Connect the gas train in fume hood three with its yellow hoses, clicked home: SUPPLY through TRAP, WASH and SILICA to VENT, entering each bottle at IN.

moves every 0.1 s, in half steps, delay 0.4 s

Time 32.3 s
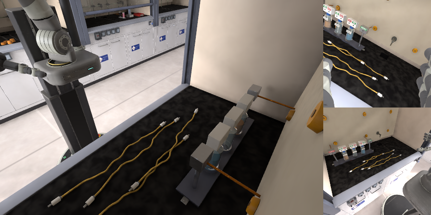C538 R378568377589521459467466412152t500408676i530590678m500590678r470590678e357474447

hold
R500504500
R500518500e500518500
R500534500e500536503
R500544500e499544499
R500548500e498544491
R500548500e499542493
R500542500e500540500
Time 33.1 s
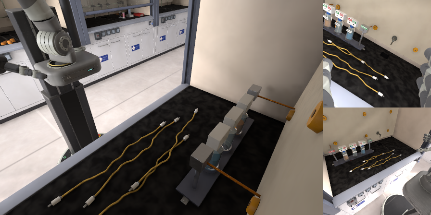C538 R378572377589521459467466412152t500408676i530590678m500590678r470590678e357478447

R500540500e500540500
R500538500e501540501
R500534500e504538507
R500522500e505532514
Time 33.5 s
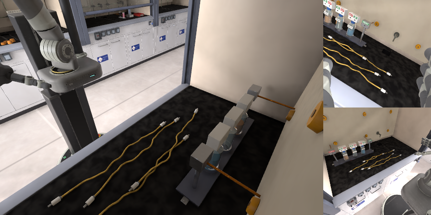C538 R378583377589521459467466412152t500408676i530590678m500590678r470590678e357487445

hold
hold
hold
hold
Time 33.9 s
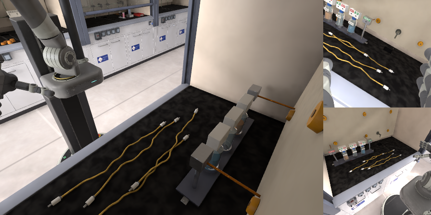C538 R378590377589521459467466412152t500408676i530590678m500590678r470590678e357496447

hold
B503500503
B513500512
B527501525
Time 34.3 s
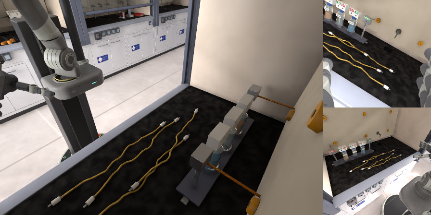C538 R378590377589521459467466412152t500408676i530590678m500590678r470590678e357496447

R507502496 B536501532
B534501529
B520500518
hold
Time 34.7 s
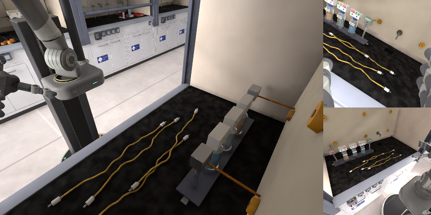C538 R386590375590521462470466411152t500408676i530590678m500590678r470590678e363496444

hold
hold
hold
hold
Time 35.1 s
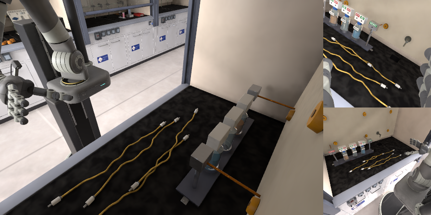C538 R401590370592521468476466409152t500408676i530590678m500590678r470590678e373496438

R498500501
hold
hold
hold
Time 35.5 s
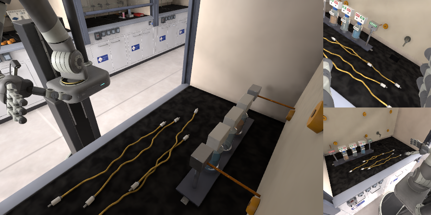C538 R400590370592521467476466409152t500408676i530590678m500590678r470590678e373496438

Ri500506497r500506497
Ri500517492r500517492
Ri500524487r500524487
Ri500526483r500526483
Ri500519486r500519486
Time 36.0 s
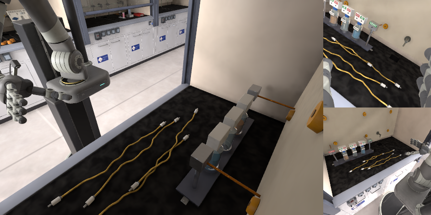C538 R400590370592521467476466409152t500408676i530590678m500590678r470590678e373496438

hold
hold
hold
R527504490498488504500t500504500m500496500
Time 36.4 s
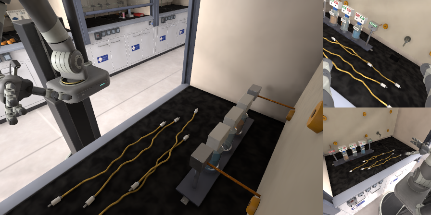C538 R400590370592521467476466409152t500407676i530617663m500590678r470617663e373496438

R556510481497474510500t500512500m500488500
R578514475493462518500
R589514476488456524500t500510499m500490499
R593512481481456529500t500508499m500490499
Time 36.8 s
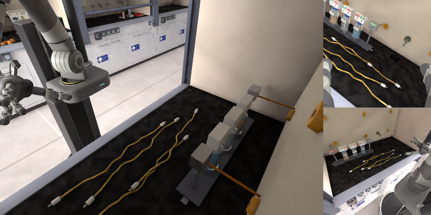C538 R400590370592521468477465409152t500408676i530624657m500590678r470624657e373496437

R594512486476456535500t500507500m500489500
R588512492473458537500t500507500m500488500
R585508497468462538500t500507500m500487500
R578506502463466537500t500507500m500488500
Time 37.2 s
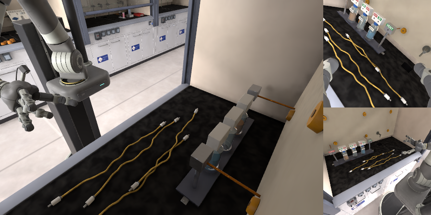C538 R418593366594534495511458410132t500421676i530624657m500576678r470624657e378497431

R575506504460468537500t500508500m500488500
R573506508459470535500t500508500m500488500
R574506513456470535500t500509500m500488495
R575506517454472532500t500509500m500488490
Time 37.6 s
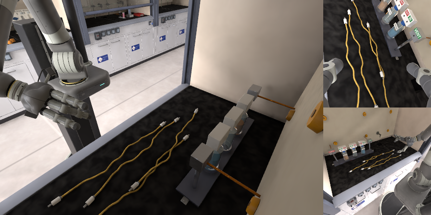C538 R438596364579560513551449430108t500429676i530624657m500560678r470624657e384496436

R574508520451472528500t500510499m500486483
R572510524448470524500t500510499m500489487
R575510527447470519500t500510500m500490493
R575510534448470514500t500511493m500490498
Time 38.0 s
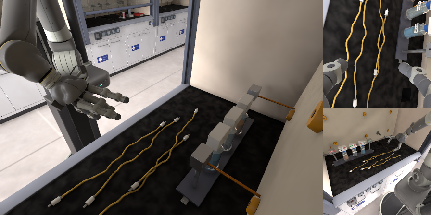C538 R454599366557582507578449463084t500438676i530624657m500545675r470624657e387494445

R574510537447468509500t500512488m500494499
R571514539446464505500t500512485m500494500
R570514541451464501500t500512488m500496500
R553512535463470497500t500510493
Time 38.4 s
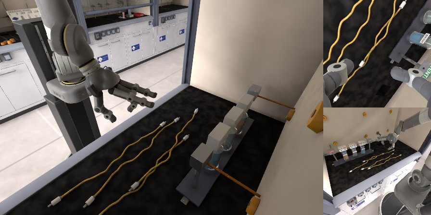C538 R471601371543589485590457502058t500449676i530624657m500530661r470624657e388493452

R536510528476476495500t500507497
R527508523482480496500t500505500
R527508520482480496500t500505500
R539510529480474493500m500498499
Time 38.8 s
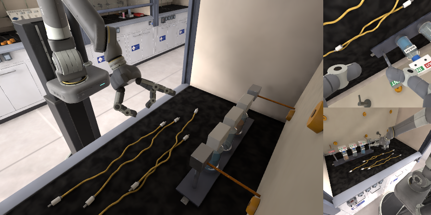C538 R487603379548580464585467540034t500465659i530624657m500523660r470624657e389493455

R555514544474460489500t500508497i500497502m500490495r500497502
R560514548475454486500t500501499i500500499m500498499r500500499
R554512542485454486500t500506498i500497503m500492497r500497503
R546512538491458487500t500500502i500502498m500506503r500502498e528508467
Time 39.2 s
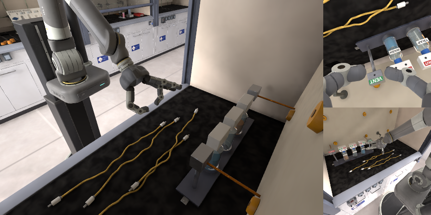C538 R494604384557573461576472559027t500472658i530624657m500522660r470624657e390493454

R543512538494458489500
R545514541498454491500i500501499r500501499
R543514535501450492500t500499500i500505496r500505496
R539512533502448493500i500505496r500505496
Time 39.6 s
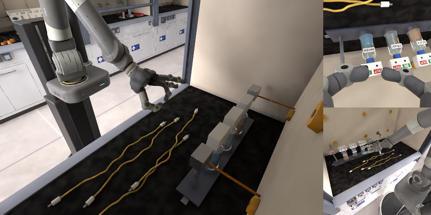C538 R507606394574561473549477584015t500477656i530623658m500515657r470623658e396495448

R537512533503446498500e541526440
R535512534503442500500e547530443
R535512531500440503500
R532512526496438508500
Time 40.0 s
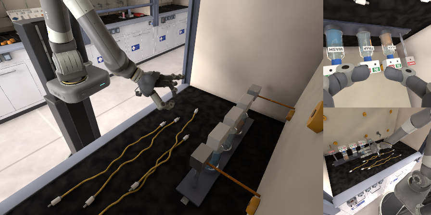C538 R517609404583556501515476596023t500476658i530624658m500522660r470624658e402499436

R529512526490438510500
R529514526484442512500
R528514524479444515500
R525514524477448517500
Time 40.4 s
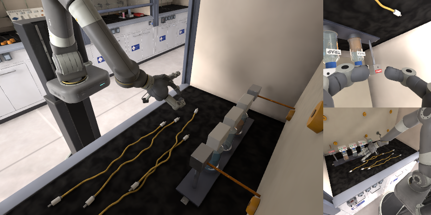C538 R525611413574557537472476593023t500476657i530623658m500522660r470624658e413506424

R523516525475454516500
R521518525475460513500
R519520526478466511500
R514526519484476509500
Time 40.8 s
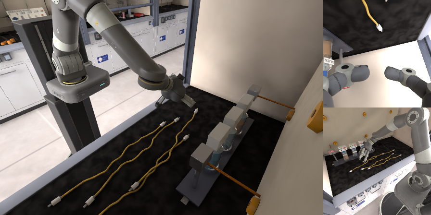C538 R530615419545569556436482574023t500476657i530623658m500522660r470623658e427515420

R511530514493488508500
R506522508499496506500
R503510500
hold
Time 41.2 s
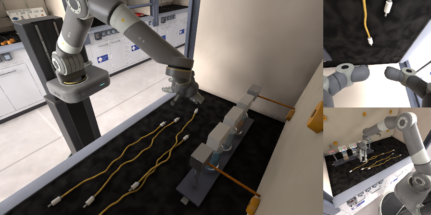C538 R534620424521582553418485555023t500476657i530623658m500522660r470623658e438521423

hold
R501500502
R508508511
R518520524497498500500
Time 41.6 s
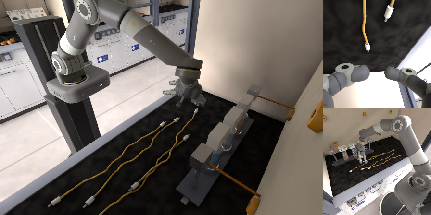C538 R535624426516584552416483552023t500476657i530623658m500522660r470623658e441523423

R529536536493496500500
R536548546490494503500
R537562547488492504500
R534570547485490503500
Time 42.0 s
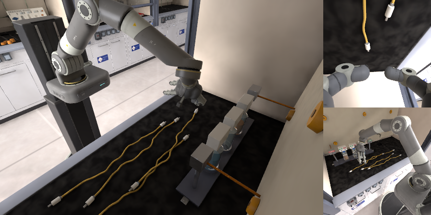C538 R537626428516584552416484552023t500476657i530623658m500522660r470623658e443524424

R527572537485492503500
R521570529487494502500e535538521
R513566518493496500500
R509560508496498498500
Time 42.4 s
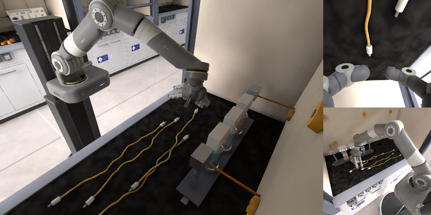C538 R544639438510589545413486548023t500476657i530623658m500522660r470623658e453532430

R504550505
R501540504
R501528502
R500520500
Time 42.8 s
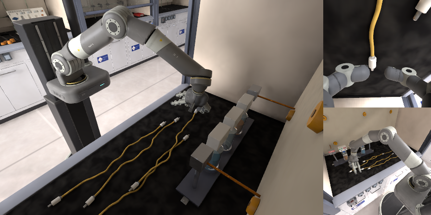C538 R548654442508591540412488545023t500476657i530623658m500522660r470623658e460540433

hold
R500502500
hold
hold
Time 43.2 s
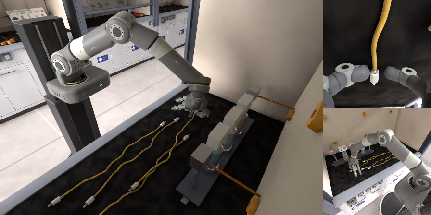C538 R548661443508591540412488545023t500476657i530623658m500522660r470623658e462544433

R500502500t500504501m500496500
R500504500m500495500
Rt500504501m500495500
R497504500501500502500t500503501m500495500
Rt500503501m500495500
Rm500495500
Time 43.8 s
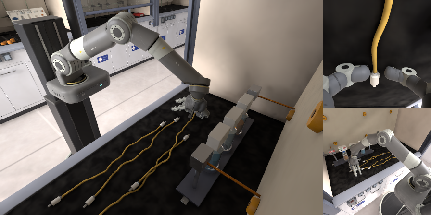C538 R548662443509591539412489546019t500478657i530623658m500520660r470623658e462544433

R498504501t500503500m500495500
Rt500503500m500495500
Rt500504500m500495500
Rm500496500
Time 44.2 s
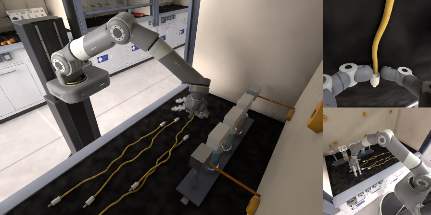C538 R548662443509591540412488546009t500482658i530623658m500514660r470623658e462544433

Rt500503498i500501499m500492495r500501499
Rt500513492i500498502m500477484r500498502
Rt500522485i500494505m500466471r500494505
R500500500t500524483i500491507m500463467r500491507
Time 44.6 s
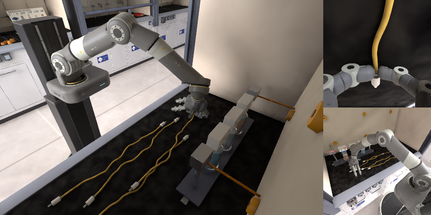C538 R548662443508591540412488546002t500484658i530623658m500510661r470623658e462544433

R500482500t500523485i500491507r500491507
R500458503500502500500t500520487i500493505m500466472r500493505
R503432508503508500500t500517489i500495503m500470477r500495503
R505418514505518504500t500514491i500495503m500473481r500495503e476460505
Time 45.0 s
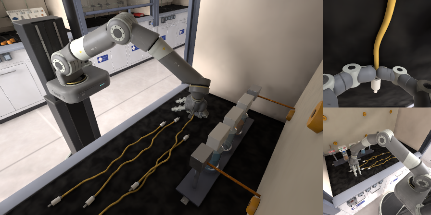C538 R548662443508591540412488546000t500487656i530618663m500508660r470618663e462544433

R507420517508530507500t500512493m500478485
R509430518512540509500t500513492i500503498m500476483r500503498
R510438520514544509500t500516490i500506496m500472479r500506496
R511444519514544509500t500518488m500469475
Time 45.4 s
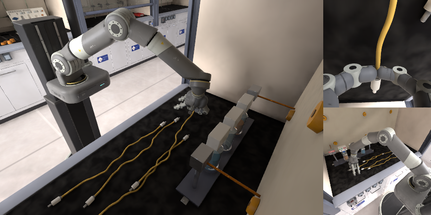C538 R549651444510591540414487550000t500487657i530604672m500508661r470604673e458537434

R514448519514544509500t500521486m500466472
R514452519516544508500t500524482i500506496m500463467r500507496
R517452520515544507500t500525481m500462465
R517454517515542507500
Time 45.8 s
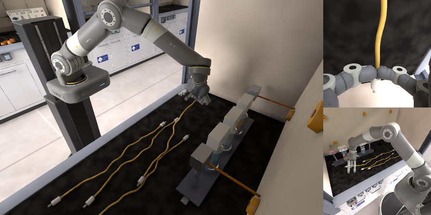C538 R551636448517588544434477572000t500487657i530601675m500508661r470601675e453529437

R519458519516542508500i500506496m500461465
R523460518518544507500
R525464517518542507500e486482508
R525466514518542507500e488486507
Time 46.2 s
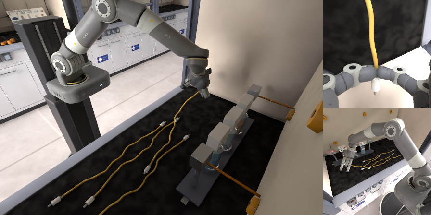C538 R555625453528584546464464586000t500487658i530601674m500509661r470605672e448523441

R527470510519544506500
R532474509521542505500
R534480505521542505500
R537486500521542505500
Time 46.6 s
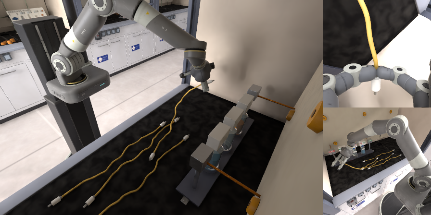C538 R560616457538580546496452587000t500487658i530602674m500508661r470606671e446519443

R546490496520542503500
R556494488517538503500
R565506477511524502500
R569514466506510501500
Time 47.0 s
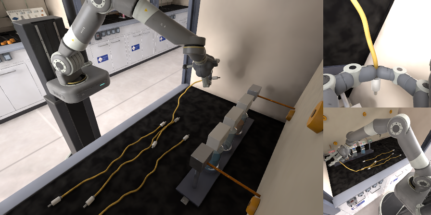C538 R568611458550575544526439575000t500487658i530602674m500508662r470606671e445519446

R560520463502504499500
R546520468
R532514476
R523512481t500524482m500463467r500501499
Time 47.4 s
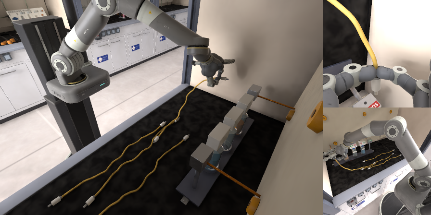C538 R581611454557572539543433560000t500487658i530602674m500508662r470606671e453527446

R512508489t500521485i500503498m500466472r500499500
Rt500518488i500501500m500470477r500497502
Rt500515490m500475482
Rt500513492i500503498m500478485r500503498
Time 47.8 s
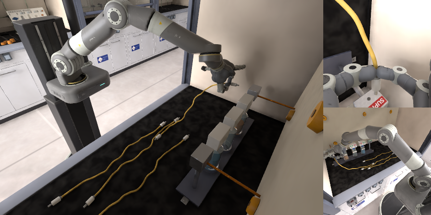C538 R591615448558571539543432559000t500487658i530602674m500508662r470606671e460536443

Rr500504497
Rt500511493m500481487r500505497
Rt500509494i500502498m500484490r500508495
R502500499503502500500t500507496i500504497m500488493r500510493
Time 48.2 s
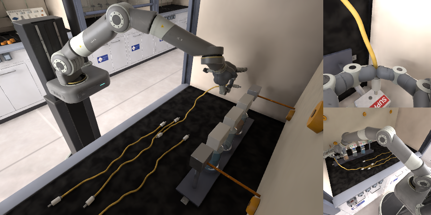C538 R592615447558571539543432559000t500486659i530602674m500508662r470602674e460536443

R510502493506502501500t500505497i500505496m500492495r500509493
R517506490510504500500r500509493
R521508487513504501500i500505497r500510492
R520508490514504502500i500505497r500510492
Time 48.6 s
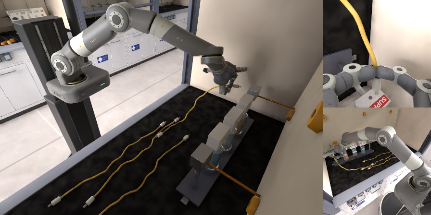C538 R592615447559571539543432559000t500486659i530604672m500508662r470606672e460536443

R519508489513504501500i500505497r500509493
R519508489513504501500i500503498r500508494
R516504488508504501500i500502498r500507494
R513502491504502499500i500502498r500506495
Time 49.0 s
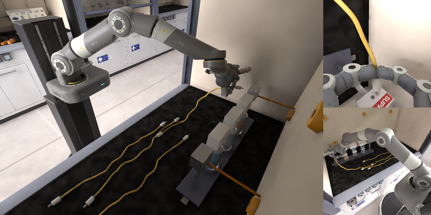C538 R595617445559569543546428552000t500485659i530611668m500509662r470610669e463543439

R510500493i500501499
R507500492
R503496490
R501492487
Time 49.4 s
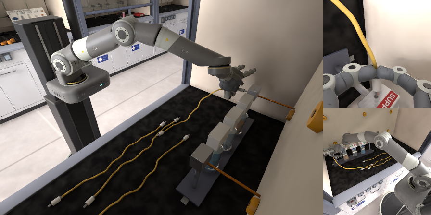C538 R599618443559566546548425546000t500485659i530614665m500509662r470615665e466549436

R501490487m500491495
R503490483
R506494481t500506497i500499501m500490494r500504497
R509498478t500507496m500489493
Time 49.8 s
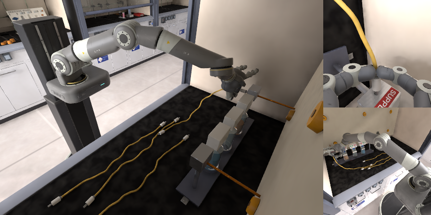C538 R600618441560565547547424545000t500485659i530615664m500509662r470615665e466551435

R514498475m500488493
R519498469m500487492
R518498464t500508495
R514498465t500509495m500486492
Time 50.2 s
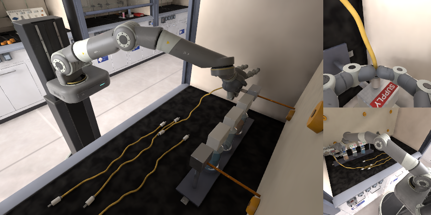C538 R601616439559565547547424545000t500485659i530615665m500509662r470616664e467553434

R514498465499504498500i500499500m500485491
R514498465t500510494m500484490r500499500
hold
R514498468t500511493i500499501m500483489r500499500
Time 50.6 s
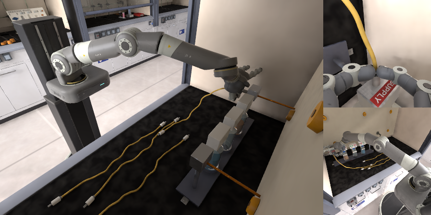C538 R602616437559565548547424545001t500485659i530615665m500509662r470619662e469559433

R506500481t500512493m500482488r500495503
R499500496
R496500498i500498501m500480487r500495504
R498500497t500513492
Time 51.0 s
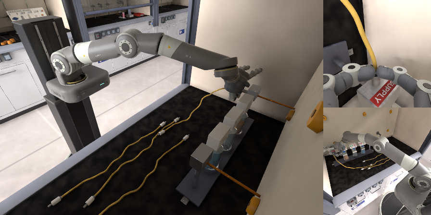C538 R602616437559565548547424545001t500485659i530613665m500509662r470617663e469559433

Rm500479486
R499498498
R500498500t500514491i500499501m500477484r500498501
R500500500m500478484
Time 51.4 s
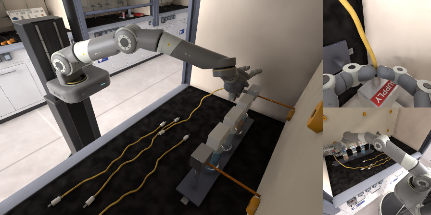C538 R602616437560565546547424545001t500485660i530611667m500509663r470612666e467554434

R500500500t500509493i500503499m500485489r500503498
Rt500498497i500509493m500501495r500510493
R500500500t500491498i500513490m500512497r500513490
R498496497t500490499i500505495m500514498r500511491
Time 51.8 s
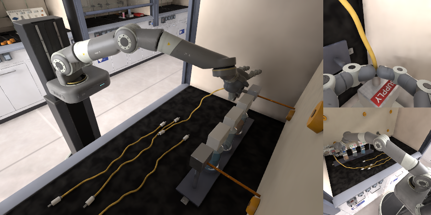C538 R602616437560565546547424545001t500485660i530611667m500509663r470610668e467554434

R489484496i500505496m500512501e488480491
R477472499i500505496m500505501
R456462510t500499500i500505496
R437458522i500505496
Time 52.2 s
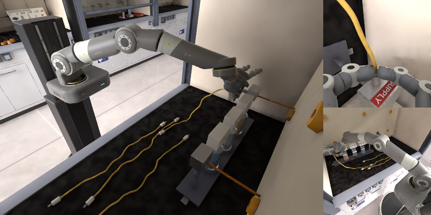C538 R602616438560565546547424545010t500481657i530619662m500515659r470620661e467554434

R420462529
R411472531
R417480529497506500500
R428486523493518498500i500502498
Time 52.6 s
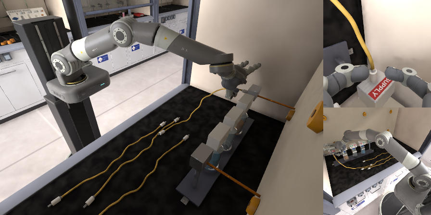C538 R595610439561565546547424545024t500475657i530622659m500523660r470624657e459539435

R433490520491524494500
R436492515488532494500
R442496508485542493500
R450500507484540495500i500503497
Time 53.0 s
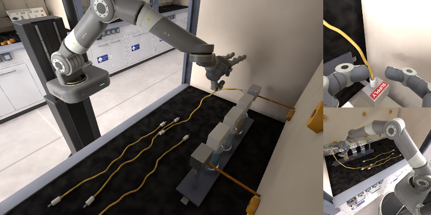C538 R577604445564564542548424544024t500476658i530623659m500523660r470624657e443518441

R465502503484530499500
R473504500488524501500
R474504499488524501500e476490495
R471500501488528501500e480490503
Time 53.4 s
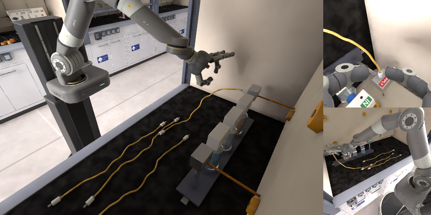C538 R564602447575563517555425537024t500476658i530623659m500523660r470624657e428505450

R466500498487534502500e484490529
R463502500484538505500
R458506496482542509500
R456506490481546511500
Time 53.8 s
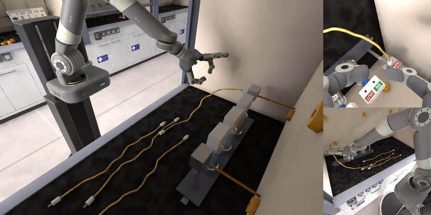C538 R557602447577564496562428532024t500476658i530622659m500523660r470624657e422502452

R456506488483548515500
R459508488487548517500
R461512484490548520500
R462512478493548520500
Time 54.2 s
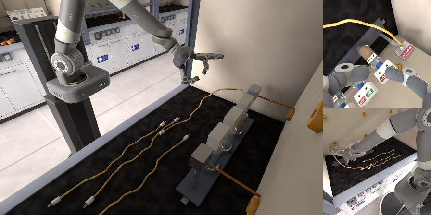C538 R548603445568565467572434520024t500476658i530622659m500523660r470624657e421502459

R462512476497548522500
R465514473499548523500
R469518471504546522500
R471520467508546521500
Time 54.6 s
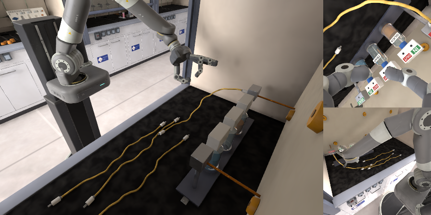C538 R538605441543568441584445497024t500476658i530622659m500523660r470624657e428505463

R472520466511546519500
R472522466513546518500
R475524466516544515500
R478526467517540510500
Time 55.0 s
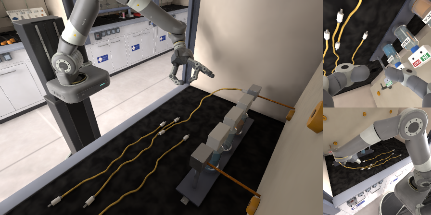C538 R529608435508573433585460466024t500476658i530622659m500523660r470624657e439512464

R477530462516536505500
R477538465515530504500
R480544470510520503500
R486546478506510501500
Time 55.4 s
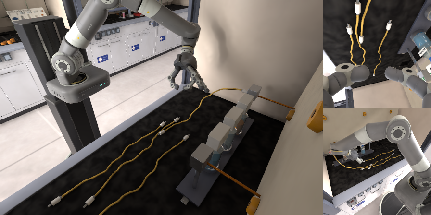C538 R522613428477580444572475435024t500476658i530622659m500523660r470625657e448520459

R491542487
R496530495
R499516498
hold
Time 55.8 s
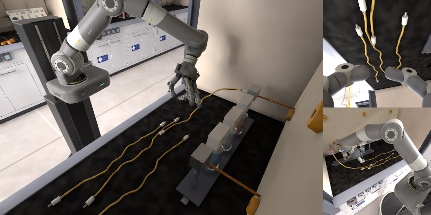C538 R517622421465583457558484420024t500476658i530622659m500523660r470625657e452524453

hold
hold
hold
R489510488
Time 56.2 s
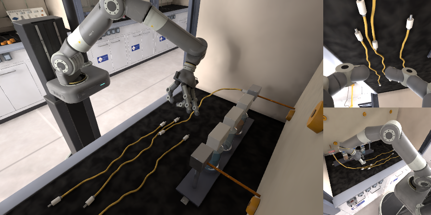C538 R517628420465584458558484420024t500476658i530622659m500523660r470625657e453525452

R475522473502498499500
R463536460506492495500
R457546452511486492500
R456558453514484489500
R462568458516482488500
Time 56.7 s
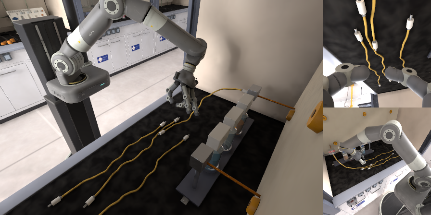C538 R515629418465584458558484420024t500476658i530622659m500523660r470625657e452524451

R470568470511486492500e488498459
R480562480506494495500
R490554490503498498500
R495544494
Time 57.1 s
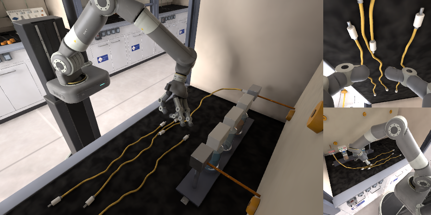C538 R506641408475589462566487426024t500476658i530622659m500523660r470625657e445519443

R498532497
R500522497500498500500
R513510491500490500500
R523502483499482498500
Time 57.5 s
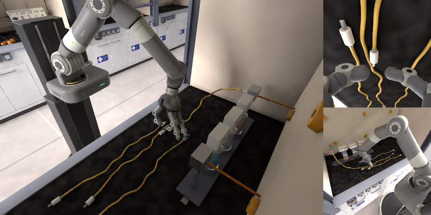C538 R503655404479591465569489428024t500476658i530622659m500523660r470625657e448523438

R527498480502478499500
R527498480502478499500
R527500480500478500500
R529500481499478498500
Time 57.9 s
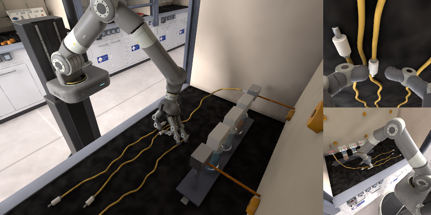C538 R504659402481591464573488432024t500476658i530622659m500523660r470625657e449525437

R527500480499478498500
R524500482500480500500
R512500503500488500500
R501502524
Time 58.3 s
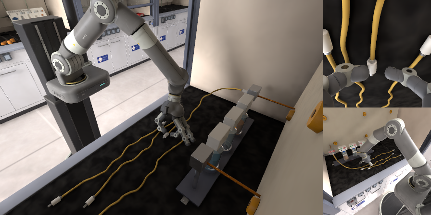C538 R511659398487591462583489445024t500476658i530622659m500523660r470625657e450526435

R501506529
R505510521
R507514512
R502512506
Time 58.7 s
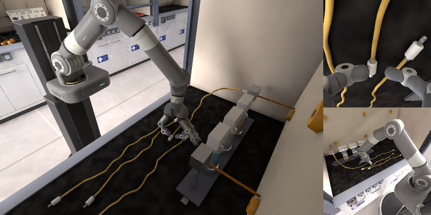C538 R515659397492591460589489456024t500476658i530622659m500523660r470625657e450526436

hold
hold
R500504500t500504500i500502498m500496500
R500506500m500495500
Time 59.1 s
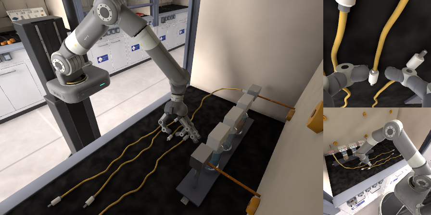C538 R516661401492591460589488456024t500476658i530622659m500523660r470625657e452528437

Rt500504501m500495500
Rt500503501i500503497m500495500
Rm500495500
Rt500502501m500495500
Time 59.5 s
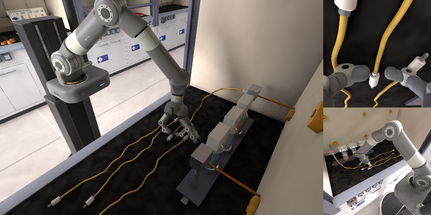C538 R515662401492591460589488456018t500478657i530622660m500520660r470625657e452528437

Rt500503501m500495500
Rt500503501m500495500
Rt500503501m500495500
Rt500504501m500495500
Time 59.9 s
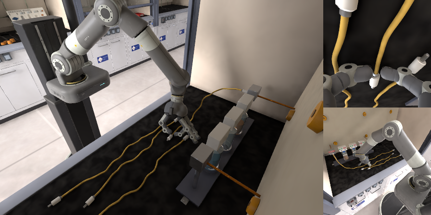C538 R515662401492591460589489456010t500481657i530621660m500514660r470625657e452528437

Rt500499501m500494500
Rt500499500m500498499
Rt500510495i500502498m500483489r500496503
R499502498t500519488i500498501m500471477r500493506
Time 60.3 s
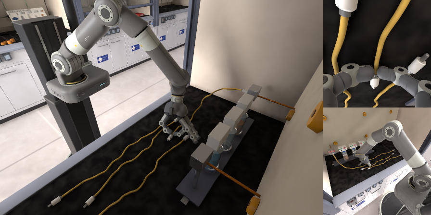C538 R515662401492591460589488455002t500484658i530621661m500510661r470625657e452528437

R500486500t500525483i500495504m500463466r500492506
R503464500t500525482i500494505r500492506
R505438504499494498500t500523484i500494504m500464469r500492506
R507422510498486497500t500520487i500492505m500468474r500492505
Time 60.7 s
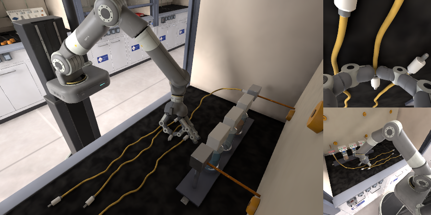C538 R516662401492591460589488456001t500484658i530619662m500509661r470621660e452528437

R511420514497472492500t500517489i500492505m500472479r500492505
R515426514496460488500t500514492i500492505m500476484r500492505e439446508
R517436513496458488500t500516490m500473481r500492505
R517446513499458488500t500518488i500497501m500470477r500492505
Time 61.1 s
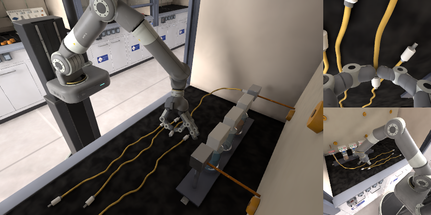C538 R517649402496591459591487460001t500485658i530609670m500510662r470611667e446521439

R519450513501456487500t500520486i500500499m500467473r500491504
R521452512502456486500t500523484i500500499m500464469r500492504
R524456512508456487500t500525482i500497501m500461465r500495502
R526460511509458488500t500526480i500495502m500460462
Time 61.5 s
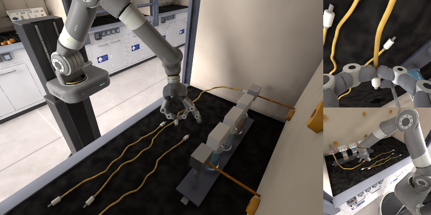C538 R521635405517590459597477491001t500486659i530601674m500510663r470602673e433510441

R528464507509458488500i500494503m500459461
R529466506510458490500t500523483m500458461e467500455
R530470503511460492500i500498501m500458460e475508446
R531476502514462492500t500524482e481516437
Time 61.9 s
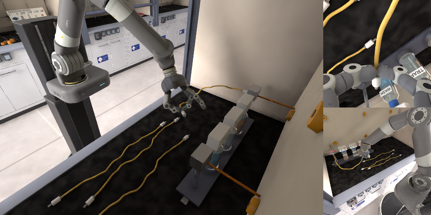C538 R527625408538588472592468522000t500489657i530598675m500510664r470594676e422505437

R532480499515462494500e485528419
R536482498516458495500e490542403
R541482495516458495500
R541486492518460497500
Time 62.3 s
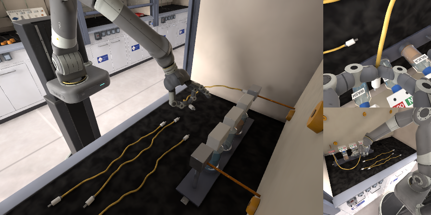C538 R533618410549587492579460547000t500489657i530594677m500509664r470594676e416506427

R548492487514466499500
R557498480511474502500
R557504480508484501500
R548512477
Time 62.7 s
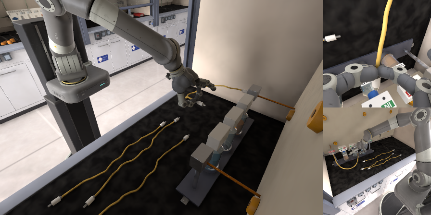C538 R542614410550585517560452564000t500489658i530594676m500510664r470594676e416517407

R536512478t500523483i500499500m500459462
R526510481t500520486i500495502m500463468r500496502
R516508488t500517489i500492503m500467473r500492503
R506502495t500514491i500493503m500471478
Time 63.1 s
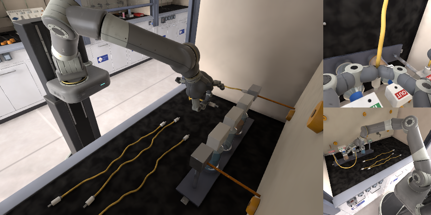C538 R553615405546584528552449569000t500489658i530594676m500510664r470594676e426531398

Rt500512492i500498501m500474481r500498501
Ri500503499r500503499
Ri500505498r500505498
Ri500505498r500505498
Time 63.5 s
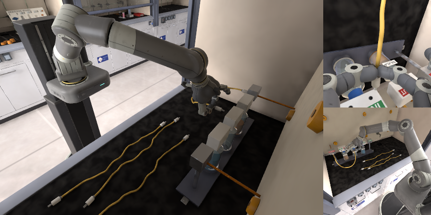C538 R557617403546584528552449568000t500489658i530588679m500509665r470588679e430535397

R504500495i500504498
R509500486501502502500r500503499
R514500482504504505500
R513500483504504505500
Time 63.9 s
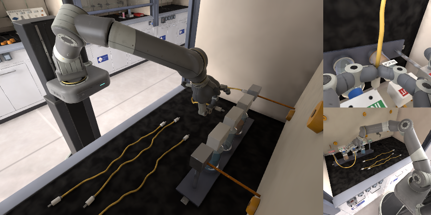C538 R557616403547584528552449568000t500489658i530591678m500509665r470591677e430534397

R512500486502502503500i500501500
R512500486
R511500487
R508500494
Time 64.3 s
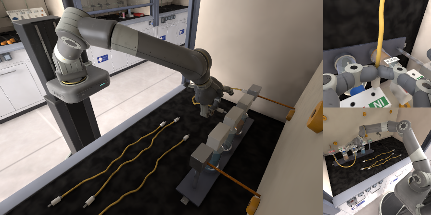C538 R560616399545585528555449566000t500489658i530594677m500509665r470594677e433537398

R506498495
R505498494
R507500492500502500500t500514491m500472479
R508500491t500516489m500469475
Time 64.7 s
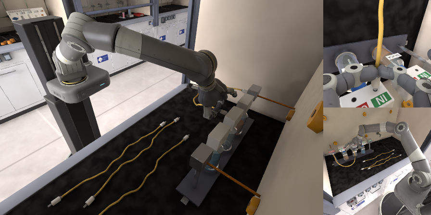C538 R562617397545585529555449566000t500489658i530595676m500509665r470594677e436540398

R511498487t500518487m500466471
R511500484t500520485m500463467
R513500478t500522483m500460463
R519502471499500498500t500524481m500458459
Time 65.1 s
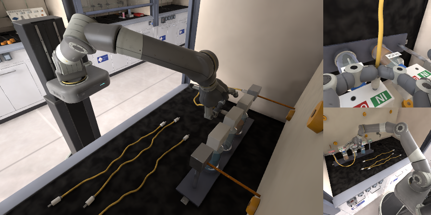C538 R563616396545585529556449565000t500489658i530595676m500509665r470594677e437541398

R519504471
R520504466t500524482
R521504465
hold
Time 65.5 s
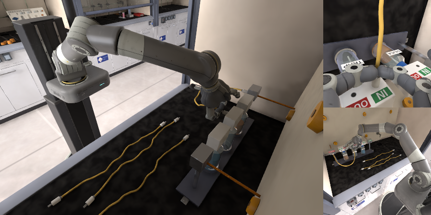C538 R564616395544585530556448565000t500489657i530595677m500510664r470594677e439544398

R521504465
hold
R517502475
R509502488
R506500495
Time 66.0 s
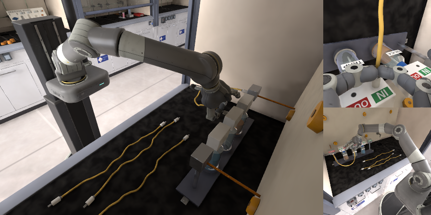C538 R564616395544585530555448565000t500489658i530595677m500510664r470594677e440545398

R505500494
hold
hold
R504500495t500523482i500501499m500459460r500501499
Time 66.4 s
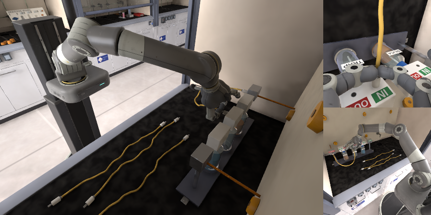C538 R564616395545585529556448565000t500489658i530595677m500509664r470594677e438542398

R502500499t500515488i500509495m500470473r500510495
Rt500498497i500517491m500494490r500517491
R500498500t500488501i500523486m500511495r500525484
R492484499t500486502i500519487m500514496r500516489
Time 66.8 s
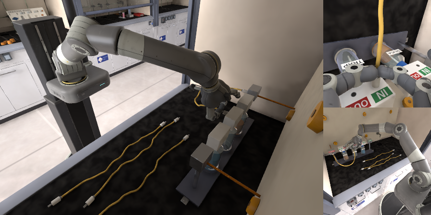C538 R564616395545585529555448565000t500489658i530595676m500509664r470594677e438542398

R480466500500498500500t500486502i500514489m500515500r500513490
R462458513496488498500t500494500m500507501r500508494
R449462528494478495500m500501501
R446476535490466493500t500501500
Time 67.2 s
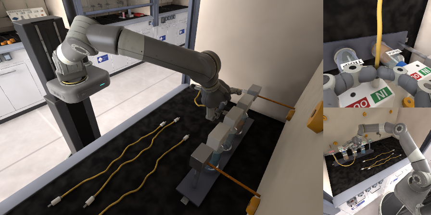C538 R564616395545585529555448565006t500483657i530614665m500512659r470614665e437541398

R447492536486454491500
R450504540486450488500
R448510541486450488500
R444518539486450488500e459500475
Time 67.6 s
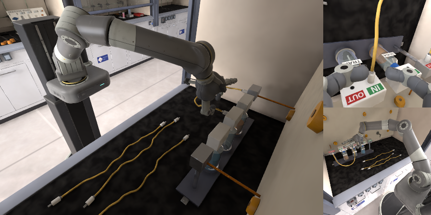C538 R555607399544584530545450573025t500475658i530624657m500523660r470625657e428533397

R442526540488450487500
R444532539488450487500
R446538538488452487500
R447544536489452486500
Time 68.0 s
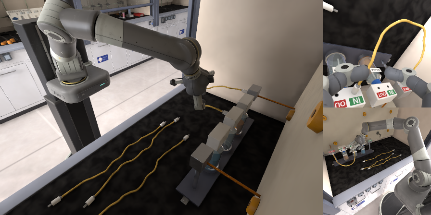C538 R543609408540584536510457590023t500475658i530624657m500522660r470625657e418530393

R448550531488450484500
R452554526491452484500
R459558522492456486500
R464568519492464489500
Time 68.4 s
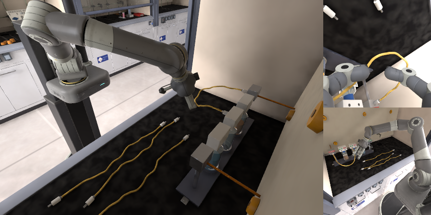C538 R531616416535584541471468590023t500475658i530624657m500522660r470625657e411533388

R467574517494472492500
R477570512496484495500
R486562505499494498500
R492550503
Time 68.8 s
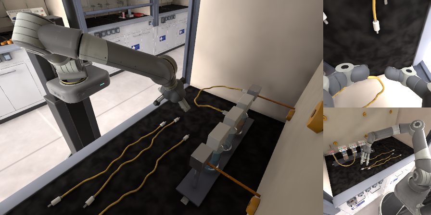C538 R521629422529584546438480576023t500475658i530624657m500522660r470625657e407540381

R496538501
R497520500
hold
R500500500
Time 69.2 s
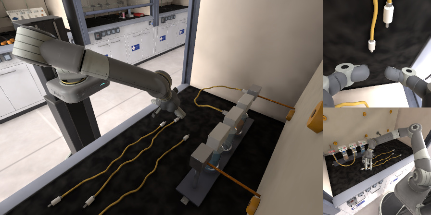C538 R516644424527584547429484569023t500475658i530624657m500522660r470625657e408547377

hold
R500502500
R502514503497500502500
R506528505492498503500
R506540505489498506500
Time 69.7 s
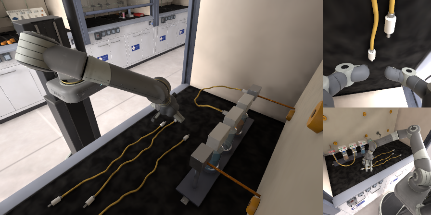C538 R516648424527584547429484569023t500475658i530624657m500522660r470625657e409548377

R504544505488498507500
R502540503
R503534500
R500524497
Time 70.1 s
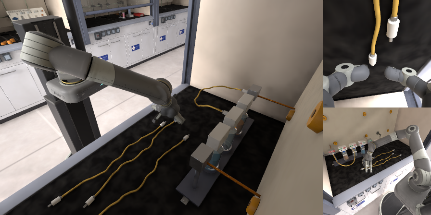C538 R517654425524587544429485569023t500475658i530624657m500522660r470625657e413548379

R500514500
R498508501
hold
hold
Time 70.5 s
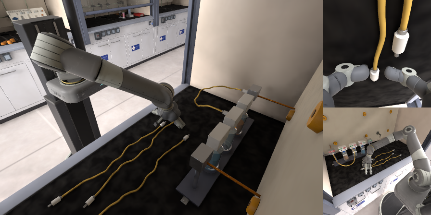C538 R517661425523588541429486569023t500476658i530624657m500522660r470625657e418550380

R497508502t500503501m500495500
R497510502
Rm500495500
Rt500502502m500495500
Rt500502502m500495500
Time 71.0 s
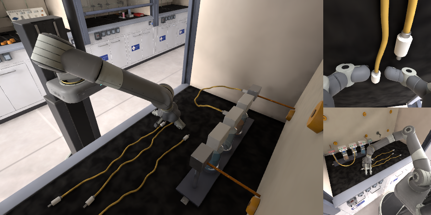C538 R517662425523589540429488569021t500477657i530624657m500521660r470625657e418550380

Rm500495500
Rt500502501m500495500
Rt500503501m500495500
Rm500495500
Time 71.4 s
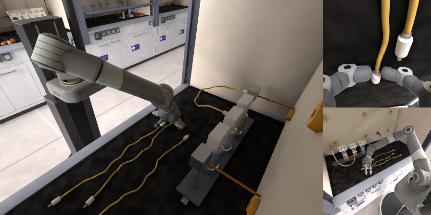C538 R517662425524589540429488569011t500481656i530624657m500515660r470625657e418550380

Rt500503502m500495500
Rt500502500i500499501m500493496
Rt500512494i500494505m500478485r500496503
Rt500521487i500493506m500466472r500493506
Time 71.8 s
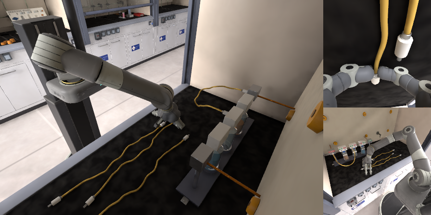C538 R517662425523589540429487569003t500483656i530624657m500510661r470625657e418550380

R498504504t500523485i500492506m500463467r500493506
R498486504t500523485i500492506m500463467r500492506
R500464503t500523485i500492506m500462466r500492506
R502436503i500492505m500463467r500492506
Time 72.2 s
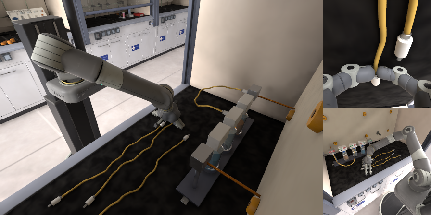C538 R517662425523589540429487569001t500485656i530620661m500509661r470621660e418550380

R506418505501504502500t500520487i500492505m500467473r500492505
R513404508502510503500t500517490i500492505m500471478r500492505
R520398510505518504500t500515491i500492505m500473480r500492505
R525402514506530505500t500518489i500492505m500470477r500492504
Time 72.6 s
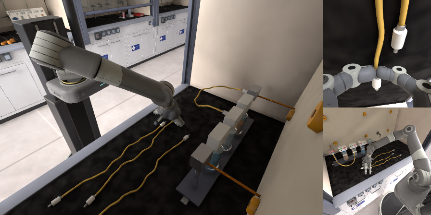C538 R517654425523588541429487569000t500486657i530610668m500508661r470612667e416546381

R528410514510538507500t500521486i500493503m500467472r500495503
R532420516510542507500t500523484i500497501m500464468
R536430516510544507500t500525482i500498500m500461464r500498501
R540438518512542506500i500497501r500499500
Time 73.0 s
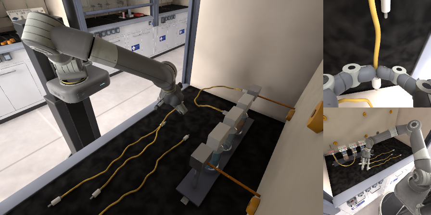C538 R521633427526588539441483579000t500485658i530601674m500508662r470602673e413534387

R542446516514542505500
R545452514512542503500r500499500
R548458514511542504500r500498501
R552464514511542504500r500497501
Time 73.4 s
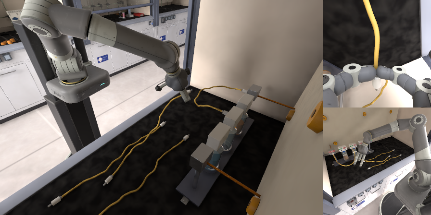C538 R529616431534587537470473592000t500486658i530596676m500508662r470598675e413525396

R552472514512542503500
R553480508514542502500r500498501
R554486505514542502500
R557494503514544502500
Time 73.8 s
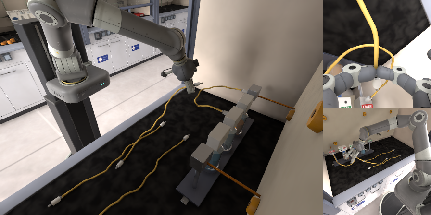C538 R540607434542585532503463593000t500486658i530594676m500508662r470597676e417519404

R560502501514542502500
R568512495511538502500
R574524485510532500500
R569534479506518498500
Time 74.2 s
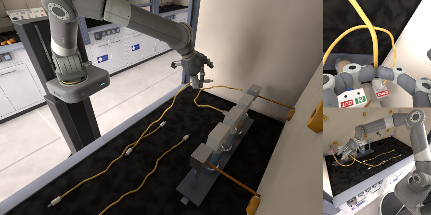C538 R553603436550583526533454582000t500486658i530594676m500508662r470595677e424517412

R560538473502508499500
R547538473
R536534478
R526526481
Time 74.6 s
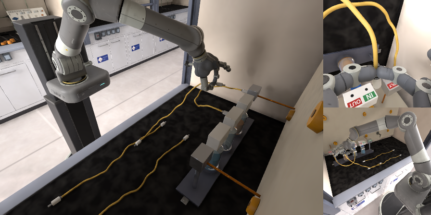C538 R569608433554582521551449569000t500486658i530594676m500508662r470595677e436524416

R517518483t500524483m500462466r500499500
R507510490t500521486i500496502m500465471r500497501
Rt500518488i500491503m500469476r500494502
R500500500t500515491i500492503m500473481r500494502
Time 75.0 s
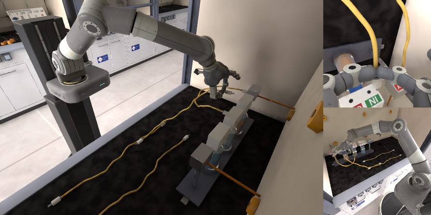C538 R577615428554582520552449568000t500486658i530594676m500508662r470595677e444532414

Rt500513492i500498501m500477484r500497501
Ri500504499r500501499
R505500494505504506500i500506498r500504499
R512500489511508512500r500504498
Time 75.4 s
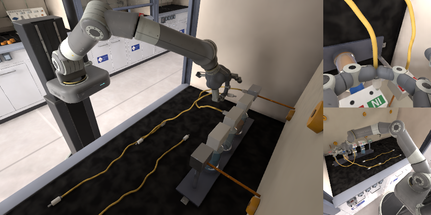C538 R578616427555581520552449568000t500486658i530587679m500508663r470589678e445534414

R517504485513508515500i500503498r500503499
R514504485512508513500i500502499r500502499
R513500488507506510500i500502499
R512500489504502505500
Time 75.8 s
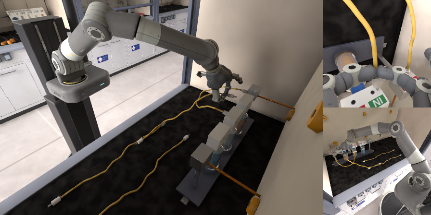C538 R580616426552583522556448565000t500486659i530592678m500508663r470592677e448537414

R510500493
R507500492
R507496492
R505498494
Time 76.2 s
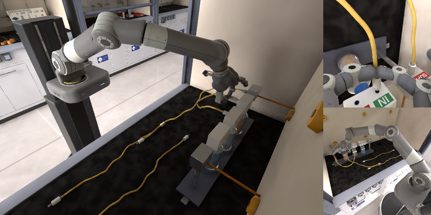C538 R583617423546585525562449559000t500486659i530594677m500508663r470594677e454543415

R505500494
R508500491t500514491m500475482r500501500
R509500486t500517489m500471478
R512502479t500519487m500468475
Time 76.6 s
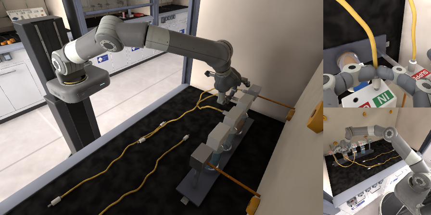C538 R584617422546585525562449559000t500486659i530594676m500508663r470594677e455545416

R516502471t500521485m500465471
R518502467t500523483m500462467
R519502461t500526481m500460463
R516504461
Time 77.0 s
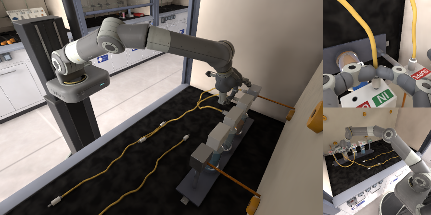C538 R585617420546585526562449559000t500486659i530594676m500508663r470595676e457548416

R516504461
R516504461
R516504461496504498500
R513504463
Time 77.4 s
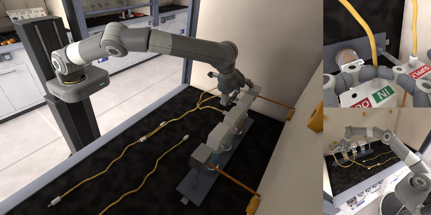C538 R586617419545585527562448559000t500486659i530594676m500508663r470595676e459552417

R506502478
R498500494
R498500497
R500500497
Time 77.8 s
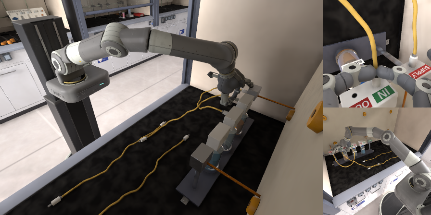C538 R586617419545585526562449559000t500486659i530594676m500508663r470595676e459551417

R501500494t500526480m500459462
R502500496
R502500496500500500500
Rt500525480i500501500
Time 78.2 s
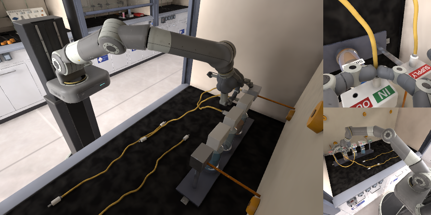C538 R586617419546585525563449559000t500486659i530594676m500509663r470595676e457548416

R502500499t500518487i500509496m500470474r500505497
Rt500502496i500520489m500493490r500513493
R502500499t500491499i500521487m500511497r500524485
R500498497t500489499i500518488m500515497r500520487
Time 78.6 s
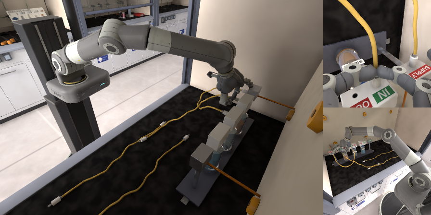C538 R586617419546585525563449559000t500486659i530594676m500508663r470595676e457548416

R490482497t500488501i500514489m500516500r500515488
R480470500t500494501m500508501r500509493
R465462506497508500500t500498500m500501501
R451464514496518498500t500501500e440418499
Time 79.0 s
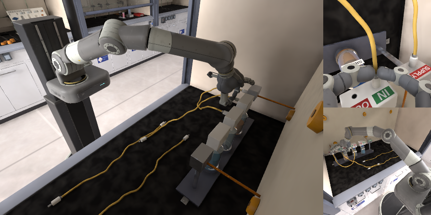C538 R586617419546585525563449559012t500481657i530616664m500516659r470616664e457548416

R442472515493530498500t500501500
R439486515489540498500
R439496512484546499500
R436502510483548500500
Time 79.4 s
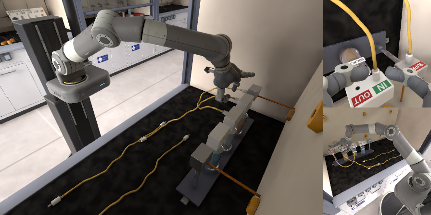C538 R579609421549585520566449555025t500475658i530623658m500523660r470625657e448536416

R431504504484548502500
R428506501485548503500
R423512497485550506500
R420516492486550511500
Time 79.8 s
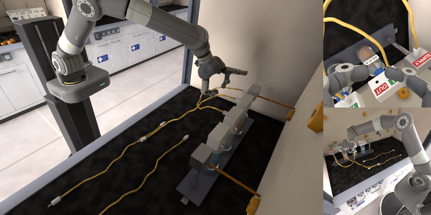C538 R566608423553585494581452535023t500476658i530623658m500522660r470625657e436516431

R416518487487550512500
R414522481487550512500
R412526478486550515500
R409528475490550517500
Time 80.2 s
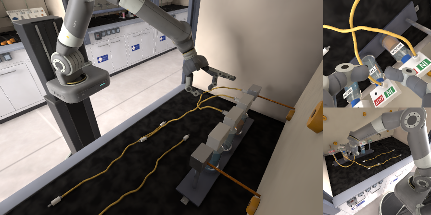C538 R548610421543585468590457507023t500476658i530623658m500522660r470625657e431507450

R409534470493550518500
R409536468496550518500
R411540466497550520500
R415544466500550520500
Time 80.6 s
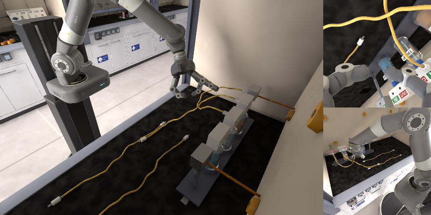C538 R528616416519584450591465476023t500476658i530623658m500522660r470625657e430506458

R417548462503548518500
R420552459503542515500
R428554463504534512500
R439556471503524508500
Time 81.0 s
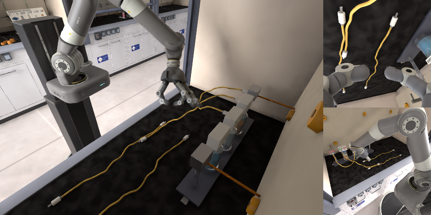C538 R507624408489584447579475444023t500476658i530623658m500522660r470625657e435509458

R452554476501512504500
R467550482501504502500e515514479
R480546490
R491538494
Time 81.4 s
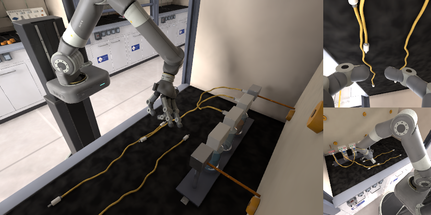C538 R491636401469584455563483424023t500476658i530623658m500522660r470625657e441514454

R496524498
hold
R500500500500500500500
hold
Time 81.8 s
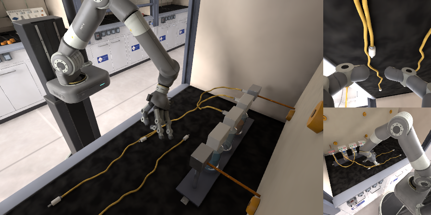C538 R486646398467584456561484423023t500476658i530623658m500522660r470625657e444517451

hold
R492506493502500499500
R483514483505500496500
R477524479508498494500
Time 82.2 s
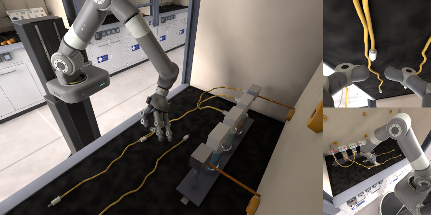C538 R485648398467584456562484423023t500476658i530623658m500522660r470625657e445517451

R475530479511498492500
R481534484511498492500
R489534488
R495528494
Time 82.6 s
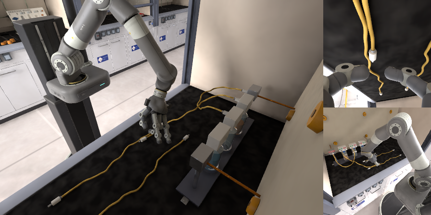C538 R482651395469586459562485423023t500476658i530623658m500522660r470625657e444517448

R499518498502500499500
R505510494502494499500
R514504485500486500500
R521500482499482498500
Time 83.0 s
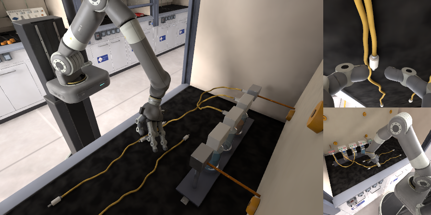C538 R480658392472589463562487423023t500476658i530623658m500522660r470625657e444518444

R523498481499482498500
R523498481500482500500
R523500481500480500500
R523500481500480500500
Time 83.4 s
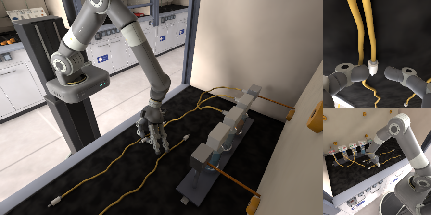C538 R483659390476589461568487428023t500476658i530623658m500522660r470625657e445519443

R521500482500482500500
R523500481499482498500
R523500481499480498500
R513500498500486500500
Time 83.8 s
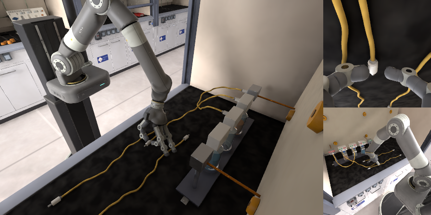C538 R488659385482589458578487439023t500476658i530623658m500522660r470625657e446520441

R503502520
R501506529
R506510525
R506512515
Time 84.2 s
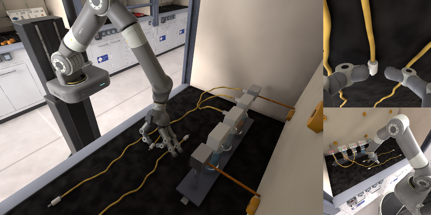C538 R492659382488589456585487450023t500476658i530623658m500522660r470625657e446521440

R502512506
R501508502
hold
hold
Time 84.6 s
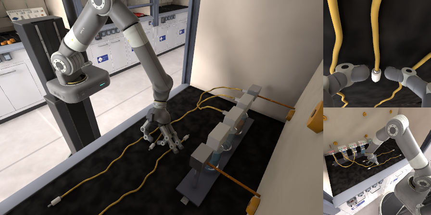C538 R493661387488589456586487450023t500476658i530623658m500522660r470625657e447521443

R501508502t500499502m500498500
R501510502t500502502m500495500
R503510500t500502502m500495500
Rt500502502m500495500
Rt500502502m500495500
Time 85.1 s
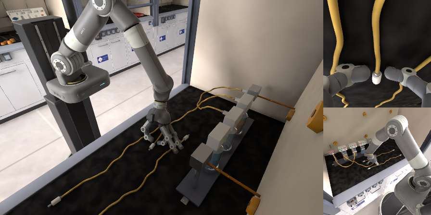C538 R493662388487589456586487450022t500477656i530623658m500522660r470625657e448521443

Rm500495500
Rt500502502m500495500
Rt500502502m500495500
Rt500502502m500495500
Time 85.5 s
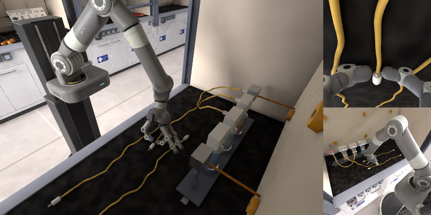C538 R493662388487589456586488450013t500480656i530623658m500517660r470625657e448522443

Rt500502502m500495500
Rt500498502m500494500
Rm500494499
Rt500503499i500501499m500491494r500499501
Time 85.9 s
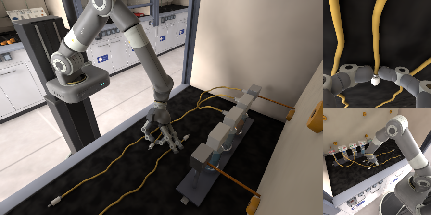C538 R493662388487589456586488450005t500483656i530623658m500511660r470625657e448522443

R499506498t500514494i500498502m500478484r500496503
R500490500t500522487i500494505m500467471r500493506
R502468499t500524485i500492507m500463466r500492506
R506438501498494497500t500523485i500491507m500463466r500492506
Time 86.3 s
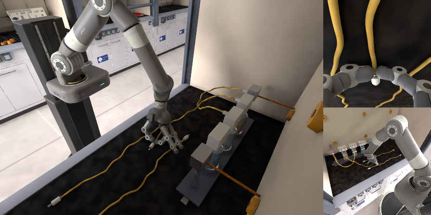C538 R494662388488589456586487450002t500482656i530623659m500508661r470625657e448522443

R510420503496484495500t500519489i500491507m500466471r500492506
R512420506495470494500t500515492i500491506m500470476r500492505
R516428505496460491500t500512494i500492505m500474481r500492505
R517438503497456490500t500514493i500498501m500472479r500492505
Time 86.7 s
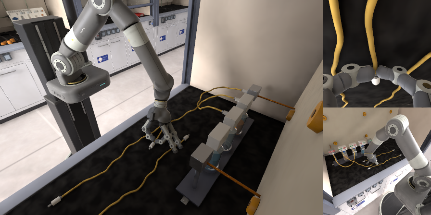C538 R494657388488589456586487450000t500487655i530616665m500507662r470617663e443517444

R517444503499456488500t500516490i500503498m500469474r500492505
R520448503501456487500t500519488i500506496m500466470r500492505
R523452501501456487500t500521486m500463465r500493503
R523458501503458488500t500523484i500506496m500460461r500496502
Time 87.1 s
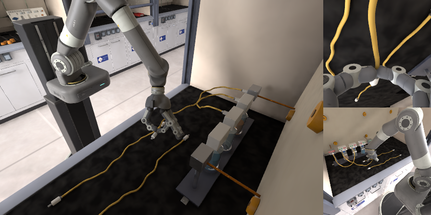C538 R497640389506588452594480474000t500487656i530602674m500507663r470607670e429506447

R522464499507462490500r500497501
R522470496506466491500r500497501
R519478496504472492500
R518482497505476494500e477500472
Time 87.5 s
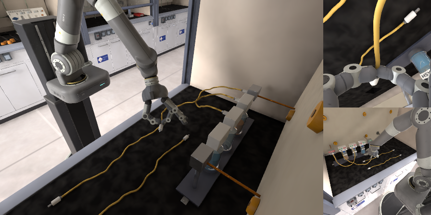C538 R502629390529586458595471507000t500488656i530602674m500508663r470598675e416500446

R518482497505478494500e478502467
R518484497506476495500e476504458
R516486495506476495500e477506452
R518488497506476495500e479510451
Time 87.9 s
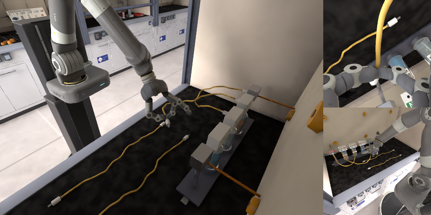C538 R507623390543585470589465529000t500488656i530603674m500508663r470594676e408499440

R518486494506476495500e480514445
R524486492509470496500e479522428
R532482489511462494500t500523484e480534408
R538484484514458495500e485548399
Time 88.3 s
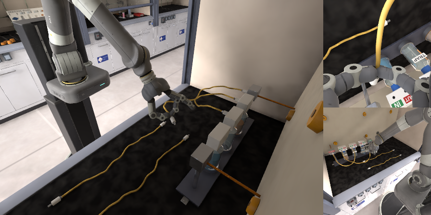C538 R511619389551584482582460542000t500488656i530603674m500508663r470594676e404500431

R541486482515458497500e498560400
R552492476512466499500e518566413
R559498469509476498500e538564430
R556506471504486499500e542552452
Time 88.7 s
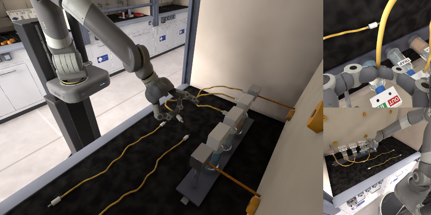C538 R517615388555583501568455558000t500488656i530603674m500508663r470594676e400507413

R546512471t500522484m500460462e539540472
R533512478t500520486m500462466r500499500e531528485
R524510482t500517489i500503498m500466471r500496502e522520489
R513506488t500514491i500501499m500470476r500493503e512510493
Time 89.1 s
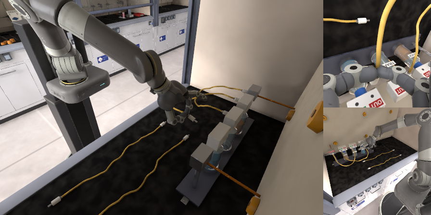C538 R529614382554582520553449568000t500488657i530603674m500508663r470594676e407520398

Rt500511494m500475482r500495502e503502498
Ri500504497m500476482r500499500
Ri500507496r500504499
Ri500508495r500505498
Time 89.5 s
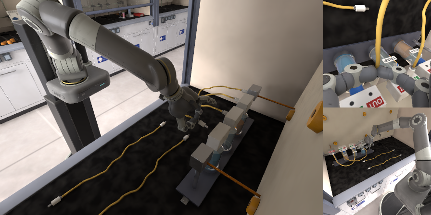C538 R536616377553582521552449568000t500488657i530602674m500508664r470592677e412525395

hold
Ri500505497r500502499
hold
R503502498499498498500
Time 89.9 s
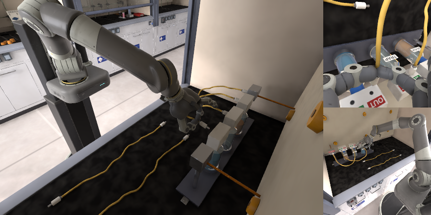C538 R536616377554582520552449568000t500488657i530602674m500508664r470591678e412525395

R508502491495498494500
R512502486493498488500
R511504484493498488500
R509504486493498490500
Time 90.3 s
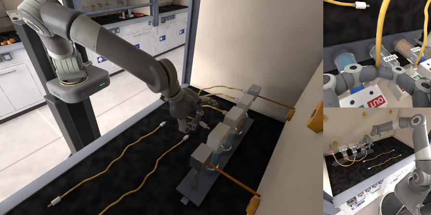C538 R536616377554582520552449569000t500488657i530606671m500508664r470594677e412525395

R512502489495498494500
R511502492
R508500491499500498500
R507500492
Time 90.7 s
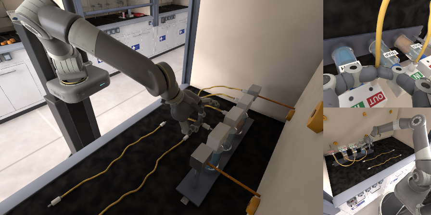C538 R539617374560578517547449572000t500488657i530607671m500508664r470594677e410527392

R508498491t500513492m500472478r500501500
R512498489t500516490m500469474
R512498486t500518488m500466470
R516498481t500520487m500463467
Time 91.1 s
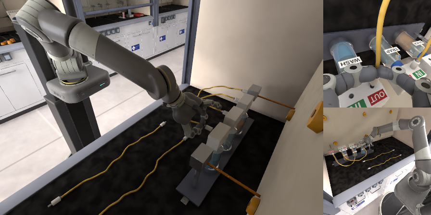C538 R541617373561577517545449573000t500488657i530608671m500508664r470594677e411529391

R521500477t500522485m500460463
R524500472t500523484m500459461
R530500463
R534502458
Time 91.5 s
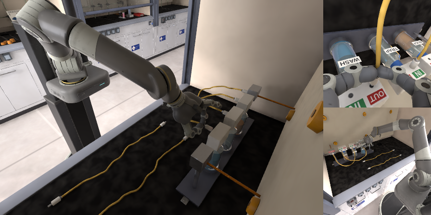C538 R541617373561577517545448573000t500488657i530608671m500508664r470595677e412529391

R538500454
R542500452
R510510493501500502500 B500500500
Rt500521485m500460465r500500499
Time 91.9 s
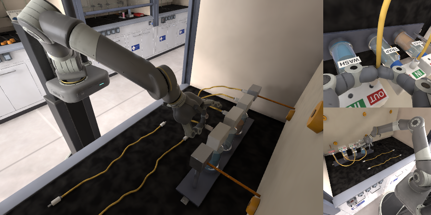C538 R541617373560578518545448573000t500489656i530608671m500508663r470595677e413531390

Rt500520486i500501499m500463468r500502499
R510496490t500518487i500502498m500466471r500504498
Rt500516489i500504497m500468475r500505498
Rt500514490i500506496m500471478r500506497
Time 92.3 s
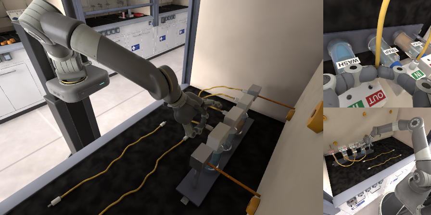C538 R541618373560578519545448572000t500488658i530608671m500509664r470595677e412530390

R504498489t500512492i500508494m500475482r500506496
R504498492t500510494i500508494m500478485r500507496
R504498495t500508495i500507495m500482488r500507496
R502498496t500506496i500508494m500486491r500507496
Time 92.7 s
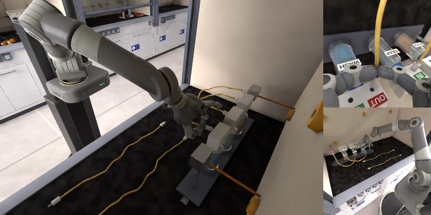C538 R541619373559578519545448572000t500487658i530606672m500509664r470599675e413531390

R500498497t500504497i500508494m500489493r500507496
R499498498i500507494r500507495
R498498501i500507494r500506496
R495500504r500505497
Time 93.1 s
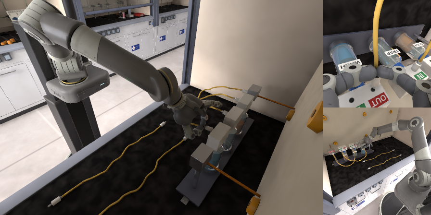C538 R541619373560578519545448572000t500486659i530611668m500508664r470607670e412530390

R490500507r500503498
R486500511
R488500511i500505496r500502498
R495500506
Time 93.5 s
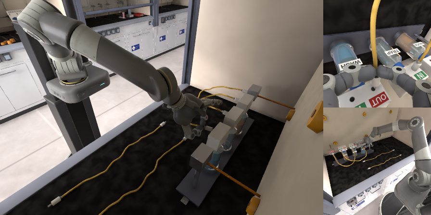C538 R541619373560578519545448572000t500486659i530615666m500508664r470615665e412530391

hold
hold
R502494496505504506500
R507490492511506514500
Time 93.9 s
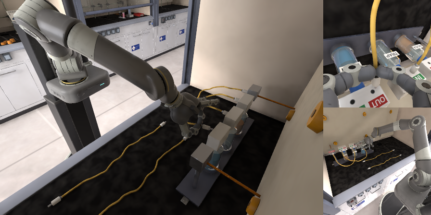C538 R538619375560578519545448572000t500486659i530616665m500508664r470614666e410528391

R508490491511506519500
R506492491510508517500
R505492494507506510500
R506496495504502505500
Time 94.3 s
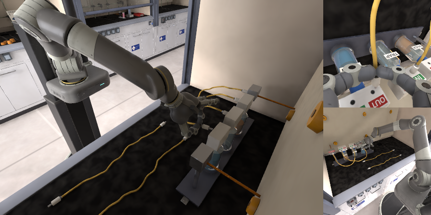C538 R538618374558579520548448570000t500486659i530617663m500508663r470616665e413529392

R507500492
R508500494
R506498495
R506498495
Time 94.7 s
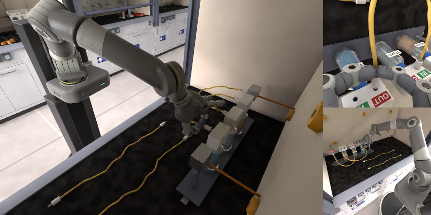C538 R540616373550583523557448564000t500486659i530617663m500508663r470616665e418530394

R507498492r500504497
R508500491
hold
R504500495r500502498
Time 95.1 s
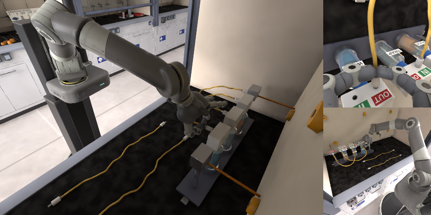C538 R541616372550584523557448564000t500486659i530617663m500508663r470616665e420532393

Ri500503497
Rr500502498
hold
hold
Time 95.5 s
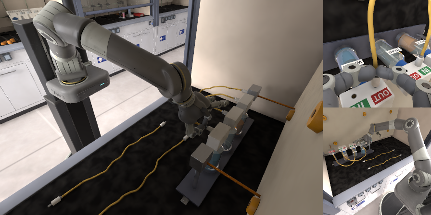C538 R542616371550584523557449564000t500486659i530617663m500508663r470619662e420532393

R506500491
R509500486
R513500478
R517502473
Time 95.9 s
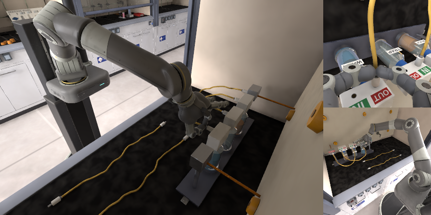C538 R542616371550584523557449564000t500486659i530615665m500508663r470617664e420532393

R517502473
R519502471
hold
R519502471
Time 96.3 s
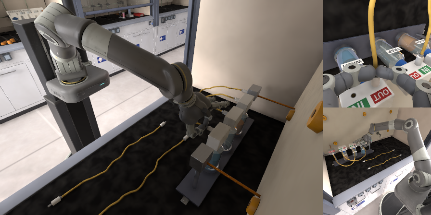C538 R543616370549584524557448564000t500485658i530615665m500508663r470617664e422534392

hold
R518502474
R511502485
R505500494
R504500495
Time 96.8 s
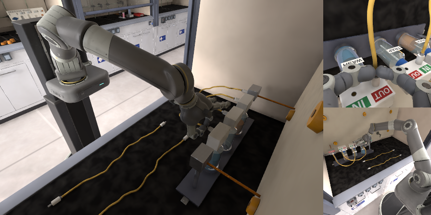C538 R543616370549584524557448564000t500485658i530615665m500508663r470617664e423535392

hold
hold
R502500496t500504498i500506495m500492495r500505496
Rt500499499i500507494m500501496
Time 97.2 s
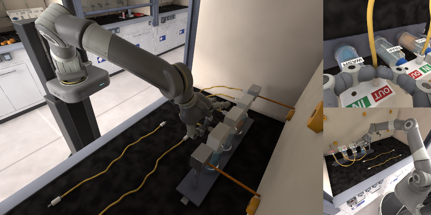C538 R543616370550584523557448564000t500485658i530615665m500508663r470617664e422533393

R500498497t500493499i500508493m500511497r500505496
R499496498t500490500i500508493m500514498r500505495
R490484500m500514500
R479472505i500505496m500507500r500504496
R461460521t500498500i500505496r500503497
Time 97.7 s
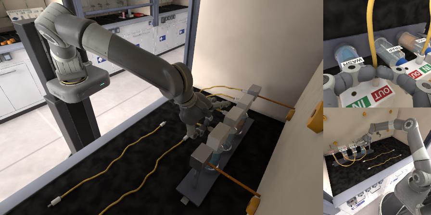C538 R543616370550584523557448564000t500485658i530617663m500508661r470620661e421533393

R444458539i500503497r500503497
R427468556496500498500i500501499
R423480567490498493500i500502498r500503497
R440492557475494486500r500503497
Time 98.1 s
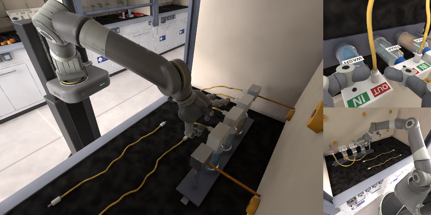C538 R540612371550584523557449564023t500476658i530623659m500522660r470620661e416528395

R462502540463492483500r500503497
R477508529455490483500r500503497
R483508525452490488500
R487508519454492494500
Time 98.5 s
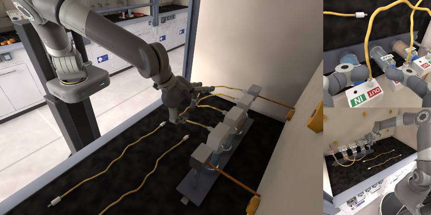C538 R525606383554582517554450568024t500475658i530623659m500523660r470618663e400512406

R490508517456492498500
R492506513466494500500
R493504508480496503500r500506495
R497502502487498502500
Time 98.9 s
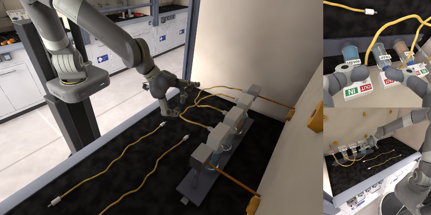C538 R520607389562578493544472585024t500475658i530623658m500523660r470616665e396502422

R498502501490498503500
R498504507488496504500r500505496
R496504505487498502500r500505496
R498504504488498501500r500505496
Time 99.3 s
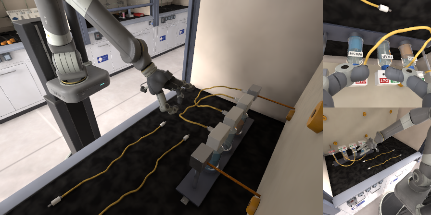C538 R518608391563575479540492591024t500475658i530623658m500523660r470617664e400498434

R498502504490498503500r500504496
R497502502490498503500
R498502504490496503500r500503497
R497504502491496504500
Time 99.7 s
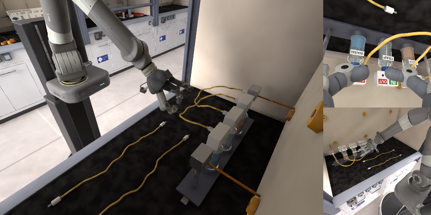C538 R518609392562574474538501592024t500475658i530623658m500523660r470622660e403497441

R498504501491496504500
R500504503490496503500r500504496
R498504504490496503500r500504496
R498504504491496504500
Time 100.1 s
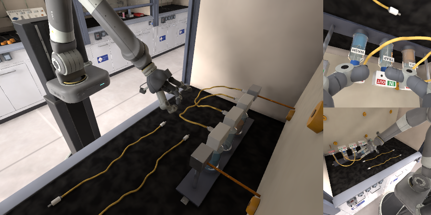C538 R517610393561573470535509593024t500475658i530623658m500523660r470622660e406497447

R498504501491496504500r500503497
R498506501491498504500
R498504504491496504500
R498508504486490505500e522506541
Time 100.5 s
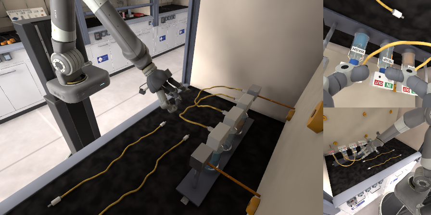C538 R517611393561572466532517593024t500475658i530623658m500523660r470622659e409497453

R498520504477478509500
R502530509476468511500r500503497
R505532504484464509500e531514502
R504532495495462506500e527512473
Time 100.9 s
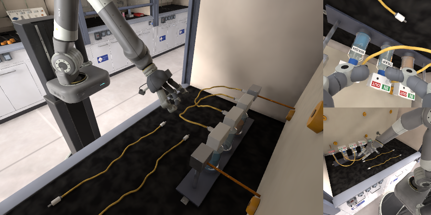C538 R517612394560572463528524593024t500475658i530623658m500523660r470621660e412498459

R507534492505458504500i500502498r500503497e530514456
R509534496514456502500e540520446
R510534493521456505500
R511534487525458507500r500503497
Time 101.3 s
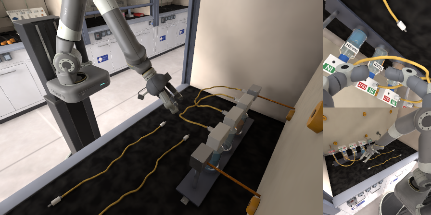C538 R517618395563571469503539592024t500475658i530623658m500523660r470620661e420501462

R512534486528458511500
R514532489529458516500i500503497r500503497
R513530488527462520500r500503497
R515532487524464522500r500503497
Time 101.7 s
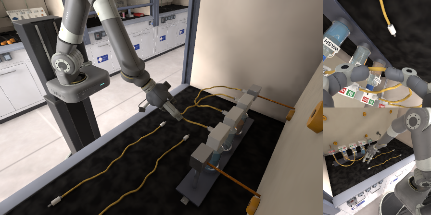C538 R519626394566575498471528592024t500475658i530623659m500523660r470619662e431507450

R516534488519468526500
R517538490513472525500r500505496
R514544492509480518500r500506495
R512552493504488512500
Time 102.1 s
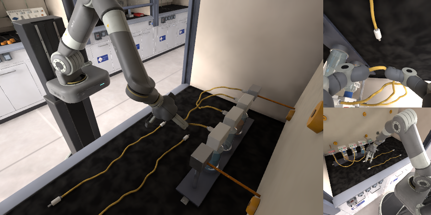C538 R522633393551580532442504582024t500476658i530622659m500523660r470616664e444521435

R508548494502494506500r500505496
R506540498r500505496
R502526499499500498500r500505496
Rr500503497
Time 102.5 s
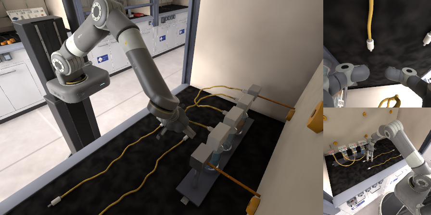C538 R524643391529583547429486569024t500476658i530622659m500523660r470618663e454536425

hold
hold
hold
R500502500498500501500
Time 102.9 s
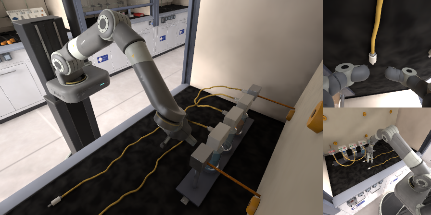C538 R525651390527584548428484567024t500476658i530622659m500523660r470623659e456540424

R504518505495498504500
R508534507491498504500
R508542507489498506500
R505542506491498504500
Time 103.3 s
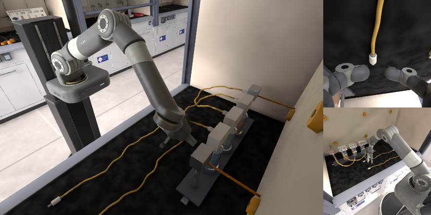C538 R525651390527584548428484568024t500476658i530622659m500523660r470624657e456540424

R502532503
R500522500
R500510500
hold
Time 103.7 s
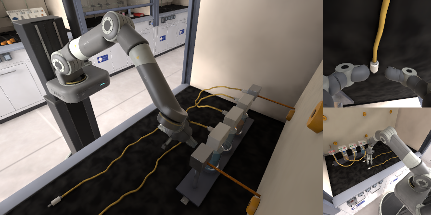C538 R526658392523587543427486567024t500476658i530622659m500523660r470624657e460544427

R497506500
R497506500501500502500
Rt500498502
hold
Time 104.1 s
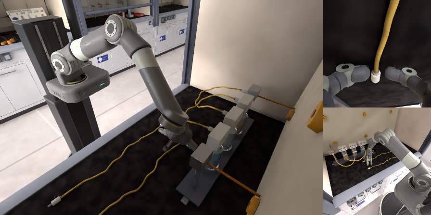C538 R527661392523588541427487567023t500476657i530622659m500523660r470624657e461545427

hold
Rt500498503
hold
Rt500497503
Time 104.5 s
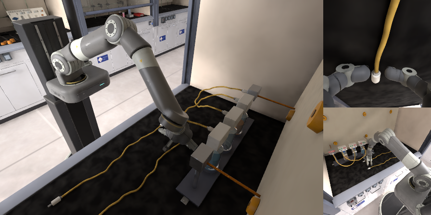C538 R527661392523588541427487567023t500477657i530622659m500523660r470624657e461545427

hold
Rt500497503
Rt500503502i500502498m500495500
R497510500t500504501
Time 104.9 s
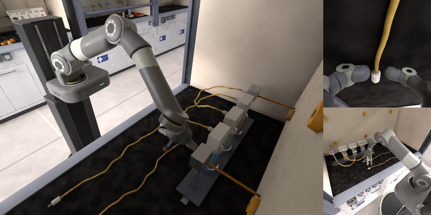C538 R527661392523588541427487567023t500477657i530622659m500523660r470624657e461545427

R498512501m500495500
R497512502t500503500i500503497m500495500
Rt500502501m500495500
Rt500502501m500495500
Rt500502502m500495500
Rt500502502m500495500
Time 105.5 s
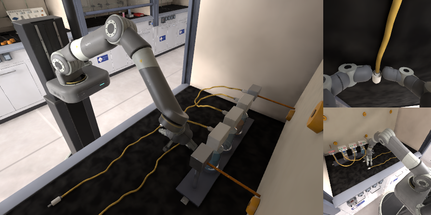C538 R527662391523588541427488567013t500481657i530621660m500517660r470624657e461546427

Rt500502502m500495500
Rt500503501m500495500
Rt500503499i500503497m500491495r500499501
Rt500513492i500499500m500476483r500494505
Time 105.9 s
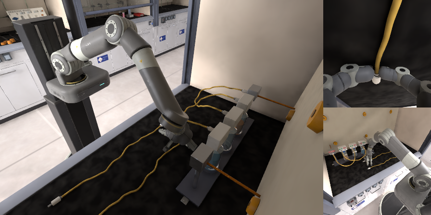C538 R527662391523588541427488567004t500484656i530621660m500511660r470624657e461546427

Rt500522486i500496503m500465470r500493506
Rt500523485i500494505m500463467r500492506
R495504504i500495504r500492506
R490490510t500523485i500494504m500463467r500492506
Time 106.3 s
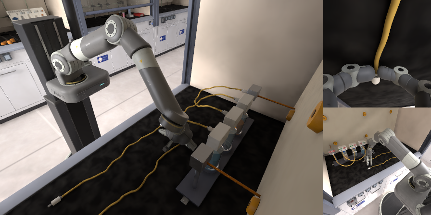C538 R527662391523588541427488567002t500485656i530619662m500510661r470623658e461546427

R479474518r500492505
R462456533i500496503m500461465r500492505
R447448549t500520486i500493504m500464470r500492505
R436444562t500518489i500492505m500468475r500492505
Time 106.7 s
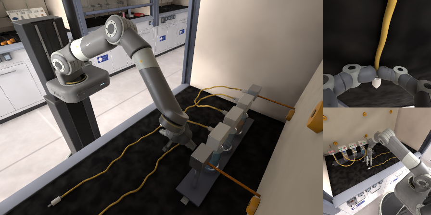C538 R526661392522588542427486567000t500487656i530612667m500510661r470613666e460545428

R434440569t500517489i500496502m500469476r500492505e452420560
R441430571t500520487i500497502m500466472r500493504
R453422572t500522485i500498501m500463468r500496502
R474412566502504503500t500524483m500460464r500499500
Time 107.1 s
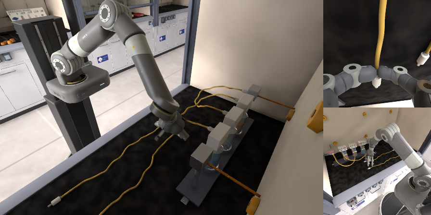C538 R515651402523588541427487568000t500487657i530604672m500509662r470603672e453529437

R495408558501512504500i500500499m500460463
R513420545502526506500t500524482i500499500r500499500
R523436535504538509500i500498501r500498501
R528448524506544508500i500496502
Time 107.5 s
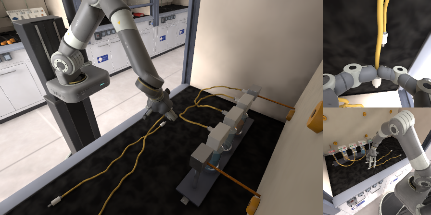C538 R505634418524588541429487569000t500487658i530601674m500510663r470597676e439512449

R531454522505546506500
R534458520505546506500
R540462518505546506500
R548464514505546506500i500498501r500499500
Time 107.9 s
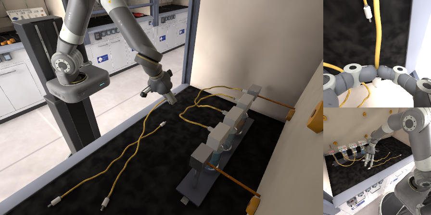C538 R509619426530588536450482585000t500487658i530599675m500509663r470596676e427504457

R551468512505546506500
R556472511506548505500
R560476508505548504500
R564482505505546504500
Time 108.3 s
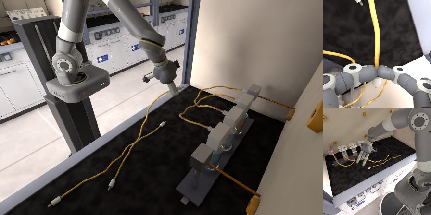C538 R518610429537589527484477596000t500487658i530597676m500509663r470595677e422502462

R566486501505546504500
R572494497505548504500
R577502493507546502500
R587512483506540501500
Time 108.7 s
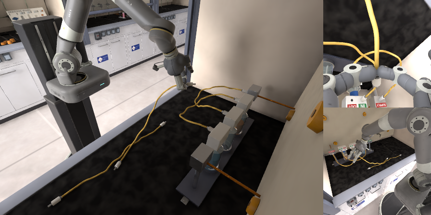C538 R532604431541590517520473594000t500487658i530596676m500509663r470594677e426504467

R594522476504532502500
R587530470503518500500
R573534468
R553532468
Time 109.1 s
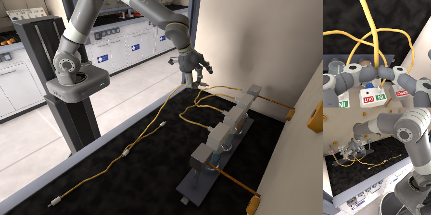C538 R549605429542590506551470580000t500487658i530596676m500509663r470594676e439513472

R541530472500500497500
R534526475
R526520478t500523483i500499500m500461465
R512512486t500521485m500464469r500499500
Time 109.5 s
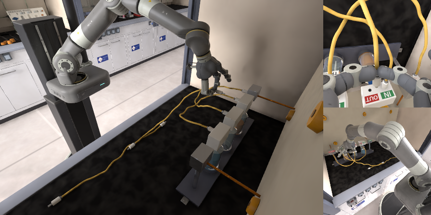C538 R566612423542591504558470576000t500487658i530596676m500509663r470594676e454526468

Rt500518488i500496502m500468474r500494502
Rt500515490i500494502m500472479r500493503
Rt500513493i500495502m500476484r500497501
Ri500499500r500502500
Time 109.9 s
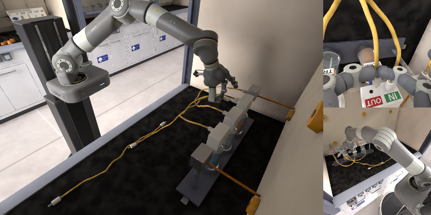C538 R572617418542590504558469576000t500487658i530595676m500509663r470594677e459532464

Ri500503499r500504498
Rt500514491r500504498
Ri500503499
Ri500502499r500502499
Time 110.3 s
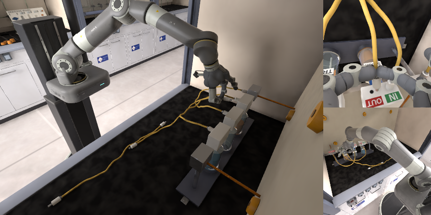C538 R571616418543590504558469576000t500486659i530590678m500508663r470589678e459532464

hold
Rr500501500
R505500496504504505500
R513500491508508511500
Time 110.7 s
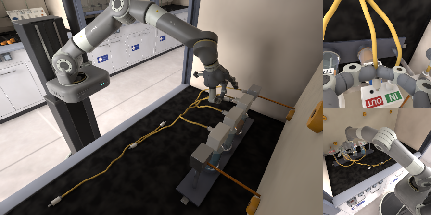C538 R571616418543590504558469576000t500486659i530593677m500508663r470593676e459532464

R517504485512510513500
R515504484513510515500
R512502486511508512500
R511502487506506505500
R510500493
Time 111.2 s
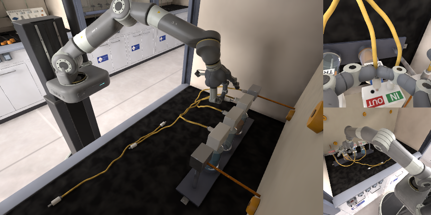C538 R573616417538592506562469572000t500486659i530594677m500508663r470594676e463537459

R508498494
R507498492
R505498494
R505498494
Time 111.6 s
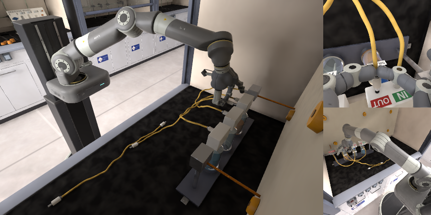C538 R576617414532594510568469566000t500486659i530594677m500508663r470594676e466544452

R507496492500500500500t500516489i500501499m500473480
R506498491t500519487m500470476
R504498492t500521485m500467472
Rt500523483m500464468
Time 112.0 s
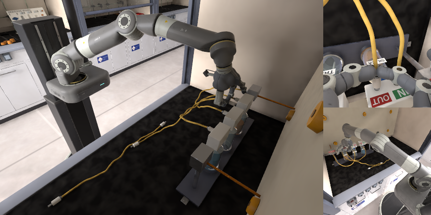C538 R577617413532594511568469566000t500486659i530594677m500509663r470594676e467546450

Rt500525481m500461465
Rt500526480m500460463
hold
R506498491m500460462
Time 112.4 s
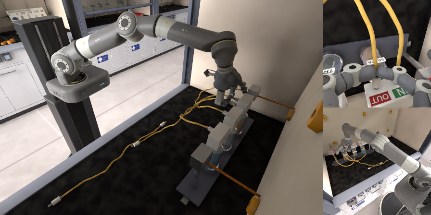C538 R577617413532594511568469566000t500486659i530595676m500509663r470594676e467547449

R509498486
R513500481
R515498477
R517500473
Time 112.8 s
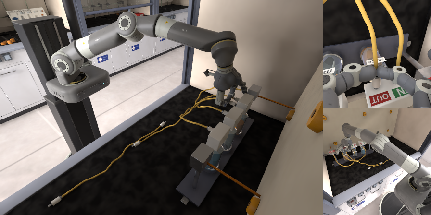C538 R578616413532594511568469566000t500487659i530595676m500509663r470594676e467547449

R517502470
R514498475
R514496472
hold
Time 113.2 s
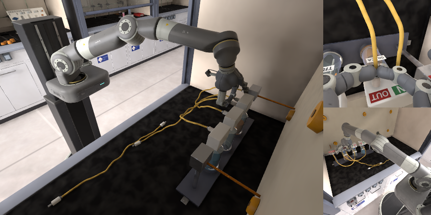C538 R579617411531594511568470567000t500487659i530595676m500509663r470594676e469551445

hold
R509498481
R501498494
R499498498
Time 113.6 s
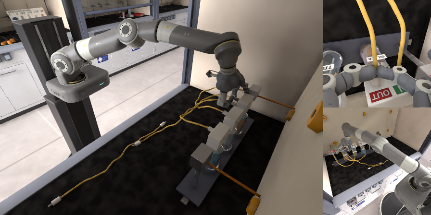C538 R579617411531594511568470567000t500486659i530595676m500509663r470594676e469553444

R499498498
hold
R500498497
R499500498 B500500500
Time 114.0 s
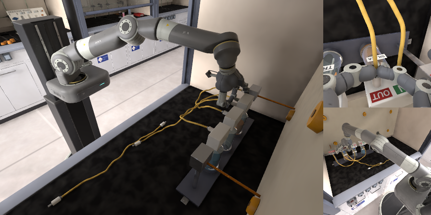C538 R579617411532594511568469566000t500487659i530595676m500509663r470594676e468549447

hold
hold
hold
R500500497
R500500500
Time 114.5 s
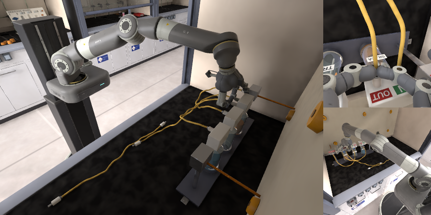C538 R579617411532594511568469566000t500487659i530595676m500509663r470594676e468549447

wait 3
Rt500525481i500501500m500461464r500501499
R502498499t500515488i500510495m500474477r500511495
Rt500499496i500520489m500498492r500520489
Rt500490499i500522486m500513497r500518489
Rt500488501i500519487m500514498r500515491
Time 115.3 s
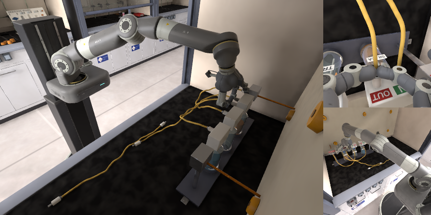C538 R579617411532594510568469566000t500487659i530595676m500509663r470594676e468549448

R503496500t500489501i500512491m500514500r500515490
Rt500495500i500507495m500506500r500516489
Rm500501501r500519484
Rr500522482
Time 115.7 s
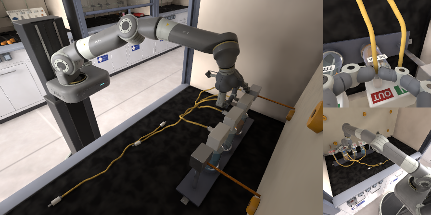C538 R579617410532594510569469566014t500480658i530618662m500518659r470606671e468549447

Rr500522481
R500494507m500499500r500513488
R491480502r500502498
R478460504r500497503
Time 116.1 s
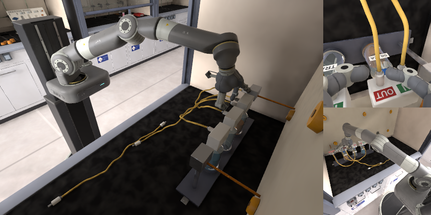C538 R579617410532594511569469565025t500475657i530624658m500523660r470617664e468549447

R459446515r500496504
R441440524
R425444526502502499500
R416452525500504497500
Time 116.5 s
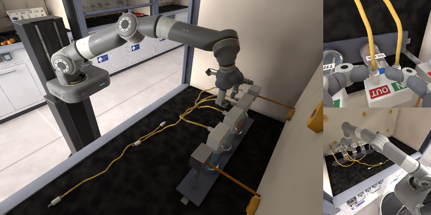C538 R577612412532594511568469566024t500475658i530624658m500522660r470628654e467545449

R426464517502508489500
R442476513502514479500
R449484508501520474500
R449488505497526470500
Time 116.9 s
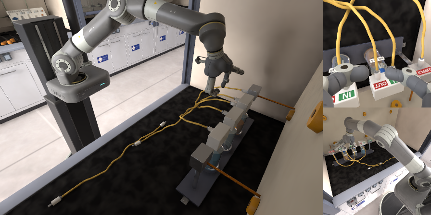C538 R562600417535593510569467565024t500475658i530624658m500522660r470625657e454525461

R452490503495530466500
R454492502491532467500
R458494501489532471500
R460496500487532475500
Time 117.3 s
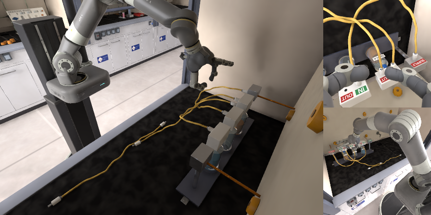C538 R550596419554584504569453554024t500475658i530624658m500522660r470625657e435509469

R463498497483532480500
R465498496483532483500
R465498496481534484500
R460498493479540488500e484498519
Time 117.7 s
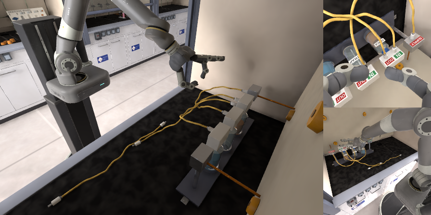C538 R541594419571569483568440542024t500475658i530624658m500522660r470625657e415500472

R458500494477544492500
R456502491476548498500
R455502486478550504500
R455502483482552509500
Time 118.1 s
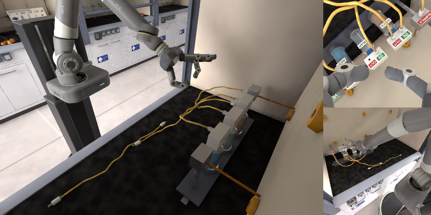C538 R532593417570556456571437532024t500475658i530624658m500522660r470625657e407497472

R457504482487552512500
R460510480493552518500
R461512477500552520500
R464514475506550518500
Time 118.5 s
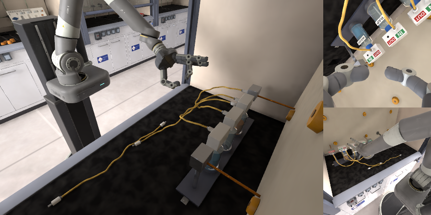C538 R521593413547548426581442513024t500475658i530624658m500522660r470625657e412500483

R465518473515548516500
R469520471521548515500
R470524470526546511500
R473526470529542506500
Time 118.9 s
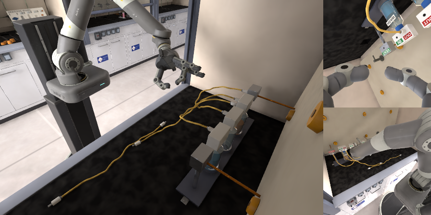C538 R510596408509551415587454481024t500475658i530624658m500522660r470625657e424507489

R473530470533540501500
R472536469535538497500
R472548469532532493500
R473560470527526490500
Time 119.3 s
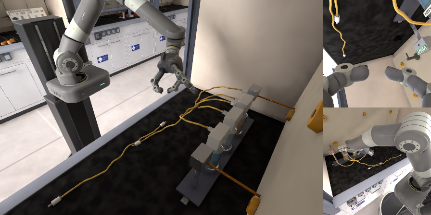C538 R502601403476566429577469445024t500475658i530624658m500522660r470625657e435513483

R477568475518518491500
R484566482508508494500
R491558492
R495546496
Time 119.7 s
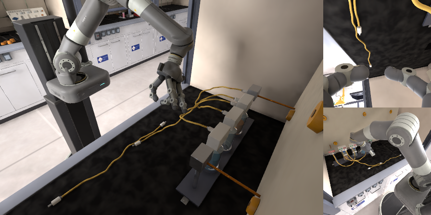C538 R496612397464581454559482422024t500475658i530624658m500522660r470625657e442515471

R497534500
hold
R500502500
hold
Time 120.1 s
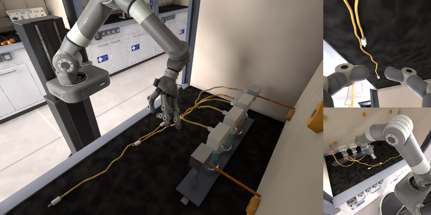C538 R493626394464584458556484419024t500475658i530624658m500522660r470625657e446518469

hold
R484510495
R466522488502500499500
R451536477505498496500
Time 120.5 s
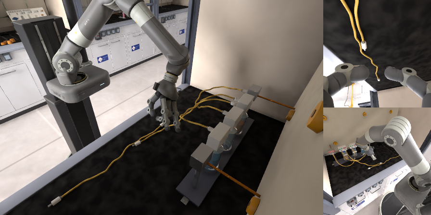C538 R493628394464584458556483419024t500475658i530624658m500522660r470625657e447519469

R441550474508494494500
R439562475510494493500
R447568479508494491500
R461570484505496494500
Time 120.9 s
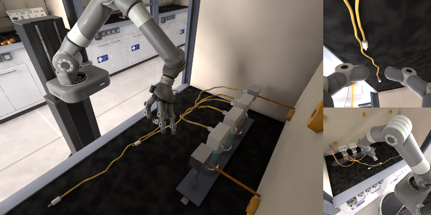C538 R487633391466585459556484419024t500475658i530624658m500522660r470625657e445517467

R474566489505498496500
R485556493
R492544496
R497532500
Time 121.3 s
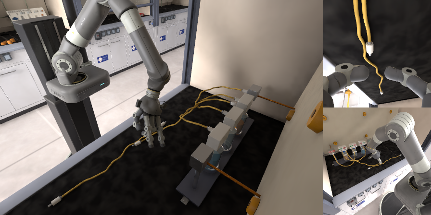C538 R475648387471588463559486421024t500475658i530624658m500522660r470625657e445517461

R502522499499498498500
R510510490499490498500
R519502481500482500500
R525500477500478500500
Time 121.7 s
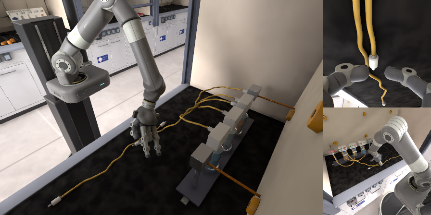C538 R473658386472589464559487420024t500475658i530624658m500522660r470625657e450522459

R525500477500478500500
R525498477500478500500
R525498477500478500500
R525500477499478498500
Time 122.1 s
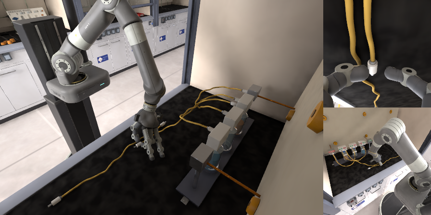C538 R477660382476589461568487428024t500475658i530624658m500522660r470625657e451523458

R523500481499480498500
R514500502500488500500
R505504524
R504508529
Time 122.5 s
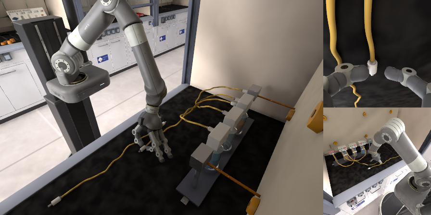C538 R483659377483589457579487441024t500475658i530624658m500522660r470625657e451523455

R507510522
R506512511
R504510505
R501508502t500500501
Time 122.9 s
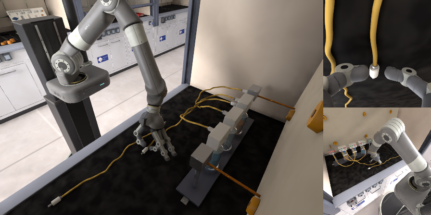C538 R485660380486589456582486445024t500475658i530624658m500522660r470625657e452523457

hold
hold
Rt500499503
Rt500502502m500496500
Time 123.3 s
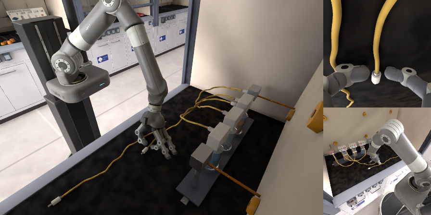C538 R486662382485589457582487445023t500476656i530624658m500522660r470625657e453524457

R502508499t500503502m500495500
R502510499t500503501m500495500
Rt500503502m500495500
R503510498t500502502m500495500
Rm500495500
Rt500502502m500495500
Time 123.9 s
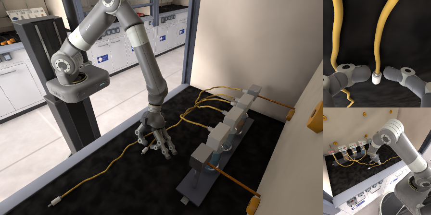C538 R486662382485589457582487445017t500479656i530624658m500519660r470625657e453524457

Rt500502502m500495500
Rt500502502m500495500
Rt500502502m500495500
Rt500497502m500494500
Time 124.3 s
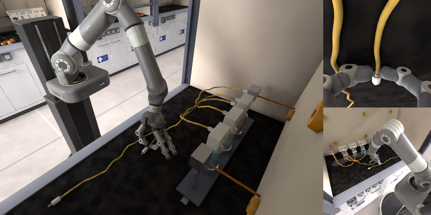C538 R486662382485589457582487445008t500482656i530624658m500513660r470625657e453524457

Rt500502499i500500499m500492495
Rt500512494i500497502m500477484r500496503
Rt500521487i500494505m500467471r500493506
R499506498t500524485i500494505m500463466r500493506
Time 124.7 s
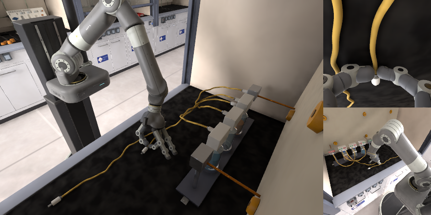C538 R486662382485589457582487445002t500484656i530624658m500509661r470625657e453524457

R499488498i500495504r500492506
R500466497499498498500i500495503r500492506
R502438496494492499500t500523485i500495503m500464468r500492506
R502422496487484500500t500521487i500496503m500466472r500492505
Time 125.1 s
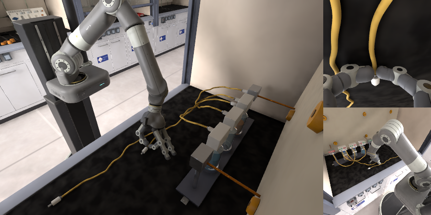C538 R486662382485589457582487445002t500484656i530616665m500509661r470620661e453524457

R502424493480472497500t500518490i500492505m500470477r500492505
R501436492477464492500t500519488i500493504m500468474
R501448492477460489500t500522486i500498501m500465470r500494503
R504454492480460487500t500524483i500498501m500462465
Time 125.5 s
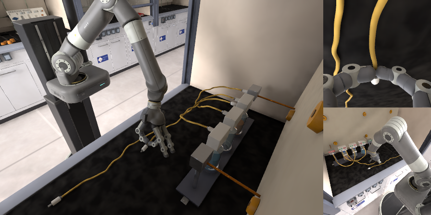C538 R487652381488588453585484449000t500486657i530609669m500507661r470611668e446517461

R504458489484458485500t500525482i500497501m500461463r500496502
R503458488490458483500i500497501m500460463r500496502
R504460485494458482500i500497501r500496502e494506539
R509462481499456481500i500496502e496496501
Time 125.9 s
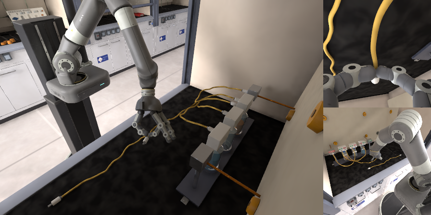C538 R487638379509579440593472478000t500486658i530603673m500508662r470602673e437512474

R511462477503454483500i500495502m500460462r500498501e485480456
R511464477508456487500t500525481r500498500e473468423
R511468474510458490500e476472413
R514470475511458492500r500498500e485480412
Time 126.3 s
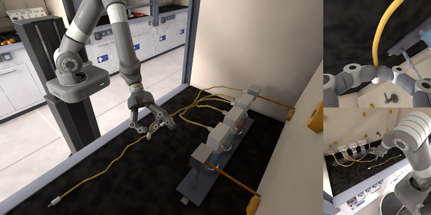C538 R489629376539572443591459510000t500487658i530599674m500508663r470598675e434512482

R518472474514458495500e495492412
R519474471516456498500e508506417
R519478469516456505500
R521480467517456510500
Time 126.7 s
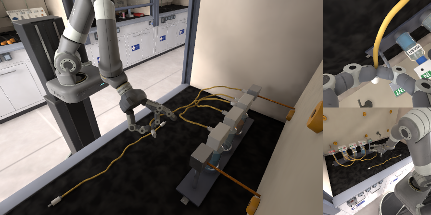C538 R492622372561570464579450536000t500487658i530595676m500508663r470595676e430506465

R526482468514458512500
R528486464512460513500
R536490461509466516500t500523483i500499500m500462465r500500501
R546496454505474514500t500525481m500460462
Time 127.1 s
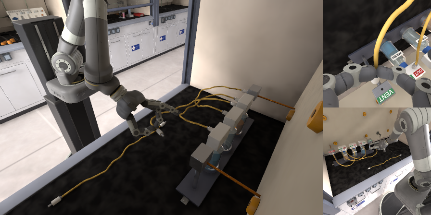C538 R496616367567574493565446554000t500487658i530595676m500508663r470594676e434509448

R547504456503484508500t500524483i500499501m500462465r500499501
R540510460t500521485i500498501m500465470r500497501
R533510471t500522485i500499501m500464469r500499500
R526508478t500521486m500465471
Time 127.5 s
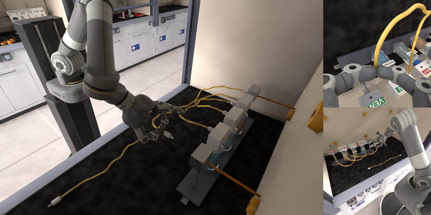C538 R503614360556581517554448566000t500487658i530594676m500508663r470595676e442519433

R515506486t500522484m500464468
R506502495t500519486i500497501m500467473r500498501
Rt500516489i500496501m500472478r500495502
Rt500513492i500497501m500476483r500497501
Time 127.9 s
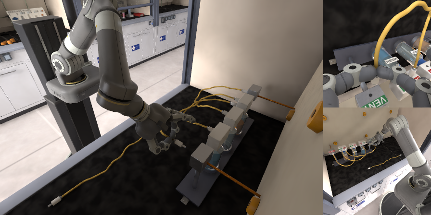C538 R511616352553582521552449568000t500487659i530593677m500508663r470592677e446527425

Ri500501500r500501500
Ri500503499r500503499
Rt500514491i500503499r500503499
R504500495498500497500r500502499
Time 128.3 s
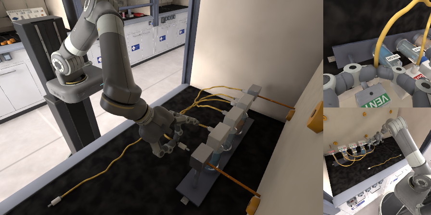C538 R513616351554582520552449568000t500487659i530590678m500508663r470590678e446527425

R510500487495502494500i500502499
R514502485494506492500
R512502486493506490500r500501499e508504507
R512500486494504492500
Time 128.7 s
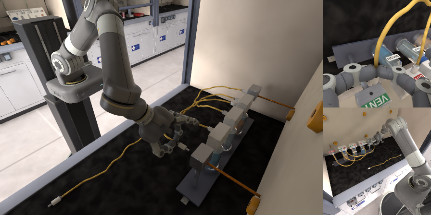C538 R513616351554582520552449568000t500486659i530592677m500508663r470592677e446527425

R510500487
R510500490
R508500494
R506498495
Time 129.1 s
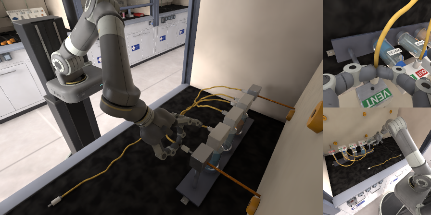C538 R516616347560579514551448569000t500486659i530594677m500508663r470594677e447528426

R505498494m500475482
R508500491t500517489m500471478
R511500492t500519487m500468474
R510498493t500521485m500465470
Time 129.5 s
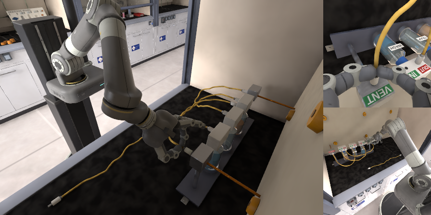C538 R518617345561578514551448569000t500486659i530594677m500508663r470594676e448529424

Rt500523483m500462466
Rt500525480m500460461
R505500496t500526480m500459461
hold
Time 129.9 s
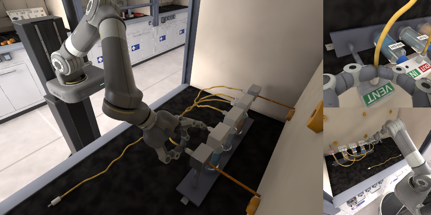C538 R519616344560578514551449569000t500487659i530594677m500508663r470594676e448530424

R510500493
R516500491
R522498486499500498500
R530496483
R536496481
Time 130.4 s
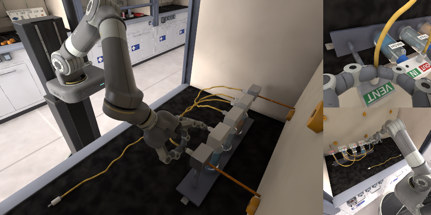C538 R519616344560578514551449569000t500487659i530594677m500508663r470594676e448530423

R533496481
R535496479
R536496478
hold
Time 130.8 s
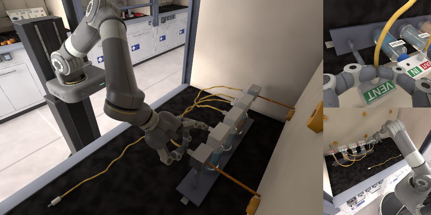C538 R520616343560579514551449569000t500487658i530594677m500508663r470594676e449532422

hold
R527496485
R512498493
R508500497
hold
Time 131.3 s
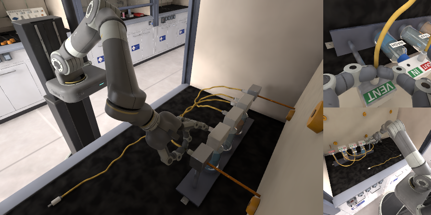C538 R520616343560579514552449569000t500487658i530594677m500508663r470594676e449532422

hold
R505498496
R503498498t500521484i500505498m500465468r500505498
R502498499t500507493i500517491m500486485r500518491
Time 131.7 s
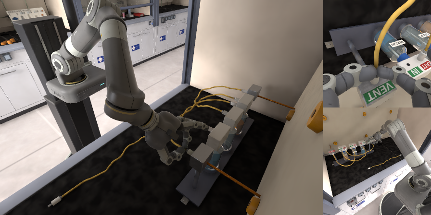C538 R520616343561578513551449569000t500487659i530594677m500508663r470594676e448531423

R502496499t500492500i500522487m500508495r500524486
R493484500t500489499i500519488m500514497r500520487
R480468503t500488500i500515488m500517499r500514489
R465462521498492501500t500492500i500510492m500510501r500508493
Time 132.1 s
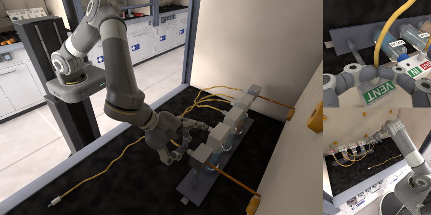C538 R520616343561578513551449569000t500487659i530597675m500508663r470597675e448530423

R457464537496480501500t500497500m500503501
R458474548490468500500
R462488553487458500500r500501499
R468500561487452500500e493486518
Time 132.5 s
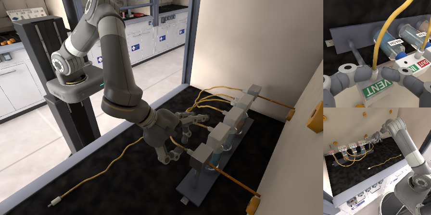C538 R517612344561578514550449570021t500477658i530620661m500521659r470621660e445526425

R472508566488450497500t500501500
R474514572488450497500
R474518576488450497500
R478524581488452497500
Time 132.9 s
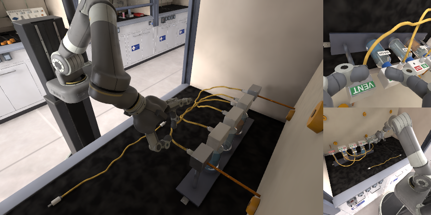C538 R508607355557579522530455584024t500475657i530625657m500522660r470624657e441520430

R483528585488452497500
R484534586489450496500
R486540585491450494500
R489544583491452494500e515502534
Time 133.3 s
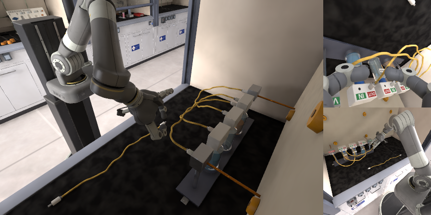C538 R502611372549581534494464593023t500476657i530625657m500522660r470625657e440517436

R492548580490454493500
R495554578491454492500
R496560572492458493500
R498564558495468496500
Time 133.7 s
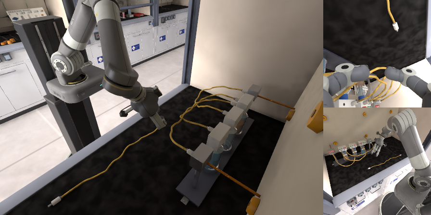C538 R498619391538582543458474587023t500476657i530625657m500522660r470625657e441515443

R498562548496478498500
R499558536
R498554521499498498500
R500546510e525524504
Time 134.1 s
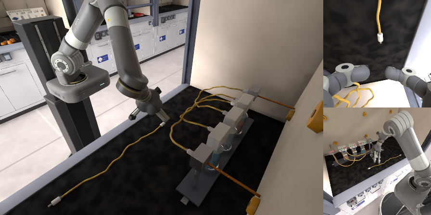C538 R497631407527583548431483570023t500476657i530625657m500522660r470625657e446518449

R501534504
R500518503
hold
hold
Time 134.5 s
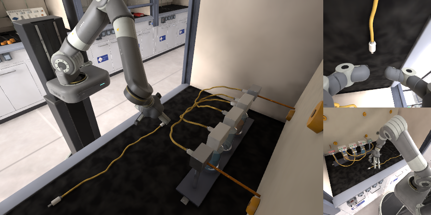C538 R497644414525584549425485565023t500476657i530625657m500522660r470625657e451523451

hold
R504514502497498502500
R505530504492498506500
R505542506488498507500
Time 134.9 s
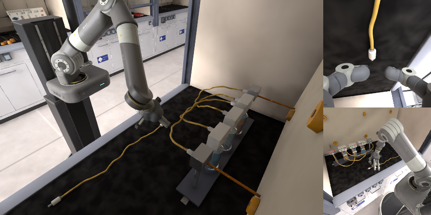C538 R497648415525584549426485565023t500476657i530625657m500522660r470625657e453525450

R505544506486498505500
R502540503491498504500
R501534502
R500526500
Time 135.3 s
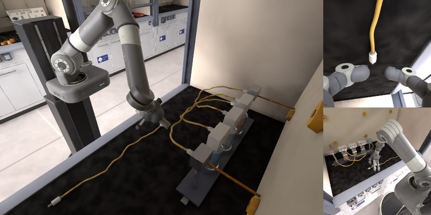C538 R498652415522586545425485565023t500476657i530625657m500522660r470625657e455528453

R500516500
R500508500
Rt500499502
hold
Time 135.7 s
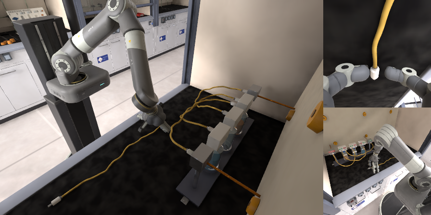C538 R498661416519589541425486564023t500476657i530625657m500522660r470625657e459532455

Rt500498503
Rt500501502m500496500
R497508500t500503502m500495500
R496510501m500495500
Rt500502502m500495500
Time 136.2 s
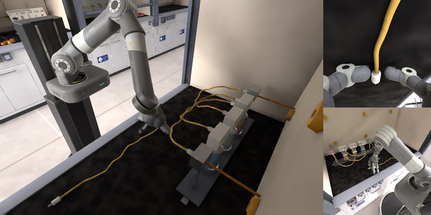C538 R499662416520589541425488565022t500477656i530625657m500522660r470625657e459532455

Rt500502502m500495500
Rm500495500
Rt500502502m500495500
Rt500502502m500495500
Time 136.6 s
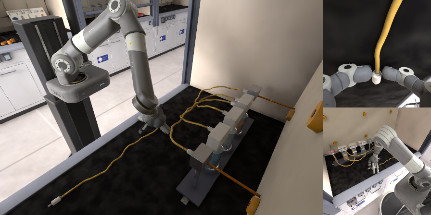C538 R499662415520589540425488565013t500481656i530625657m500517660r470625657e459532455

Rt500503502m500495500
Rt500503501m500495500
Rt500498501m500499499
R498510504t500508496i500498502m500484490r500497503
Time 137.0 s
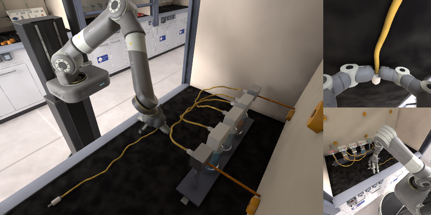C538 R498662415520589540425488565004t500484657i530625657m500511660r470625657e459532455

Rt500517490i500494505m500471478r500493506
Rt500523485i500490508m500463467r500493506
R497504502i500491507r500492506
R498486504m500463467r500492506
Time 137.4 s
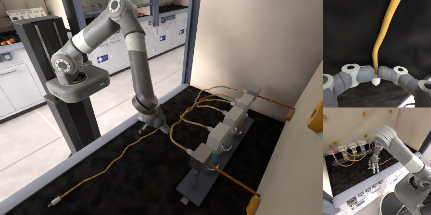C538 R499662415520589540425488565002t500484656i530625657m500510661r470624657e459533455

R501464502t500523485i500492506m500462466r500492506
R503436500500502497500i500492506r500492505e472464516
R504414499502504499500t500521487i500492505m500464470r500492505
R509400498501512502500t500518489i500492505m500468475r500492505
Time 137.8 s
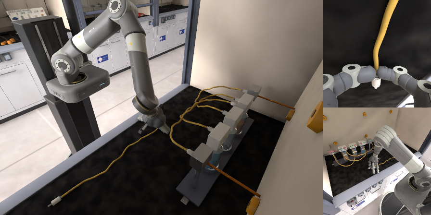C538 R498661416519589541425486565000t500486656i530619662m500509661r470615665e459532455

R514394499501522504500i500492505m500469476r500492505
R519400499502532506500t500520486i500492505m500466471r500491504
R523412498502540506500t500522484i500492505m500463467r500495503
R526424495505544506500t500524482i500491504m500460463r500496502e459468523
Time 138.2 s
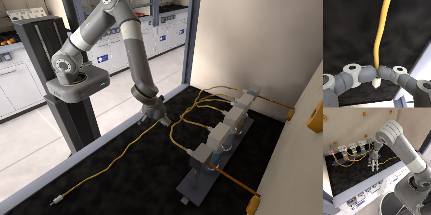C538 R500643416521589540428486568000t500486657i530609668m500509662r470605671e450522458

R528430497505544506500i500493503r500497501e468476521
R532438496505544506500i500495502r500499500e473482520
R535446494505544506500t500525482r500499500
R536454491505544506500
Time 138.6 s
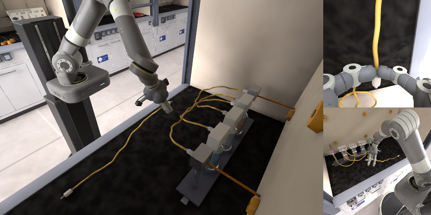C538 R504623415528590534452482586000t500486657i530599674m500509662r470597676e439512463

R537458490505546504500
R540466490505546504500
R543472488506544505500
R546482486506544505500
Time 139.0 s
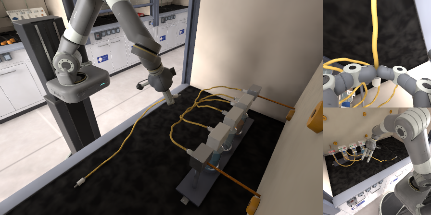C538 R512610413534590527485477596000t500487658i530595676m500509663r470595676e434509467

R547488483505546504500
R549494482505546504500
R551500478506544501500
R559512469506540501500
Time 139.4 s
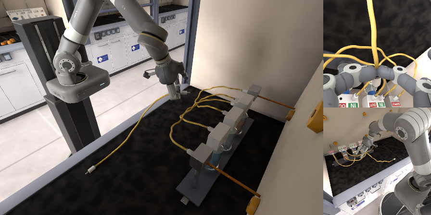C538 R522604410539590518519473594000t500487658i530595676m500509663r470595676e435510470

R565522464504534502500
R564532462503522500500
R557538466
R544534465
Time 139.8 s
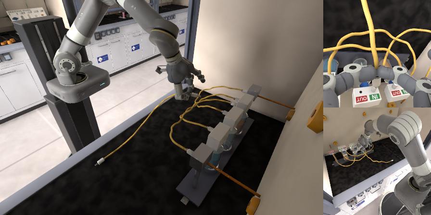C538 R534604405541591509550470581000t500487658i530595676m500509663r470595676e443516471

R535530469499500498500
R526524478
R518518487
R508510494t500524482i500499501m500460464r500499500
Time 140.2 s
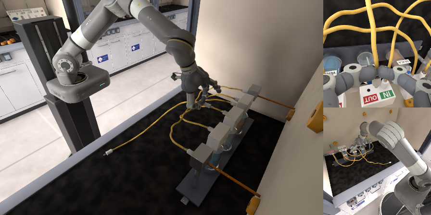C538 R546612397541591506558469575000t500487658i530595676m500509663r470595676e454526465

R502502496t500521485i500495502m500464469r500495502
Rt500518488i500491503m500468475r500492503
Rt500515491m500472480r500492503
Rt500513492i500498501m500476483r500498501
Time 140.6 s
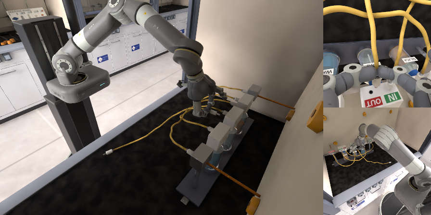C538 R551616394541591506558469575000t500487658i530595676m500509663r470594676e458531462

Ri500504499r500503499
Ri500505498r500505498
Ri500505498r500505498
hold
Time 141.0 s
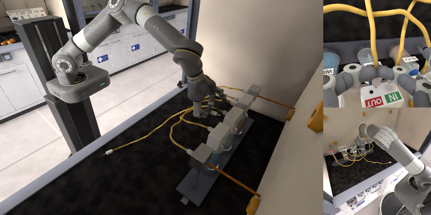C538 R551616393541591505558469576000t500486659i530587679m500508663r470587679e458531462

Rr500503499
hold
Ri500501500
hold
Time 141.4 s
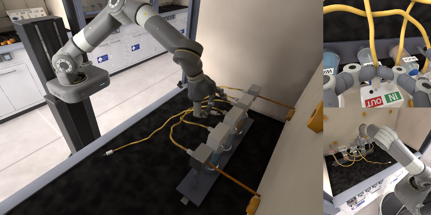C538 R551616393541591505558469576000t500486659i530593677m500508663r470592677e458531462

R505500494505502506500
R513502488511504512500
R517506483512506513500
R515504484512504513500
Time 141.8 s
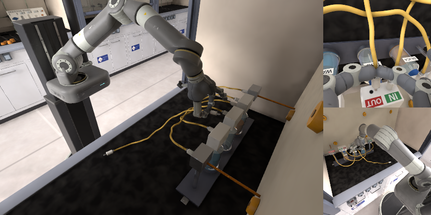C538 R551616393541591505558469576000t500486659i530594677m500508663r470594677e458531462

R510502487509502508500
R510502487505502504500
R510500493
R508498494
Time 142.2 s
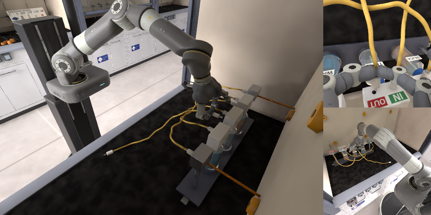C538 R554617391533594512563469571000t500486659i530594677m500508663r470594677e462537452

R505498494
R505500494
R508500494t500516489m500473480
R510498493t500519487m500470476
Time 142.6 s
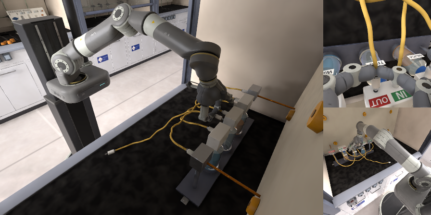C538 R556617389531594514564469570000t500486659i530594677m500508663r470594677e463540447

Rt500521485m500466472
Rt500523483m500464468
Rt500525481m500461464
Rt500526480m500460462
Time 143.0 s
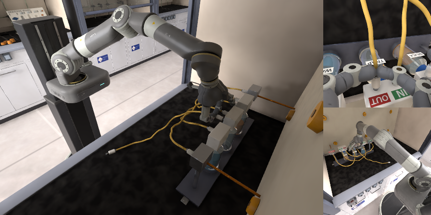C538 R557617388531594514564469570000t500486659i530594677m500508663r470594677e464541446

hold
hold
R507500492
R512500489
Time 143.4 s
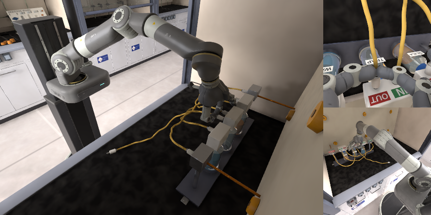C538 R557617388531594514564469570000t500486659i530594677m500508663r470594677e464542445

R515498484
R520498480
R523498478
R519500479
R519498479499502498500
R521498477
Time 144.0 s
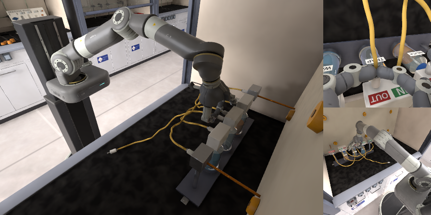C538 R558617387531594514564469570000t500486659i530594677m500508663r470594677e465544443

hold
R519498481
R511498487
R502500496
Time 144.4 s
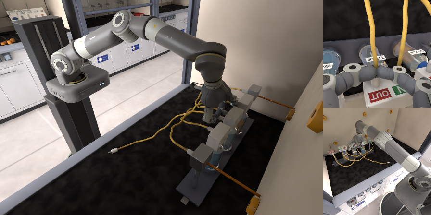C538 R558617386530594514564469570000t500486659i530594677m500509663r470594677e465545441

R500500497
R502500499
hold
hold
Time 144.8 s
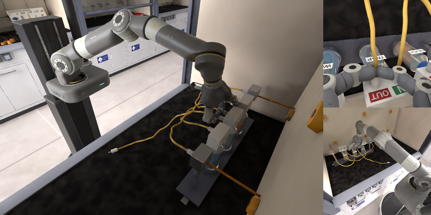C538 R558617386531594513565469570000t500486659i530594677m500509663r470594677e464543443

Rt500524482i500503499m500462466r500503499
R502498496t500512490i500513493m500478481r500514493
Rt500496498i500517491m500502494r500517491
R500494497t500489500i500525483m500513497r500525483
R497480500t500488501i500519486m500515498r500526481
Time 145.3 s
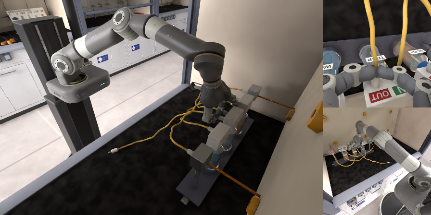C538 R558617386531594513565469570000t500486659i530594677m500508663r470594677e464543443

R488464507t500491500m500513500r500526480
R465454521t500496499m500505500
R442454523500500500500t500499499i500502498r500503497
R428464524501506494500m500498500r500499502e460432560
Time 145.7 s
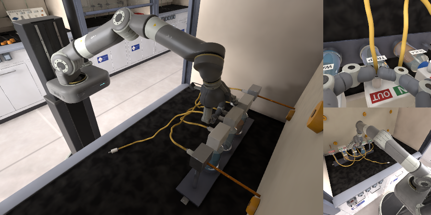C538 R557616385531594513565469569011t500481658i530616664m500515659r470605671e464542443

R422480523503512490500e452432566
R427488522503518483500e444434562
R439494515502526476500r500499501
R447498512500534470500
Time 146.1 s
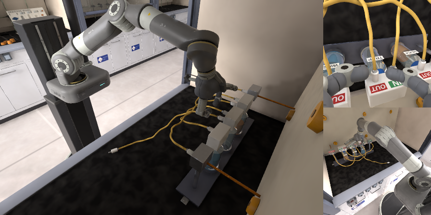C538 R549607389532594513565468569025t500475657i530624657m500524660r470626655e457529453

R453500510495538469500
R456502510490540473500
R456504510487542475500
R456504508485542479500e438474561
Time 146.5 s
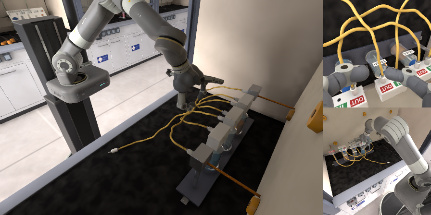C538 R534604393549587508569456557024t500475657i530624657m500522659r470625656e443515466

R456504508481542484500e452486566
R460504507480542487500e458494564
R458506507480544493500e474514579
R455508506479546498500e494538606
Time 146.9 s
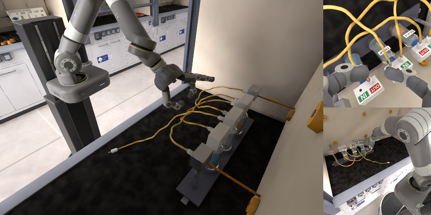C538 R525604395566574484573443538024t500475657i530624657m500522659r470625657e427506479

R458504507478548501500e497542597
R461502504480548503500e494526559
R461504501485548506500e494506519
R464504499487546510500
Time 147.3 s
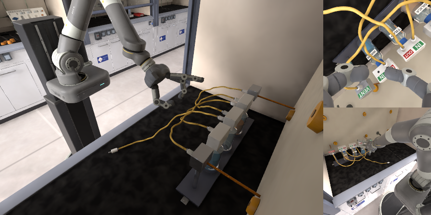C538 R514606395561564453578442521024t500475657i530624657m500522659r470625657e421509496

R464508502492548513500
R464506499496548515500
R463508497504548515500
R464510495508550514500
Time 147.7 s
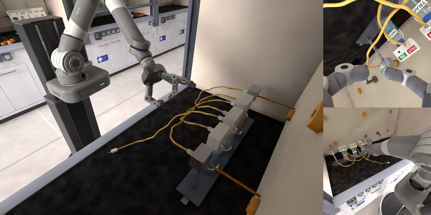C538 R504607396537558427584446499024t500475657i530625657m500522659r470625657e420511503

R467512492511550514500
R468512491516548511500
R469514488520546507500
R470514487524546505500
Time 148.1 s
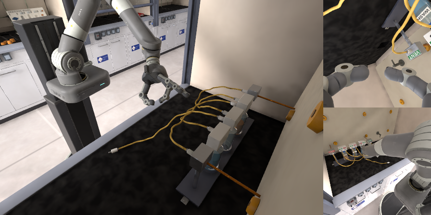C538 R493609395502560420583455468024t500475657i530625657m500522659r470625657e427512497

R473516487524544499500
R473518487524540495500
R469520485524534492500
R469526485521530492500
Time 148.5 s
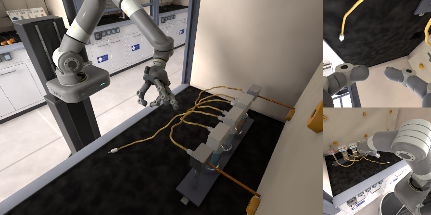C538 R484612394469569434569468435024t500475657i530625657m500522659r470625657e437516488

R472536489514522492500
R476542491510514493500
R484540495
R491536494
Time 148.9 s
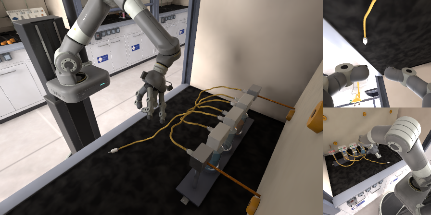C538 R477617392456580459545480413024t500475657i530625657m500522659r470625657e442516477

R497522500
hold
hold
hold
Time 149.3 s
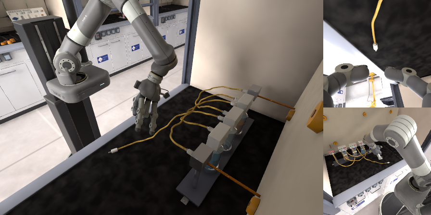C538 R472626391456584468537484408024t500475657i530625657m500522659r470625657e444517474

R488516491
R475534483
R464554475500498497500
R455566469504494495500
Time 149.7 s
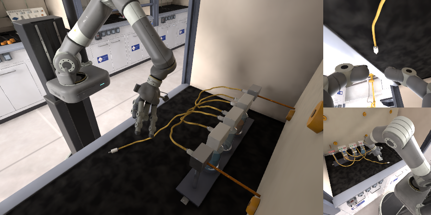C538 R472627391456584468537484408024t500475657i530625657m500522659r470625657e445518474

R448570466505492494500
R448572466506490491500
R453566470507488490500
R459558475507486490500
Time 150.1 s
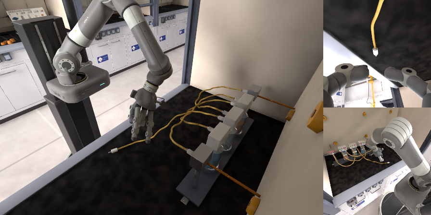C538 R466637386457584468538484409024t500475657i530625657m500522659r470625657e447519470

R475550483
R487544492
R496536498
R500524500
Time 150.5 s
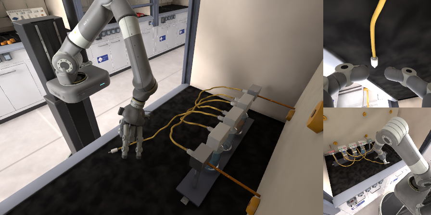C538 R455652379464588469544487411024t500475657i530625657m500522659r470625657e449520461

R500510500
Rt500500502
hold
hold
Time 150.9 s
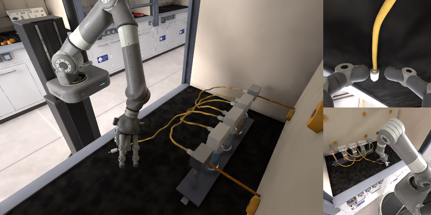C538 R453661378466589469546487412023t500475657i530625657m500522659r470625657e453524458

R502508499t500503502m500496501
hold
Rm500495500
Rt500502502m500495500
R500508497m500495500
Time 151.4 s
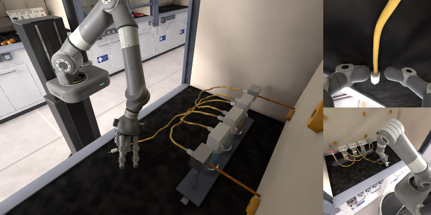C538 R453662378467589469546487412022t500477656i530625657m500522660r470625657e452524458

Rt500502502m500495500
Rt500502502m500495500
Rt500502502m500495500
Rt500502502m500495500
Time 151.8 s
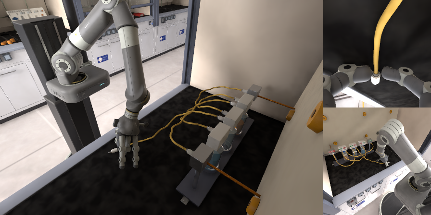C538 R453662378467589469546487412012t500480656i530625657m500516660r470625657e452524457

Rt500502502m500495500
Rt500497502m500494499
Rt500502500i500499501m500492495r500499501
Rt500512494i500494505m500477484r500494505
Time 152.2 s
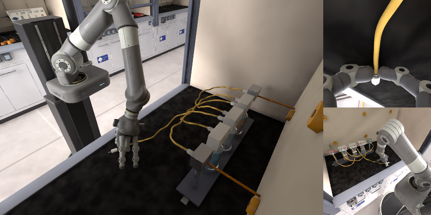C538 R453662378467589469546487412003t500484656i530625657m500510660r470625657e452524457

R502504499t500521488i500493506m500467472r500493506
R502484499t500523486i500492506m500464467r500492506
R503460500i500492506r500492506
R504432502t500520488i500492506m500466471r500492506
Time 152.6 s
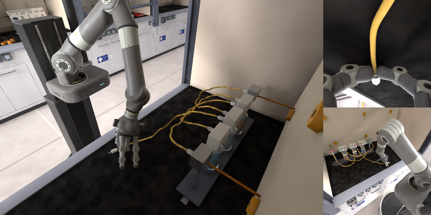C538 R453662378467589469546487412002t500483656i530624657m500508661r470624657e453524457

R510412503t500517490i500492505m500469476r500492505
R521400505t500514493i500492505m500473481r500492505
R532394506i500492505r500492505e450460527
R543392508500496503500t500517490i500492505m500470476r500492505e459470528
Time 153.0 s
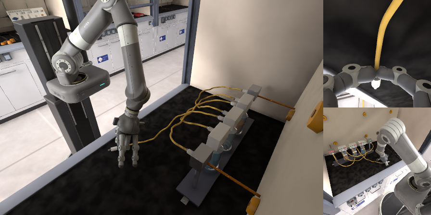C538 R453656378467589469546486412000t500486656i530614665m500508661r470614665e448519460

R550400510496492505500t500519488i500492504m500467472r500492504e467480527
R550420510486482511500t500522486i500492504m500464468r500492504
R547440510476472515500t500524484i500494503m500461464r500494503
R540458510473464515500t500524483i500496502r500496502
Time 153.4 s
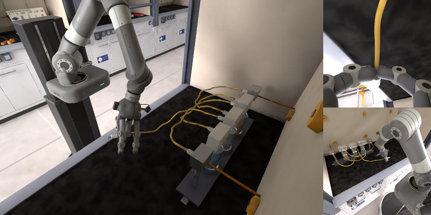C538 R459634379468589469546486413000t500486657i530605671m500508662r470605671e436510465

R533470508473462510500m500460463
R526474505472462506500
R528476507472460503500
R530480507477458499500
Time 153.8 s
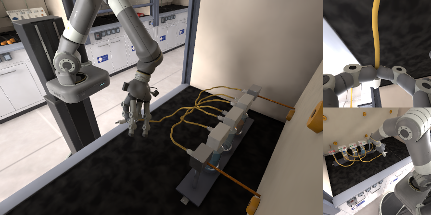C538 R469617381468582453561480424000t500487657i530596676m500508662r470596676e432508475

R530480503480458497500
R528482501482456493500t500523484i500499500m500461465r500499500
R530484503486456491500t500520486i500497501m500465470r500497501
R531484502493456490500t500521485i500499500m500464468r500499500
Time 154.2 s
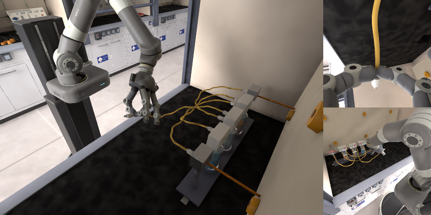C538 R476611382483569430582470451000t500487657i530595676m500508663r470595676e425507486

R532486499496454491500t500523483m500461464
R529490499500458490500t500521485m500464468
R526492501502462493500t500523483i500501500m500461464r500501500
R529490499505460494500t500524482m500460462e535538544
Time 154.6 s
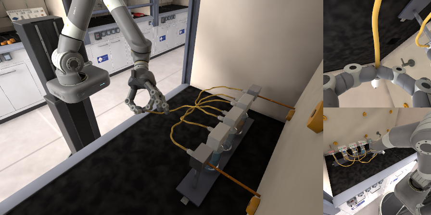C538 R483607382512561422591461484000t500487658i530593677m500508663r470593677e418506493

R534492495508456494500e532520506
R536492491510456497500e516486454
R534494489516456501500e496458411
R534494489516456505500e488450390
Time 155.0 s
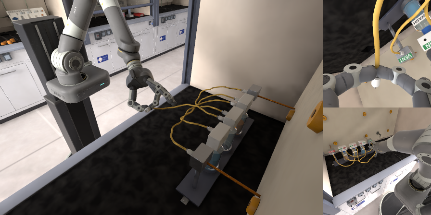C538 R490605382539560430589456513000t500487658i530594676m500508663r470594676e421512503

R536494488516458508500e494462395
R536496488516458511500e523492421
R534500489515460514500e546512438
R534502489514462519500e554518438
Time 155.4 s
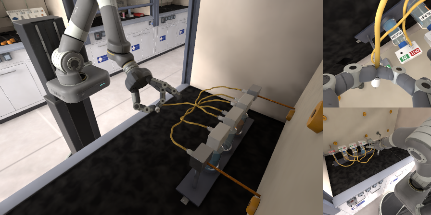C538 R498604382559566453581454537000t500487657i530594677m500508663r470594677e422506488

R535502487512462523500e558524437
R537506485512464526500e562536439
R544510485509466528500
R550518480505470526500
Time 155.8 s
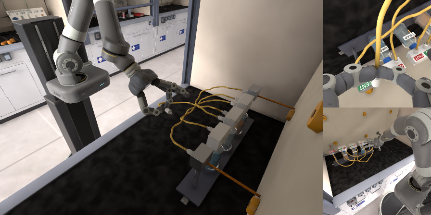C538 R506604380562576480571456556000t500487657i530594677m500508663r470594677e430507473

R557526476503478518500
R557532473502488509500
R548532474500496503500t500522484i500499500m500462466r500499500
R536530478t500520486i500498501m500465470
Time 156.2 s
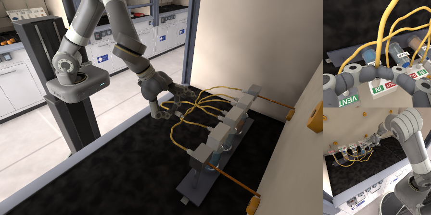C538 R515606377547588501562466571000t500487657i530594677m500508663r470594677e444516460

R527524483t500522484i500499500m500462466
R518516487t500523484m500462465
R508506494t500520487i500498501m500465471r500497501
Rt500517489i500494502m500469476r500493503
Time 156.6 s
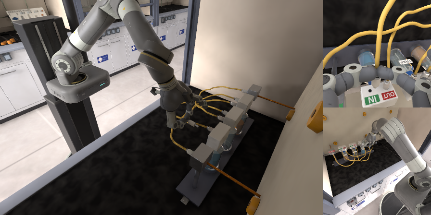C538 R526613371540591506558470575000t500487658i530593677m500508663r470593677e454526451

Rt500514492m500474481
R500500500t500512492i500499501m500476483r500499501
Ri500504499r500504499
Ri500505498r500505498
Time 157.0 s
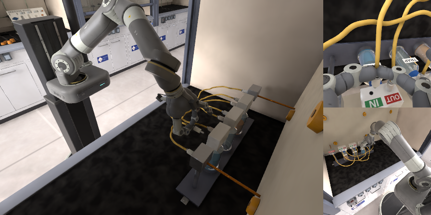C538 R529616369541591506558469575000t500487658i530592677m500508663r470591677e455528449

R500500497i500504498r500504498
R507502490r500503498
R512504486
R514506485502502499500r500502499
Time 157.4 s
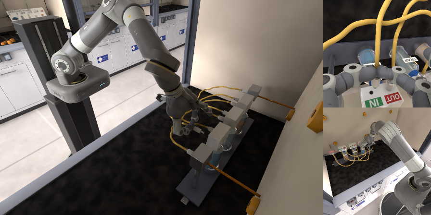C538 R529616369541591505558469575000t500487658i530590678m500507663r470590679e455528449

R511504484i500501500
R510502487
R510502490
R510500493
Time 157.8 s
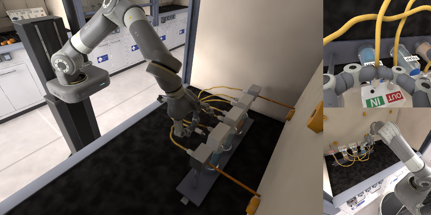C538 R531617367541591505558469575000t500487658i530593677m500507663r470593676e457530447

R508498494
R506498495
R506498495t500513492
R507498492
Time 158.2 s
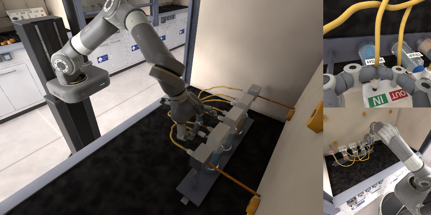C538 R533618364541591506559469575000t500487658i530594677m500507663r470594676e458532444

R508498491t500515491m500473480
R512500489t500518489m500470476
R514500489t500520486m500466471
R519498486t500522484m500464468
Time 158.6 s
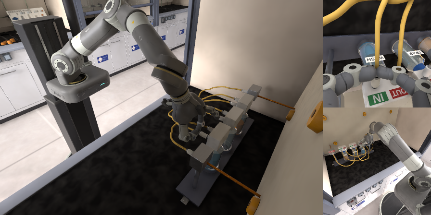C538 R535617363541591506559469575000t500487658i530594677m500507663r470594676e458533443

R524498482t500524482m500461464
R524498482t500525481m500460462
R526494481499502498500
hold
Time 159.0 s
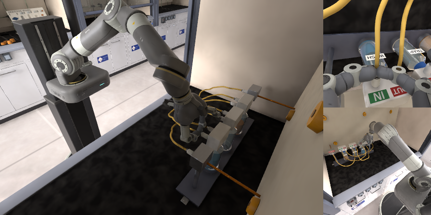C538 R536617362541591506559469575000t500487658i530594677m500507663r470594676e459535441

hold
hold
R520496483
R510496493
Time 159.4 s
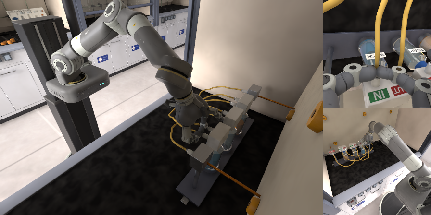C538 R537617361540591506559469575000t500487658i530594677m500507663r470594676e459536439

R502498499
R502498499
hold
hold
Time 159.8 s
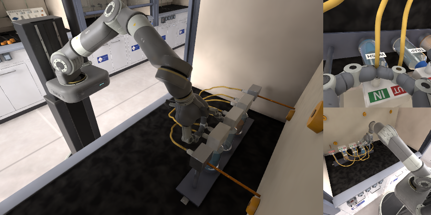C538 R537617361541591505559469575000t500487658i530594677m500507663r470594676e459535441

hold
hold
Rt500523483i500502499m500462465r500502499
R502496499t500508494i500512494m500480484r500512494
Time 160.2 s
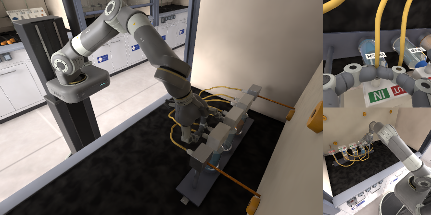C538 R536617362541591505559469575000t500487658i530594677m500507663r470594676e459535441

Rt500485503i500521487m500513500r500522487
R500494497t500473505i500522486m500531503r500521487
R494482495t500471506i500516489m500535504r500516489
R485468496t500481503i500511492m500524503r500510493
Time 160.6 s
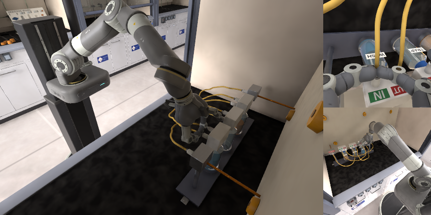C538 R536617362541591505559469575000t500487658i530598675m500507663r470598675e459535441

R469452495499500498500t500492501i500507494m500508500r500507494
R454442492495502496500e475460523
R439438488491504494500t500501500i500501499m500498500e468452534
R428440486488504494500i500504497r500503497e459448535
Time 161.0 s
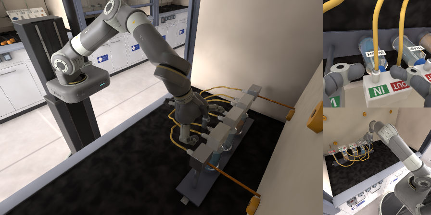C538 R535613361541591505559469575054t500461664i530621660m500539666r470621660e457533441

R419446481488504494500t500500499r500503497e457450532
R415452479489504496500i500502498r500503497
R415458479490504497500t500499500
R416462480490504497500r500503497
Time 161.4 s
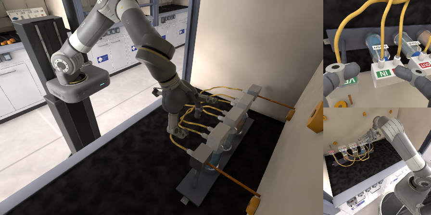C538 R522600358545589498559471575056t500460664i530623659m500539666r470620661e450522448

R421470481492504499500r500503497
R430476482494502499500r500503497
R441480484497502500500
R450484487498502501500r500505496
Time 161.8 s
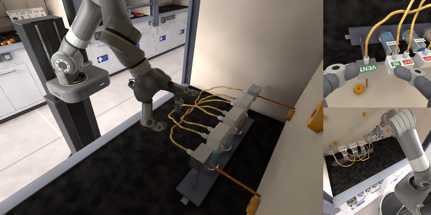C538 R503590353549587490561475575056t500459663i530625656m500538666r470618663e439512453

R463488490r500506495
R475492493
R485496496r500505496
R494498499r500505496
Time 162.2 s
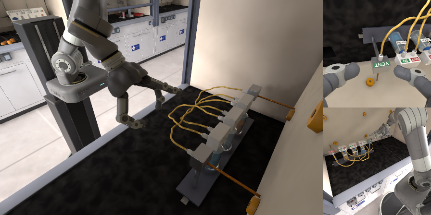C538 R490586350549586486562477575056t500459664i530625656m500538666r470616665e433508454

Rr500505496
Rr500503497
hold
Rr500502498
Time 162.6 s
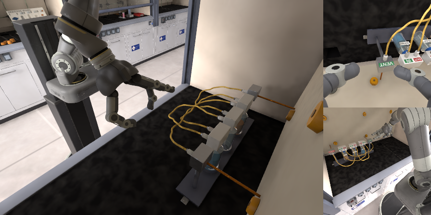C538 R486585349549586486562477575056t500459664i530625656m500538666r470621660e431507453

hold
hold
hold
hold
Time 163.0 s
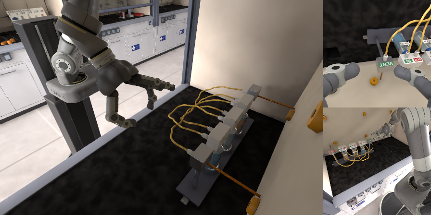C538 R486585349549586486562477575056t500459664i530625656m500538666r470624657e431507453

hold
hold
hold
hold
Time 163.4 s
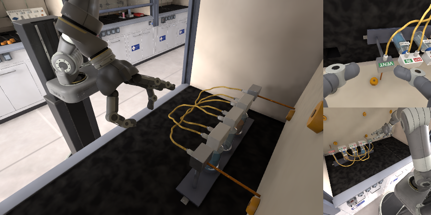C538 R486585349549586486562477575056t500459664i530625656m500538666r470625657e431507453

hold
hold
hold
hold
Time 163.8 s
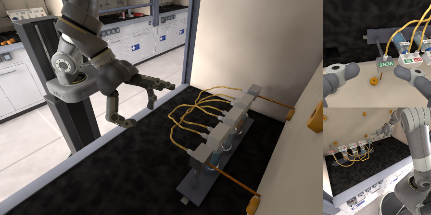C538 R486585349549586486562477575056t500459664i530625656m500538666r470625657e431507453

done
